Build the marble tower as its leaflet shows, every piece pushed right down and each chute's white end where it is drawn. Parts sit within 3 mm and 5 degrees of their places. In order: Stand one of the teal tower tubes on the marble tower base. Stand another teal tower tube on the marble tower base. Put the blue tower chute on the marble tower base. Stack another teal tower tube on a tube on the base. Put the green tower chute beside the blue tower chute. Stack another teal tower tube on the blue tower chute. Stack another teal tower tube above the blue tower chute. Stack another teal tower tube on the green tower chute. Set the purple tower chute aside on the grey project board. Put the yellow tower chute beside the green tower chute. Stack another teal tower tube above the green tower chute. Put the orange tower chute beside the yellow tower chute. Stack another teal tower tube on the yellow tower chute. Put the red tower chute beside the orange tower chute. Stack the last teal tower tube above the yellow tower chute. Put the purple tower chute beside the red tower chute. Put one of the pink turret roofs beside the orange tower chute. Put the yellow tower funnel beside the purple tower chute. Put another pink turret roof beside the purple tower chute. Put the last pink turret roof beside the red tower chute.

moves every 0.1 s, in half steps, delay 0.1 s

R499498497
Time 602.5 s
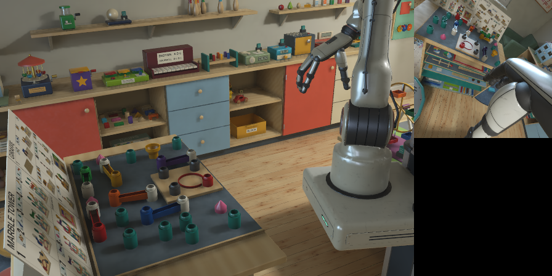C525 R603619606500600500400499493136t521485675i530648677m506649678r482650673l460647646e607522520

hold
Ri501500500m501500500r500485502l500497502
Ri503500500m502500500r501441491l502469509
Ri503500500m503500500r502416458l509424494
Rr503430424l510414454
Rr502469435l506446436
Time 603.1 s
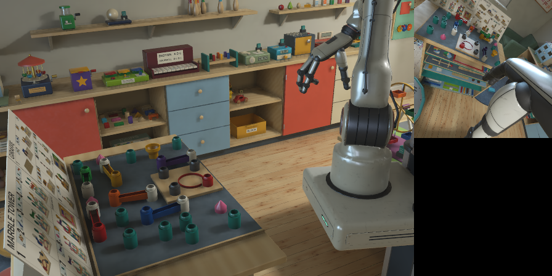C525 R603619605499600500400499493136t521485675i533648677m508649678r484573646l466588650e607522520

Rr501494470l501486452
Ri501500500r501500497l500501478
Rr501500497
Rr500500497l501501496 B500497500
Rr500500497l501501498 B501489500
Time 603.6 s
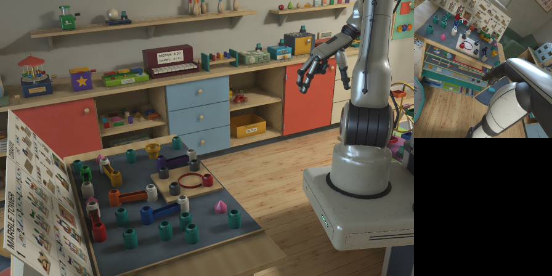C525 R603619605499600500400499493136t521484675i534648677m509649678r486557597l469555586e607522520

Rr500500498 B502477500
B503466500
B503456500
B504448500
B505442500
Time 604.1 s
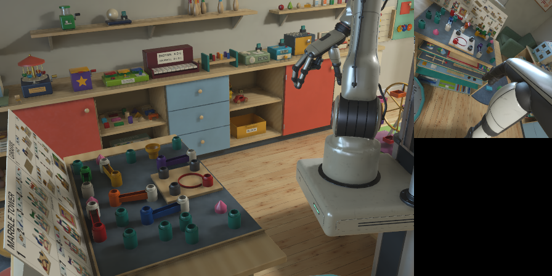C525 R601619622499600500400499493136t521484675i534648677m509649678r486557595l470556585e605522533

B505438500
B505436501
B505434501
B505435500
B504439500
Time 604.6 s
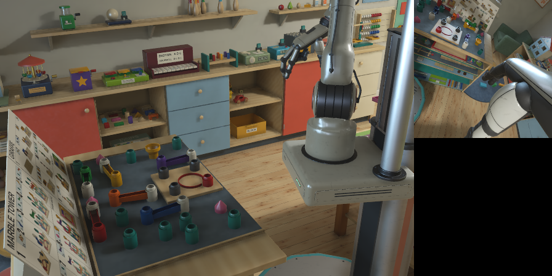C525 R595619656499600500400499492136t521484675i534648677m509649678r486557595l470556585e600522567

B504444500
B504451500
B503460500
B502470501
B502480500
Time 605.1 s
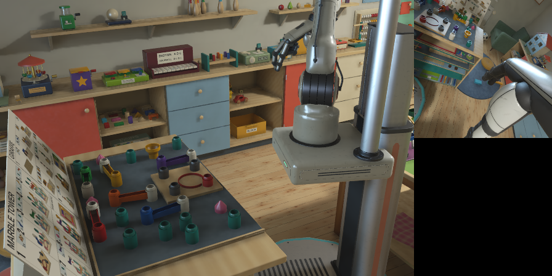C525 R591619683499600499400499492136t521484675i534648677m509649678r486557595l470556585e595522595

hold
hold
hold
R498500499
hold
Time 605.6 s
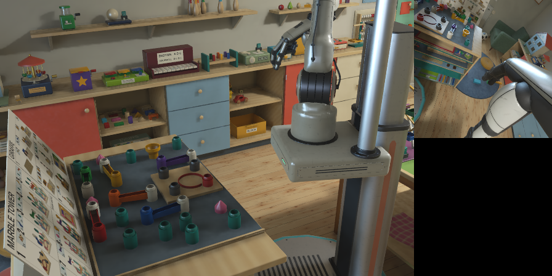C525 R591619686499600500400499492136t521484675i534648677m509649678r486557595l470556585e594522600

hold
hold
hold
R499502497
R499512497e500514500
R499526497e500530500
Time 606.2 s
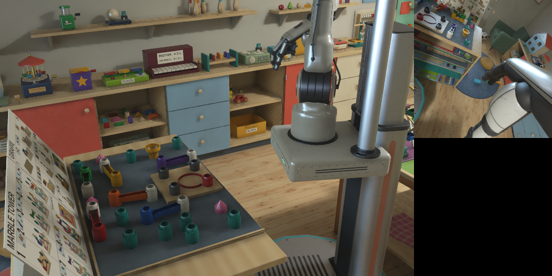C525 R590620686499600500400499492136t521484675i534648677m509649678r486557595l470556585e594522600

R499540497e500540500
R498550499e501542503
R498550499e500542504
R499542497e500540500
R499538497e501540498
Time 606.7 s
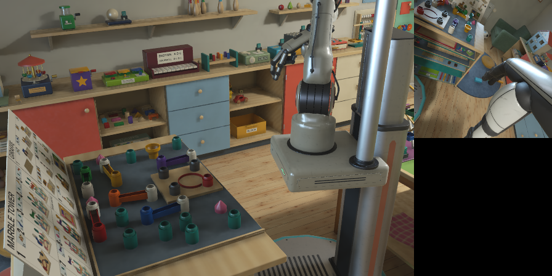C525 R590632686499600500400499492136t521484675i534648677m509649678r486557595l470556585e595532601

R499540497e500542500
R498540499e500542500
R497538497e500542500
R497538497e500542500
R499534497e499540497
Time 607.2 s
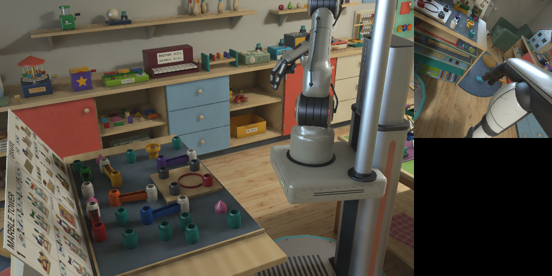C525 R590643686499600500400499492136t521484675i534648677m509649678r486557595l470556585e595543601

R498522499e499536497
R498506499
hold
hold
hold
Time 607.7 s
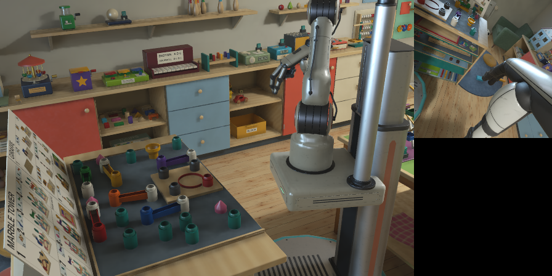C525 R590647686499600500400499492136t521484675i534648677m509649678r486557595l470556585e594550600

R499500497
R495500496t500504501i500493501m500496500
R482500491t500509501i500488501m500491500
R462500483500498500500t500511501i500486500m500488500
R435502470t500513500i500489500m500488500
R410504460500496500500t500512500i500488500m500488500
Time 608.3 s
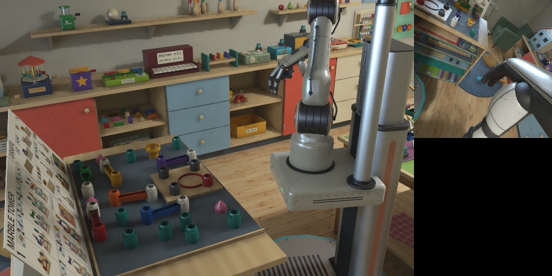C525 R587647685499600499400499492124t522493677i534636678m509640678r486557595l470556585e593549598

R396504454t500512500i500487500m500488500
R388504451502496501500t500513500i500488500m500488500
R389504449502496501500t500513500i500488500m500488500
R388504451501496503500t500511500i500488500m500488500
R388506451500496504500t500510500i500488500m500488500
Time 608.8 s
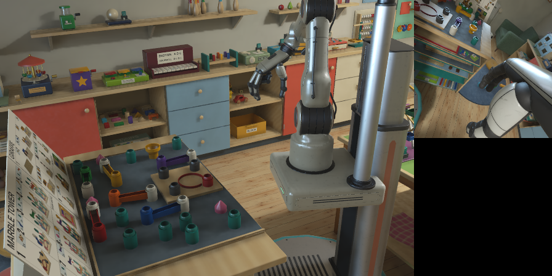C525 R559649673501600500401501489085t522513677i534617678m509621678r486557595l470556585e586546586

R388506451499496504500t500510500i500495500m500488500
R388506451501494503500t500510500i500496500m500495500
R386508450t500502500i500498500m500495500
R389508449500496504500t500502500
R389508449500496504500t500502500i500498500r500501499l500500499
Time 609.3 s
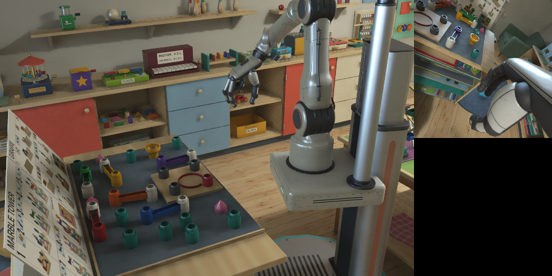C525 R529651660502600500401502485058t522527677i534605678m509607678r486557595l470556585e583545578

R388510451500496504500t500499500i500499500l500500499
R388510451500496504500t500502500i500499500m500499500r500500499
R387512453500496504500i500501500l500500501
R386514450500496504500
R390516452500496504500
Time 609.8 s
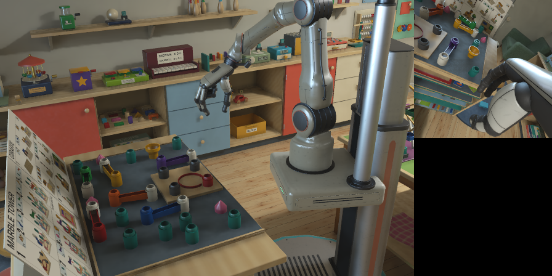C525 R499654647502600500402502481054t522528677i534603678m509604678r486557594l470556584e579545579

R390518452500496504500
R389522454500496504500
R394528453500496504500
R409534459
R430534470500498504500
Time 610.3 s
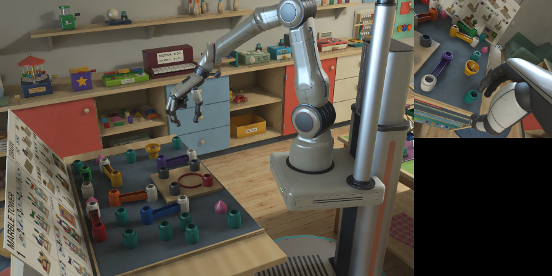C525 R470660634502600500403502477054t522529677i534604678m509604678r486557594l469556585e568547585

R461526484
R487514495
R498504499
hold
R502500501
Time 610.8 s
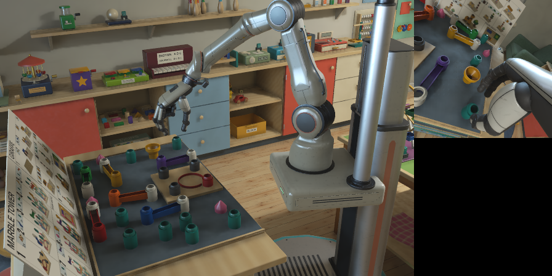C525 R460666630501600500403501476054t522529677i534605678m509604678r486557594l469556585e561550588

hold
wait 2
R503498499
hold
hold
R504502501
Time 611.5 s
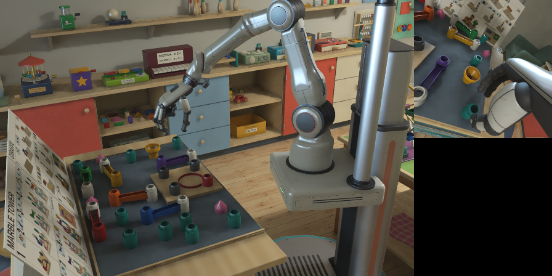C525 R460666630500600500403500476054t522529677i534605678m509604678r486557594l469556585e561549588

R507506505499500502500
R509516506499502502500
R507524505
R505534504
R502538501
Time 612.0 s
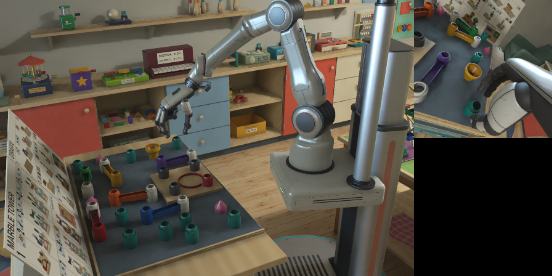C525 R461671631500600500403500477054t522529677i534605678m509604678r486557594l469556585e561550589

R500538500
R500532500t500502500i500497500m500497500
R503520499t500505500i500495500m500495500
R503512499i500495500m500495500
Rt500504500i500495500m500495500
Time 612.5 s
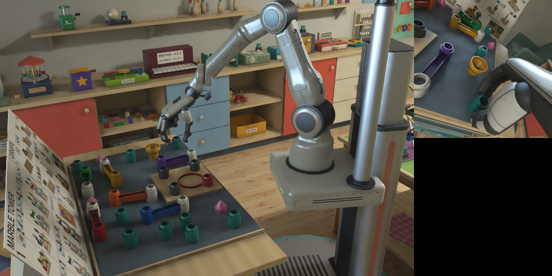C525 R462679631500600500403500477047t522532677i534601678m509600678r486557594l469556585e557552593

Rt500504500i500495500m500495500
Rt500504500i500495500m500495500
Rt499504500i500495500m500495500
Rt499504500i500495500m500495500
Rt500504500i500495500m500495500
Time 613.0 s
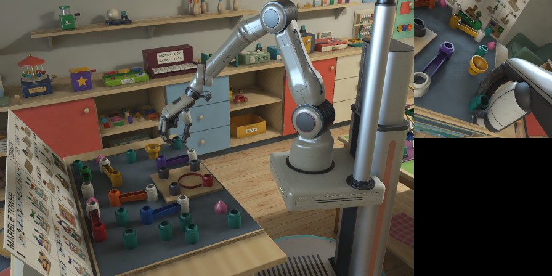C525 R461680631500600500403500477034t521538677i534593678m508592678r486557594l469556585e557552593

Rt500501500i500495500m500499500
Rt500503499i500499499m500499499l501500499
Rt501508498i499498499m500497498r500500498l501500498
Rt501513497i499496498m500495498r500500496l501500496
Rt501509498i499496499m500496499r500500496
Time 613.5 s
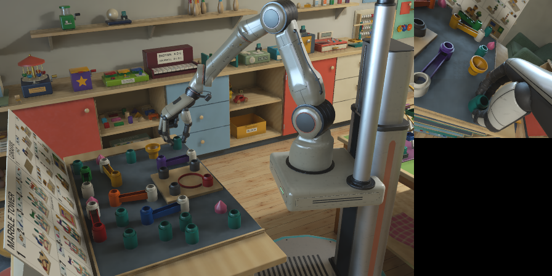C525 R461680631500600500403500477030t521539676i534591678m508590678r486557592l470556584e557552593

R501486498r500500496l501501496
R501472496r500500496l501501496
R507456488500494500500r500500496
R514448471500486500500r500501496l500501497
R522444444500474500500m500495498r500501496l500501497
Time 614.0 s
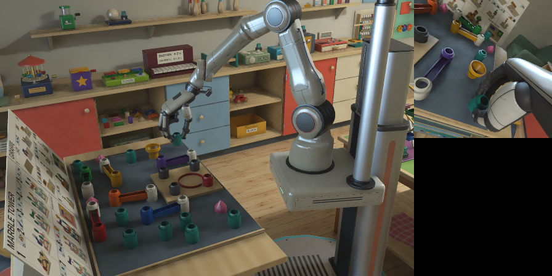C525 R462673629500600500403499474029t522540676i534591678m509591678r486557586l470557578e559551591

R532448420501462498500t500510498i499495499r499501496l500501497
R537458407499456497500t500511498i499494499m500494498r499501497l500501497
R537466401499454497500t500512497
R538474399497454497500r500502498l500501498
R539480397497452497500t501512497
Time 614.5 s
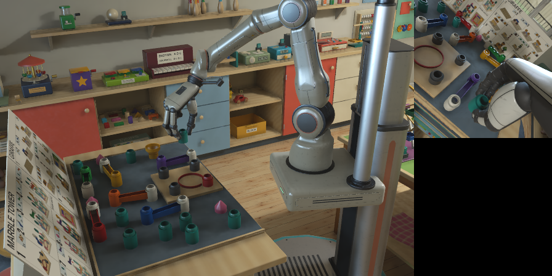C525 R471661607499600501419500441029t521540676i533591678m509590678r486558581l469559573e569546581

R541488396497450497500r500502499
R541494398497452497500
R535506411497458497500r499502499
R525514430496468499500
R516514461496482499500
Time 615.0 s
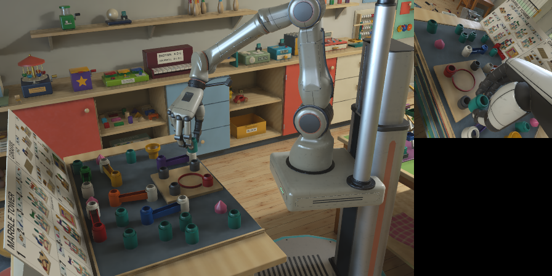C525 R480660582500600502450501413029t521540676i533591678m509590678r486561580l469559572e575545575

R507510483496492499500
R501506496
hold
hold
hold
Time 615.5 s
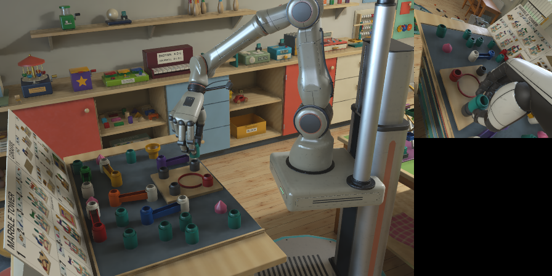C525 R482662578500600500455500411029t521540676i533591678m509590678r486561579l469559572e574545575

R499508502498500499500
R499518502496500500500
R499522502496500500500
R499522502
R500520500
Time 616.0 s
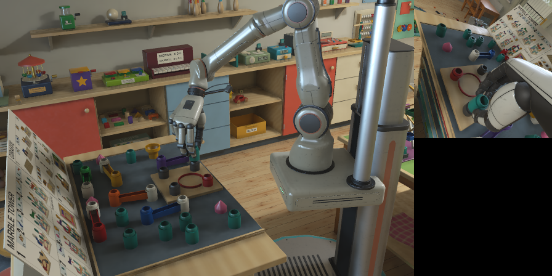C525 R481666578501600497455498411029t521540676i533591678m509590678r486561579l469559572e571546576

R502518501
R502512501
R500508500
hold
hold
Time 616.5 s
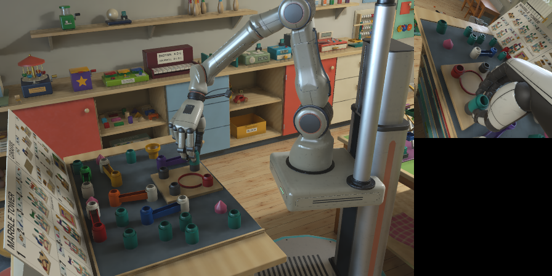C525 R481669578501600497455498411029t521540676i533591678m509590678r486561579l469559572e568546577

hold
R503502499t500506499i500497499m500497499
Rt501500500i500499500m500499500
R502502501t500499500i500501500m500501500
R502504501498500499500t500499500i500502500m500502500
Rt500498500i500503500m500503500
R500498500t500497500i500503500m500503500
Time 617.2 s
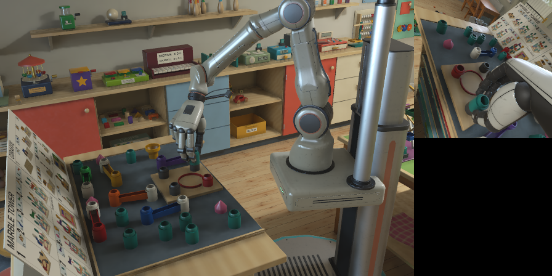C525 R481670578501600497455498411033t521538677i534592678m509592678r486561579l469559572e568546578

R500482500t500495500i500506500m500506500r500498505l501498504
R499468502t500499500i500503500m500503500l500498504
R491456505t500498500i500504500m500504500r500498510l501497508
R477450510500498500500r500498507l500499505
R444458523500494500500r500500505l500500504
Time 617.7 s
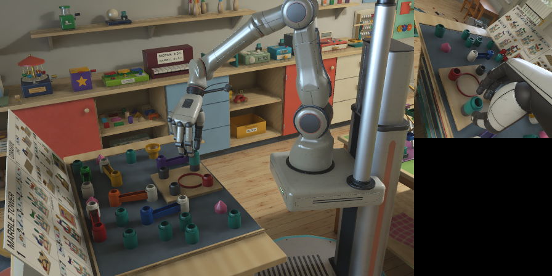C525 R480663579500600497455497411042t521535677i534598678m509598678r486558588l469556579e570546577

R412472536502492501500r500500503l501500502
R394488544501492498500r500500503l501500502
R389500546500492500500l501500502
R389508546502492501500r500499502l500500502
R394512544503492503500
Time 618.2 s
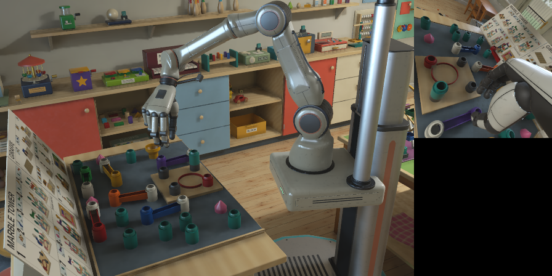C525 R454658589502600497462498407044t521534677i534599678m509599678r486558593l469556583e551552585

R398516541503494503500l501499501
R403522539501494503500
R412524536501494503500
R420526533502494505500
R431526527502494505500
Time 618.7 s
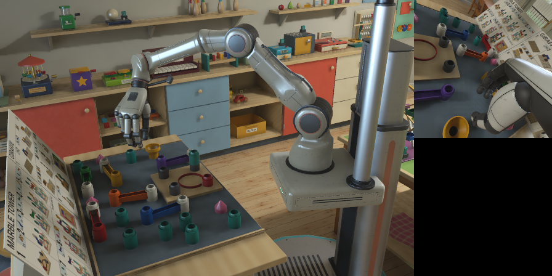C525 R428663600502600498468499405044t521534677i534599678m509599678r486557594l470555584e526571594

R444528521
R466524515501498503500
R487514506
R497504501
hold
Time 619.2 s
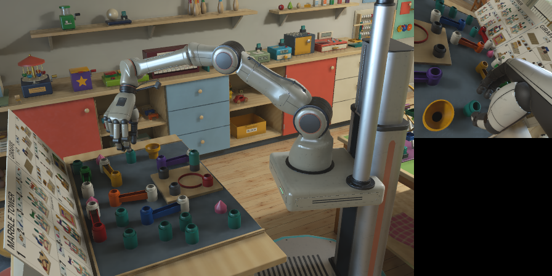C525 R418669604501600499471499404044t521534677i534599678m509599678r486557594l470555584e515586599

hold
hold
R500508500
R498520499501498503500
R500530500
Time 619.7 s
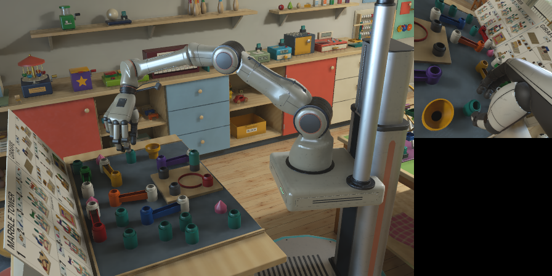C525 R417671604500600499471499404044t521534677i534599678m509599678r486557594l470555584e515586599

R500532500
R500530500
R500528500t500503500i500496500m500497500
R502520501t500505500i500494500m500495500
R502510501i500494500m500495500
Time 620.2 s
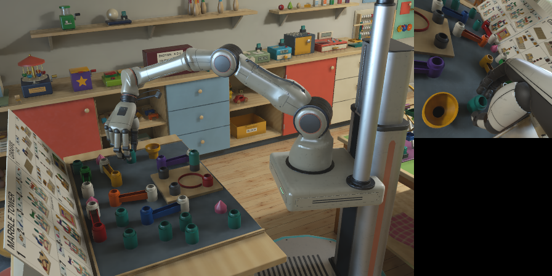C525 R417680605500600500472500404041t521535677i534597678m509598678r486557594l470555584e514589599

R503502499t500504500i500494500m500495500
Rt500504500i500494500m500495500
Rt500499500i500499500m500495500
Rm500494500
Rt501504499i499496499m500499499
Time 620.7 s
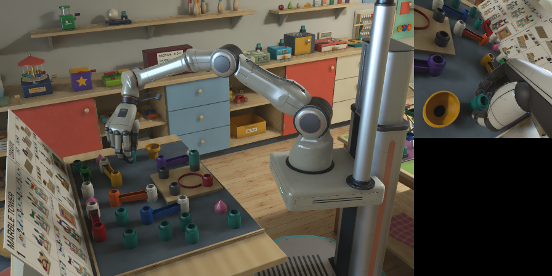C525 R417680605499600500472500404032t521538677i534591679m509590678r486557594l470555584e514589599

Rt501511498i499493499m500498499r500501497l500501498
R502496501t500510499i500495499m500500499r500500496l501500496
R502482501m500498499r500500496l501501496
R503468497t501509498i499494498m500497498r500500496l501501496
R515450484500498500500t502509497m500496498r500500496l501501496
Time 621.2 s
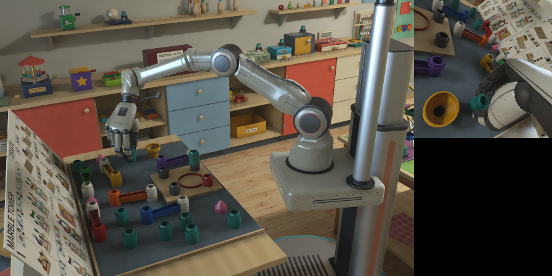C525 R417678605499600500472500404029t521540677i534590679m509591678r486557590l470556580e514589599

R530442467500492500500t502510497r500501496
R550438445500486500500t502511498r500501496l500501497
R568444426501482498500t501512497i499493498r500501496l500501497
R580454413501478498500t502513497m500495498r500501496l500501497
R584464408499476497500i499492498r499501497l500501497
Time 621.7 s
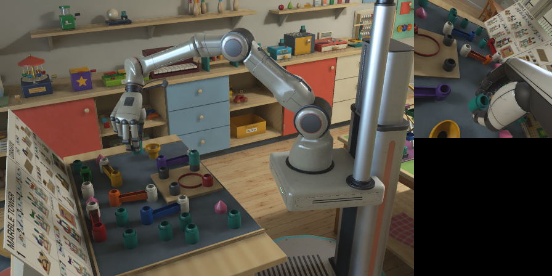C525 R429664591499600500483500402029t521540676i534590678m509590678r486558583l470558575e523574593

R586476407499476497500r499501497
R584486408499478497500r499502498l500501499
R575498420499480497500
R560510436497484497500
R536514463497490497500r500502499
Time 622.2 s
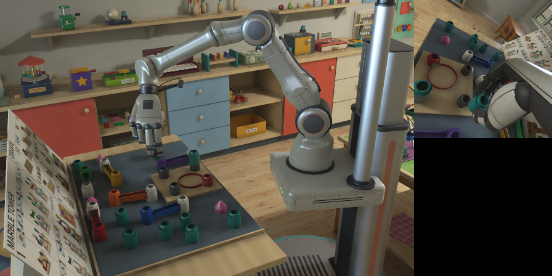C525 R450660569498600501503501400029t521540676i534590678m509590677r486560580l469559572e538559581

R517510485
R505504498
hold
hold
hold
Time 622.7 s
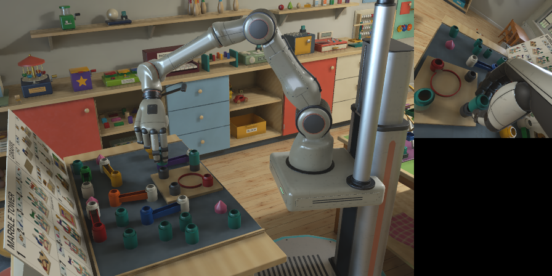C525 R453662565499600500505500400029t521540676i534590678m509590677r486561579l469559572e540557579

R499508502500500496500
R499518502499500493500
R501524503499500493500
R503522503
R502518501
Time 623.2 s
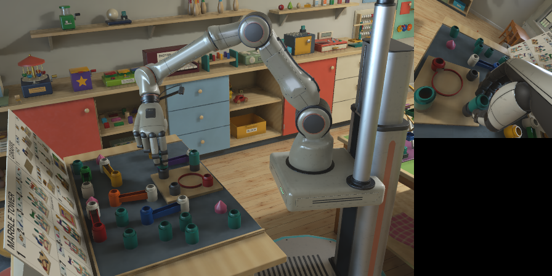C525 R453666566504600499505498400029t521540676i534590678m509590677r486561579l469559572e536560580

R502516501
R502512501
R502508501
R503504499
hold
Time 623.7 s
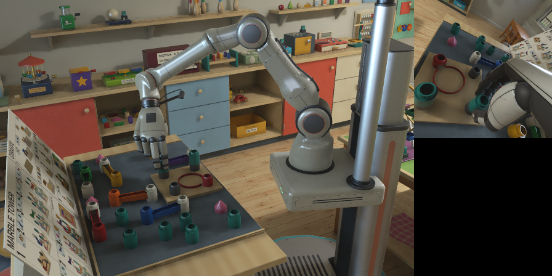C525 R453670566504600499505498400028t521540676i534590678m509590677r486561579l469559572e534561580

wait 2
Rt501506499i499496499m500498500
R502502501t500499500i500499500m500499500
Ri500501500m500501500
Rt500499500i500502500m500502500
Rt500499500i500503500m500503500
R502498501t500497500i500503500m500503500
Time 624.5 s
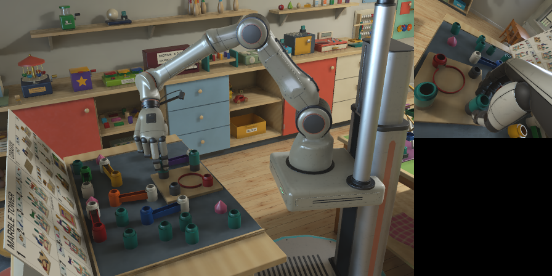C525 R453671566504600499505499400032t521538677i535592679m509592678r486561579l469559572e534561580

R502484501t500494500i500507500m500506500r500498505l501498503
R503466499t500502500i499500500m500499500l501497505
R501442496500498500500t500505500m500498500r500497509l501497508
R502430490r500499506
R506440464500492500500r500500505l500500504
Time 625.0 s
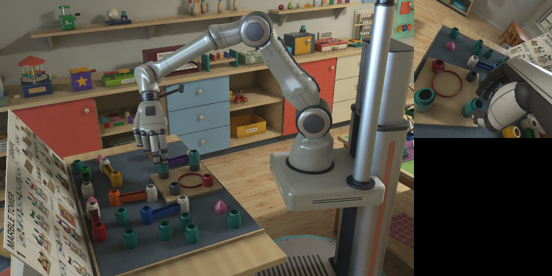C525 R453662565503600499506498400033t521539677i534594679m509593678r486558587l470556579e537559580

R511460435502486501500r500500503l500500502
R514484406502480501500r500500503l500500503
R516500390499476502500r500500503
R517514382499476502500r500499502l501500502
R516522384499476502500r500499502
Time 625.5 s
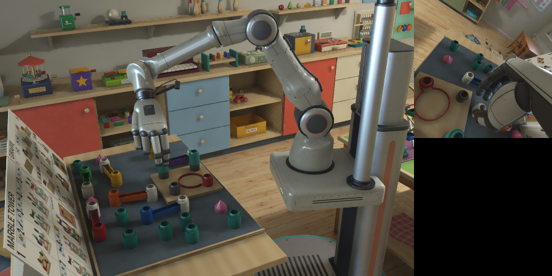C525 R456656543502600500523500403032t521540677i534593679m509593678r486558593l469556584e539557572

R516530388497476503500
R517536393497476503500
R515542407497480503500
R511542425497486503500
R509532456497492501500
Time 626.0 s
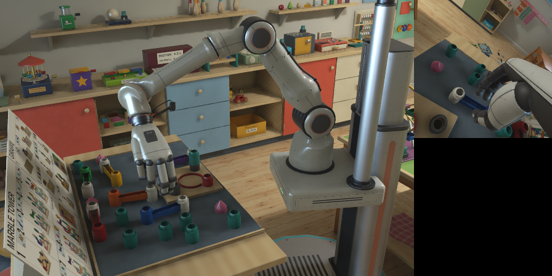C525 R459666515501600501542500409032t521540677i534593679m509593678r486557594l470556584e535560561

R503518486497496501500
R502506501
hold
R501498503
hold
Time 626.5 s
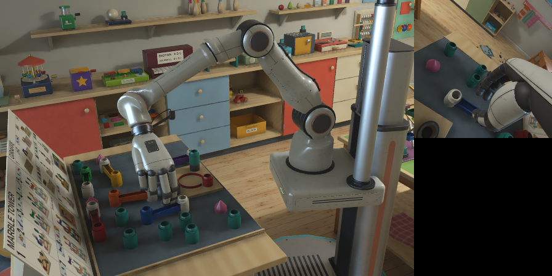C525 R460669511500600500545500411032t521540677i534593679m509593678r486557594l470556584e533562558

hold
hold
R501498503
hold
hold
R503498503
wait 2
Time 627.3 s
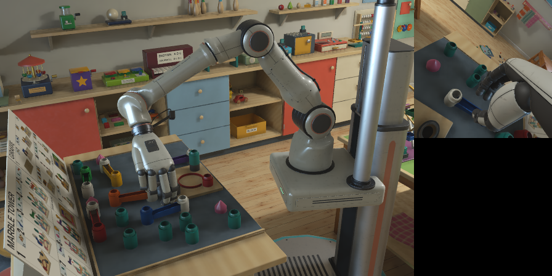C525 R460669511500600500545500411032t521540677i534593679m509593678r486557594l470556584e533562559

R499510502
R499522502
R499534502
R501538503500502500500
R501536503
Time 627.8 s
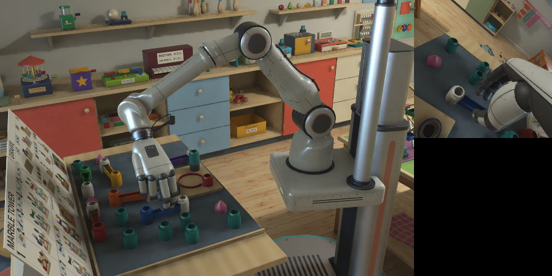C525 R460675511500600500545500410032t521540677i534593679m509593678r486557594l470556584e531564558

R502530501t500503500i500495499m500498500
R502522501t500505500i500493499m500495500
R502512501i500494500
Rt500504500i500496500m500495500
Rt500504500i500499500m500495500
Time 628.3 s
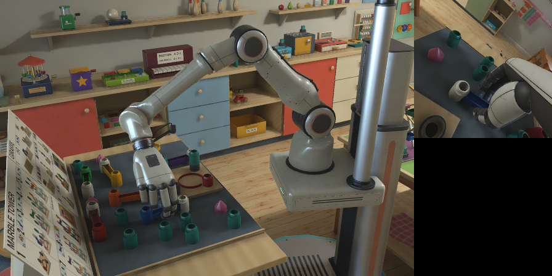C525 R460682511500600500544500410022t521544677i534587678m509588678r486557594l470556584e528566558

Rt500499500i500501500m500495500
Rt500503499i500498499m500499499
Rt501508498i499495499m500498499r500500497l500500498
Rt501514496i499493498m499497497r500500496l501500496
Rm499495498r500500496
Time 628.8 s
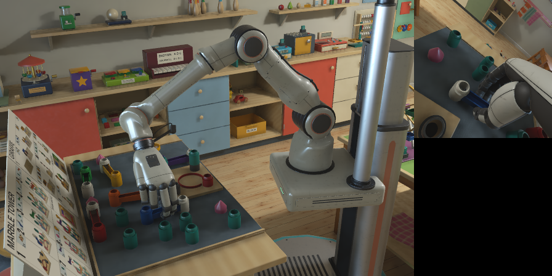C525 R460682511500600500544500410019t521545677i534586678m509586678r486557592l470556583e528566558

R501484503t501513497r500500496l501501496
R503468503500504500500i499493498m500494498r500500496l501501496
R507454509500520500500r500500496
R511450515500538500500r500501496l500501497
R513454520500552500500r499501496l500501497
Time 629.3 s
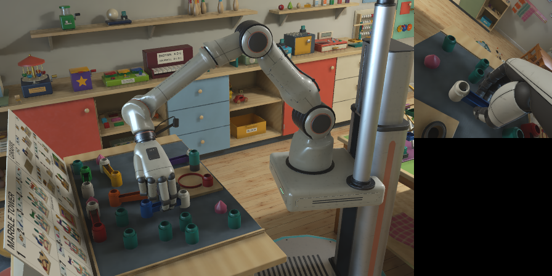C525 R460675512500600500534500406018t521546677i534586678m509586678r486557586l470557577e532563559

R515462523500560500500
R514470525499562502500r499501497l500501497
R515472523499560502500
R515476523499560502500
R515478523499560502500r500502498l500501499
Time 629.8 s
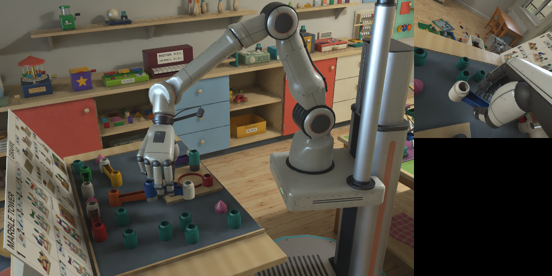C525 R464666518501600500479500402018t521546677i534586678m509586678r486558581l469559573e552551565

R516480524502560501500
R516480524502560501500
R513484520501556503500r500502499
R512486518501550503500
R511488515502544501500
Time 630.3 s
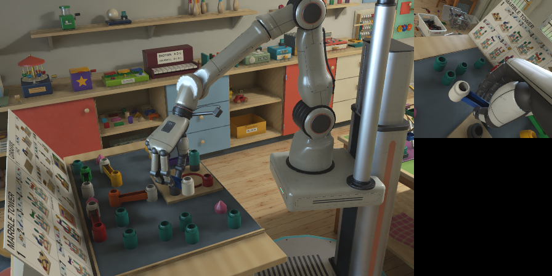C525 R467662524501600500430500428018t521546677i534586678m509586678r486561579l469560572e572545568

R509490514502538501500
R510492513502534501500
R508494512502530501500
R506494511502526501500
R504496510502524501500
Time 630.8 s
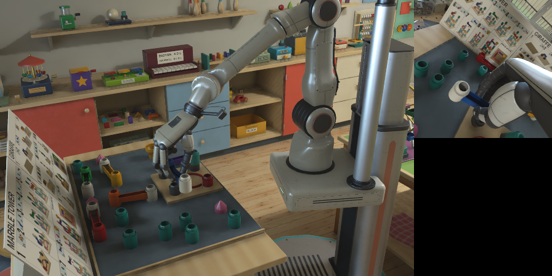C525 R469660528500600500410500456018t521546677i534586678m509586678r486561579l469560572e583544569

R505494509502522501500
R505494509503522499500
R507496509501522498500
R507496509500524500500
R506496511500526500500
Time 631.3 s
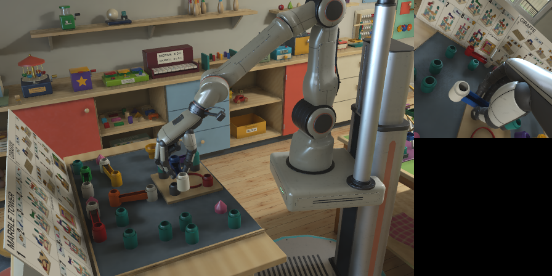C525 R471659530501600500403501476018t521546677i534585678m509586678r486561579l469560572e587544571

R504494510502526501500
R506494511502530501500
R507494514500536500500
R510496517501542498500
R512496520501550498500
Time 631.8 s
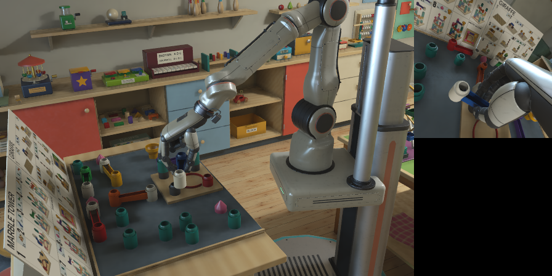C525 R473658533500600500400500506018t521546677i534585678m509586678r486561579l469560572e590544572

R512496520502556501500
R513496522502560501500
R513500522501560498500
R515502523501562498500
R515506523501562496500
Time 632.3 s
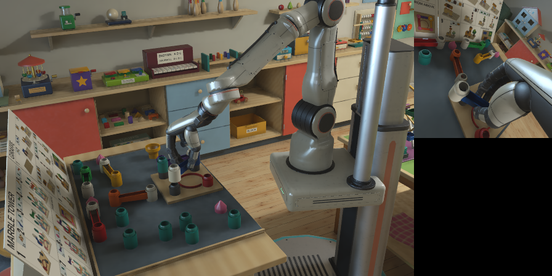C525 R476657539500600500417500556018t521546677i534585678m509586678r486561579l469560572e587544571

R515510523501562496500
R513518520501558498500
R512524518501550498500
R508526512501532496500
R506522507501516496500
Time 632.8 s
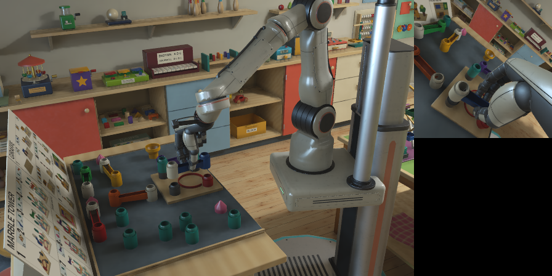C525 R479661544500600500456500590018t521546677i534585678m509586678r486561579l469560572e576545564

R503512503
hold
hold
hold
R504502501500502500500
R504508501
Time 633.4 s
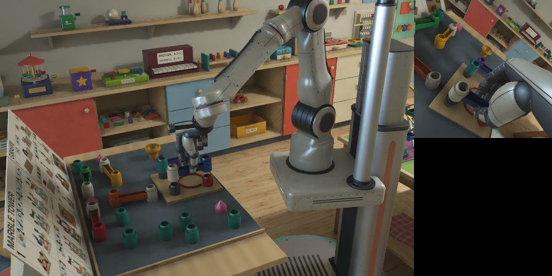C525 R479664545501600501459500591018t521546677i534585678m509586678r486561579l469560572e573546562

R504512501497502501500
R502516501497504501500
R502518501t503512496
R502518501
R502516501
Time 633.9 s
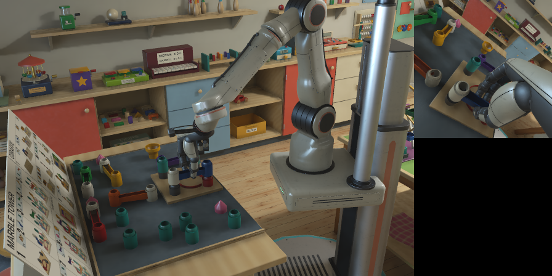C525 R480668545501600500462500592018t521546676i534586678m509586678r486561579l469560572e571546561

R502514501
R502512501
R501508503
R501504503
hold
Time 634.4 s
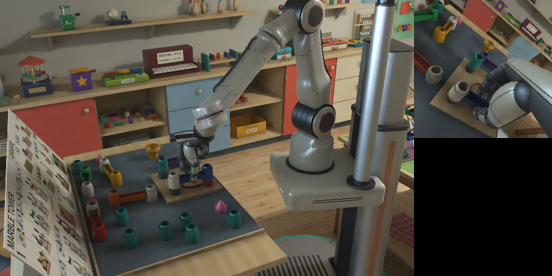C525 R480671545501600500462500592018t521546676i534585678m509586678r486561579l469560572e569546560

hold
R502502501t501506499i499497499m500498499
Rt499500500i500499500m500499500
Rt500499500i500501500m500501500
Rt500499500i500502500m500502500
Rt500498500i500503500m500503500
R499498502t500497500i500503500m500503500
R499484502t500496500i500504500m500504500
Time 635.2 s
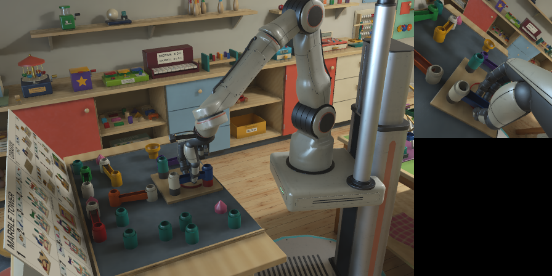C525 R480672545501600500462500592024t521543677i534588678m509589678r486561579l469560572e569546560

R501468498t500499500m500502500r500499502l500500503
R499448487500502500500t500494500i500507500m500507500r500497509l501497507
R492436471t500493500i500508500m500508500r500498506l502495507
R482442441500504500500r500496506l501497506
R476460415501508498500r500497505l500500504
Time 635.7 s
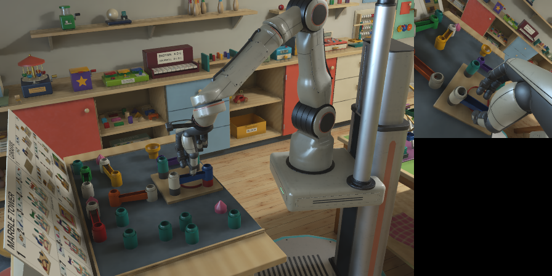C525 R479660540500600500463500593041t521536677i534597678m509598678r486558586l470556579e572546561

R469480395501508498500l500501504
R467496388498508499500r500500503l501500503
R468510386498508499500r500501502
R469520389498508499500r500501502
R469530389498508499500l500500501
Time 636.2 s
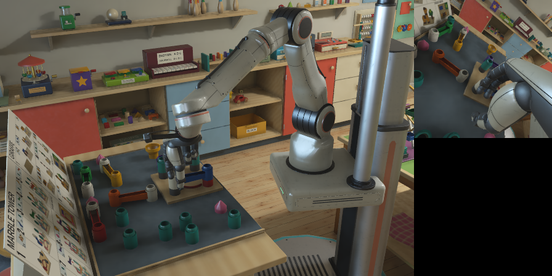C525 R470657511501600501471499596044t521534676i534599678m509599678r486556592l470556584e558552546

R469536393497508501500
R473542405497506501500
R478542425497504501500r500501501
R488532454496502500500
R497518481
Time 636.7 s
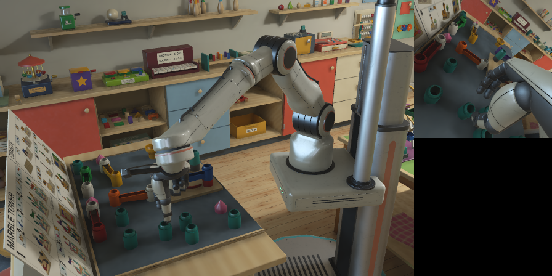C525 R463668487501600502477499597044t521534676i534599678m509599678r486557594l470556585e543568526

R501506498
hold
hold
hold
R499508502
R499520502
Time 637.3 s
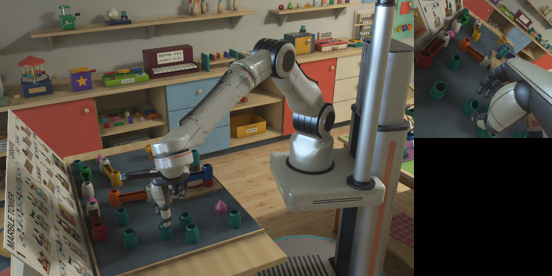C525 R463669485501600500477500597044t521534676i534599678m509599678r486557594l470556585e542570525

R501530503
R501534503
R501532503
R501526503t500503500i500497500m500497500
R503518503t500505500i500495500m500495500
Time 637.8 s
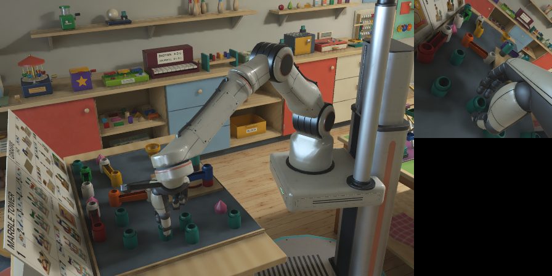C525 R463677486501600500477500597044t521534676i534599678m509599678r486557594l470556585e541572523

R504510501i500495500
R502504501t500504500i500495500m500495500
Rt500504500i500495500m500495500
Ri500495500m500495500
Rt500499500i499500500m500499500
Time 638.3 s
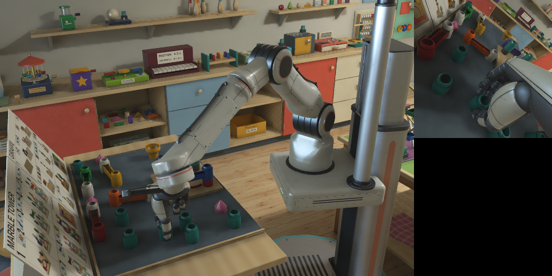C525 R463681486501600500477500597032t521539677i534592678m509592678r486557594l470556585e540573523

Rt501505499i499498499m500499499r500500499l500500499
Rt501510498i499496499m500497499r500500496l501500496
R501494503t501514497i499494498m500495498
R501482503t501512497r499500496l501501496
R502464505t501512497i499492498m499493498r499500496l501501496
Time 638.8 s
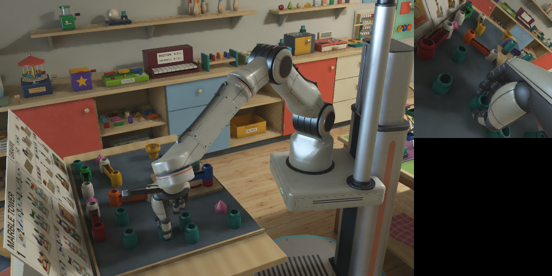C525 R463680486501600500477500597029t521541677i533592678m509591678r486557591l470556582e540573523

R505444519r500500496
R509430542r500501496l500501497
R516424573t501512497m500495498r500501496l500501497
R522432597502500501500
R525444611r500501496l500501497
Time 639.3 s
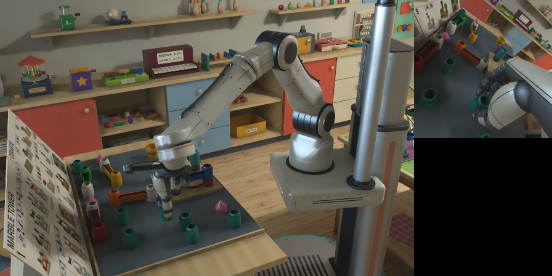C525 R464666494501600500477501597028t521541676i534591678m508590678r486558585l470558577e546563531

R525456615
R527462623
R527468623r499502498l500501498
R528474625
R528478625
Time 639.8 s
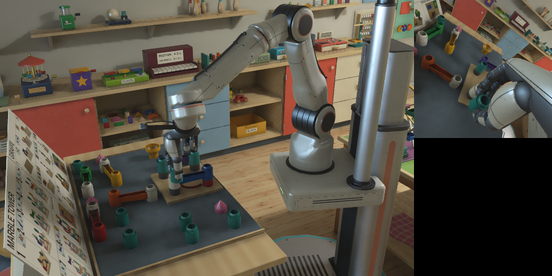C525 R471654525500600499476501597028t521541676i534591678m508590678r486559581l469559573e560550552

R527482627
R527484627
R528490625
R527496623
R524504613
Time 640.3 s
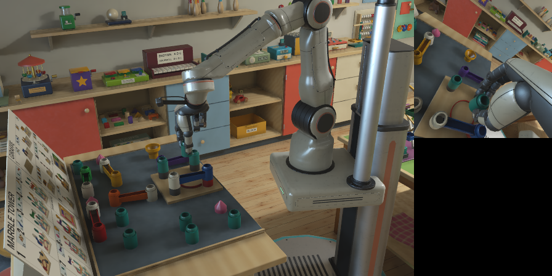C525 R478649558501600499476501597028t521541676i534591678m508590678r486560580l469560572e578545567

R520512596
R512512556
R506510524
hold
hold
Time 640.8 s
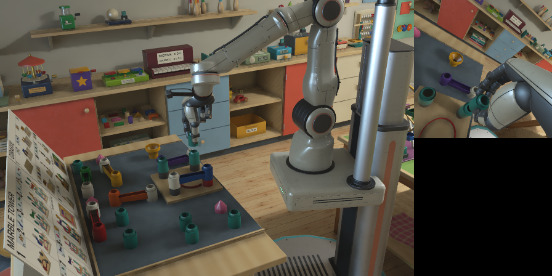C525 R482652578501600499476501597028t521541676i534591678m508590678r486560580l469560572e586544570

hold
R499500502
hold
R500504500
R501514498
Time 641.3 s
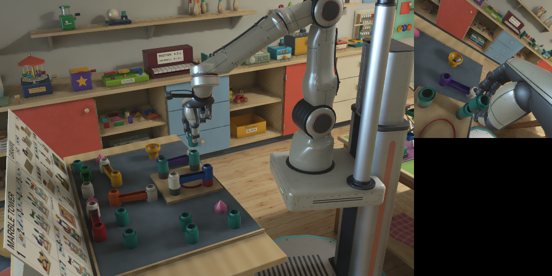C525 R482652578501600500477500597028t521541676i534591678m508590678r486560580l469560572e585544570

R501522498
R500526500
R500524500500500500500
R500520500
R500516500
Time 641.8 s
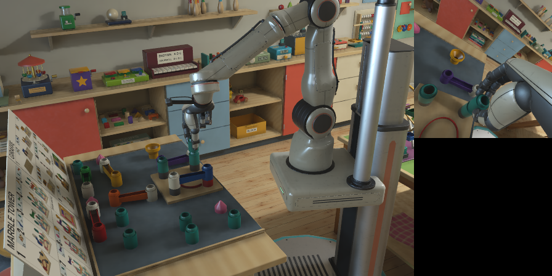C525 R482658578501600500477500597028t521541676i534591678m508590678r486560580l469560572e582544569

R500512500
R502506501
Rt500512497r500501499
hold
hold
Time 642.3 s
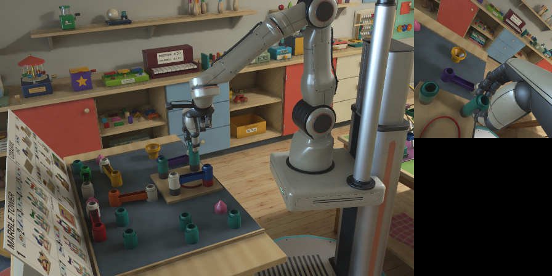C525 R482660578501600500477500597028t521541676i534591678m508590678r486560580l469560572e581544569

R502502501t500506499i500496499m500497499
R501504503t501500500i500500501m500499500r500499500
Rt500499500i500501500m500501500
Rt500499500i500502500m500502500
R500502500t500498500i500502499m500503500
R500498500t500498500i500503500m500503500
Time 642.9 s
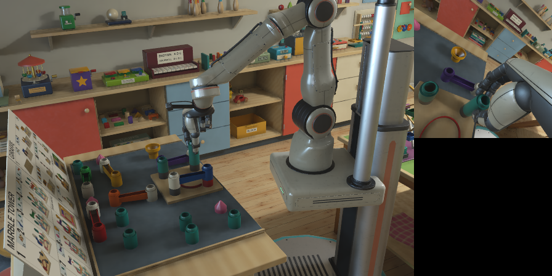C525 R482661578501600500477500597032t521539677i534593678m508592678r486560579l469560572e580544569

R500482500t501495500i499506500m500506500r500498503l501498505
R498464499t501502500i499500500m501500500r500497514l501496513
R490446498500496500500t501507499i499496499m500497499r500498512l501497511
R475436497500488500500t500503500i500497500m500498500r500500509l501499507
R441440492500470500500t500502500
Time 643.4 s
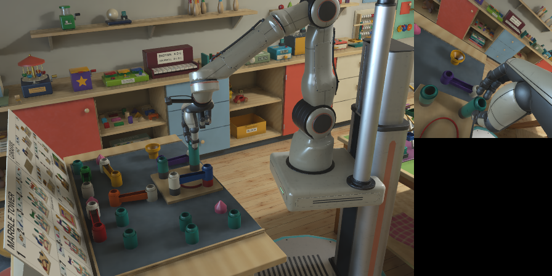C525 R481654578501600500476500597034t521539676i533595678m509594678r486557591l469556583e583544569

R409456485498454499500t500505499i500498500m500498500r500501499l501500498
R388476479498446499500t500501500i500499500m500499500r500500501l500499500
R380492478500440500500t500498500
R378504477501438503500
R376512476499438504500
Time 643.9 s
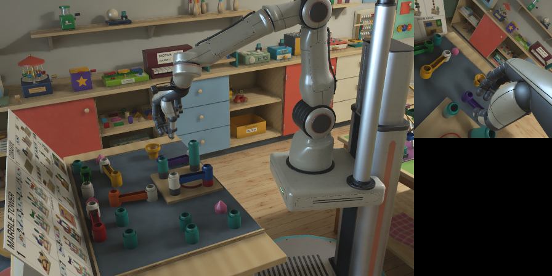C525 R456645573503600500438502579029t521542676i533593678m509592677r486557593l470555584e575545568

R378518477498440506500
R383522479498442506500
R395522482498448506500
R403522483498454506500
R413524485495458507500
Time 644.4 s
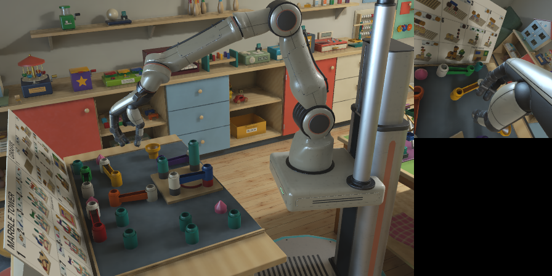C525 R425650567504600501406503535032t521540676i533593678m509593677r486557594l470555584e553550567

R422526486496460505500
R427526488498462506500
R428528486498464506500
R425534488497464503500
R425540488497464503500
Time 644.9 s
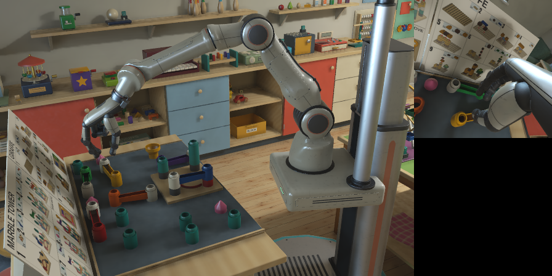C525 R403657563502600501400502498032t521540676i533593678m509593677r486557594l470555584e533561569

R431548485497466503500
R439552486497470503500
R462544492497480503500
R486528499
R498510499
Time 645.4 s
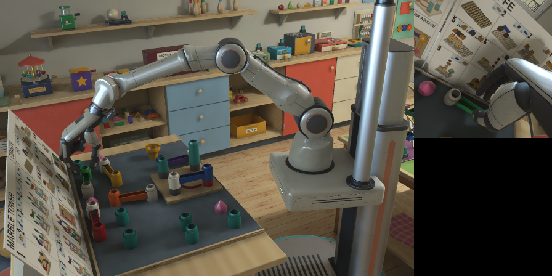C525 R386669559503600501405503469032t521540676i533593678m509593677r486557594l470555584e515579572

hold
R503500499499500502500
hold
R502498501
R502500501
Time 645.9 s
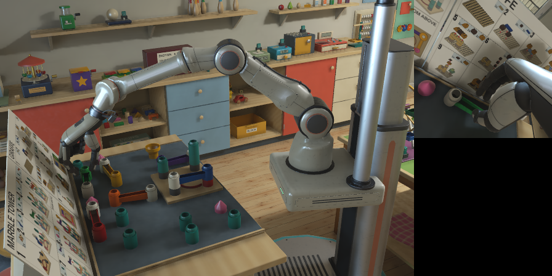C525 R385670559501600500405501469032t521540676i533593678m509593677r486557594l470555584e515579572

R502510501
R504520500
R503532499
R503534499
R502534501
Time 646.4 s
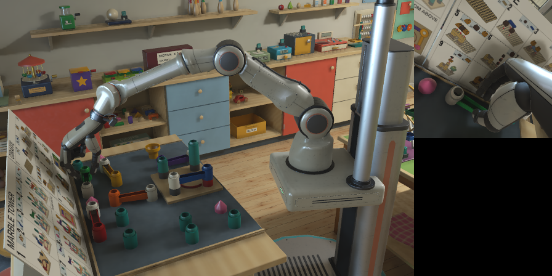C525 R385675559501600500405501469032t521540676i533593678m509593677r486557594l470555584e514580572

R502528501499500502500t500502500i500497500m500498500
R502522501t500504500i500495500m500496500
R502512501
Rt500504500i500495500m500496500
Rt500503500i500495500m500496500
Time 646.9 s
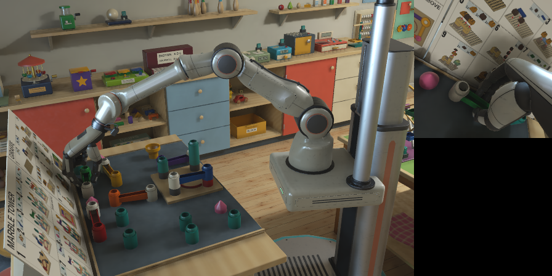C525 R385682559501600499405500469025t522543676i533589678m509589677r486557594l470555584e512582572

Rt500503500i500495500m500496500
Rt500498500i500500499m500496500
Rt500502499i500498499m500500499
Rt500508498i500496499m500499499r500500497l501501498
Rt501514497i499494499m500497499r500500496l501501496
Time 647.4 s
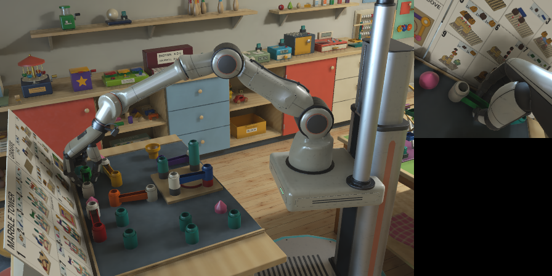C525 R385682559501600500405500469021t521543677i533585678m509585678r486557594l470555584e512582572

Ri499494498m500495498r500500496
R503498499i499493498r500500496l501501496
Rm500494498r500500496l501501496
Rt502512497r500500496
Rr500501496l500501497
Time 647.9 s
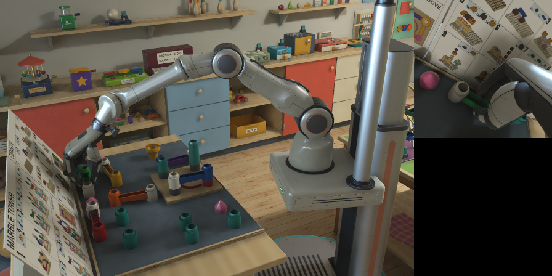C525 R385682559500600499405500469018t521545676i534584678m509586677r486557588l470557578e513582572

Rr500501496l500501497
hold
R502490501r499501497l500501497
R502476501
R506456500500506500500
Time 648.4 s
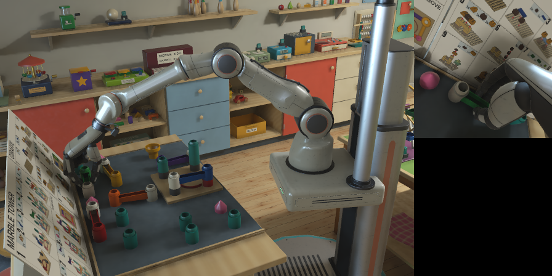C525 R386682559501600499405500469018t522545676i534584678m509585678r486558582l470558574e513582572

R518442498500518500500r500502498l500501499
R525440497500526500500
R529450497502530501500
R530464499503532499500r499502499
R529470497501534498500
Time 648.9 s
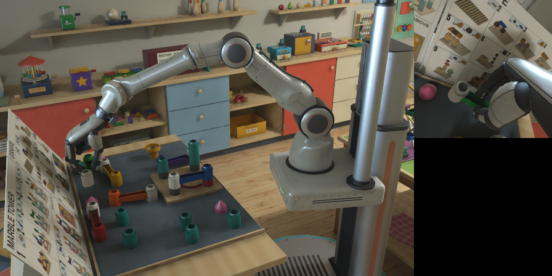C525 R390669559500600499401500486018t522545676i534584678m509585678r486560580l469560572e521572569

R529474498501534498500
R530476499503534499500
R533478498503534499500
R534478496503536499500
R538478496501542498500
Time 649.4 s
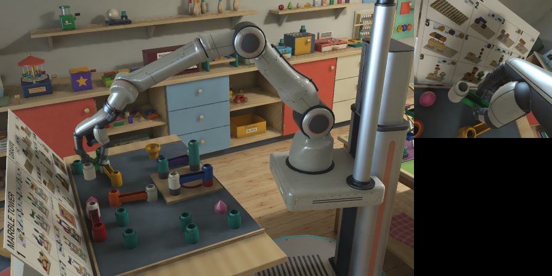C525 R398662558500600499402500518018t522545676i534584678m509585678r485561579l469560572e529564565

R542476497500550500500
R548476498503554499500
R551476497503558499500
R553478495503560499500
R553480495503562497500
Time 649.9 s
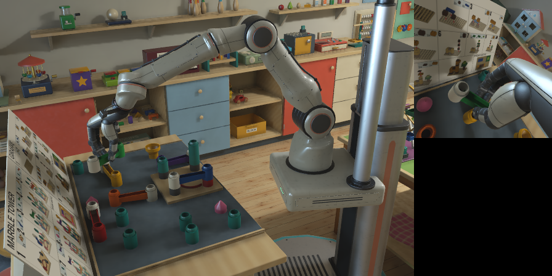C525 R409656557499600499420500560018t522545676i534584678m509585678r485561579l469560572e536559560

R552480495501560496500
R553484495501560496500
R553486497501560496500
R553488495501562496500
R552488495501560496500
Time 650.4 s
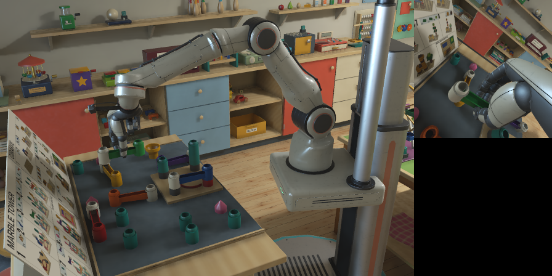C525 R423651556499600501465499594018t522545676i534584678m509585678r485561579l469560572e536560555

R553490495501562496500
R553492495499562497500
R553494495499560497500t503512497i498492498m499495498
R553496497500560496500
R551498497500560496500
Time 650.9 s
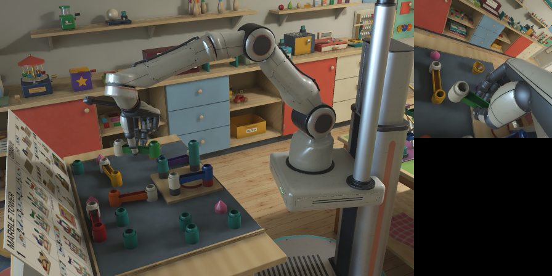C525 R437648554499600502521499598018t522545676i534584678m509585678r485561579l469560572e532564552

R551500497499562497500
R553500495499562497500
R553504495499562497500
R551508497499560497500
R550514498497556497500
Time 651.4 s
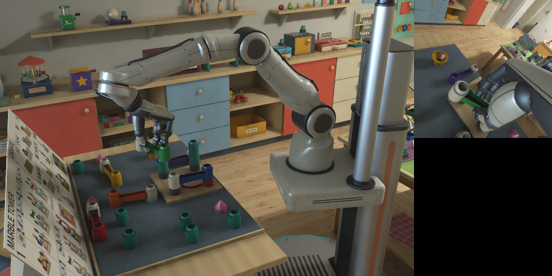C525 R450648553500600502571499570018t522545677i533584679m508585678r485561579l469560572e529567553

R546522499497552497500
R535524499499540497500
R520520499499520497500
R508512501499508497500
hold
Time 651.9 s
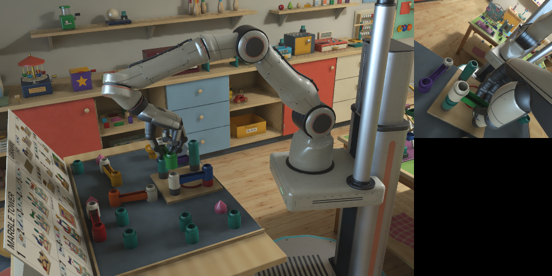C525 R460653552501600502593498538018t522545677i533584679m508585678r485561579l469560572e529566556

R502500501498500499500
hold
hold
R502508501502496501500
R503516499503492499500
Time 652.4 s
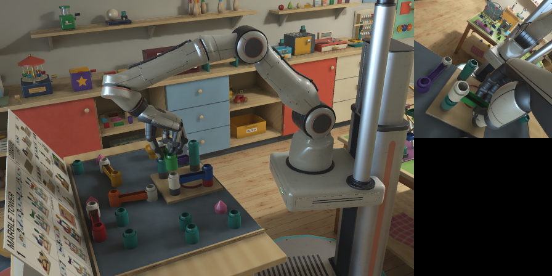C525 R460654552502600501593498537018t522545677i533584679m508585678r485561579l469560572e528566557

R503522499503494499500
R504522501t501512497i499492497m500496498
R504518501
R502514501
R501510503500498500500
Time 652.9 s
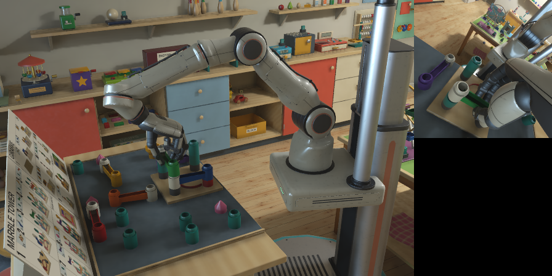C525 R460660552502600503592497540018t522545677i534584678m509585677r485561579l469560572e527567555

R501508503
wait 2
R502500501t501509498i499494498m500497499
Rt500503499i500498499m500499499
Rt500499500i500501500m500501500
Rt500499500i500501500m500501500
Rt500498500i500502500m500502500
R502496501t500498500i500502500m500503500
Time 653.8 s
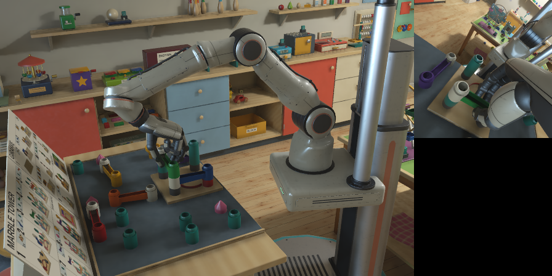C525 R460662552503600503591496541022t522543677i534586678m509587678r485561579l469560572e527568555

R502482501t500495500i500506500m500505500r500499502l500499502
R503466499t500498500i500504500m500503500
R507448488t500494500i500508500m500507500r500497508l501497507
R512438470500498500500t500494500i500508500m500508500r500498506l501498504
R520446439500494500500r501496506l501498507
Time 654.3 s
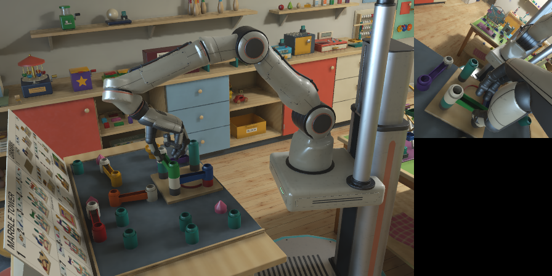C525 R461653550502600503591497541035t521538677i534594678m509594677r486559585l469557577e528566555

R527466412500492500500r500498505l501499506
R531490394497492501500r500498504
R534510389497490501500r500500503
R536526387498490499500r500501502l501500501
R535536391497490501500r500501502
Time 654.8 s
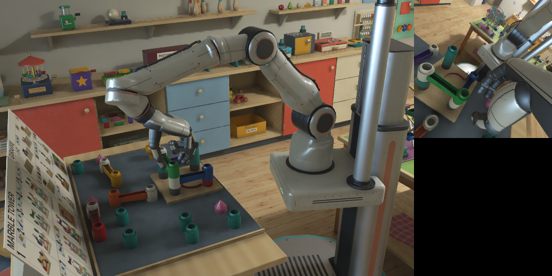C525 R468649524501600502588498548044t521534677i534599678m509599678r486556592l470556584e533565546

R533546395496492500500r500501502
R531556400496492500500
R525564420496492500500
R521564437
R511546466495498502500
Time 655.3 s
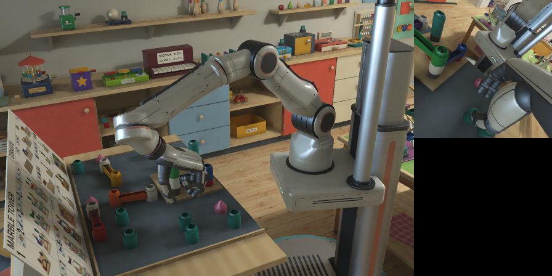C525 R476664498501600502584498555044t521534677i534599678m509599678r486557594l470556584e532572533

R505528487
R502512501
hold
hold
hold
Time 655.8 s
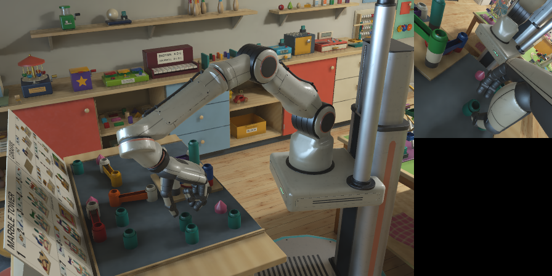C525 R477670495500600500584499555044t521534677i534599678m509599678r486557594l470556584e532574530

R502508501
R502518501
R501528503501498498500
R501532503
R502532501
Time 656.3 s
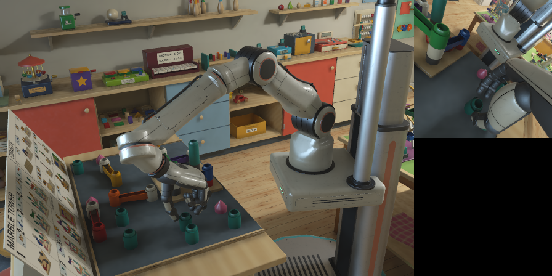C525 R477674495501600501583499556044t521534677i534599678m509599678r486557594l470556584e531576530

R502526501t500503500i500496500m500498500
R501518503t500505500i500494500m500496500
R501508503t500505500
R501502503t500504500i500494500m500496500
Rt500504500i500494500m500496500
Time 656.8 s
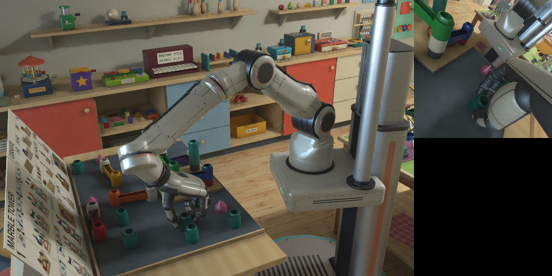C525 R477680495501600501583499556034t521539677i534593678m509595678r486557594l470556584e529578529

Rt500501500i499499500m500496501
Rt500499500m500496501
Rm500495500
Rm500494500
R502496501m500498500
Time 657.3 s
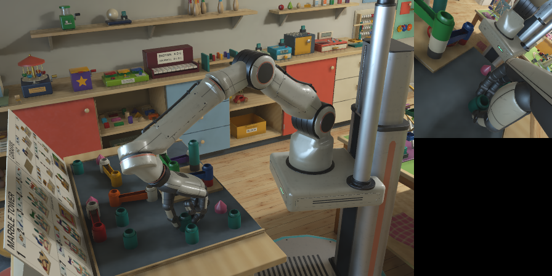C525 R477680495501600500583499556031t521538677i533592678m509589678r486557594l470556584e529578529

R502484501t501506499i500497499m500499499r500500499
R502470505t501509498i500496499m500499498r500500496l500500497
R508452518l501500496
R514440536498498499500i500496499m500497499r500500496
R521434562500494500500t500508499i499495499r500500496l501501496
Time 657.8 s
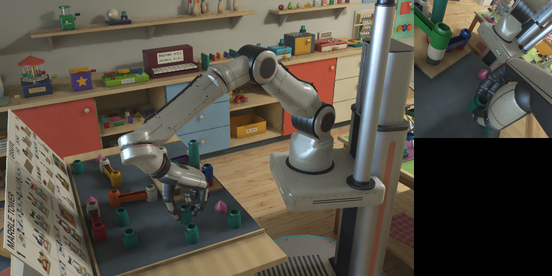C525 R478673497501600500583499556028t521540676i534591678m509588678r486557590l470556581e531575530

R525436583500492500500t500509499i499494499m500496499r500500496
R529442595500492500500t500510498r500501496l500501497
R532448603503492499500t501512497i499493498m500495498r500501496l500501497
R534456604503492497500r499501496l500501497
R533462606503492497500r499501496l500501497
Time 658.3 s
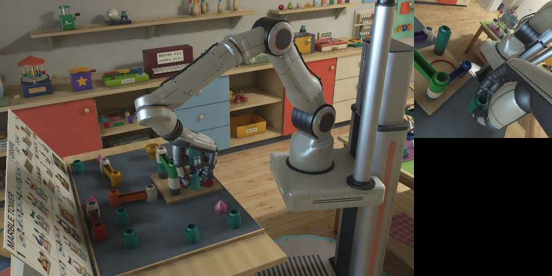C525 R485657520500600498578501562027t521541677i534591678m509588678r487557584l470557576e544559545

R535468607503492499500l500501497
R534474608504492500500r500502498l500501498
R530488594503492497500
R522500573503494497500
R515508545t502512497r499502499
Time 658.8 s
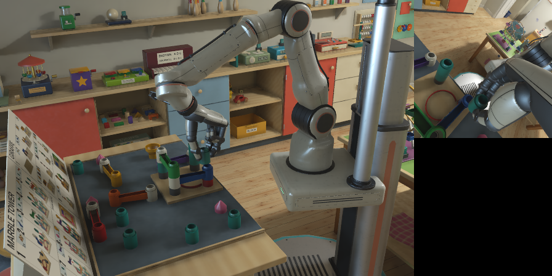C525 R493651546501600498573501568027t521541677i534591678m509587678r486559580l469559573e559549558

R507508520504498500500
hold
Rt501508498i499495498m500497499
hold
hold
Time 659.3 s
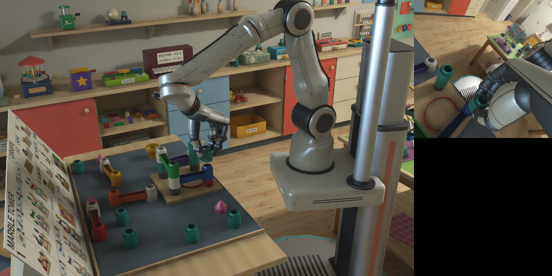C525 R494652550501600500573500569028t521540677i534591678m509587678r485561580l469559573e561548560

Ri499495499
hold
R501500503
hold
hold
hold
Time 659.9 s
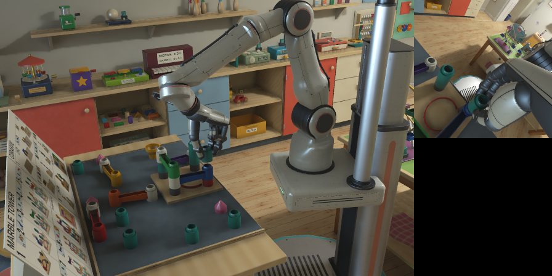C525 R494653550501600500573499569028t521540677i533591678m509588678r485561580l469559573e561548560

R501502498504500501500
R501506496509500504500
R504512495511500504500
R504516495511500504500
R503518499508500501500
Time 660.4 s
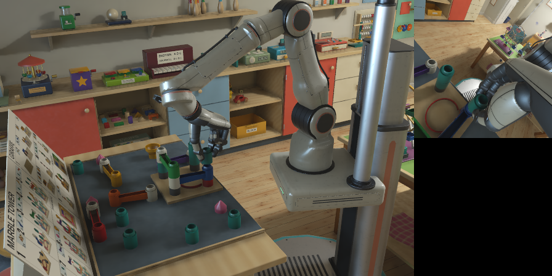C525 R494655550499600506573497569028t521540677i533591678m509588678r485561580l469559573e560549559

R502518501504500500500
R502516501
R502514501
R502510501
R502506501
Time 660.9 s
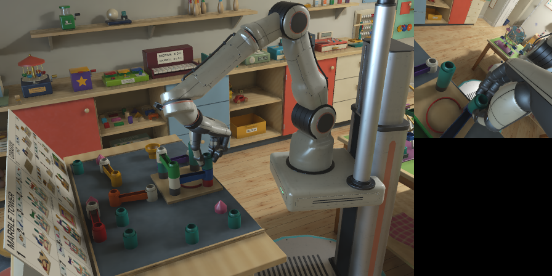C525 R494659550498600510573494569028t521540677i533591678m509588678r485561580l469559573e558550557

hold
R501502503
Rt502510498i499493499
Rt502511497i499493498
Rt501509498i499494499
Rt500503499i500498499m500499499
R501498503t500499500i500501500m500501500
Rt500499500i500502500m500502500
Rt500498500i500502500m500502500
R500500500t500498500i500503500m500503500
R500496500t500494500i500505500m500507500r500499502l500499502
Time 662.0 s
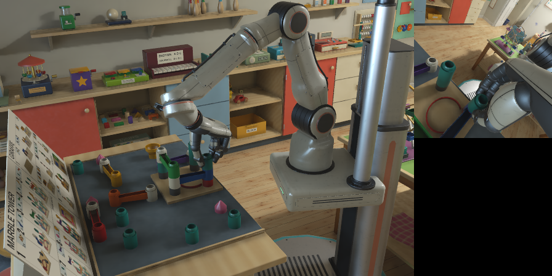C525 R494660550498600509573495569031t521539676i534593678m509589678r485561580l469559573e557550557

R502484501t500496500i500505500m500508500r501496504l501498505
R502466501t501500500i500502500m500505500r500497509l500498504
R505446493t501500500i500502500m500504500r500500506l501498508
R510436480r500500505
R518448454498500499500r500500503l501499506
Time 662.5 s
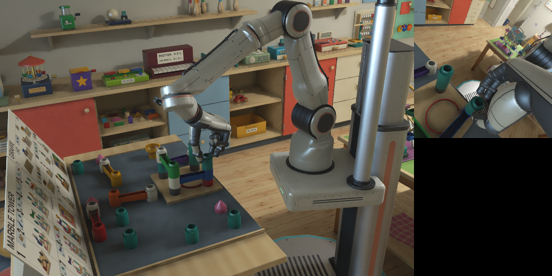C525 R494653549498600509573495569041t521535676i534598678m509598678r486557588l469556578e560549558

R527472427496500499500t500499500r500500503
R533498406496500499500r500500503
R539520397494500498500r500500503
R540536395492500499500
R539546397492500499500
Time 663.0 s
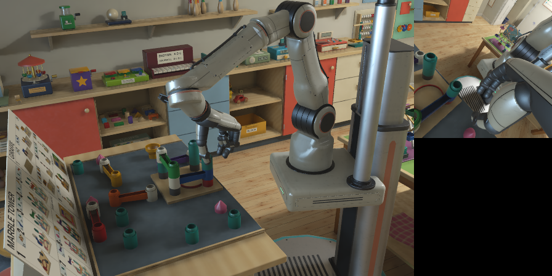C525 R501648528499600507572496569044t522534676i534599678m509599678r486557592l470555584e561549553

R537554401493500497500
R536560404493500497500
R531564416492500499500
R526560435492500499500
R516542461492500499500
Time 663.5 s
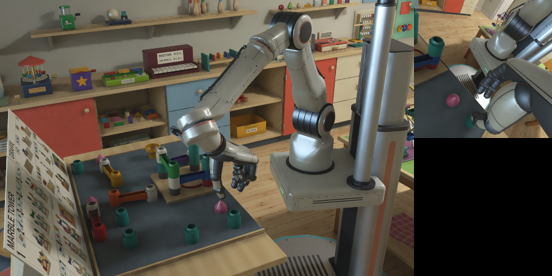C525 R511663502500600504573497569044t522534676i534599678m509599678r486557593l470555584e556555540

R506522485
R503508497
hold
hold
hold
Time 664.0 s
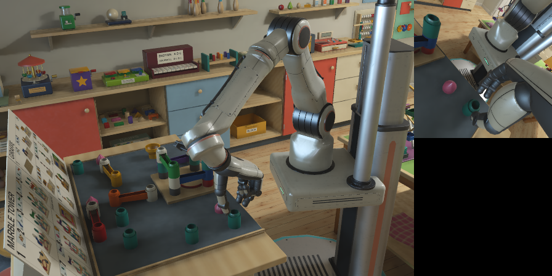C525 R513669496500600501573499569044t522534676i534599678m509599678r486557593l470555584e554557536

R501508503
R500520504
R500530504
R499534502
R502532501
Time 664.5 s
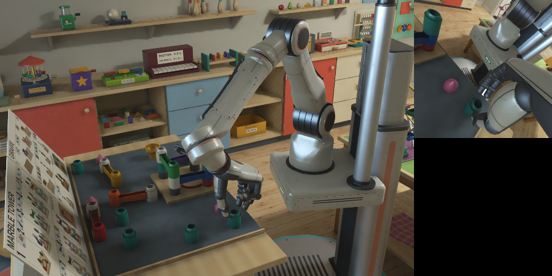C525 R513673497501600500573499569044t522534676i534599678m509599678r486557593l470555584e553558535

R502526501t500502500i500497500m500498500
R501516503497500501500t500504500i500494500m500496500
R501510503m500496500
Rt500504500i500494500m500496500
Rt500503500i500494500m500496500
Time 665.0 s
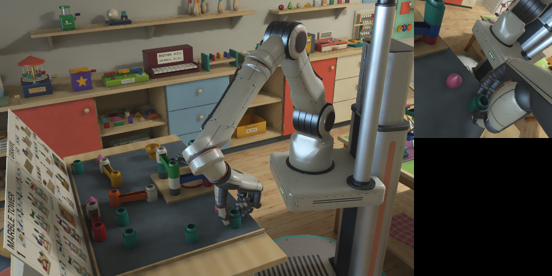C525 R513680496500600500573500569037t522537676i534594678m509596678r486557593l470555584e552559534

Rt500503500i500494499m500496500
Rt500499500i500500499m500496500
Rt500499500m500496500
Rm500496500
Ri500501500m500496500
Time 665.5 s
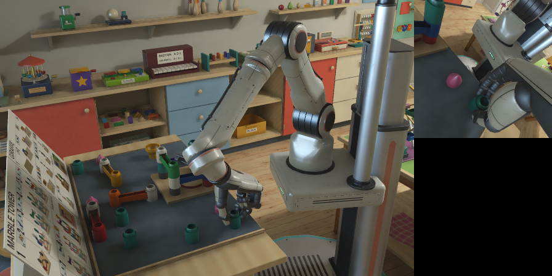C525 R513680496500600500573500569032t521537677i534591678m509590678r486557593l470555584e552559534

R501486503t500501500m499500500
R500468504500498500500t500506499i499499500m500499499r500500499
R494446519500490500500t500508499i499498500m500498499r500500496l501501496
R487432538500480500500i499497500
R480424561500468500500r500500496
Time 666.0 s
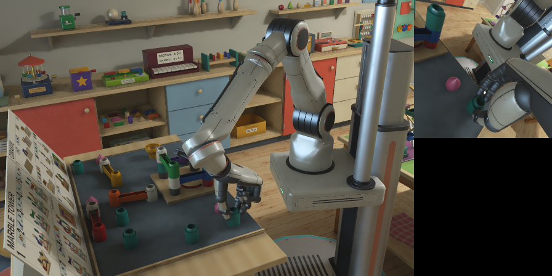C525 R512674498500600500570500571029t521540676i533592678m509588677r486557592l470556583e554557536

R473424580500458500500t501505499i500496499m500497499r500500496l501501497
R468428593502450501500t501507499r500500496l501501497
R468434597502448501500t501508498i500495499m500496499r500501496l500501497
R466440601502446501500t501510497m500496498r500501496l500501497
R463442604504444501500t501511497i499494498r500501496l500501497
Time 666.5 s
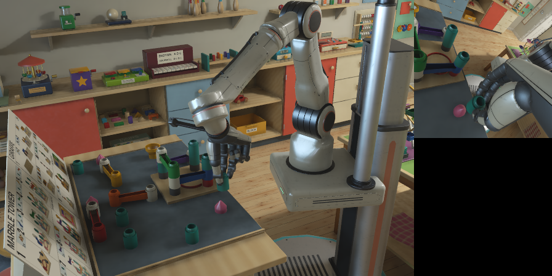C525 R505655518501600497538502593028t521540677i534591678m509587677r486558586l470557577e566548552

R464448606504444501500m499495498r499501496l500501497
R464456606504444501500t501512497i499492498m499494498l500501497
R469472593503450503500r499502498
R475486574503460503500
R484498545504476501500
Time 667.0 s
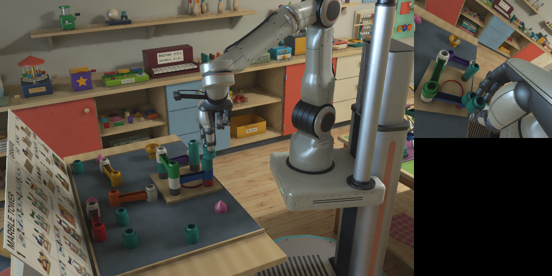C525 R496642545503600496487504599026t521541676i534591678m508586677r486559580l469559573e585544570

R493504519
hold
hold
hold
R504502500502500505500
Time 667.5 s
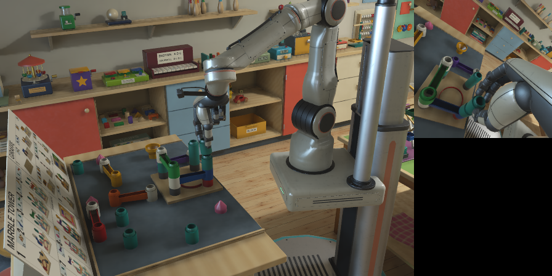C525 R493642551502600498477503597026t521541676i534591678m508586677r485560580l469559573e589544572

R506504500504500512500
R509508499505500515500
R509510499506500513500
R506512500503500508500
R504512501501500503500
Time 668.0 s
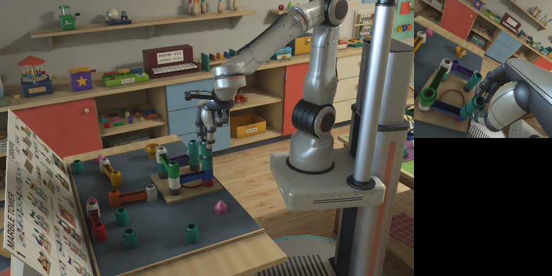C525 R494644551493600501477497597026t521541676i534591678m508586677r485560580l469559573e591545574

R501510503
R499510502500500500500
R499508502
hold
R502502501
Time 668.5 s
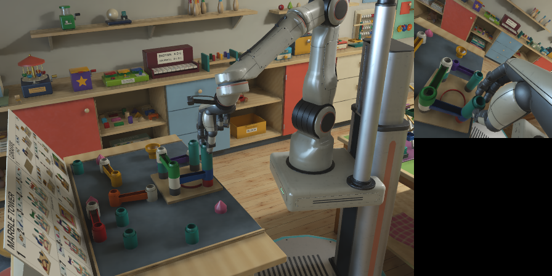C525 R495647551492600502477496597026t521541676i534591678m508586677r485560580l469559573e590545574

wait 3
Rt501506499i499496499m500498499
Rt500499500i500499500m500499500
R499504502i500501500m500501500
Rt500499500i500502500m500502500
Rt500499500i500503500m500503500
R502496501t500498500i500503500m500503500
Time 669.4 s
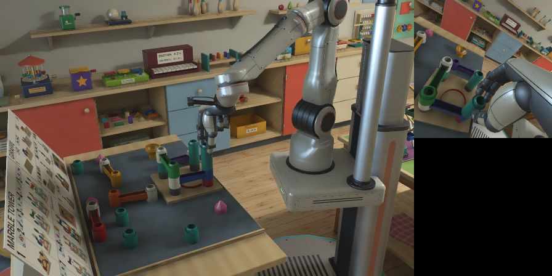C525 R495648551492600502477496597030t521539676i534593678m508588677r485560580l469559573e590545574

R502484501t500494500i500505500m500509500r500499502l501498503
R501470498500498500500t500497501i500502500m500506501r500498509l501496505
R498454488500492500500t500496500i499503500m500507501l501498508
R493444474500484500500t500499500r500499504l500499505
R488452448501468498500m500503500r500500503
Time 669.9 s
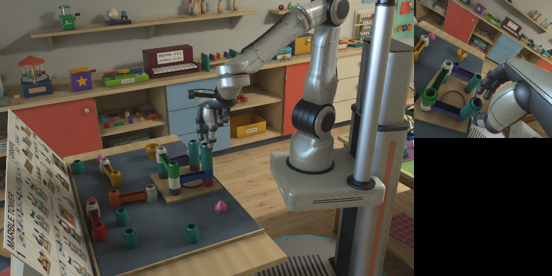C525 R494640549491600502473496596042t521534677i534598678m508597678r486558588l469556579e592545575

R485468423500454496500r500500503l500500502
R484488410500448496500r500500503l501500502
R482502405499444497500r500500503l501500502
R481516402499442497500l501500502
R481524402499442497500r500499502l501500502
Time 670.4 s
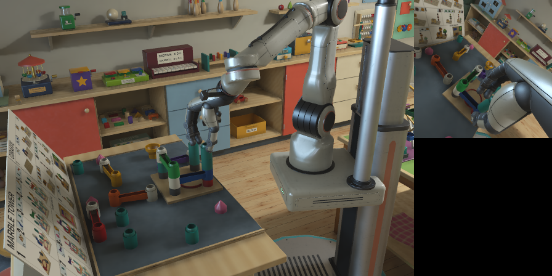C525 R490636527495600500434497575044t521534676i533599678m509599678r486558592l469556583e591545576

R481534402497442497500
R480540404497442497500
R482548405499442497500
R484556405499444497500
R484566410498448499500
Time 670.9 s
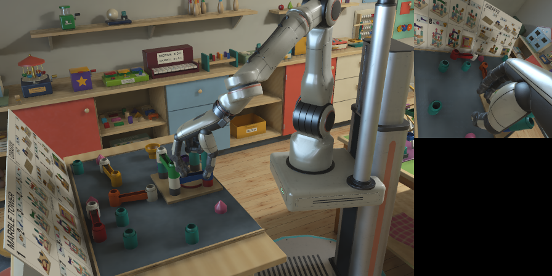C525 R485646500500600500405500531044t521534676i533599678m509599678r486557594l470556584e584544568

R484572416498452499500
R488578433497460501500
R492578454497472501500
R498560478496484500500
R499536491
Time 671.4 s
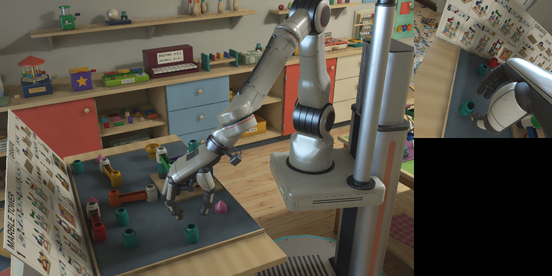C525 R482666482501600502400501495044t521534676i533599678m509599678r486557594l470556584e573546555

R501518498
hold
hold
hold
R500508504
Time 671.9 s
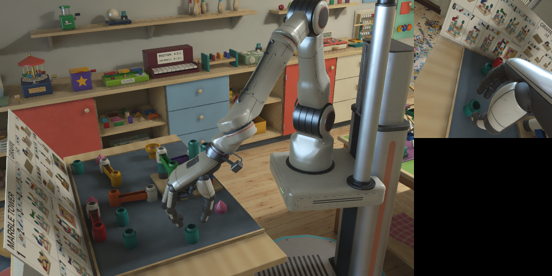C525 R482670481501600500400501494044t521534676i533599678m509599678r486557594l470556584e571547553

R500520506
R500530504
R501532503
R501530503
R501526503t500502500i500497500m500497500
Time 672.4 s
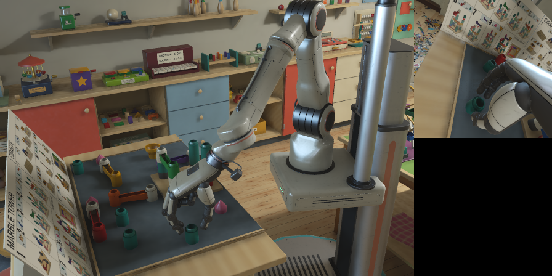C525 R482676482501600500400501494044t521534676i533599678m509599678r486557594l470556584e568548551

R501518503t500505500i500494500m500495500
R501512503m500495500
Rt500504500i500494500m500495500
Rt500504500i500494500m500495500
Rt500499500i500499500m500495500
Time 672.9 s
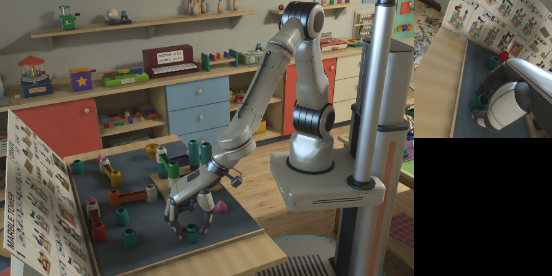C525 R482681482501600500400501494033t521538677i534592678m508593678r486557594l470556584e566549549

Rm500495500
Rt500501500i500497499m501500500
Rt501508499i500495499m500499499r500500499
R499496502t501510498i500494499m500499499r500500496l500500496
R499484502t501510498m500497499l501500496
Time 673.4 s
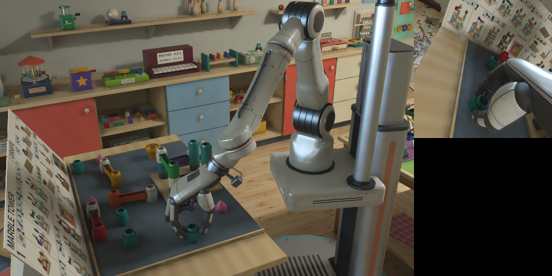C525 R482680482501600500400501494030t521538677i534590678m509590678r486557593l470556584e567549549

R500468504t501510498i499494499m500496499r500500496l501501496
R497448518500496500500i499493498m500496498r500500496l501501496
R491432539500492500500r500501496
R483424564500490500500t501511498r500501496l500501497
R480426578500488500500t501512497i498493498m500496499r500501496l500501497
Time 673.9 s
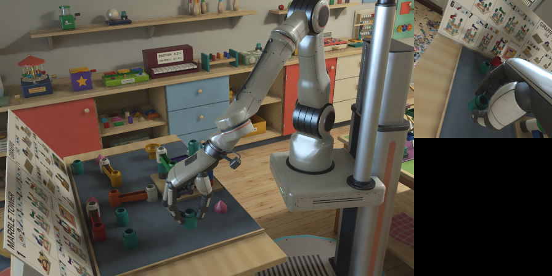C525 R480668488501600500401501490029t521539677i534590678m509589677r486557586l470557577e572546556

R478434584500486500500t501513497r500501496l500501497
R477444579500486500500r500501496l500501497
R479454574503488499500i499492498r499501497
R481458570503488499500
R482462566502488501500r499502499l500501499
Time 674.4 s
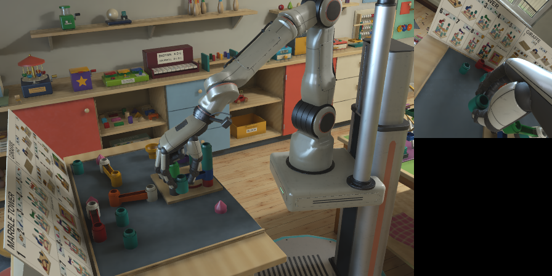C525 R474653508501600500402501478029t521539677i534590678m509589678r486558581l469559573e584544569

R483466564502488501500
R485470565502490501500
R482470566500490500500r500502499
R482472568501488498500
R481476570503488499500
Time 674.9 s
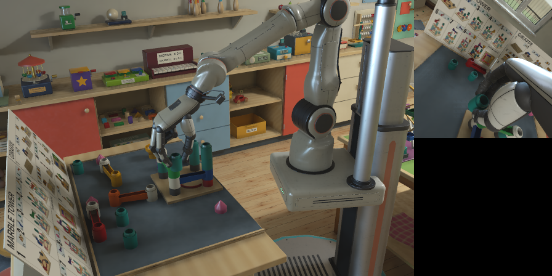C525 R469644525501600499405500468029t521539677i534590678m509589678r486561580l469560572e591545572

R483484564502488501500
R487494555502490501500
R490502535502494501500
R496506516
hold
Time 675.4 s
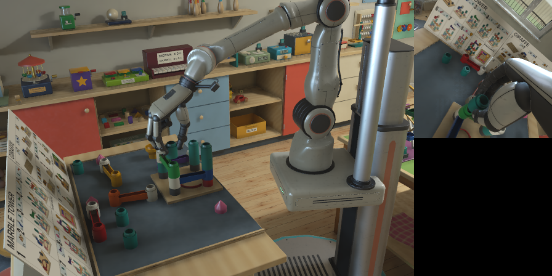C525 R465642539501600500408500460029t521539677i534590678m509589678r486561579l469560572e591544571

hold
hold
R501508503498500499500
R502518505496500500500
R502524505496500500500
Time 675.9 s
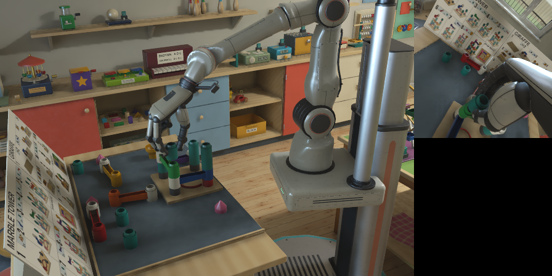C525 R465644539501600499408500460029t521539677i534590678m509589678r486561579l469560572e590544571

R503522503
R502520501
R502518501
R500514500
R502510501
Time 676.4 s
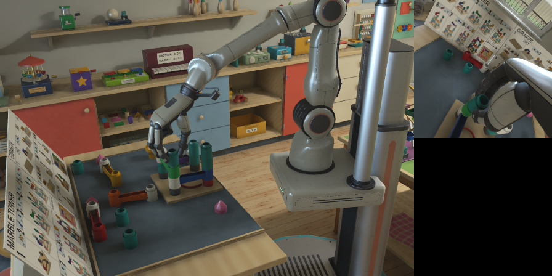C525 R466649539501600498408500460029t521539677i534590678m509589678r486561579l469560572e588544570

hold
hold
hold
R497500501
hold
hold
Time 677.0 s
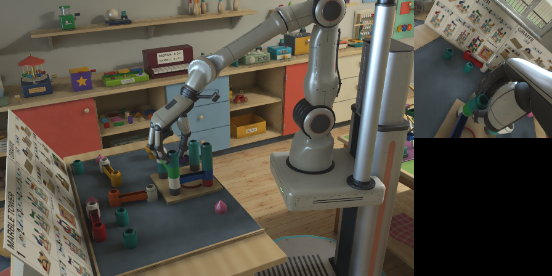C525 R465650539501600498408500460029t521540677i534590678m509589678r486561579l469560572e587544570

Rt502510498i499494498m500497499
R499502502t501503499i500498499m500499499
Rt500499500i500501500m500501500
Rt500499500i500501500m500502500
R502502501t500498500i500502500m500502500
Rt500498500i500503500m500503500
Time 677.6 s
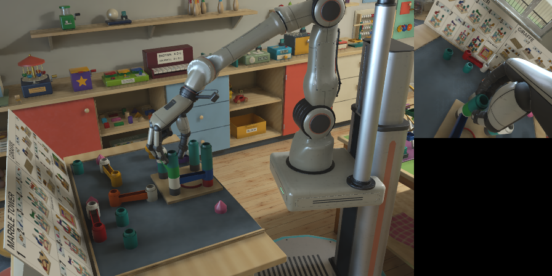C525 R465650539501600498408500460032t521538677i534591678m509590678r486561579l469560572e587544570

R500496500t500495500i500507500m500507500r500499502l500499502
R500482500t500496500m500507500r500500505l500500504
R501466503t500499500i499504500r500498505l500498505
R498444510498496499500r500497509l501497508
R494430519500490500500l501498505
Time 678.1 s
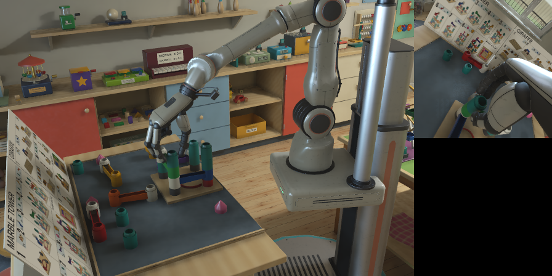C525 R465647539500600498408500460044t521533677i534599678m509598678r486560584l468559576e589544570

R489438534500480500500r500501505
R485462548500472500500r500500503l501500502
R481486559501468498500r500500503
R479500563501464498500
R478512567500462500500r500499502l500499502
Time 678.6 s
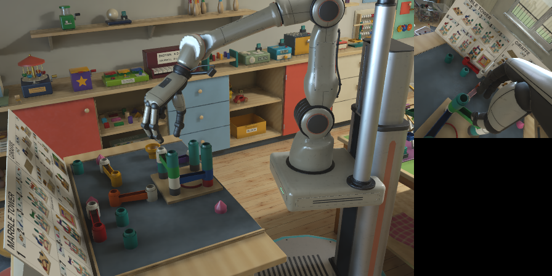C525 R462635549500600498418499443043t521534677i533599678m509599678r486558592l469556583e586544570

R477520575500460500500r500499501
R475530580501456498500l501499501
R472538586501450498500
R470550591502448501500
R470560596502448501500
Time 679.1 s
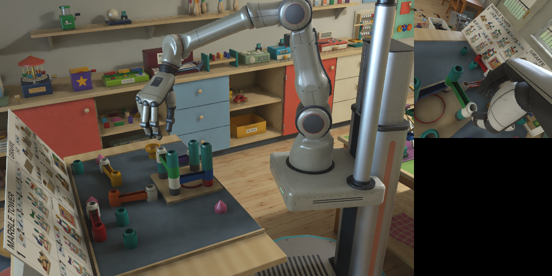C525 R455641569501600498448499415043t521534677i533599678m509599678r486557594l470555584e563547576

R474568587503450499500
R478574571503458499500
R488580541503476499500
R497582514
R502562501
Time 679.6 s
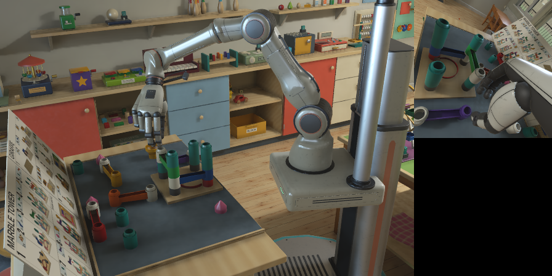C525 R448660589501600498484498401043t521534677i533599678m509599678r486557594l470555584e538560588

R503540497
R503518499
hold
hold
hold
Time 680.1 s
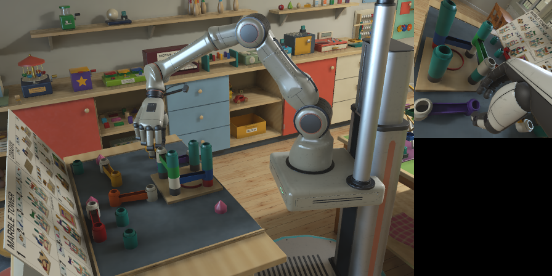C525 R449670589501600499485499401043t521534677i533599678m509599678r486557594l470555584e535562589

hold
hold
R503498497
hold
R501498498
hold
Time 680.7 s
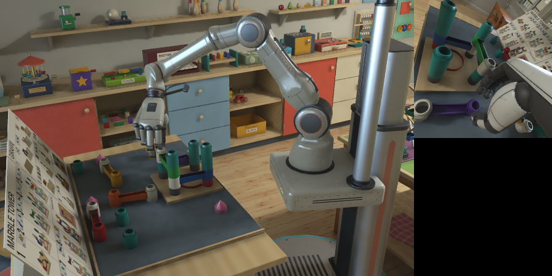C525 R449670589501600499484500401043t521534677i533599678m509599678r486557594l470555584e536562589

hold
hold
R504506501
R504518501
R504528501
R504532500
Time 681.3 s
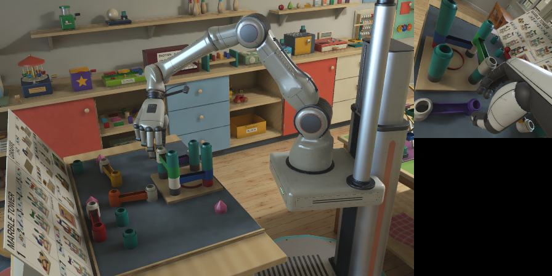C525 R449672589501600499484500401043t521534677i533599678m509599678r486557594l470555584e535562589

R504532500
R502528501t500503500i500496500m500498500
R502516501t500505500i500494500m500495500
R503508499t500505500i500494500
R503504499t500505500i500494500m500495500
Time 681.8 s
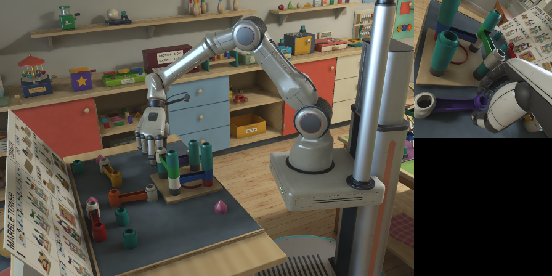C525 R449679589501600499484499401038t521537677i533595678m509597678r486557594l470555584e532565590

Rt500504500i500494500m500495500
Rt500499500i500499499m500495500
Rm500495500
Rt500505499i500495499m500499500
Rt501514497i499492499m500498499r500501497l500501498
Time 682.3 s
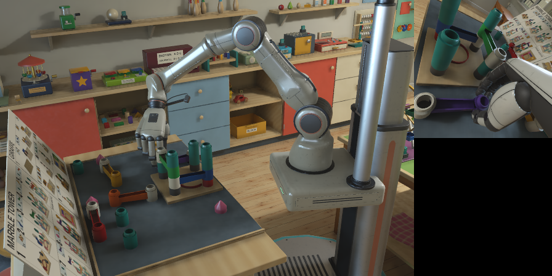C525 R449680589501600499484500401031t521538677i534591678m509589678r486557594l470555584e532565590

Rt501515497i499492499m500498498r500500496l501500496
Rt501516496i499492498m499495498r500500496l501501496
R500496500t502515496i499490497r500500496l501501496
R502484501r500500496l501501496
R503464499r500500496
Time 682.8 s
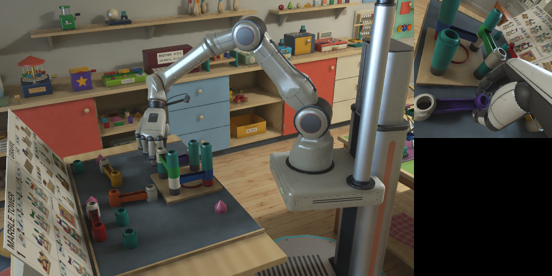C525 R449680589501600499484499401027t521541676i534590679m509589677r486557589l470556580e532565590

R501434496r500501496l500501497
R501406492r500501496l500501497
R501390481t502515496r499501496l500501497
R502388468t503517496i498488497m500495498r499501496l500501497
R500392451t503519495i497487496m500494497
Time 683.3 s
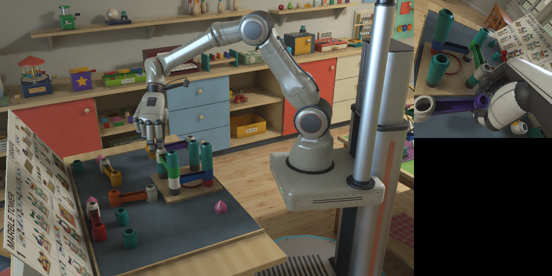C525 R449661587500600499484499401027t521541676i535590678m508589677r486558583l470558575e539559587

R500398435t503520494m500493497r500502498l500501499
R499412420m500494498
R499424409500498496500r500502499
R499440399
R498454392
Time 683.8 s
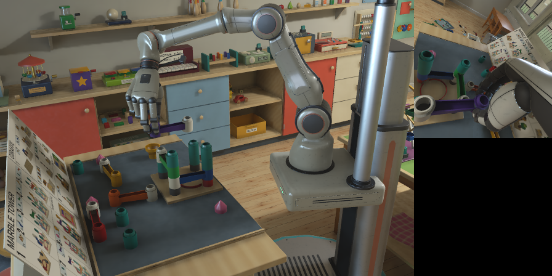C525 R448636569501600500485500401027t521541676i534590679m508588677r486560580l469559572e546554579

R498466387501500498500
R499478383
R499492383498498499500
R499500383498498499500
R497514383
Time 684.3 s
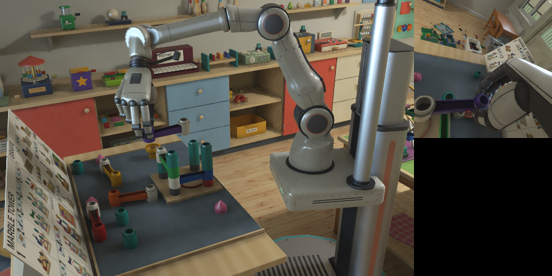C525 R448628538504600502486502401027t521541676i534590679m508588677r486560580l469559572e547553570

R498526385498500499500
R500540392
R499554400498498499500
R498572424
R499588448t503520495i498486496r499501499
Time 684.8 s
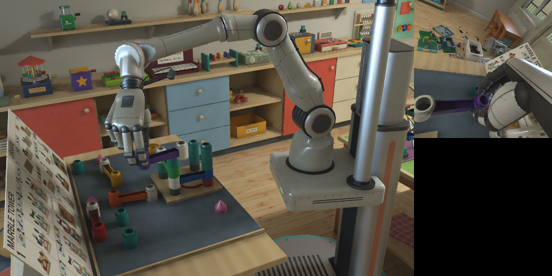C525 R447637507507600503487504401027t521541676i534590679m508588677r486560580l469559572e542556561

R501604477
R500612496
R500612504
R502602505
R502572505
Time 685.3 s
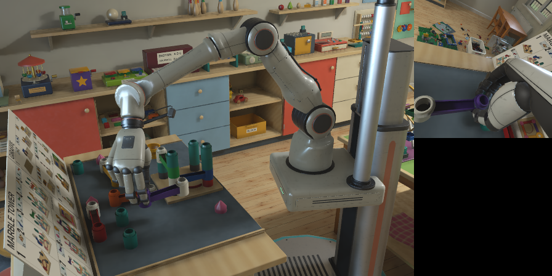C525 R447664500507600502488503401027t521541676i534590679m508588677r485561579l469559572e535561556

R500544504
R500518504
Rt504517496m500496499
Rt504519495m500495498
Rt503514497i498488496m500498499
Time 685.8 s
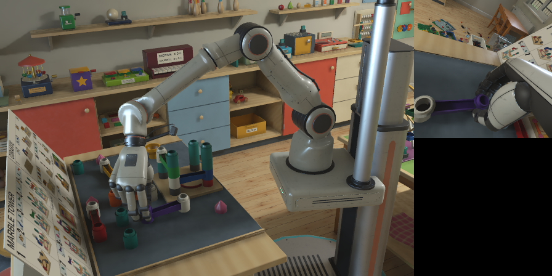C525 R447675500506600502487503401027t521541676i534590679m508588677r485561579l469559572e531564556

R501498503
hold
R502498505
hold
hold
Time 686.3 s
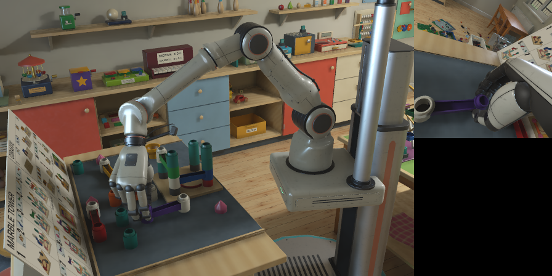C525 R447675500506600502487503401027t521540677i534590678m508588677r485561579l469559572e531564556

hold
R501500503498502499500
R501502503496504499500
R501506503497504497500
R502510501
R502512501498502499500
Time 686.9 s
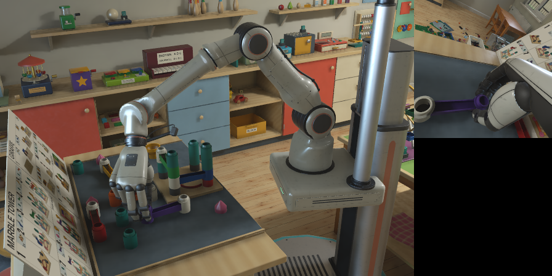C525 R447676501507600500485501401027t521540677i534590678m508588677r485561579l469559572e531564556

R501510503
R501510503
R502508501
R504506501
R504502501
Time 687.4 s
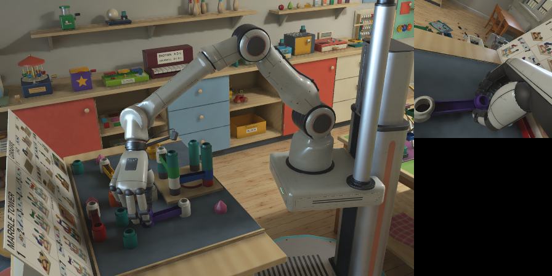C525 R447680500508600499484501401027t521540677i534590678m508588677r485561579l469559572e530565556

R501500503
Rt504515496m501499500
hold
hold
R502500501t501507499i499494499m500499500
Rt499500500i500499500m499500500
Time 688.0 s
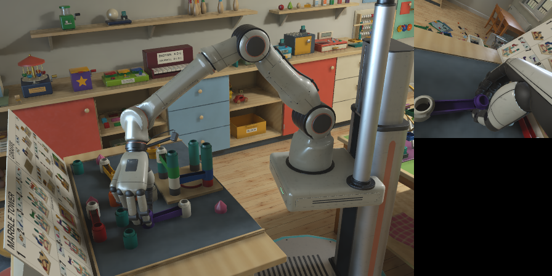C525 R447680501508600499484500401027t522541677i534590678m509589677r485561579l469559572e529565556

Rt500499500i500501500m499501500
Rt500499500i500502500m500502500
Rt500498500i500502500m500503500
Rt500497500i500503500m500503500
R501484503t500494499i499507499m500507500r500498505l501498503
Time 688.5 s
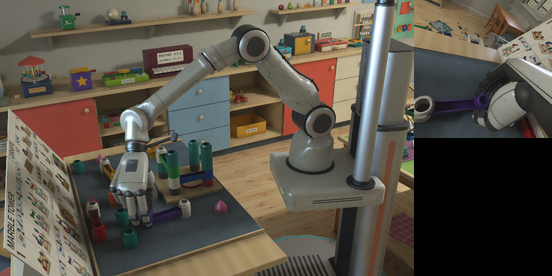C525 R447681500508600499484501401033t521538677i535593679m509591677r485561579l469559572e529565556

R501466503t500502500i499500500m500501501l501496505
R496442509500504500500t500504500r501496506l500499506
R491430522500508500500i500496500r500499507l500499504
R474430550499516502500r500499506
R460442574499522502500t500501500r500500506l501500502
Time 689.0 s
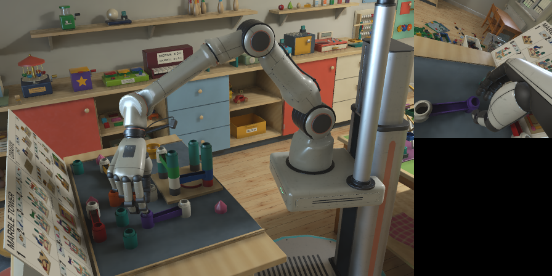C525 R445668504507600499480500402033t521539677i534593678m509593678r486557588l469556579e533562558

R449460591500528500500r500500503l501500502
R446472599502532501500r500500503l501500502
R444484603503534503500l500500502
R443492604503534503500l500500503
R443500604503532503500
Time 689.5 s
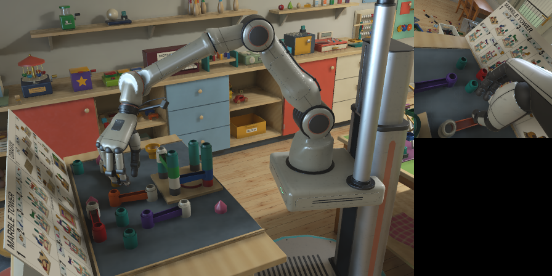C525 R430660529505600497453500412032t521540677i534593678m509593678r486557594l469556582e535560566

R442506602503532503500
R442508602503534503500l501499501
R445512601503534503500
R445518601505532504500
R444524598505532504500
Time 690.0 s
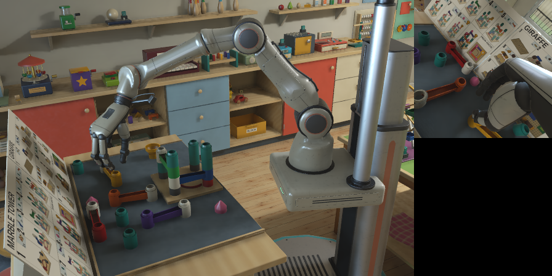C525 R414662557503600497428501430032t521540677i534593678m509593678r486557594l470555585e530563575

R450528588505530504500
R460530573503524503500
R477524542503514503500
R491516518503506503500
hold
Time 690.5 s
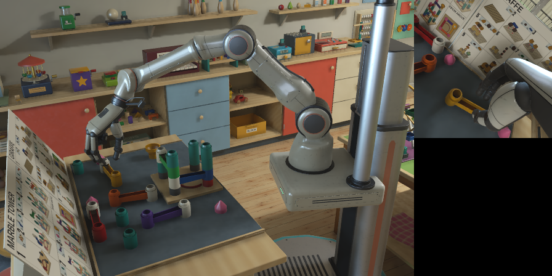C525 R403669575502600498415501447032t521540677i534593678m509593678r486557594l470555585e524570581

hold
hold
hold
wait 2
R501498498
R501498496
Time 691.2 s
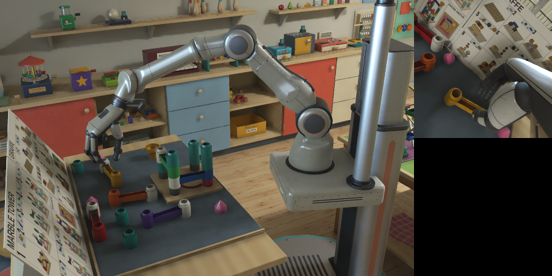C525 R403670575501600500415501447032t521540677i534593678m509593678r486557594l470555585e524569581

hold
hold
hold
R501510503
R501522503
R502534501
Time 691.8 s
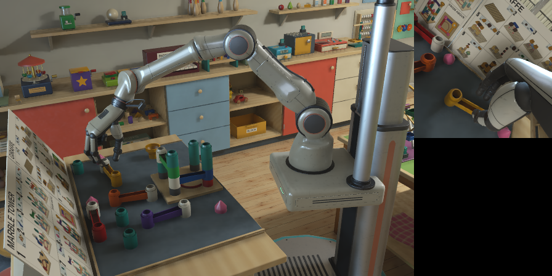C525 R403670575501600500415501447032t521540677i534593678m509593678r486557594l470555585e524570580

R502538501
R502538501
R502530501t500503500i500497500m500497500
R503520499t500506500i500495500m500494500
R503512499i500495500
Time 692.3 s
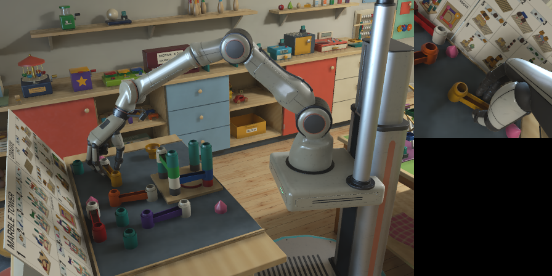C525 R403680575501600500415501447031t521540677i534592678m509592678r486557594l470555585e521573581

Rt500505500i500495500m500494500
Rt500505500i500495500m500498500
R502498501t500500499i500494500
Rt500505498i499498499m500497498r500500499l500500499
Rt501510497i499497498m500495497r500500496l500501497
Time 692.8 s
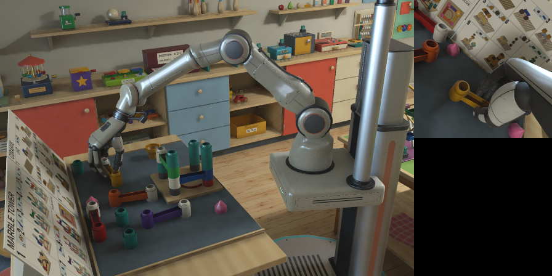C525 R403682575501600500415501447020t521545677i534586679m509587679r486557594l470555585e521573581

Rt502515496i499496498m500494497l501501496
R502496501r500500496l501501496
R502482501t501513497r500500496l501501496
R504466500500502500500t501512497i499494498r500500496
R520446499500514500500r500501496l500501497
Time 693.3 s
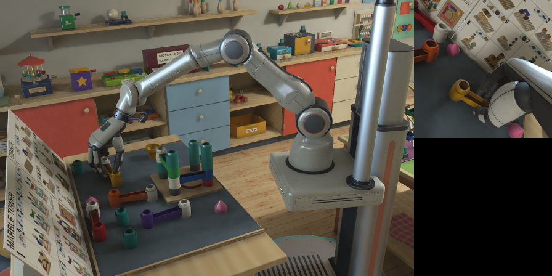C525 R403681575501600500415501447018t522546676i534586678m509586678r486557589l470557579e521573581

R538434498500528500500r500501496l500501497
R550430498499536502500
R556438499500542500500r499501496l500501497
R556452499501542498500
R551460497503538499500
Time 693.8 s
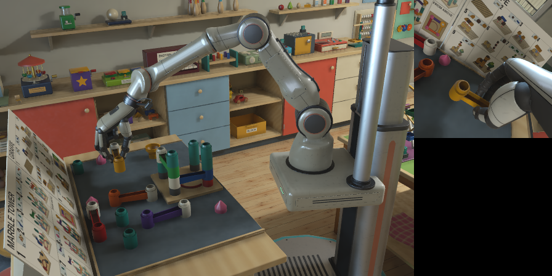C525 R413665575500600499404500471018t522546676i534586678m509586678r486558583l470558575e537559577

R546466499503532499500r500502498l500501498
R542468497501530498500
R539472498501530498500
R539474498501528498500r499502499
R541476499501528498500
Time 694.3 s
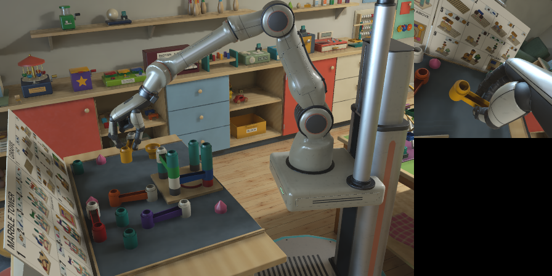C525 R425657574500600499400500503018t522546676i534586678m509586678r486560580l469560572e553550572

R541476499501530498500
R545474496503534499500
R550472498503536497500
R556468499501542496500
R564468497501550498500
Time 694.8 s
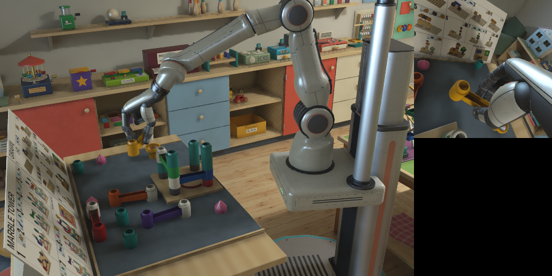C525 R437650574499600499405500532018t522546676i534586678m509586678r485561579l469560572e566546570

R574468497501556498500
R579468497501560498500
R581472498501562496500
R579482497501560496500
R568498497501552496500
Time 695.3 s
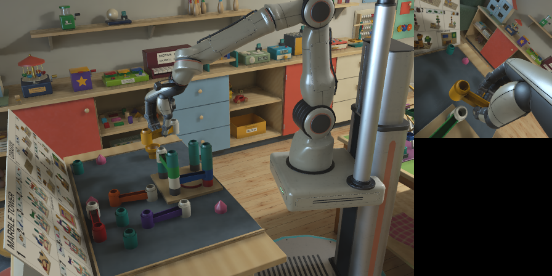C525 R456642573498600499434500575018t522546676i534586678m509586678r485561579l469560572e580544569

R555512498501542496500
R532518500500526494500
R513516501
R502510501
hold
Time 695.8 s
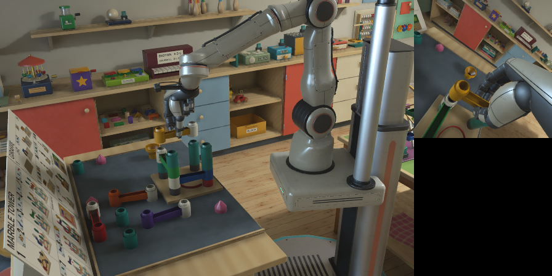C525 R468644573499600500461500592018t522546676i534586678m509586678r485561579l469560572e580544569

hold
R501502498
R501508498500498500500
R501512498
R501514498500498500500
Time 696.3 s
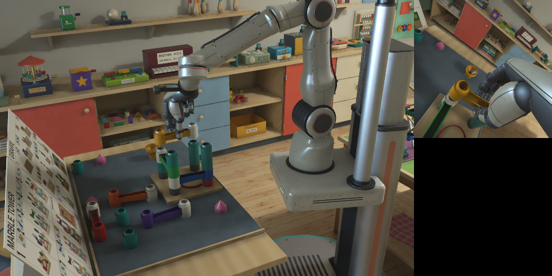C525 R468645572500600500460500592018t522546676i534586678m509586678r485561579l469560572e579544568

R503516499
R502518501498498499500
R502516501
R502514501500500500500
R502510501
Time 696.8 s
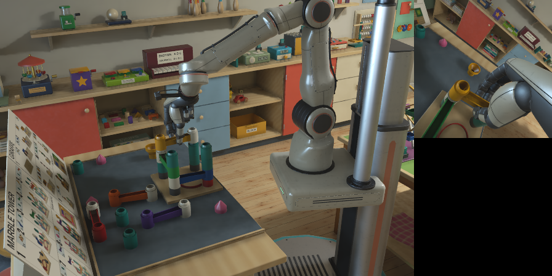C525 R468650572501600499459501591018t522546676i534586678m509586678r485561579l469560572e578545568

R500508500
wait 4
R501500503
hold
R501500503
hold
hold
R502502501t500506498i499497499m500497499
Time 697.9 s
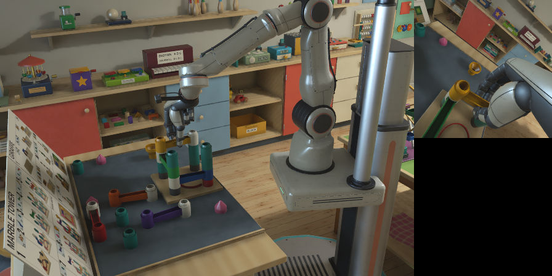C525 R468652572501600500459500591019t521546676i534586678m509586678r485561579l469560572e577545568

Rt499500500i500499500m500499500
Rt500499500i500501500m500501500
Rt500499500i500502500m500502500
Rt500498500i500503500m500503500
R499498502t500498500i500503500m500503500
R499484502t500496500i500505500m500505500r500498505l501498504
R500468500t500498500i500502500m500503500l500498504
R498446495500496500500t500494500i500507500m500507500r500498510l501497508
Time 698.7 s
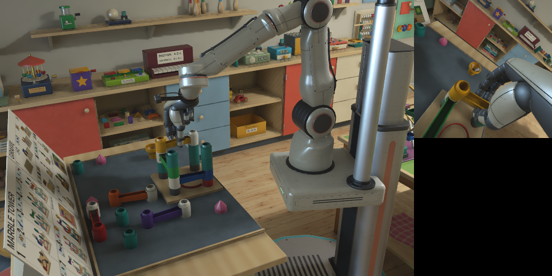C525 R468651572501600500459501591027t521542677i534590678m509590678r485560580l469559573e577545568

R491432484500492500500t500493500i500507500m500507500r500499507l501499504
R478440459500482500500r500500505
R461462435500472500500r500500503l501500502
R450488415500462500500r500500503l500500502
R443508404500458500500l500500502
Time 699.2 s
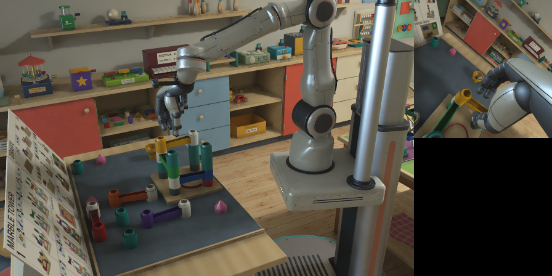C525 R463637564501600500448500585043t521534677i534599678m509599678r486558590l469557580e579545568

R441522399498456499500r500499502l500500502
R441530399497454501500l501500502
R442538402497456503500
R445542405497458503500l501499501
R446548408497458501500l500499501
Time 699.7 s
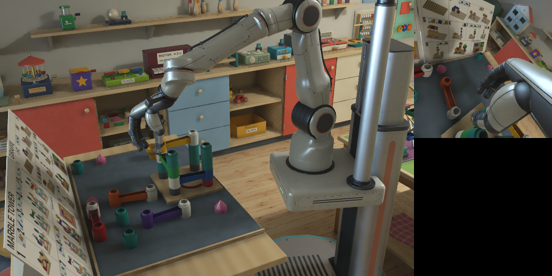C525 R447643537502600501418501558044t521534677i534599678m509599678r486557593l470557583e566547561

R446554409497458503500
R449560411497460503500
R452564416497462503500l501500501
R459568430497468503500
R468568444495476502500
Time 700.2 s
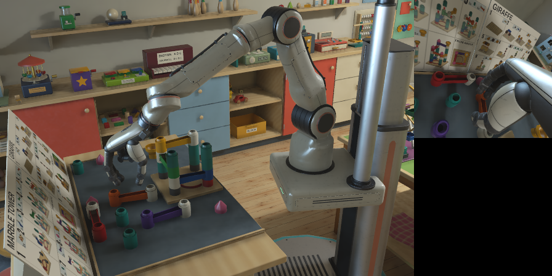C525 R433658513502600502403502523044t521534677i534599678m509599678r486557594l469556584e550553552

R483550467495486502500
R494528489
hold
R501502503
R501500503499500502500
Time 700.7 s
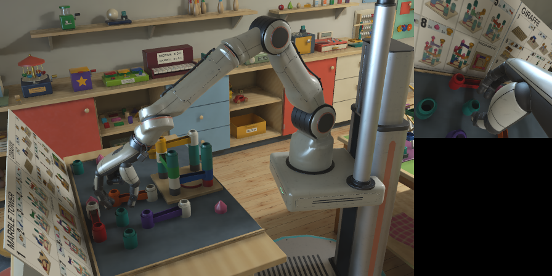C525 R428670504502600501401502512044t521534677i534599678m509599678r486557594l470556585e543558548

R501500503
hold
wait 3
R501496503
hold
hold
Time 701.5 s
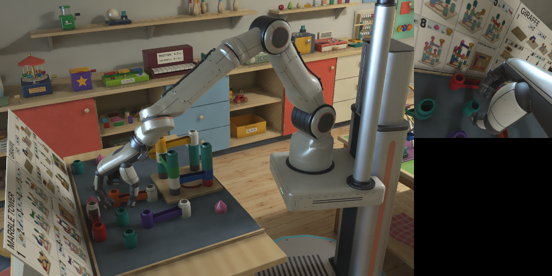C525 R428670504501600501401501511044t521534677i534599678m509599678r486557594l470556585e543558548

hold
R502508501
R504520501
R504530501
R502530501497498501500
R502530501
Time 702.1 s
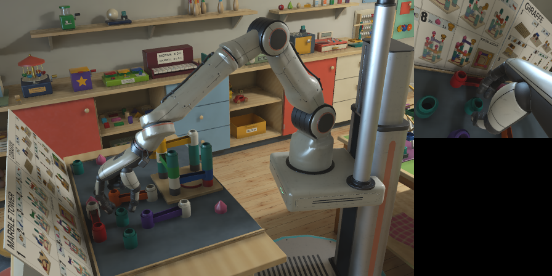C525 R428675504501600500401501511044t521534677i534599678m509599678r486557594l470556585e542559547

R502526501t500503500i500497500m500497500
R502518501t500505500i500495500m500495500
R501510503i500495500m500495500
Rt500504500i500495500m500495500
Rt500504500i500495500m500495500
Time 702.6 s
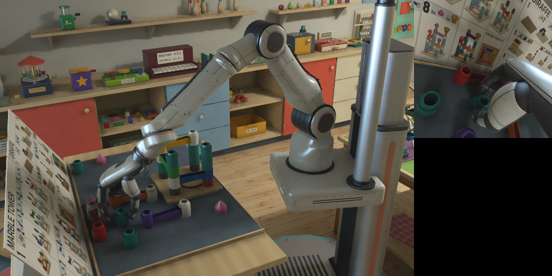C525 R428681504501600500401501511034t521539677i534594678m509594678r486557594l470556585e539561546

Rt500504500i500495500m500495500
R502498501t500499500i499500500m500495500
Rt501503499i499498499m500499499
Rt501509498i499496499m500498499r500500498l500500498
R501496503r500500496l501500496
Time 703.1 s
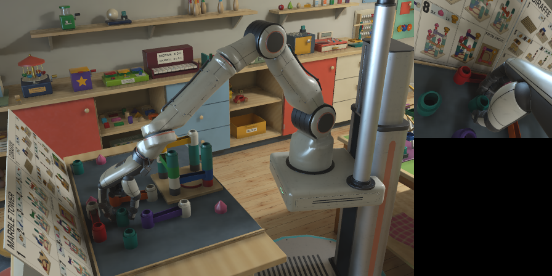C525 R428681504501600500401501511030t521539677i533591678m509590678r486557594l470556585e539561546

R501482503t501510498i500495499m500497499r500500496
R503466503r500500496l501501496
R513442511500490500500t501509498i499494498m500496498r500500496l501501496
R523426522500480500500r500501496
R529424529500474500500t501510497i499494498r500501496l500501497
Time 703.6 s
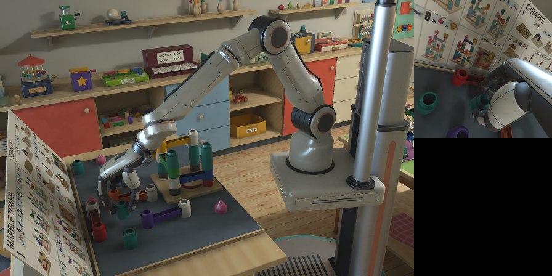C525 R429672506501600500400501506028t521541677i534591678m509589677r486557587l470557578e543558548

R533434530500472500500t501512497i499493498r500501496l500501497
R531444530500470500500m499496498r500501496l500501497
R531450530499472497500r500501496l500501497
R529456529499474497500
R529458529499474497500m500496499r499502498l500501498
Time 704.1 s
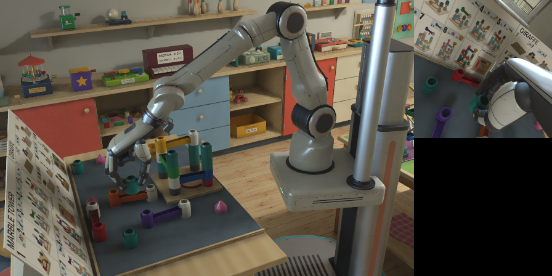C525 R437656513500600500402500480028t521541676i534591678m508589677r486558581l469558574e556550558

R529460529501474498500
R530460527501474498500
R532458528498472499500r500502499
R533458530499470497500
R537456536499468497500
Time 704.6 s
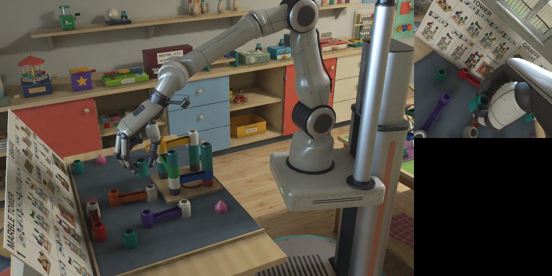C525 R445645520500600500410500456028t521541676i534591678m509589677r486560580l469559572e566547564

R539456537499464497500
R544454541501460498500
R546454542501458498500
R551456546499456497500
R552464549499452497500
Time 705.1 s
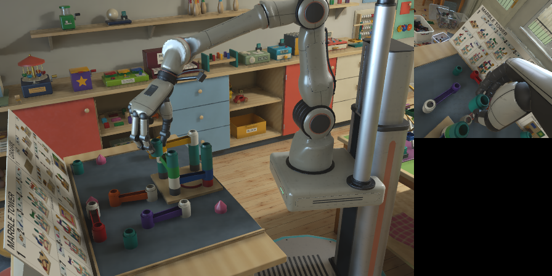C525 R456634530500600500431500427028t521541676i534591678m509589677r486561579l469559572e575545569

R544482541500458496500
R535500531500468496500
R520512519500482496500
R509514510501492496500
R503512503501498496500
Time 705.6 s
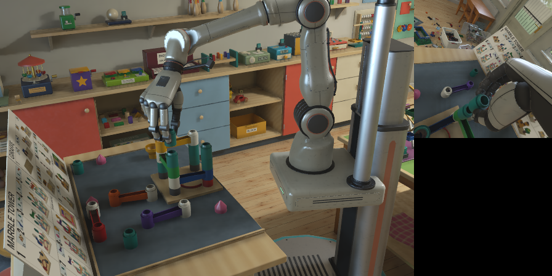C525 R465631538500600499455499411028t521541676i534591678m509589677r486561579l469559572e577545570

hold
hold
hold
R502506505498500499500
R501516507
R500522504497500501500
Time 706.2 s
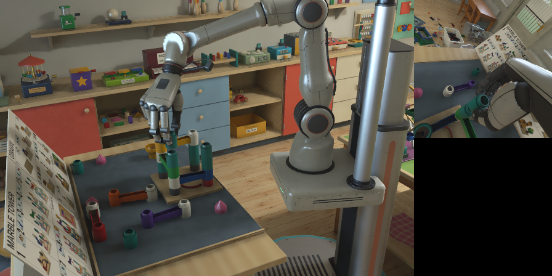C525 R465634539502600499455500411028t521541676i534591678m509589677r486561579l469559572e575545570

R501522503
R501520503
R502518501
R502512501
R502508501
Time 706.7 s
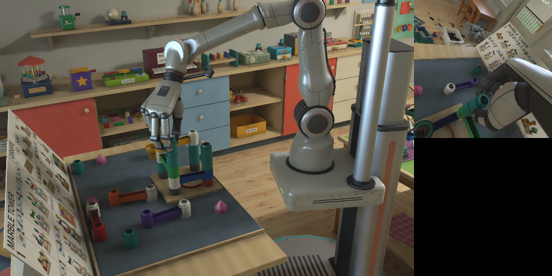C525 R465639539501600498455499411028t521541676i534591678m509589677r486561579l469559572e574545570

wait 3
R502500501t501506499i499496499m500498500
R502502501t500501500i500499500m500499500
Rt500499500i500501500m500501500
Rt500498500i500502500m500502500
Rt500498500i500503500m500503500
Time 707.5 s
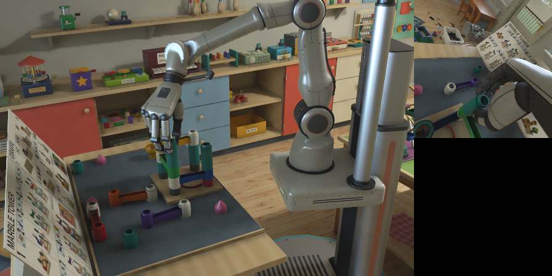C525 R465640539501600498455499411031t520539676i534592678m509590678r486561579l469559572e573545570

R502498501t500498500i500503500m500503500
R502484501t501496500i500505500m500507500r500498505l501498504
R500466500t501501500i500499500m500501500r500496515l501496513
R496444500500498500500t501506500i499496500m500497500r500497512l501497511
R487434499500492500500t500503500i500498500m500498500r500499508l501499507
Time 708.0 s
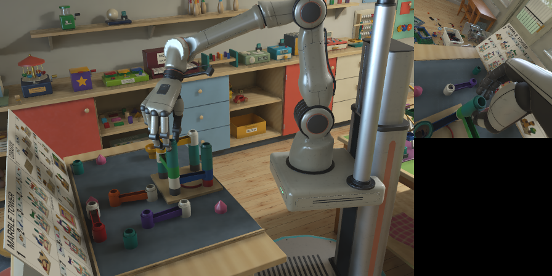C525 R465636539501600498455499411037t521537676i534596678m509595678r486557589l470556581e574545570

R471454497500484500500t500503500i500498500
R453488494501474498500t500499500m500501500l500500501
R437528490501466498500i500499500r500500501
R425556488500460500500
R425578489500458500500
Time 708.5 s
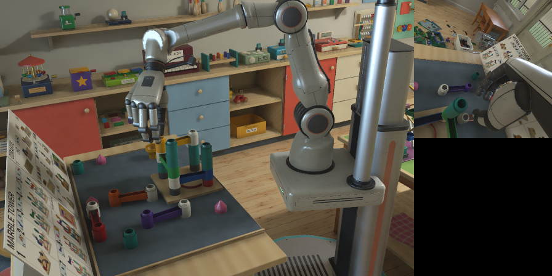C525 R453632537501600499476500403032t521540676i534593678m509593678r486557594l470555585e560548570

R429588489500462500500
R435594489499464502500
R444594490499468502500
R453592494499474502500
R463588496499480504500
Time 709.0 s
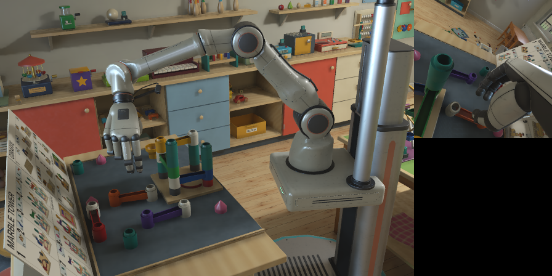C525 R435656534502600500511500401032t521540676i534593678m509593678r486557594l470555585e528565569

R479564498499488504500
R494540500
R500514500
R502504501
hold
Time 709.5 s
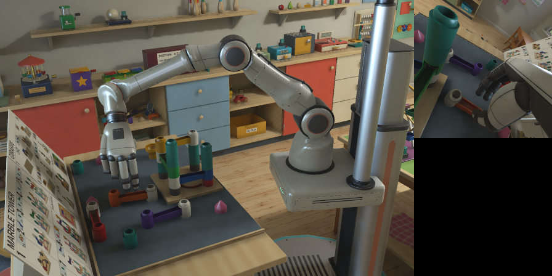C525 R431670533501600499518499402032t521540676i534593678m509593678r486557594l470555585e518575568

hold
R501510503
R501522503502498501500
R502534501
R502536501
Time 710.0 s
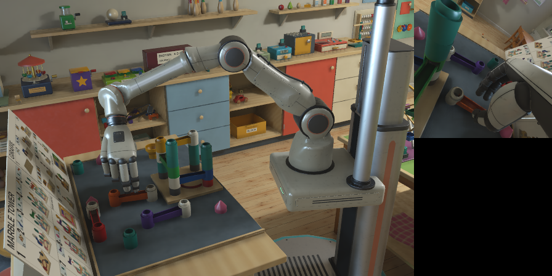C525 R431673533501600500519500402032t521540676i534593678m509593678r486557594l470555585e517576568

R502536501
R502530501t500502500i500497500m500498500
R502520501t500505500i500495500m500496500
R502512501i500494500m500496500
Rt500504500i500494500m500496500
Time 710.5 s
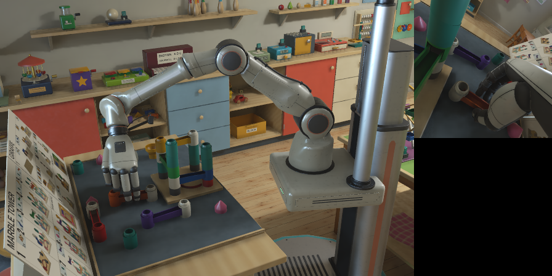C525 R431681533501600500519500402026t521543677i534589678m509591678r486557594l470555585e515578568

Rt500504500i500494500m500496500
Rt500499500i500499500m500496500
Rm500496500
Rt500502499i499497499m501500500
Rt501509498i499494498m500499499r500500498l501500499
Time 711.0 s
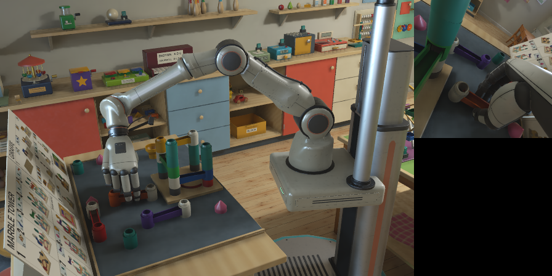C525 R431682533501600500519500402022t521543677i534586678m509586678r486557594l470555585e515578568

R501496503t501513497i499493498m500497498r500500496l501501496
R502482501t501515497i499492498m499495498r500500496
R502462501r500500496l501501496
R504430506500504500500t502513497r500500496l501501496
R507404514500508500500r500500496
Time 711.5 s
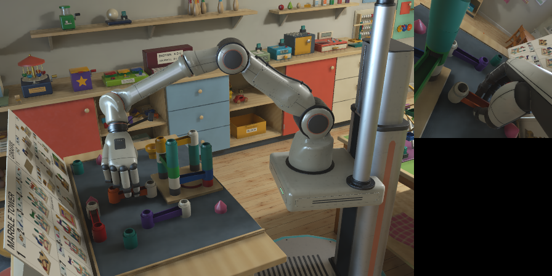C525 R431676533500600500519500402018t521546677i534584679m509586678r486557589l470557580e516577568

R515390532500516500500r500501496l500501497
R525390551500526500500r500501496l500500497
R535398568500538500500
R544408578500546500500r499501496l500501497
R554420580499552497500
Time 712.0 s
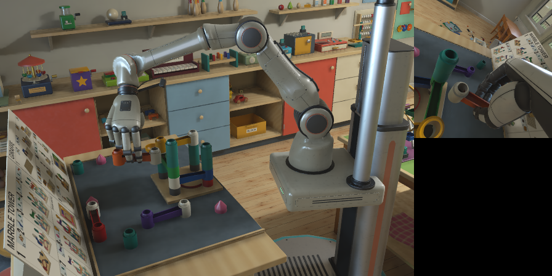C525 R437648546500600500494500400018t521546677i534584679m508586678r486558583l470557575e532562572

R564428577501558498500
R573440566501558498500r500502498l500501498
R582450554501556498500
R587462537503554499500
R589472520503552499500
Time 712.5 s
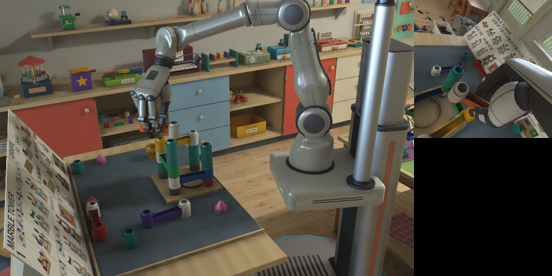C525 R455632564500600499444499417018t521546677i534584679m508586678r486560579l469559572e565547574

R591480508503552499500
R594490501503550499500
R592498496503546499500
R580512493503540499500
R563524493501530498500
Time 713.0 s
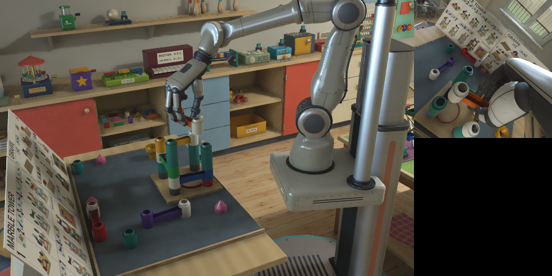C525 R480629565500600499412499452018t521546677i534584679m508586678r486560579l469559572e603546566

R536524495501516498500
R512516496
R501508498501500496500
R500502500501500498500
hold
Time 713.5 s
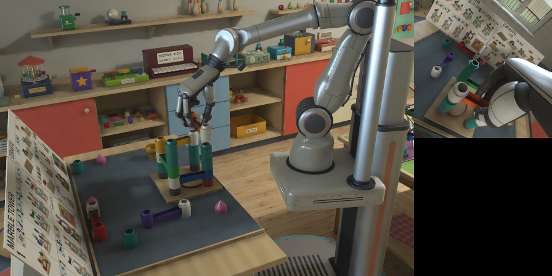C525 R487634564501600500407501463018t521546677i534584679m508586678r486560579l469559572e615550565

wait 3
R498500499
hold
hold
R499502502
R499508502498502499500
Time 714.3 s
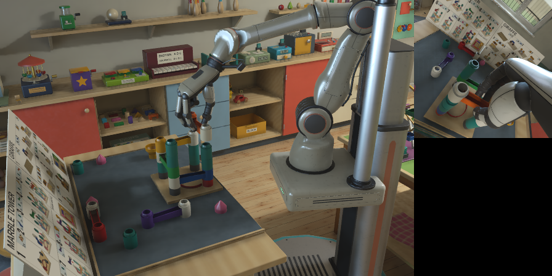C525 R486634564501600500407500462018t521546677i534584679m508586678r486560579l469559572e615550565

R500516504498504499500
R500522504498504499500t503512496i498491497r499501500
R501522503497504501500
R500520500
R500516500
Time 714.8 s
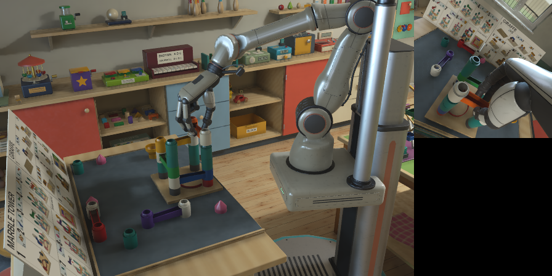C525 R486639564501600498406500465018t521545676i534584678m508586678r485561579l469559572e614549565

R500512500
R499508502
hold
hold
R502502501t502510498i499494498m500497499
Rt501503499i500498499m500499499
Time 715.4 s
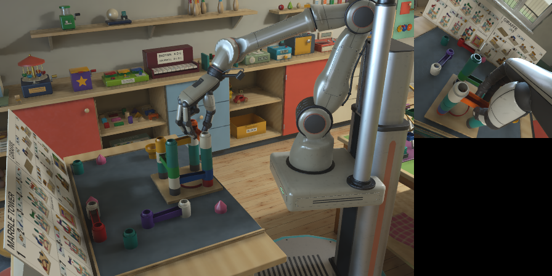C525 R486641564500600498406500465018t521545676i534584678m508586677r485561579l469559572e613549565

Rt500499500i500501500m500501500
R500504500t500499500i500501500m500501500
Rt500498500i500502500m500502500
R500498500t500498500i500502500m500503500
R500482500t500495500i500506500m500505500r500499502l500499502
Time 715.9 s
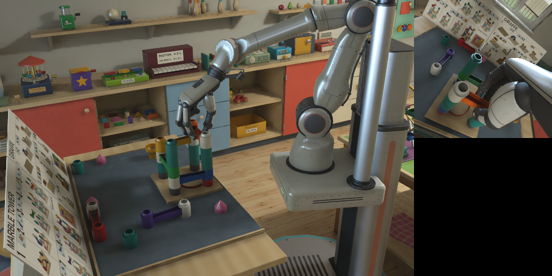C525 R486642564501600498406500465022t521543676i534586678m509587677r485561579l469559572e613549565

R497466501t500498500m500503500r500500505
R492450503t501493500i500509500m500507500r500498505l500499506
R479440504t501493500i500509500m500508500r500497509l501497509
R446448511501504498500t500495500
R414468517501506498500t500498500r500499507l501500504
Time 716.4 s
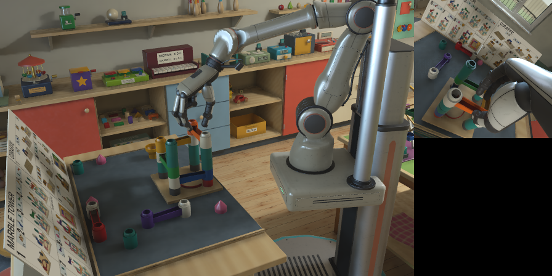C525 R484632565500600498406499465039t521536676i534596678m509596677r486558586l468557578e614549565

R390492521500508500500r500500503l501500502
R382508522500510500500r500500503l501500502
R379518523501510503500
R381524524501508503500
R383528523500508504500
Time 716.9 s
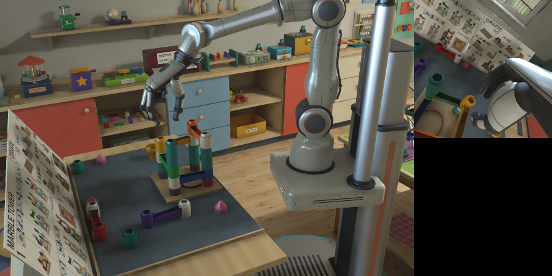C525 R456630570502600499404502473045t521533676i534599678m509599677r486557594l470556584e585544570

R384532521500510504500
R386534521502510505500
R386538521502508505500
R386540521500508504500
R388544522500510504500
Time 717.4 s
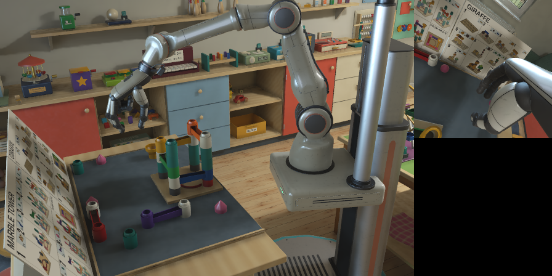C525 R425639576503600499402502480045t521533676i534599678m509599677r486557594l470556584e554550574

R390546523502510505500
R390546521502508505500
R390550521500508504500
R395554521500508504500
R404554520500508504500
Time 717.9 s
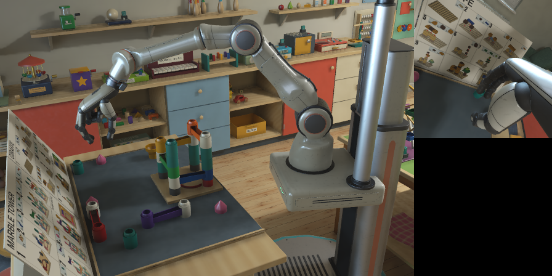C525 R394652581503600499401503487045t521533676i534599678m509599677r486557594l470556584e526567578

R414552517502508505500
R426554514502506505500
R442552511500504504500
R465540507
R486524503500502504500
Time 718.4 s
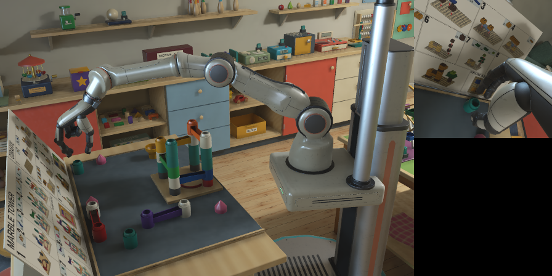C525 R372667586503600500400503493045t521533676i534599678m509599677r486557594l470556584e506594580

hold
R500500500
hold
hold
hold
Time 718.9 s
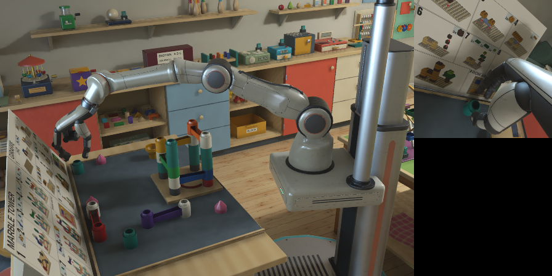C525 R370670586501600500400501494045t521533676i534599678m509599677r486557594l470556584e505596580

hold
R504496500
hold
hold
hold
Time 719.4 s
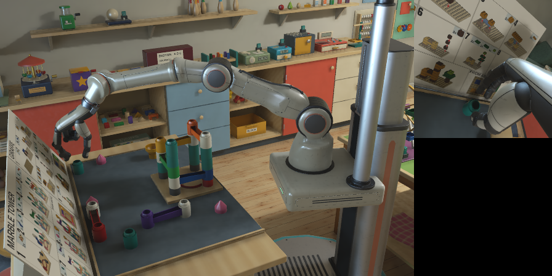C525 R370670586501600500400501494045t521533676i534599678m509599677r486557594l470556584e505596580

R502508501
R502518501
R502530501
R502534501499500502500
R502532501
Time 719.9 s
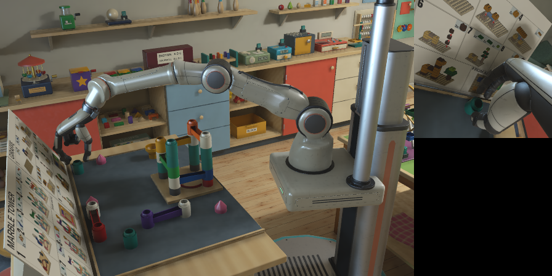C525 R370675586501600500400501494045t521533676i534599678m509599677r486557594l470556584e505597580

R502526501t500503500i500496500m500498500
R502518501t500505500i500494499m500496500
R502510501i500494499
R500504500t500504500i500495500m500496500
Rt500504500m500496500
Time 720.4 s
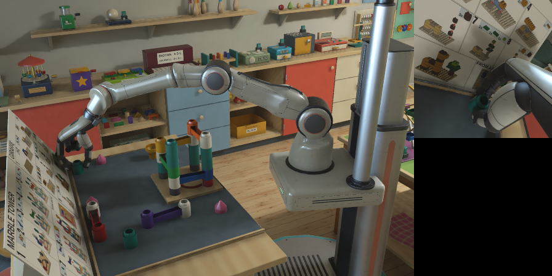C525 R370681586501600500400501494035t522538676i534594677m509596677r486557594l470556584e504598580

R503498499i500496500m500496500
Rt500498500i500501500m500496500
Rm500496500
Rm501500500
R502496501t500506499i499496499m500500499r500500499
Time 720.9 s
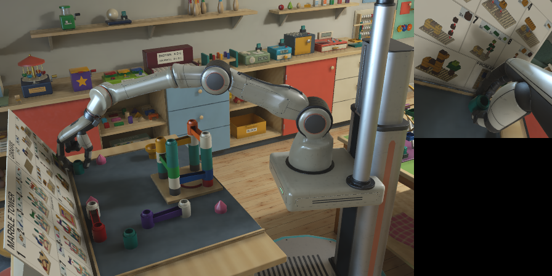C525 R370681586501600500400501494033t521537677i534593678m509590678r486557594l470556584e504598580

R502484501t500509499m500499499r500500496l501500496
R506468500
R521448496i500496499r500500496l501501496
R540436490r500500496l501501497
R561430483t502507498i499495499m500497499r500501496l501501497
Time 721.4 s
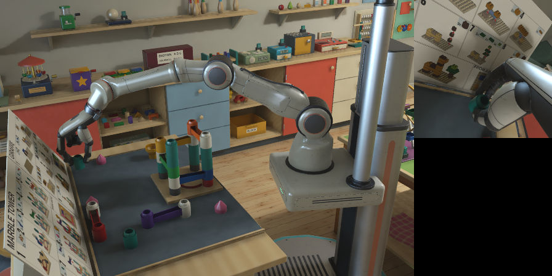C525 R373673586500600500400500494030t521540677i534592678m509591677r486557589l470556580e506593580

R576432481501500498500t502509498i499494499r500501496l500501497
R591434478t502511498i499493499m500496499r500501496l500501497
R600434475t501511497i499492498r500501496l500501497
R607436474r500501496l500501497
R610438473l500501497
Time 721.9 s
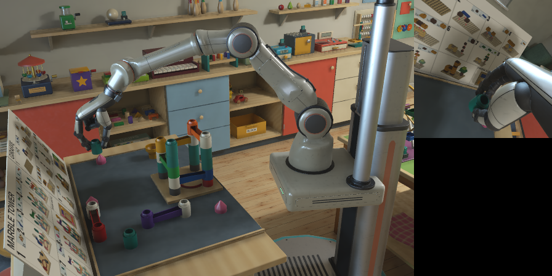C525 R396655580499600500400499494028t521541676i534592678m509590677r486558583l469558575e526567576

R610442473r499502498
R612444473
R614446472502500494500
R614450472t502511498r500502499
R614452472
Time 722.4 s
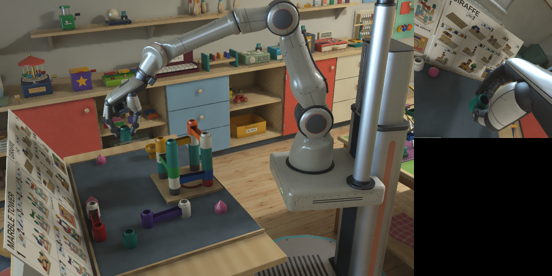C525 R425640573499600501400499495028t521541676i534591678m509590677r485560580l469559572e555549572

R614456472
R605468475
R591480478500498494500
R557494486
R524502494
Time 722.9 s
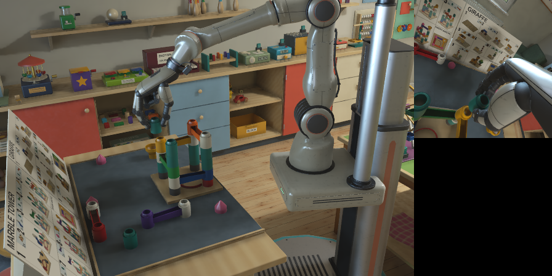C525 R452632566500600502400500494028t521541677i534591678m509590677r486561580l469559572e584544570

hold
hold
hold
hold
hold
hold
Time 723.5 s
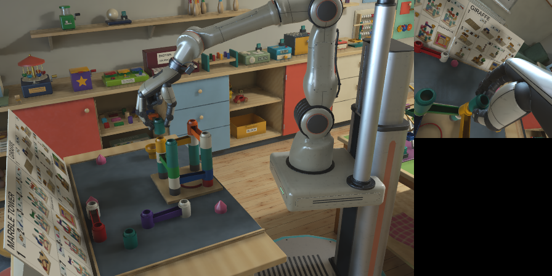C525 R453633566502600501400502494028t521541677i534591678m509590677r486561580l469559572e586544570

R499500502
hold
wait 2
R504508501496500505500t503511497
R506518502493500508500
R506522502493500506500
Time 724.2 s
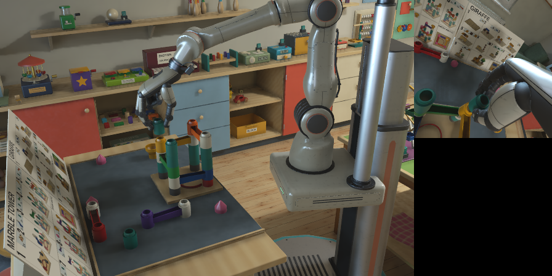C525 R453633566501600500400501494028t521541676i534591678m509590677r486561580l469559572e586544570

R503520503
R501520503
R502518501
R502514501
R502508501
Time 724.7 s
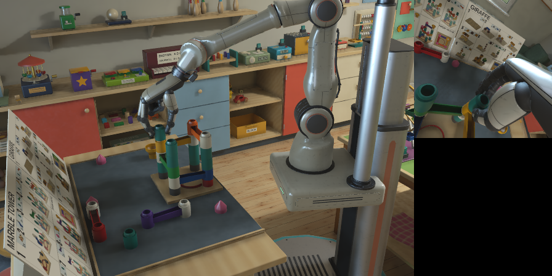C525 R454639566498600498400498494028t522541676i534591678m509589677r486561580l469559572e586544570

hold
hold
R500502500t501506499i499496499m500498499
Rt499500500i500499500m500499500
R502502501t500499500i500501500m500501500
Rt500499500i500502500m500502500
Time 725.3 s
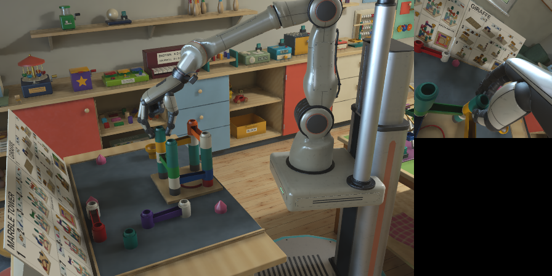C525 R454640566498600497400498494030t521539677i534592678m509589677r486561580l469559572e586544570

Rt501498500i500503500m500503500
R500498500t500498500i500503500m500503500
R500484500t500495500i500505500m500506501r500497504l501498504
R500466500t499501500i499499500m500501501r500496514l501496512
R499444497t500506499i499496499m500498500r500497512l501497511
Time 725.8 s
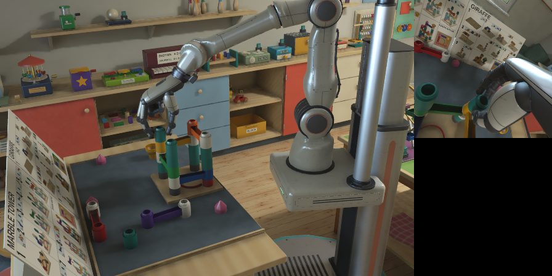C525 R454639566498600498400498494039t522536677i534597678m509595678r486559582l469558574e586544570

R494436489500498500500t500503500i500497500m500498500r500499509l501499508
R475454464500494500500t500503500i500498500m500499500r500500502l500500502
R456484437501490498500t500506499i500497499m500497499r500500498l500501498
R440514414501488498500t500501500i500499500m500499500r500500501l501500500
R433530404500486500500t500499500m500501500r500500501l501500501
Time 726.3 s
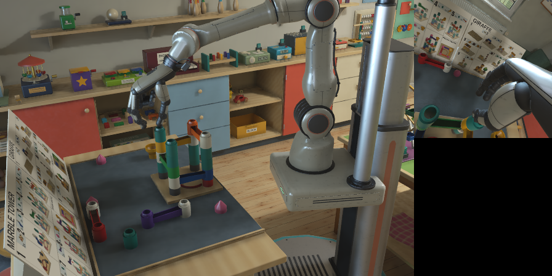C525 R447629556499600498401499489027t521543676i534591677m509591677r486557592l469556583e583544570

R433542402500486500500
R435548403499486502500
R436552406499486502500
R436556406499486502500
R437558410499488504500
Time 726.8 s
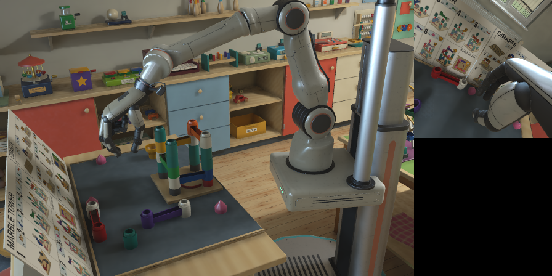C525 R429641530501600500403501476031t521541676i534593678m509593678r486557594l470555585e559548565

R437564408497488503500
R440568412497488501500
R444572418499488502500
R451574429499490504500
R461572446499492504500
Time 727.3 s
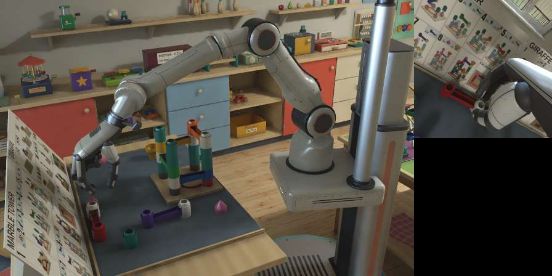C525 R413659507502600501406502465031t521541676i534592678m509593678r486557594l470555585e536561554

R478554468
R492530488497498503500
R498510499
hold
hold
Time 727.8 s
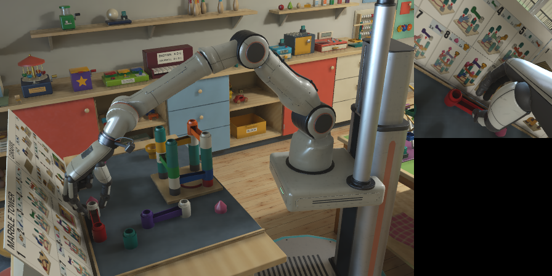C525 R408670500501600500408501462031t521541676i534592678m509593678r486557594l470555585e528568550

R501498503499500502500
hold
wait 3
R503496503
hold
hold
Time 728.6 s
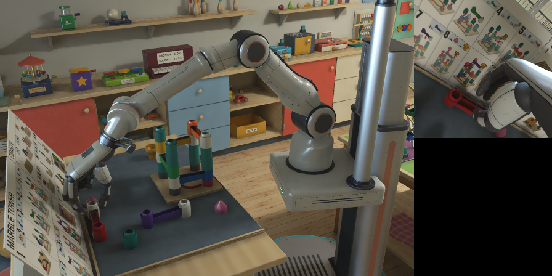C525 R408670501501600500408500462031t521541676i534592678m509593678r486557594l470555585e528568550

hold
R501510503
R501522503
R504534501
R504538501
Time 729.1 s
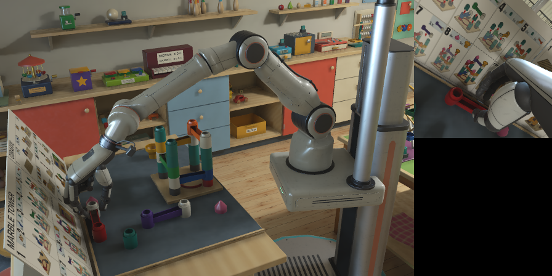C525 R408673501501600500408501462031t521541676i534592678m509593678r486557594l470555585e527569550

R502536501
R501530503t500501500i500497500m500498500
R501522503t500504500i500495500m500495500
R501512503i500495500
R502502501i500495500m500495500
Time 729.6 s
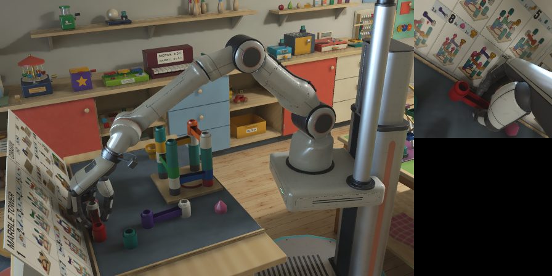C525 R408682501501600500408501462025t521543676i534589678m509590678r486557594l470555585e525571549

Rt500503500i500495500m500495500
R502498501i500497500m500495500
Rt500499500m500499500
Rt500504499i499497499m500499499r500500499l500500499
Rt501510497i499495498m500497498r500500496l500500496
R501496503t501513497i499494498m500495498l501500496
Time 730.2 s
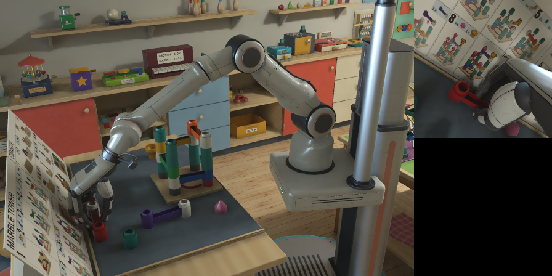C525 R408682501501600500408500462021t521543677i534585678m509586678r486557594l470555585e525572549

R501484503r500500496l501501496
R503468503t501512497i499494498r500500496l501501496
R513448510500492500500r500500496
R528436517500484500500r500501496l500501497
R538430524500478500500r500501496l500501497
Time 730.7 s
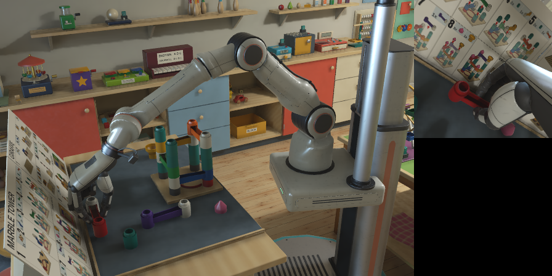C525 R409676501500600500408501460018t521545676i534584678m509586678r486557587l470557578e527569550

R547428527501472498500
R553428534499466497500m499494498r499501496l500501497
R559428536499462497500
R564428540499460497500
R569426543499456497500m500495498r500502498l500501498
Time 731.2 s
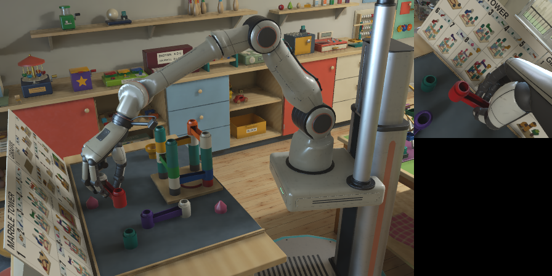C525 R421658509500600500423500437018t521545676i534584678m509585678r486558581l469558574e539558558

R574424547499452497500
R578424548500450496500
R581426550500448496500
R583428550500448496500
R585432551500446494500
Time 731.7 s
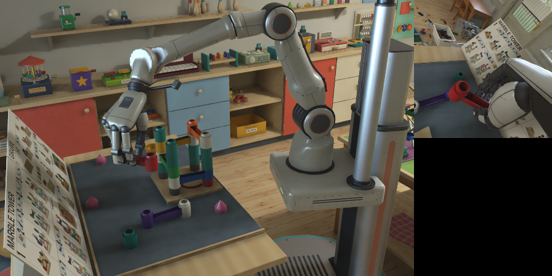C525 R441638521498600500457499410018t521545676i534584678m509585678r486560580l469559572e552551566

R587436552502446494500
R588440554502444494500
R588444554500444494500
R588458554500444494500
R585474551503448493500
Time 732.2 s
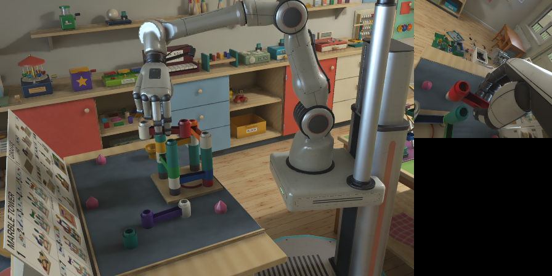C525 R464622535498600499507499400018t521545676i534584678m509585678r486560580l469559572e561548570

R565500537503460493500
R540520524503474493500
R521526513502486494500
R510522506502494494500
R506512502501498496500
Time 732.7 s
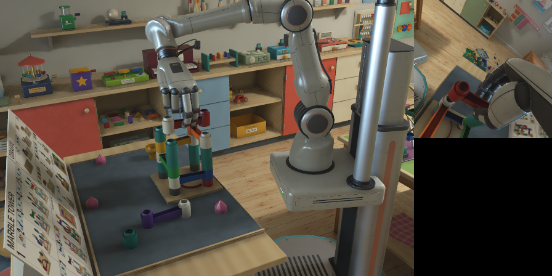C525 R478622543499600499538499408018t521545676i534584678m509585678r486560580l469559572e564547570

R502504501
hold
hold
R501508503
R501516503497502501500
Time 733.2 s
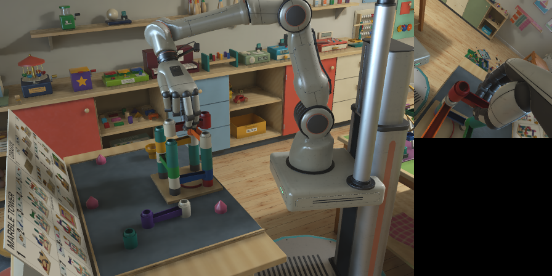C525 R479624543501600500539499408018t521545676i534584678m509585678r486560580l469559572e563547570

R501522503
R501522503
R502520501
R502516501
R502512501
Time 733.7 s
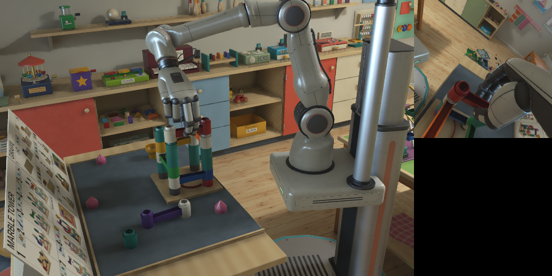C525 R479629544501600499538498408018t521545676i534584678m509585678r486560580l469559572e563547571

R502508501499500502500
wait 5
R502500501
hold
hold
R502502501t501506499i499497500m500497499
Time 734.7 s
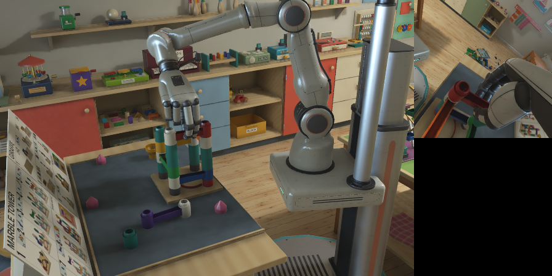C525 R479631544500600498538499408019t521545676i534585678m509585678r486560580l469559572e563547571

Rt499500500i500499500m500499500
Rt500499500i500501500m500501500
Rt500499500i500502500m500502500
Rt500498500i500503500m500503500
R502498501t500498500i500503500m500503500
R502484501t500496500i500506500m500506500r500500504l501498505
R500466500t501499500i500503500m500503500r500498505l500498504
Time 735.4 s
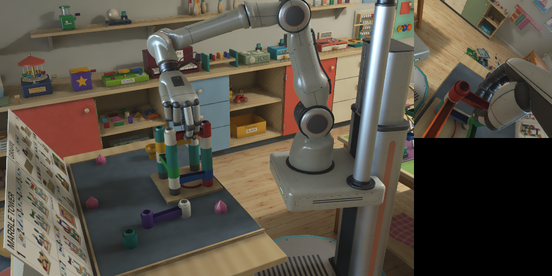C525 R479632544500600498538499408026t521542677i534588678m509589678r486560580l469559572e563547570

R495442491500504500500t501494500i500508500m500507500r500496506l501497508
R488426480500510500500t500494500i500508500m500507500r500498507l500499504
R477436461500518500500r500499506
R463458440500528500500r500501505l501500502
R452488421500536500500t500499500m500501500r500500503l501500502
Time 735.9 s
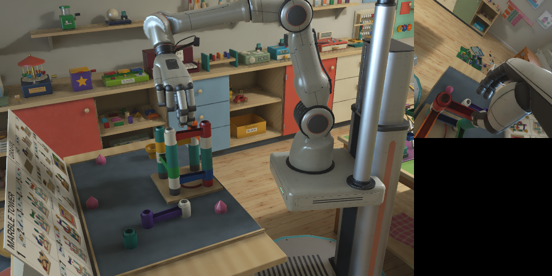C525 R475617537500600499529499404043t521535677i534599678m509598678r486557590l469556580e564547570

R446512409500540500500r500500503l501500502
R444532409499542502500l500500503
R443544411499542504500
R446554414496540505500
R451560418496538505500l501499501
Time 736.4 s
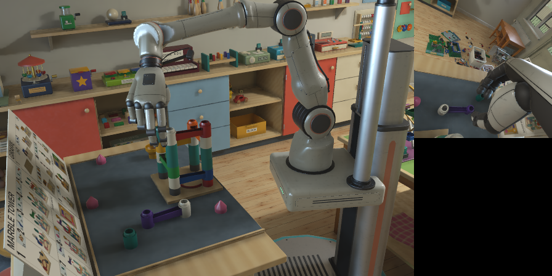C525 R460623514502600501492501400044t521534676i534599678m509599678r486557594l469556584e558549565

R452566421498538506500
R453572423498536506500
R455578424498534506500
R457580429499532504500
R462586433497532503500
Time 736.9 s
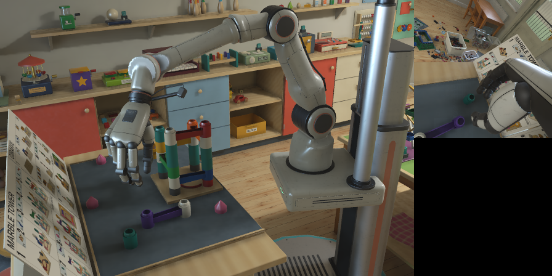C525 R447643492502600501460502408044t521534676i534599678m509599678r486557594l470555584e550552558

R465588441496528505500
R472590452498522506500
R480584464498518506500
R488564480
R496540494499504504500
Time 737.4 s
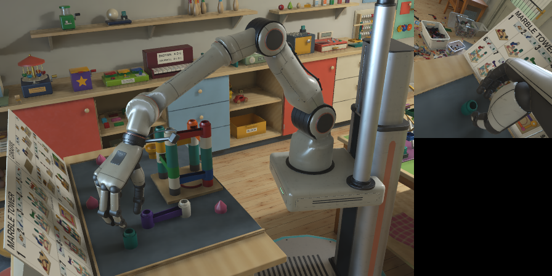C525 R439666479502600500441502419044t521534676i534599678m509599678r486557594l470555584e540560549

R500518500
hold
hold
hold
R500508504
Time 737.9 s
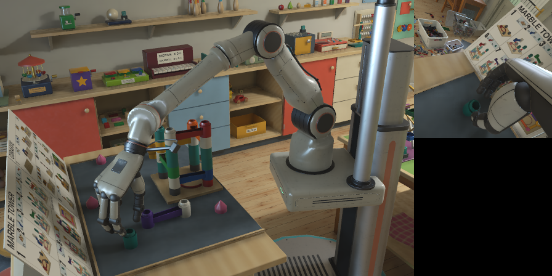C525 R438670478501600500441501419044t521534676i534599678m509599678r486557594l470555584e538561548

R500520504500502500500
R500530504
R499534502
R501532503499500502500
R501526503t500503500i500496500m500497500
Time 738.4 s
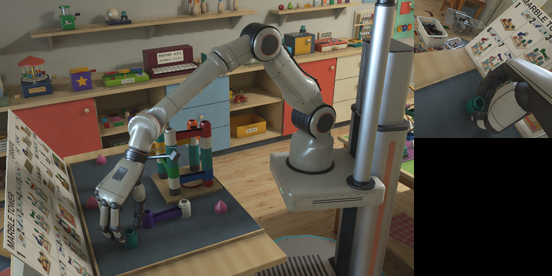C525 R438677479501600500440501420044t521534676i534599678m509599678r486557594l470555584e536563547

R502518501t500505500i500494500m500495500
R502510501i500494500m500495500
Rt500504500i500494500m500495500
R501498503t500504500i500494500m500495500
Rt500499500i500498500m500495500
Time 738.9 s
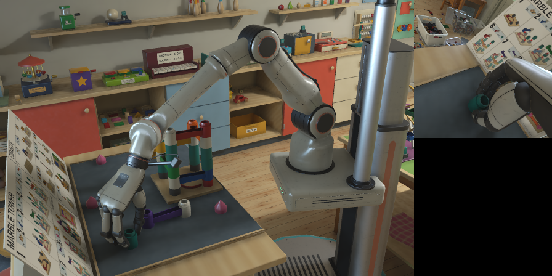C525 R438681479500600500440500420032t521539677i534592679m509593678r486557594l470555584e535564546

Rm500495500
Rm500495500
Rm500498500
R502496501t501506499i499496499m500499499r500500499
R502484501t501508499i499495499m500499499r500500496l500501497
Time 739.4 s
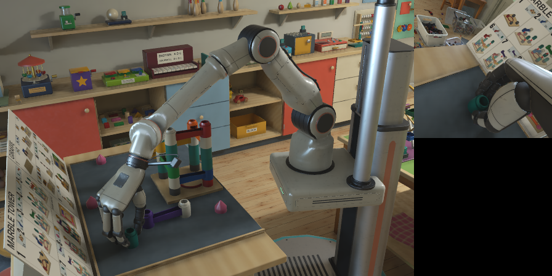C525 R438681479500600500440500420031t521537677i534591679m509587678r486557594l470555584e535564546

R502468505500502500500l501500496
R504446521500510500500t500508499i500495499m500497499r500500496l501501496
R508430540500520500500t500509498r500500496l501501496
R511420558500532500500t500510498i499494498m500496498r500500496
R513420570500538500500t501511497i499493498m499495498r500501496l500501497
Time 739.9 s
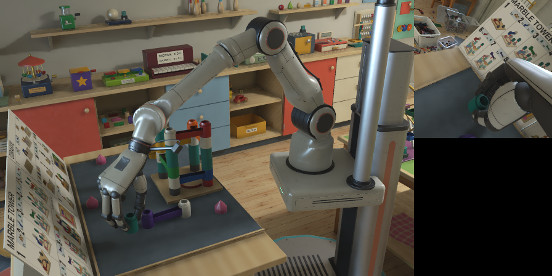C525 R439668484500600500432500427028t521539677i534590679m509588678r486557588l470557579e541559550

R514424572500540500500t502512497r500501496l500501497
R516430573503540499500t502513497i499493498r499501496l500501497
R515436575503542499500m500495498r499501496l500501497
R514438579503542499500l500501497
R515434586503546499500r500502498l500501498
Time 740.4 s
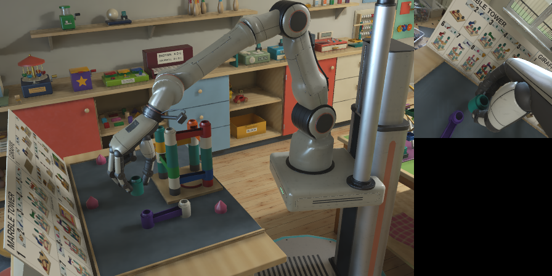C525 R442650503500600499409499458027t521540676i534589678m509587678r486558582l469558574e558549559

R518432591503550499500
R520430596503554499500
R520430601503556497500i498492498r499502499
R520432602505556498500
R519436604505558498500
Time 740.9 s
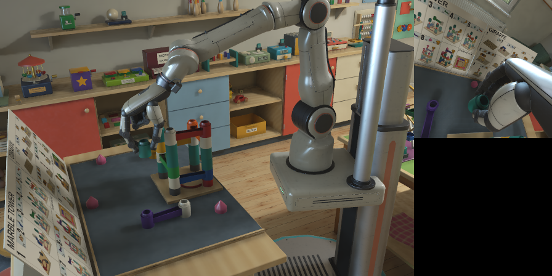C525 R447632528500600498400500505027t521540676i534590678m509587678r486560580l469559573e575545566

R520440607503560497500
R520446607503560497500
R519460609503562497500
R519474604503560497500
R517500582503546497500
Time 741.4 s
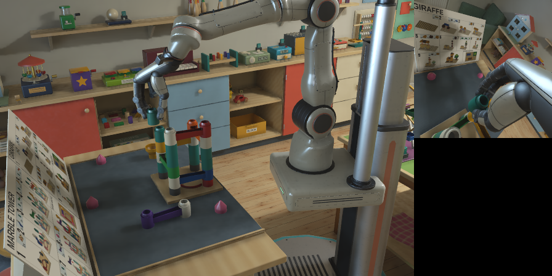C525 R452618556500600498418501557027t521540676i534590678m509587678r485561580l469559573e582544569

R511520554505530498500
R506528528505516498500
R502524512
Rt501510498i499493498m500497499r500501499
R502502501t501508498i499494498m500498499
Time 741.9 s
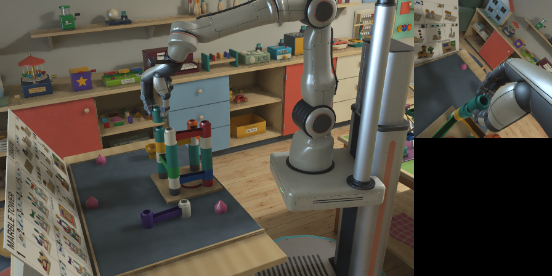C525 R454623567501600500431501572027t521540676i534590678m509587678r485561580l469559573e580544569

hold
hold
R502508501t501509498
R503518499499500502500
R503522499
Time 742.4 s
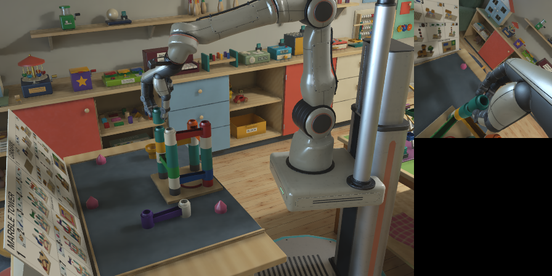C525 R454624566501600500431500572028t521539676i534590678m509587677r486561579l469559572e580544569

R502522501
R501520503
R502516501
R502512501
R502508501
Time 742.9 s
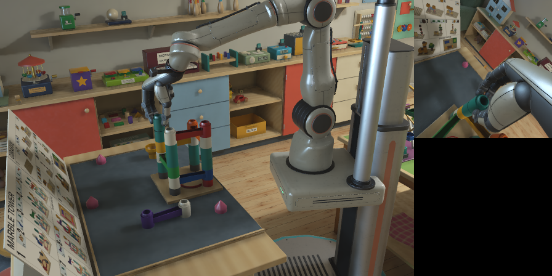C525 R454630566500600500431500572028t521539676i534590678m509587677r486561579l469559572e580544569

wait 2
R502502501t501507499i499495499
Rt500502500i500498500m500499500
Rt500499500i500501500m500501500
Rt500499500i500501500m500502500
Rt500498500i500502500m500502500
R501498503t500498500i500503500m500503500
R501484503t500495500i500507500m500507500r500499502l500499502
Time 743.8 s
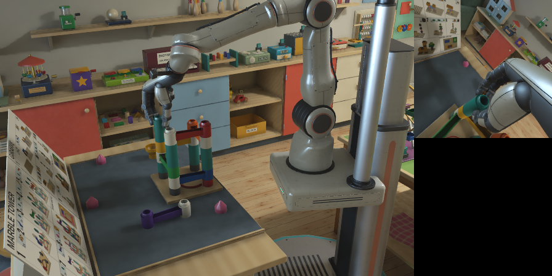C525 R454631566500600500431500572031t520537677i534591678m509589678r486561579l469559572e580544569

R501464498t501501500i500501500m500503500l500499504
R502438490499502502500t501504500r500497508l500498504
R504422478500504500500r500498505l501498508
R508426447500510500500r500496506
R512444415500514500500r500497505l500501504
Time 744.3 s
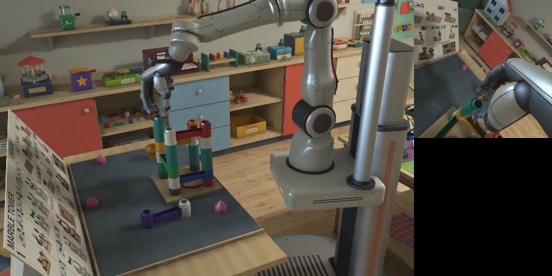C525 R454619564499600500432500573033t521539677i534593678m509593678r486558586l469557578e581544569

R513476391501518498500t500501500r500498504l501500502
R513506380499520497500r500500503l501500502
R513536380499518497500r500501502
R515556387499518497500r500501502l500499501
R515574398499516497500r500501502l500499501
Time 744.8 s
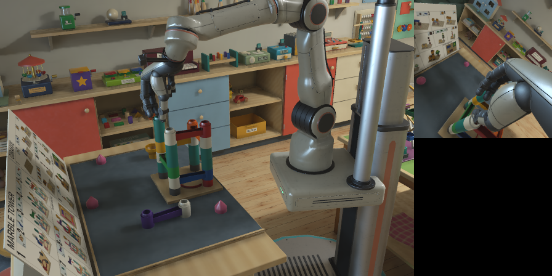C525 R457615536499600501445499583032t521540677i534593678m509593678r486556592l470557583e571546562

R512588410499514497500
R511600425498512499500r500501501
R507608438496510499500l501500500
R507616451496508499500
R505618465498506499500
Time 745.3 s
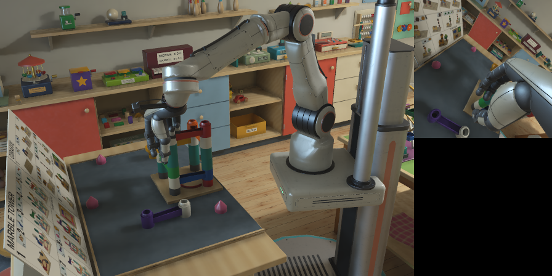C525 R460639513500600501456499590032t521540677i534593678m509593678r486557594l469556584e558551548

R505616476
R503602488497502501500
R503576497
R502546501
R502518501
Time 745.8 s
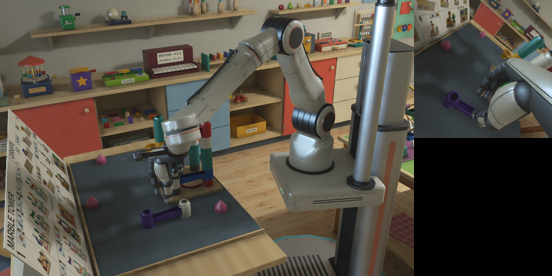C525 R461667507500600501460499592032t521540677i534593678m509593678r486557594l470556584e550558539

hold
hold
hold
hold
R503510503
R505524504
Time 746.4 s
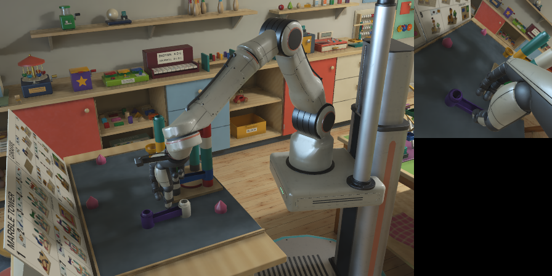C525 R461670507500600500460500591032t521540677i534593678m509593678r486557594l470556584e549558539

R503534503501500498500
R501536503
R501536503
R503532503t500503500i500496500m500498501
R503520503t500505500i500493500m500496501
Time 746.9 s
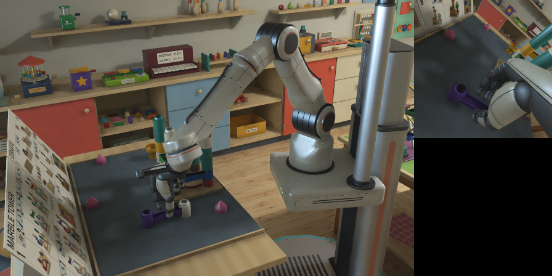C525 R462679507501600501460500591031t521540677i534593678m509593678r486557594l470556584e546560536

R502512501t500505500m500495500
Rt500505500i500493499m500494499
Rt500499500i500493500m500494500
R501498503t500499500i500499500m500495500
Rt501506498i499498499m500499499r500500499
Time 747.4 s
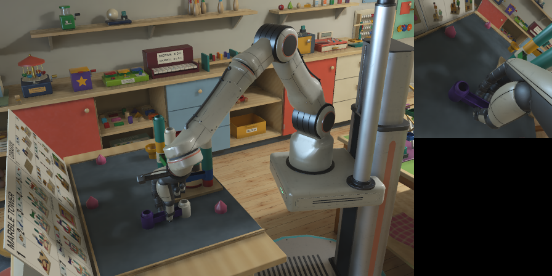C525 R462682507501600501460500591021t521543677i534584679m509585679r486557594l470556584e545561535

Rt501513497i499498498m500499498r500500496l500500497
Rt501516496i499495498m500498498l501500496
R501496503i499494498m500495498r500500496l501501496
R501482503t501512497i499493498r500500496l501501496
R501464503r500500496
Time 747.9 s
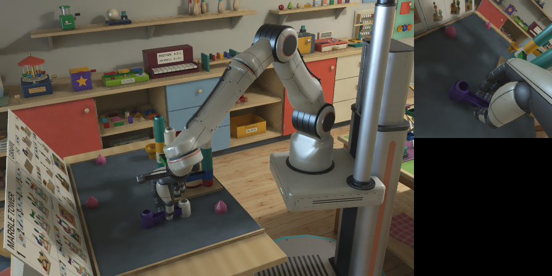C525 R462682507501600501460500591018t521546676i534585678m509586678r486557589l470556580e545561535

R502434501r500501496l500501497
R501406503r500501496l500501497
R501390503
R500382504500498500500r499501496l500501497
R501378509500492500500
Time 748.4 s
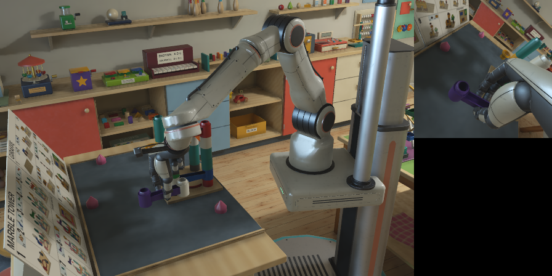C525 R462660507501600500459500591018t521546676i534585678m509586678r486558584l470558576e551556541

R502378518500486500500
R501382524500480500500t502512497r500502498l500501498
R500384532500472500500
R500388543500460500500
R498392553500452500500r499502499
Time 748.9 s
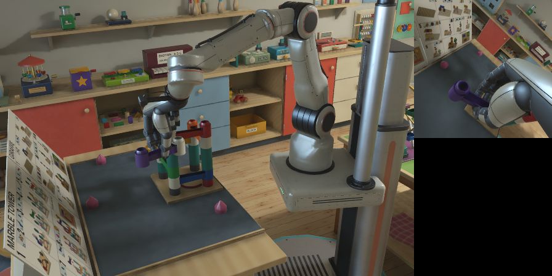C525 R461628513501600500442501582018t521546676i534585678m509586678r486560580l469560572e563549552

R498404559500446500500
R499420562501444503500
R498436564501442503500
R499448562499442502500
R499464558499446502500
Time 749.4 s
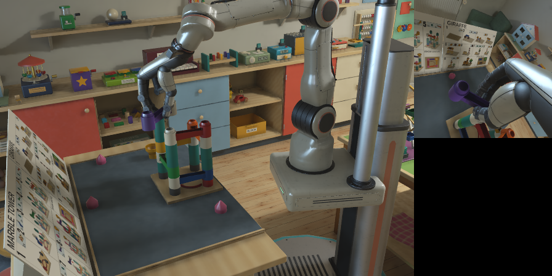C525 R460606529501600500409501541018t521546676i534585678m509586678r485561579l469560572e581544568

R498476553499450502500
R498486549499454502500
R497492546499458502500
R498500542499462502500
R499506540499464502500
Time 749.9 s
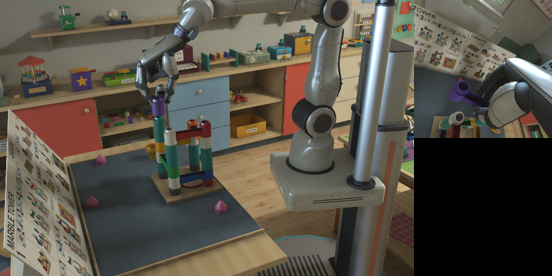C525 R459602542501600500400501497018t521546676i534585678m509586678r485561579l469560572e592545572

R500512539500466500500
R499522536500466500500
R497538533500468500500
R499548530499474502500
R499544519500484500500
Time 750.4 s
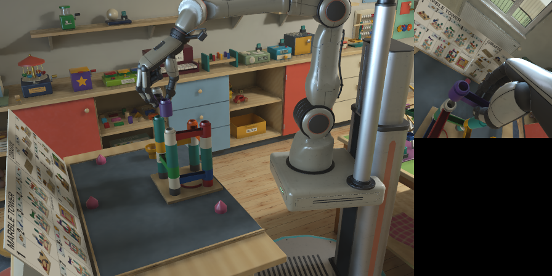C525 R458608551500600500406500466018t521546676i534585678m509586678r485561579l469560572e592545570

R501532509500494500500
R501518503
hold
hold
R504506500
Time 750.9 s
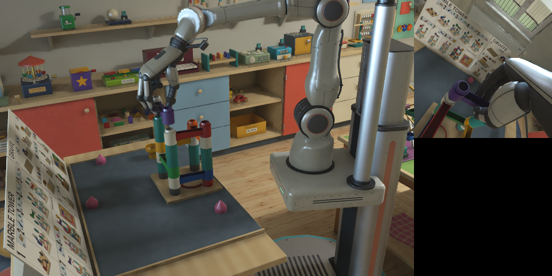C525 R458614553500600500408500462018t521546676i534585678m509586678r485561579l469560572e590544570

R505516498
R505522498
R503520499501502503500
R502518501
R502516501500500500500
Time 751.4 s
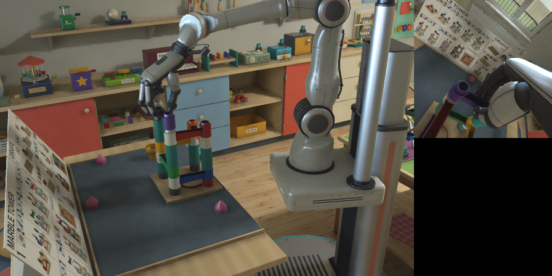C525 R459619552499600500407499463018t521546676i534585678m509586678r485561579l469560572e591545570

R502510501
R502508501
hold
hold
hold
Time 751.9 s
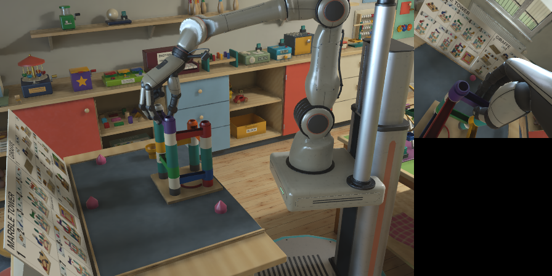C525 R459622552500600500407500462018t521546676i534585678m509586678r485561579l469560572e591545570

R499500502t501506499i499497499m500497499
Rt500501500i500499500m500499500
Rt500499500i500501500m500501500
Rt500499500i500502500m500502500
Rt500498500i500503500m500503500
R502498501t500497500i500503500m500503500
R502484501t500495500i500506500m500505500r500498505l501498504
R502466501t500499500i500502500m500501500l500498504
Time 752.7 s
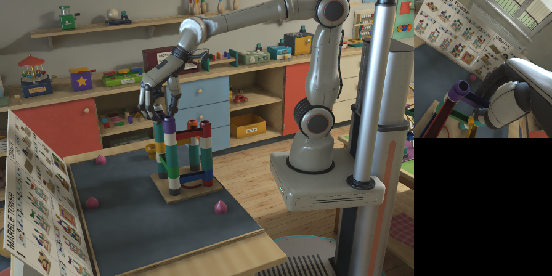C525 R459622553500600500407500462026t521542677i534589678m509590678r485561579l469560572e591544570

R496438505t500495500i500506500m500506500r500497510l501497508
R487420510t500493500i500508500m500508500r500499506l500499505
R471430525r500500505l501500504
R450456538r500500503l501500502
R427492553500502500500r500500503l501500502
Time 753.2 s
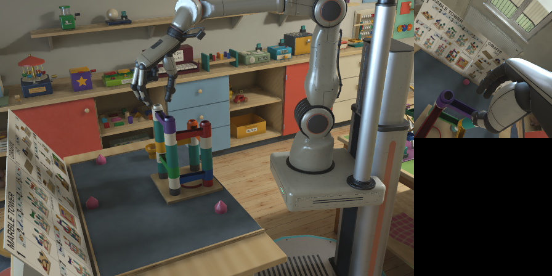C525 R454605556499600500407499462044t521534677i534599678m509599678r486558590l469557581e589544570

R415522563500504500500r500500503l500500502
R411544568r500499502l500500502
R411556566500502500500r500499502
R415564563499504502500l501499501
R418568560l501499501
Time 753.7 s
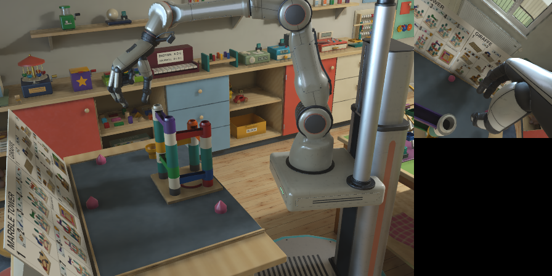C525 R432614572501600500407501464045t521533677i534600678m509600678r486557594l469556584e565547573

R422572560
R423576558501502503500
R426578557501504503500
R427580555
R429584554
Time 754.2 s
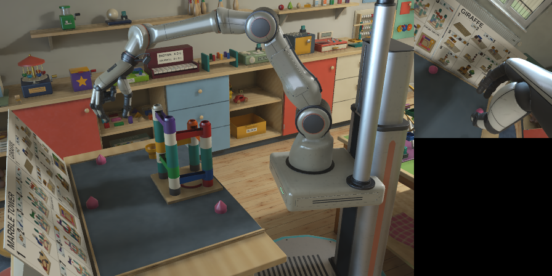C525 R410634588502600499406501466045t521533677i534600678m509600678r486557594l470555584e542556580

R429586554501502503500
R431588550501504503500
R436590548
R445588541500502504500
R456582534
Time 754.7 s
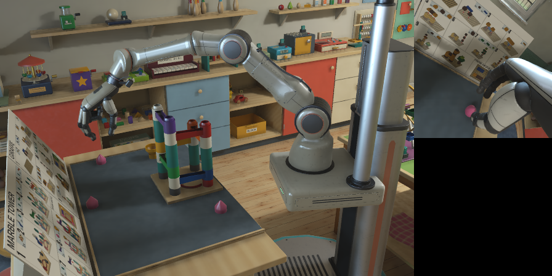C525 R392658601502600499405502468045t521533677i534600678m509600678r486557594l470555584e521574588

R473560519
R488536508
R497514501
hold
hold
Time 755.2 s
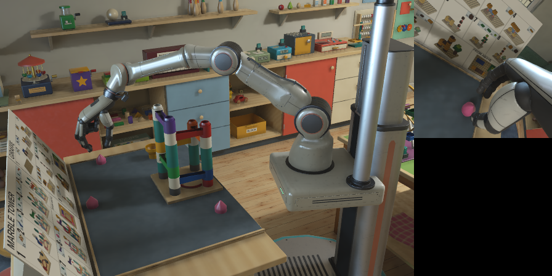C525 R387670605501600499405500468045t521533677i534600678m509600678r486557594l470555584e514585591

hold
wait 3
R503496499
hold
hold
hold
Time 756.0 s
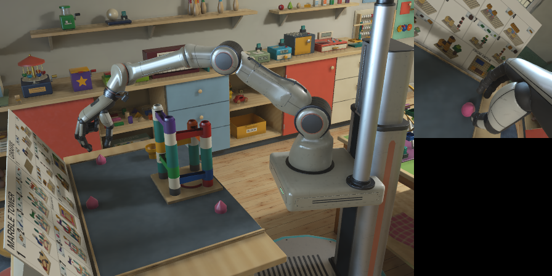C525 R387669605500600500405500468045t521533677i534600678m509600678r486557594l470555584e514584591

R503512499
R503526499
R504540500501502498500
R503544499
R503544499
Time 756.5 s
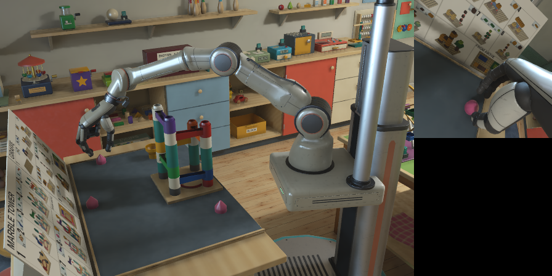C525 R387676605501600500405501469045t521533677i534600678m509600678r486557594l470555584e513586591

R503538499t500504500i500496500m500497500
R502524501t500506500i500494500m500494500
R502514501i500494500
Rt500505500i499494500m500494500
R503500499t500505500i500494500m500494500
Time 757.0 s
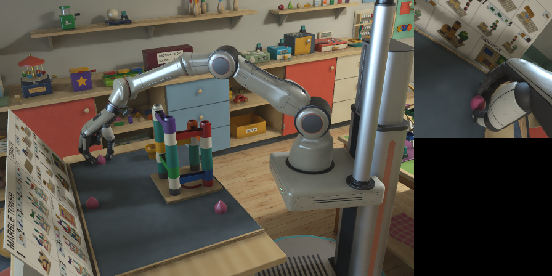C525 R387684605501600500405501469034t521539677i534594678m509594678r486557594l470555584e511588592

Rt501500500i500499500m500494500
Rt501504499i500497499m500499499
Rt501509497i499496498m499498498r500500497l500500498
Rt500514497i499494499m499497498r500500496l501501496
R502496501i499494498m500495498r500500496
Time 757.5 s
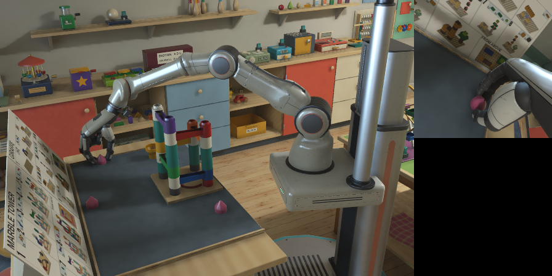C525 R387684605501600500405501469030t521540677i534592678m509592678r486557593l470556583e512588592

R502484501i499493498r500500496l501501496
R504468500m500495498r500500496l501501497
R519450495499506502500r500501496l501501497
R537438489500512500500t502512497r500501496l500501497
R559428482500518500500m500495498r500501496l500501497
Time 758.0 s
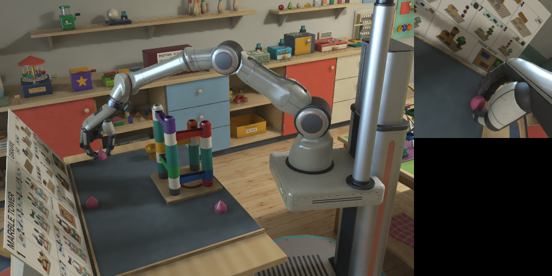C525 R390677604500600499404500472030t521541677i534591678m509591678r486557586l470557578e514584591

R575424478500524500500r500501496l500501497
R588424475501528498500r500501496l500501497
R593428472501530498500
R593434472501532498500r499502498l500501498
R595436473500532496500
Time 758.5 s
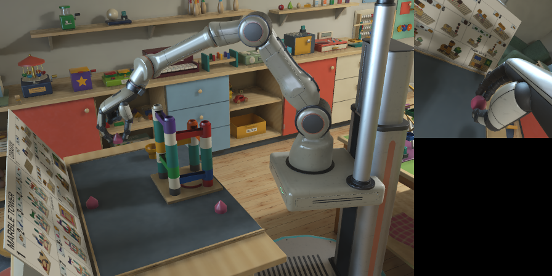C525 R411657598499600500400499497029t521541677i534592678m509591678r486558581l469559573e536560582

R595438473500530496500
R594442475501530496500r500502499
R595442473500532496500
R597442472500532496500
R601444473502534494500
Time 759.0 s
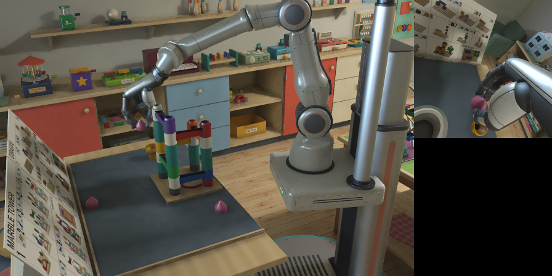C525 R436641591499600499404499527029t521541677i534592678m509591678r486561580l469560572e565547573

R604446472502534494500
R604446470500534496500
R604450470500536496500
R606458471500536496500
R604466472500536494500
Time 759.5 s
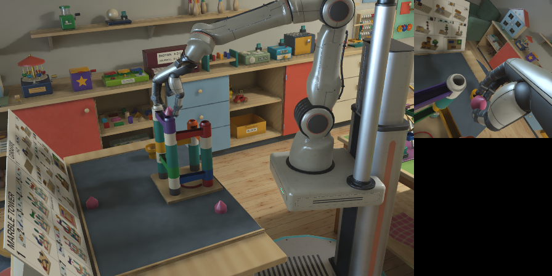C525 R464628583498600499417499556029t521541677i534592678m509591678r486561579l469560572e595545570

R589482475500530494500
R563498482500522496500
R534510490500512496500
R512510496500504494500
R502508501
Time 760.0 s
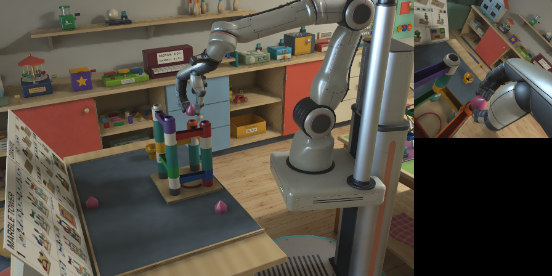C525 R482626578499600500431499572029t521541677i534592678m509591678r486561579l469560572e611548574

R500502500499500497500
hold
hold
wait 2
R499500502
hold
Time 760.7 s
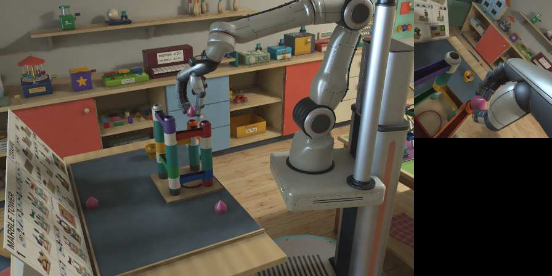C525 R482626578501600500431501572029t521541677i534592678m509591678r486561579l469560572e610548574

R499500502
R499500502
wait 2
R499508497t500512497i498492498
R499516497
R499522497
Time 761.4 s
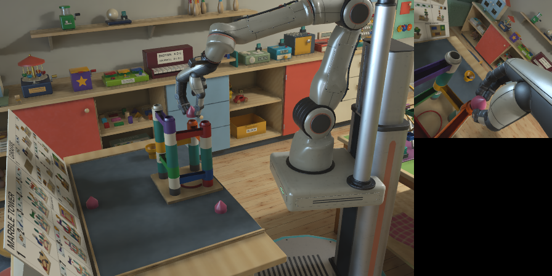C525 R482628578501600500431501572029t521541677i534592678m509591678r486561579l469560572e609548574

R501522498
R500520500
R500516500
R502512501
R502508501
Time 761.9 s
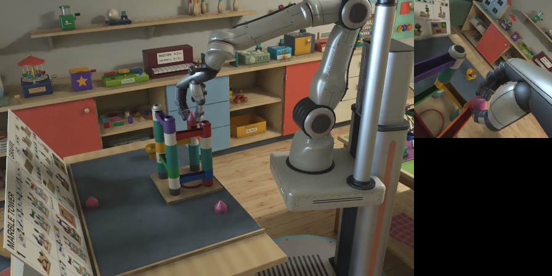C525 R482633578501600500431501572029t520541677i534591678m509591678r486561579l469560572e608547574

R499504502
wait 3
Rt501506498i500496499m500498499
R502504501t499500500i500499500m500499500
Rt500499500i500501500m500501500
Rt500499500i500502500m500502500
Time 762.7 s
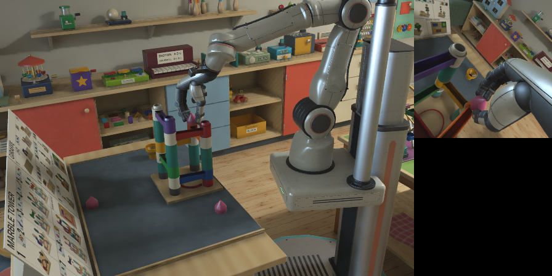C525 R482634578501600500431501572031t520539677i534592678m509592678r486561579l469560572e608547573

Rt501499500i500503500m500503500
R500496500t500498500i500503500m500503500
R500484500t501495500i500506500m500505500r500497504l501498504
R497464501t501498500i500502500m500502500r500496505l500498504
R491440507t501494500i500506500m500507500r500497509l501497508
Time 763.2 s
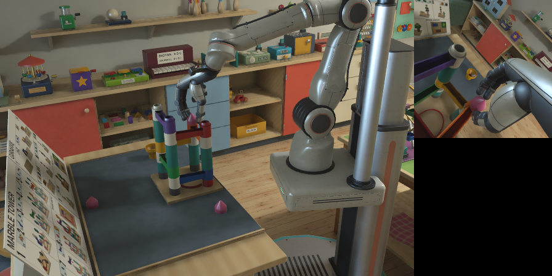C525 R482632578501600500431501572041t520535677i534598678m509597678r486559582l469558574e608547574

R483424517t501490500i500510500m500511500r500499505l500499505
R466442532t500488500i500512500m500513500r500500504l500500505
R448476544t500491500r500500503l500500502
R430520556i500504500l501500502
R423550564r500500503l501500502
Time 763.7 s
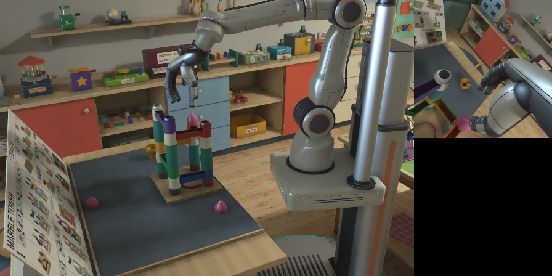C525 R472620585501600499431501572066t521523677i534610678m509610678r486557590l469557582e603546571

R422572566r500500503l501500502
R426582561l500499502
R432590557
R437598555r500500501
R441598550l501500500
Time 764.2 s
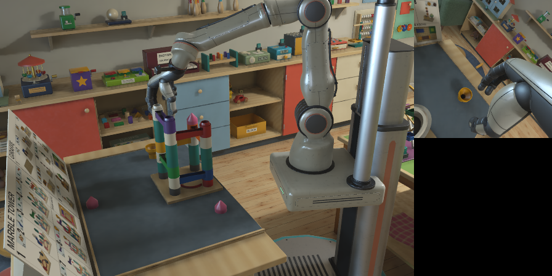C525 R452640602503600499431503572068t521522677i534611678m509611678r486557593l469556584e579545571

R445602547
R454600540
R465590529
R480566518
R493542508
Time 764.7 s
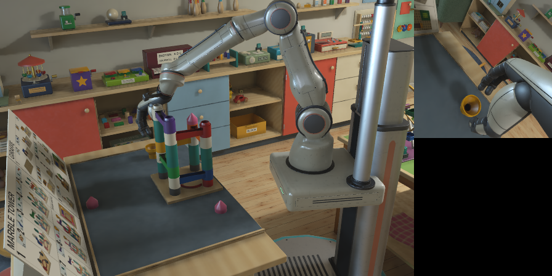C525 R440666612502600499431503572068t521522677i534611678m509611678r486557594l470556584e555550575

R500518500
R503506499
hold
hold
hold
hold
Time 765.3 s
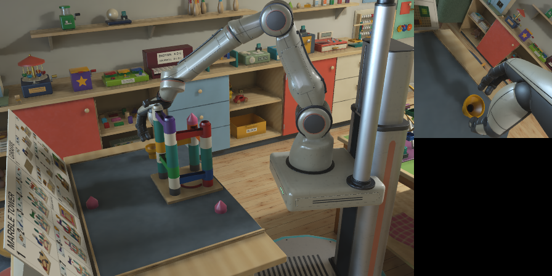C525 R439670613501600499431501572068t521522677i534611678m509611678r486557594l470556584e552551576

hold
R503498499
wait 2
R502498501
hold
R502508501
R502518501502500501500
R502526501
R500524500t500503500i500497500m500498500
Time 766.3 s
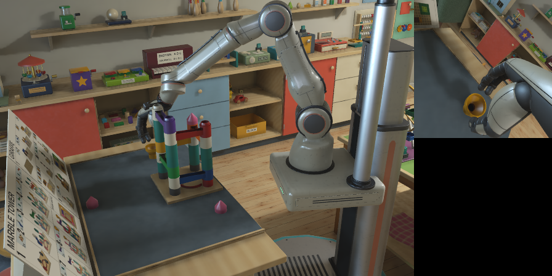C525 R439672613501600500431500572068t521522677i534611678m509611678r486557594l470556584e551551576

R502520501t500505500i500494500m500495500
R502514501t500505500
R502506501t500504500i500494500m500495500
Rt500504500i500494500m500495500
Rt500504500i500494500
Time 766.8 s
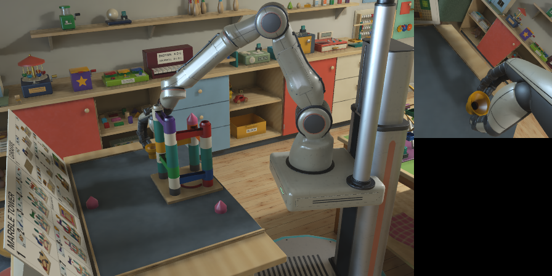C525 R439677613501600500431500572056t521527677i534604678m509605678r486557594l470556584e549552577

Rt500499500i500499500m500495500
Rm500495500
Rt500502499i499498499m500501500
R503496499t501508499i499495499m500500499r500500499
R503484499t501513498i499494499m500498499r500500496l500500496
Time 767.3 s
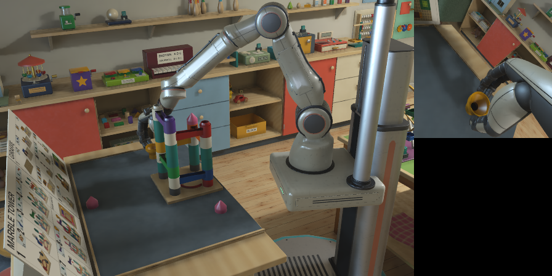C525 R439677613501600500431500572054t521526677i534602678m509601678r486557594l470556584e549552577

R503464499t501515498i499492499m500495499l501500496
R504432495m500495499r500500496
R504406489t501513498r500500496l501501496
R508390480i499491498r500500496
R510384470r500501496l500501497
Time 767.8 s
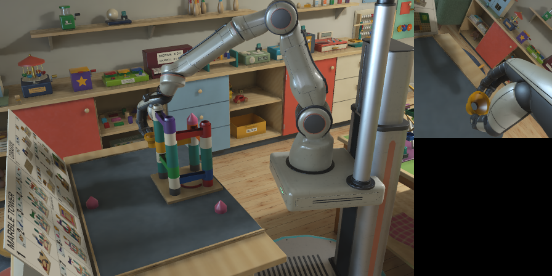C525 R440661611500600500431500573052t521528676i534602678m509601678r486557588l470557579e556549575

R514384460r500501496l500501497
R517384453
R520388445r499501496l500501497
R521392442
R521394437
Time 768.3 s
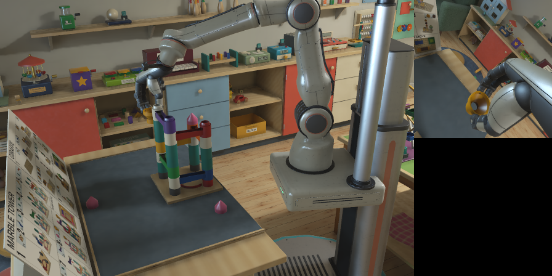C525 R443631599500600501431499573051t521528676i534601678m509601678r486558582l470558574e570546571

R523398432r500502498l500501498
R524404428
R526408424
R527414416r499502499
R528426414
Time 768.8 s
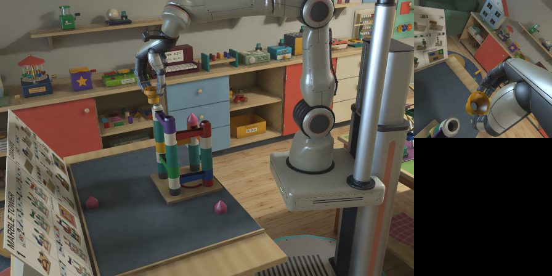C525 R449605580500600501431499573051t521528676i534601678m509601678r486560580l469559572e579545569

R523458432
R517488453
R507508477
R503512493498500499500
hold
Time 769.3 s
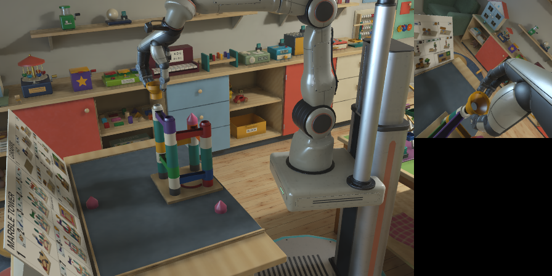C525 R454598566500600501431499573051t521528676i534601678m509601678r485561579l469559572e581544569

hold
R502498501
hold
R502500501
R502508501
R502516501
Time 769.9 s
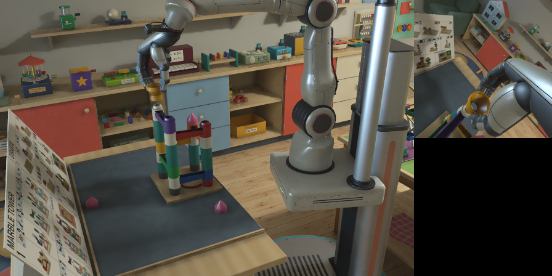C525 R454599566500600501431500572051t521528676i534601678m509601678r485561579l469559572e581544569

R502520501502500501500
R502522501
R502520501
R501516503
R501512503
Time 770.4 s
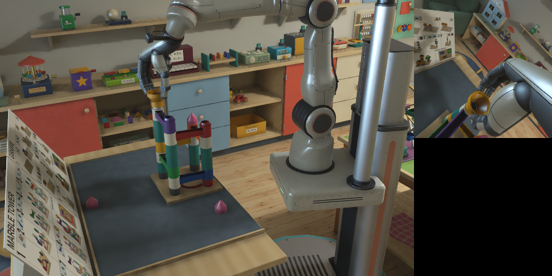C525 R454605566500600501431499572051t521528676i534601678m509601678r485561579l469559572e581544569

R502508501
R502504501
hold
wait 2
Rt500509499i500494499m500496499
R502502501t500503500i500498500m500499500
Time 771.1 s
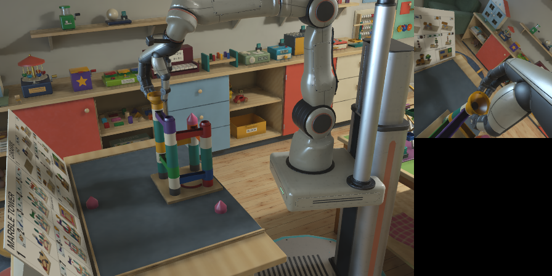C525 R454607566500600501431499572051t521528676i534601678m509601678r485561579l469559572e581544569

Rt500499500i500501500m500501500
Rt500499500m500502500
Rt500498500i500502500m500502500
R500498500t500498500i500502500m500503500
R500484500t501495500i500508500m500507500r500499502l500499502
R500470500t501504500i500496500m500497500r501496515l501496513
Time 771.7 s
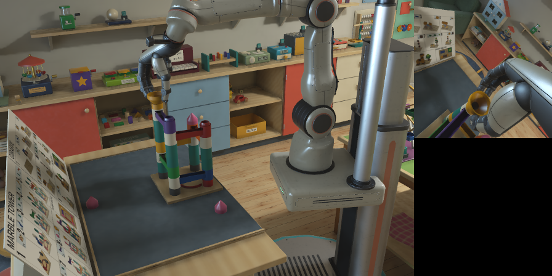C525 R454607566500600501431499572057t520526677i534604678m509603678r485561579l469559572e581544569

R493462495t501507500
R481466488500502500500t500507500i499494500m500495500r500498510
R460490476t500505500i499497500m500497500
R442520462498502499500t500502500i500497500
R430548453498502499500t500506499i500495499m500496499r500501497l501501497
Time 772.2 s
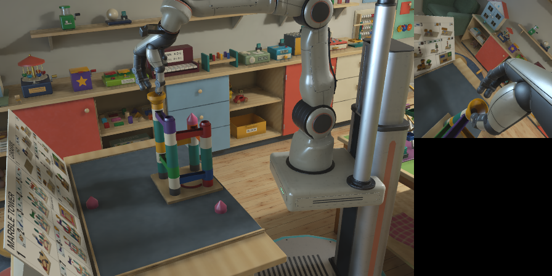C525 R449600563500600501432499573049t521531677i533601678m509601678r486557594l469555585e576545567

R427564451500504500500t500501500i500500499m500499500r500501500l501500500
R429574452i500502500m500501500r500500501
R432578454499502502500
R435580457
R435582457497504503500
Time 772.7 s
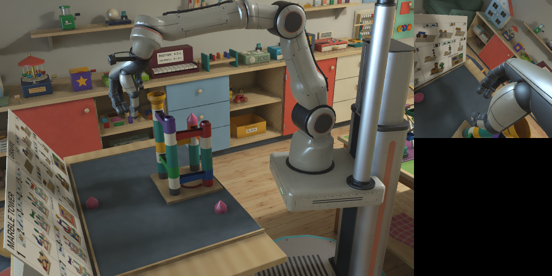C525 R430617550502600502434500575045t521533677i534600678m509600678r486557594l470555585e554551560

R437584458
R439586459499502502500
R442588462499502502500
R442590462
R444592463499502504500
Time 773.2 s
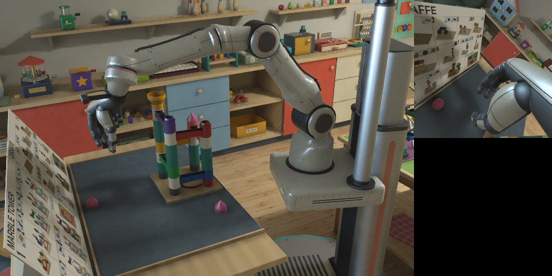C525 R413640539502600501436500577045t521533677i534600678m509600678r486557594l470555585e534563551

R448592464499502504500
R455590471499502504500
R466582478
R479558487497502501500
R491534494
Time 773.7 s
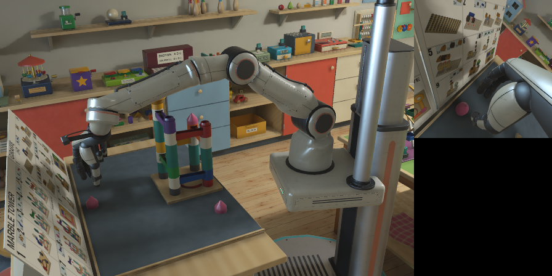C525 R400665530502600501437500578045t521533677i534600678m509600678r486557594l470555585e519580544

R497512501
R501502503
hold
hold
hold
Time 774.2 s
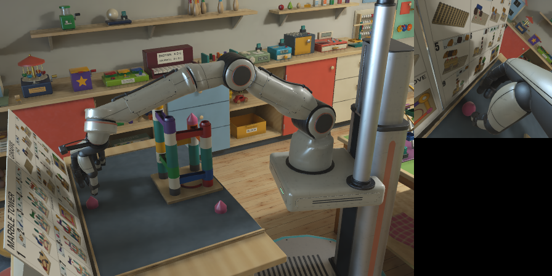C525 R398670529501600500438501578045t521533677i534600678m509600678r486557594l470555585e517583543

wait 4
R501510503
R501524503501500503500
R501540503
R502542501
R502540501
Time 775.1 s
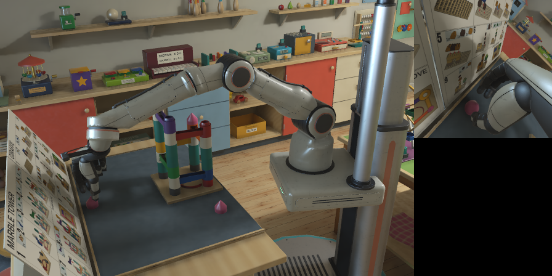C525 R398676529500600501438500578045t521533677i534600678m509600678r486557594l470555585e516584543

R502532501t500503500i500497500m500498500
R501524503t500505500i500495500m500495500
R501514503t500505500i500495500
R501504503t500504500i500495500m500495500
Rt500504500i500495500m500495500
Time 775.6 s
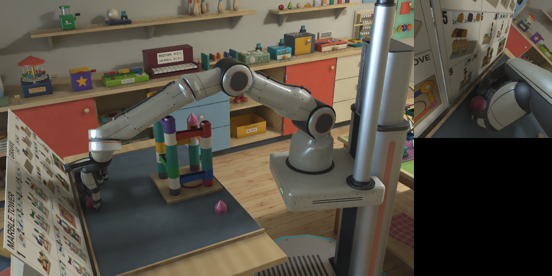C525 R398684529500600501438500578036t522538677i534595678m509595678r486557594l470555585e515587542

Rt500504500i500494500
Rt500499500i500500499m500495500
Ri500501499m500495500
Rt500504499i499496499m499500500
R502496501t501511498i499494500m500500499r500500497l500500498
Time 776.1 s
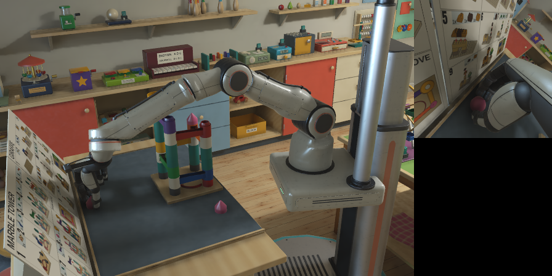C525 R398684529500600501438500578033t521537677i534593678m509589678r486557594l470555585e515587542

R504484501t500510498r500500496l501500496
R506466502t501509498m500498499r500500496
R514436503t501509498i499493498m500496498r500500496l501501496
R526414506500502500500r500500496l501501496
R542396508500504500500t502510498i499492498r500501496
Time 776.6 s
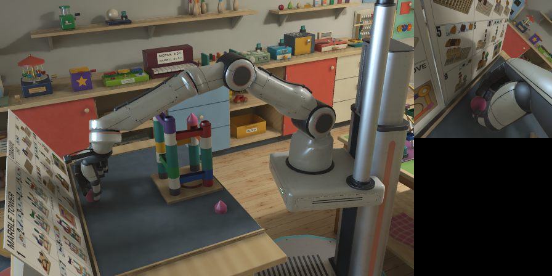C525 R400674529500600501438500579030t521540676i534592679m509591677r486557588l470556580e517583543

R554396511498506499500t502512498m500496499r500501496l500501497
R562400512499506497500t502513497i499492498m499495499r500501496l500501497
R568402512501508498500r499501496l500501497
R575404512501508498500r499501496l500501497
R577408513501508496500i499491497m500495498
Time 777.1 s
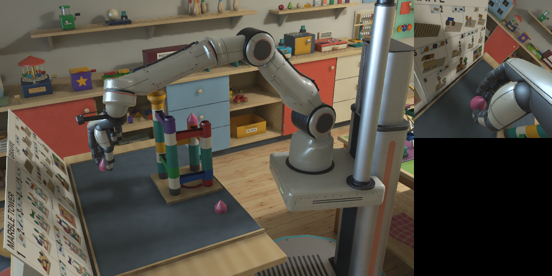C525 R415647532499600500443500582030t521540677i534591679m508591678r486558582l470558574e531566547

R578410514501508496500r500502498l500501498
R581412513501510496500
R585412514500510496500
R587418515500510496500i498492498r499502499
R588420516501510498500
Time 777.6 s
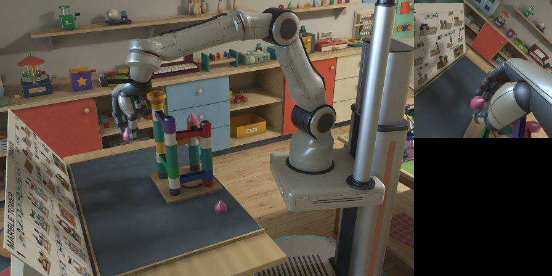C525 R436624535500600500450500586029t521540677i534591678m509590677r486560580l469559572e550553553

R591422515501510496500
R593426515501510496500
R593438515500510496500
R578462514500508496500
R555488509501506496500
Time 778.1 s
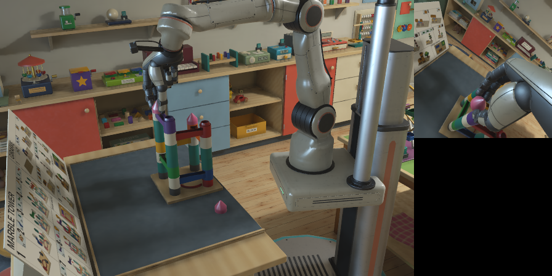C525 R460605539500600499458500591030t521540677i534591678m509590677r485561579l469559572e568546561

R528504505501504496500
R512510503
hold
hold
hold
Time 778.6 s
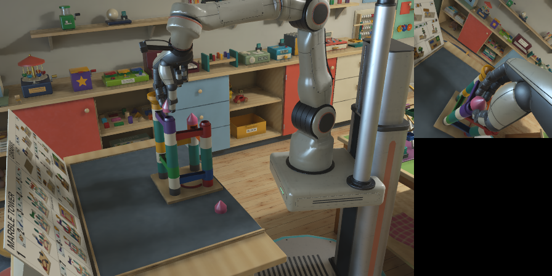C525 R466606539501600500460500591030t521540677i534591678m509590677r485561579l469559572e573545563

R502508501501500503500
R501518498502500505500
R501522498502500505500
R502520501500500504500
R504520501
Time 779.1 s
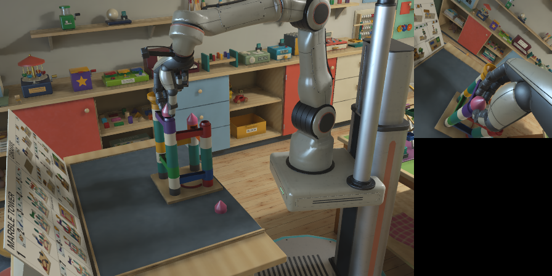C525 R466610539498600502460498591030t521540677i534591678m509590677r485561579l469559572e574545563

R502516501
R502512501
R501508503
hold
hold
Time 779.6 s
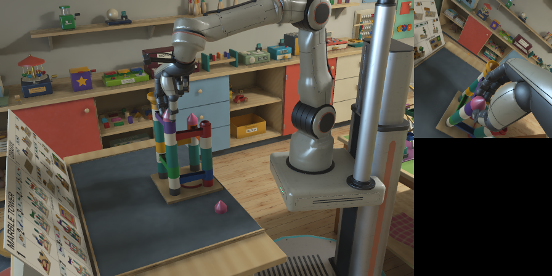C525 R466613539497600501460498591030t521540677i534591678m509590677r485561579l469559572e574545563

hold
R501502503t502507499i499495499m500498500
R501504503t500500501i500499500m500499500
Rt500499500i500501500m500501500
Rt500499500i500502500m500502500
Rt500499499i500503500m500503500
R502496501t500498500i500503500m500503500
R502482501t500494500i500506500m500506500r500498505l501498505
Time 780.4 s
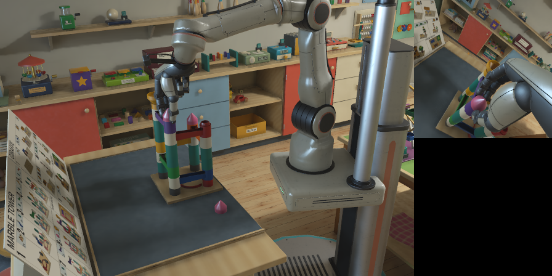C525 R466614539498600501460498592035t521537677i534594678m509593678r485561579l469559572e574545563

R502464501t501498500i500502500m500503500l500498504
R508438497t501498500i500504500m500505500r501496507l501498508
R518422492r500498508l501499506
R535440484
R549476474r500501505l500500502
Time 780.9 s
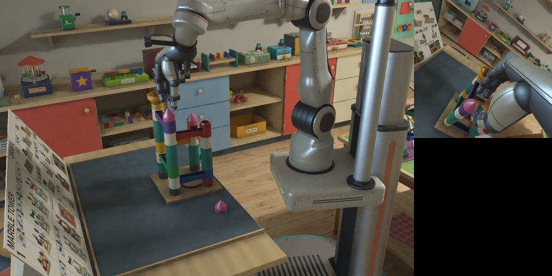C525 R468600537497600501460498591045t521534677i534600678m509599678r486557589l469556581e575545564

R564524463499500497500r500500503l500500502
R573560458
R570586459500500496500l501500502
R564596463r500500501l501499501
R558604467l501499501
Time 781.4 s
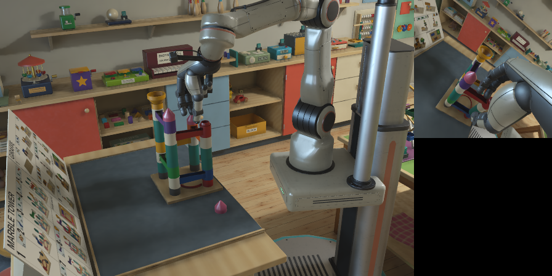C525 R486613527498600501460498592045t521533677i534600678m509600678r486557593l470556584e582544567

R552606471
R546610475497500497500
R541610478
R535612482
R532616485499500497500
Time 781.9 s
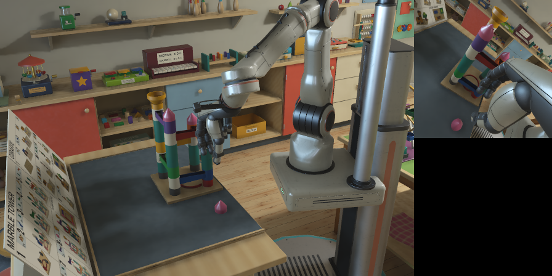C525 R499643519499600501460499592045t521533677i534600678m509600678r486557594l470555584e581544565

R524612488
R516600493
R507570499
R502540501
R500516500
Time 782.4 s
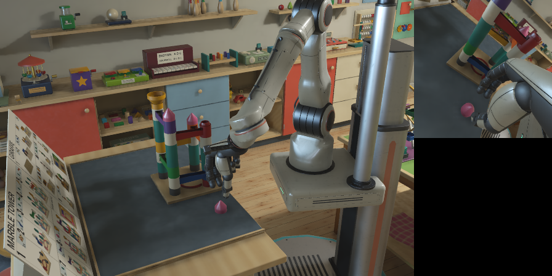C525 R504668517500600501460499592045t521533677i534600678m509600678r486557594l470555584e574546556

R501504503498500499500
R501498503
hold
hold
hold
R499512502
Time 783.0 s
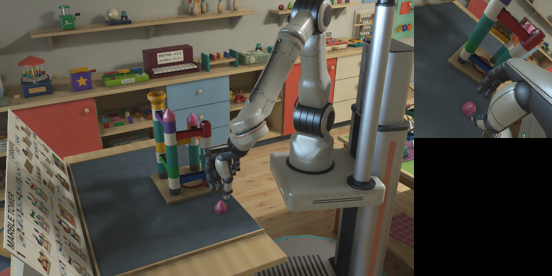C525 R504669517500600501460500592045t521533677i534600678m509600678r486557594l470555584e574546555

R499526502
R499538502
R499542502
R501542503
R501534503t500504500i500496500m500498500
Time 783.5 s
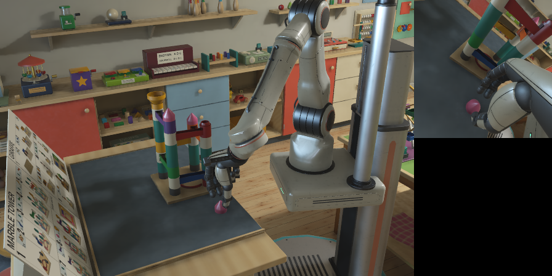C525 R504677517501600501460500592045t521533677i534600678m509600678r486557594l470555584e571547551

R501524503t500506500i500494500m500495500
R501514503t500506500i500494500
R501506503t500505500i500493500m500495500
Rt500505500i500494500m500495500
Rt500500499i500499499
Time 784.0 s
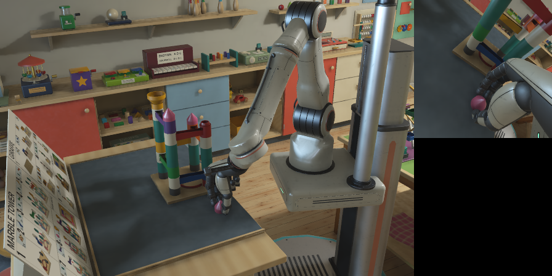C525 R504683517500600501460500592033t521539677i534593679m509595678r486557594l470555584e568549548

Rt500500499m500495500
Rt500507499i499495499m500499500r500500499
Rt501512498i499492499m500498499r500500496l500501497
R500496500t501511498i499493499l501501496
R499484502t501511497m500497498r500500496
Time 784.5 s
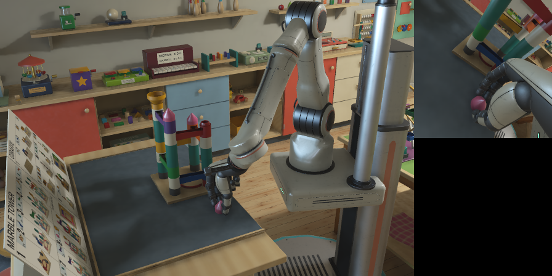C525 R504683517500600501460500592030t521540677i534591678m509592678r486557593l470555584e568549548

R501466503r500500496l501501496
R501434503i499493498r500500496
R499406504r500501496l500501497
R497390507t502512498m500496499r500501496l500501497
R495382513t502513497i499492498r500501496l500501497
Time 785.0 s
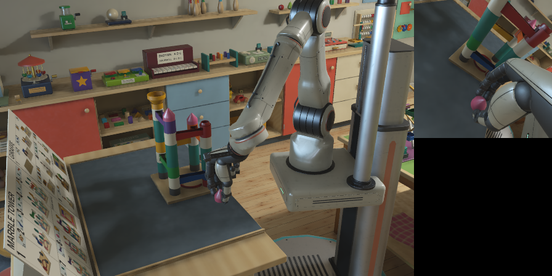C525 R504670517500600500460500592030t521540677i534591678m509592677r486557586l470557578e574546555

R494380521t502514497m500495498r500501496l500501497
R492382527r499501497l500501497
R490384537i498491498r499502498
R486388546
R483394560503500499500r500502499
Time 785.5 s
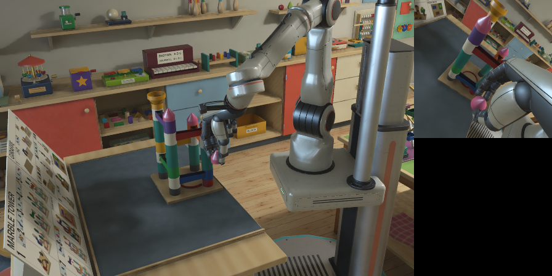C525 R502639522500600500460500592029t521540677i535591678m509591677r486559581l469559573e585544569

R479402569
R475418585503502499500t503514497r500502499
R471438594
R476470583504500500500
R481496564
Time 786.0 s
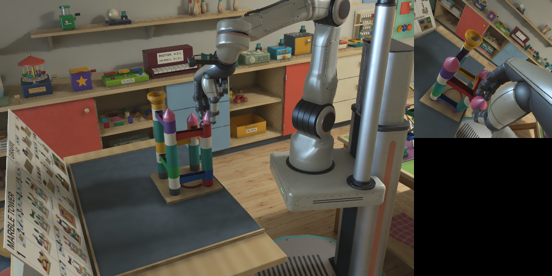C525 R496615542502600500460501592029t521540677i534591679m509591677r486561580l469559573e594545577

R490508535
R496510516
hold
hold
R499500502
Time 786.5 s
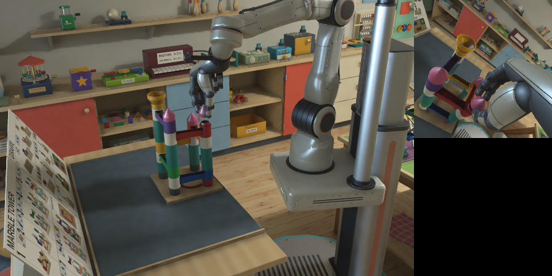C525 R493616550502600501460500592029t521540677i534591679m509591677r486561580l469559573e597545578

hold
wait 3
R500502500
hold
R499500502m500496499
hold
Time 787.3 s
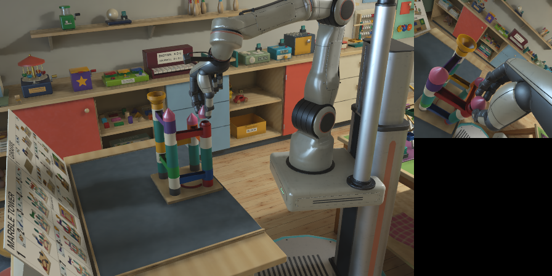C525 R493616550502600502460499592029t521540677i534591679m509591677r486561580l469559573e597545577

hold
R504508501499500504500
R506516502497500507500
R506520502497500507500
R504520501
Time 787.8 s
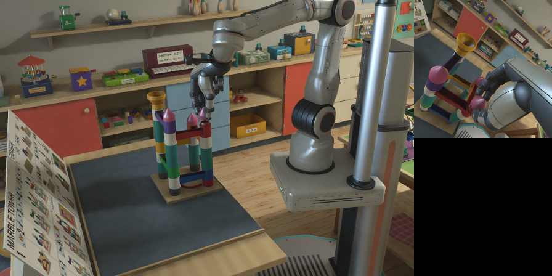C525 R493618550499600501460499592029t521541677i534591679m509592678r486561580l469559573e598546578

R502520501
R499516502
R499512502
R501508503
R502504501
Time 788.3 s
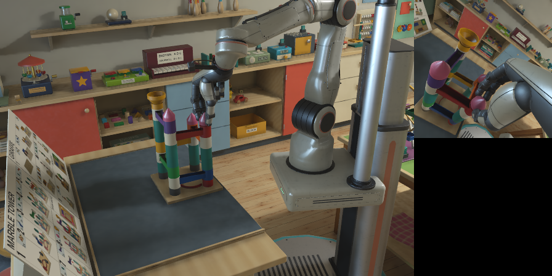C525 R493623550498600500460499592029t521541677i534591679m509592678r486561580l469559573e599546579

hold
Rt502513497i498490497
hold
Rt501510498i499492498m500497499
R499502502t500503500i500498500m500499500
R499504502t500499500i500501500m500501500
Rt500499500i500502500m500502500
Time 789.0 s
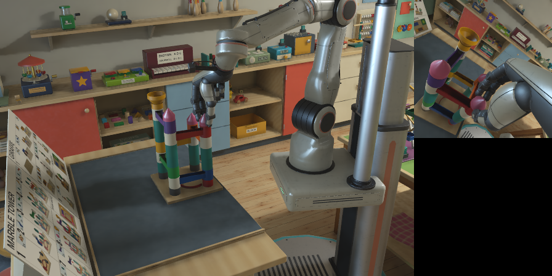C525 R493623551497600500460499592031t521539677i534591679m509592678r486561580l469559573e599546579

Rt500499500i500502500m500502500
Rt500498500i500502500m500503500
R501496503t500495500i500506500m500505500r500499502l500499502
R501484503i499507499m500505500r500500505l500498505
R502468501t500500499i499501499m500501500r500497508
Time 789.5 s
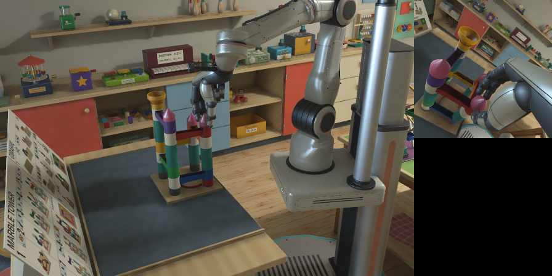C525 R494623551498600500460499592040t521535677i534597679m509597678r486560581l469558574e599546579

R504444501t500497499i499504499m500504500r500499504l501498508
R510422502t500492500i500508500m500509500r500496506
R521406506t500485500i500514500m500514500r500497505l501499506
R532402506501500498500t500487500i500512500m500512500
R542402508500500496500r500500503
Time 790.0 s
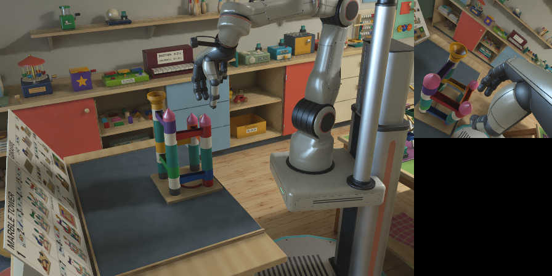C525 R497604551497600500460499592064t521524677i534609678m509609678r486556591l470556584e601547581

R546406510m500503500r500501502
R543426511500500496500
R538448508
R522474504501500496500
R508494501
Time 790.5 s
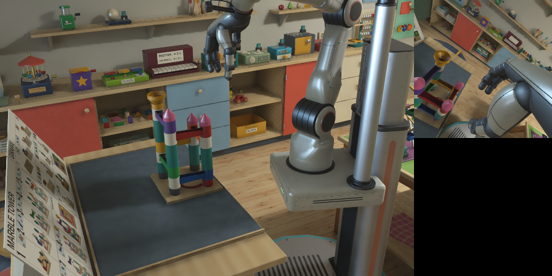C525 R507584553499600500460500592074t521519676i533614678m509614678r486557593l470556585e605548585

R502504501
hold
hold
hold
hold
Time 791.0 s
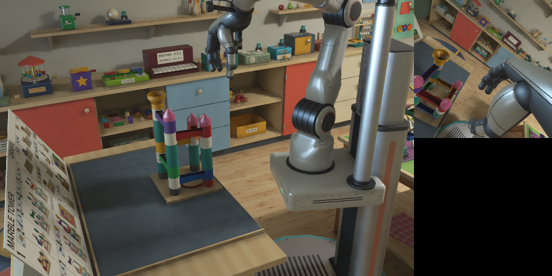C525 R508585553500600500460500592074t521519676i533614678m509614678r486557593l470556585e605548585

hold
hold
hold
hold
hold
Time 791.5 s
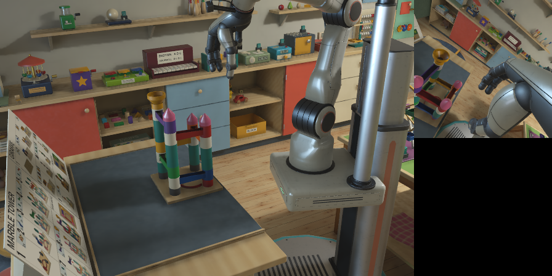C525 R508585553500600500460500592074t521519676i533614678m509614678r486557593l470556585e605548585

done
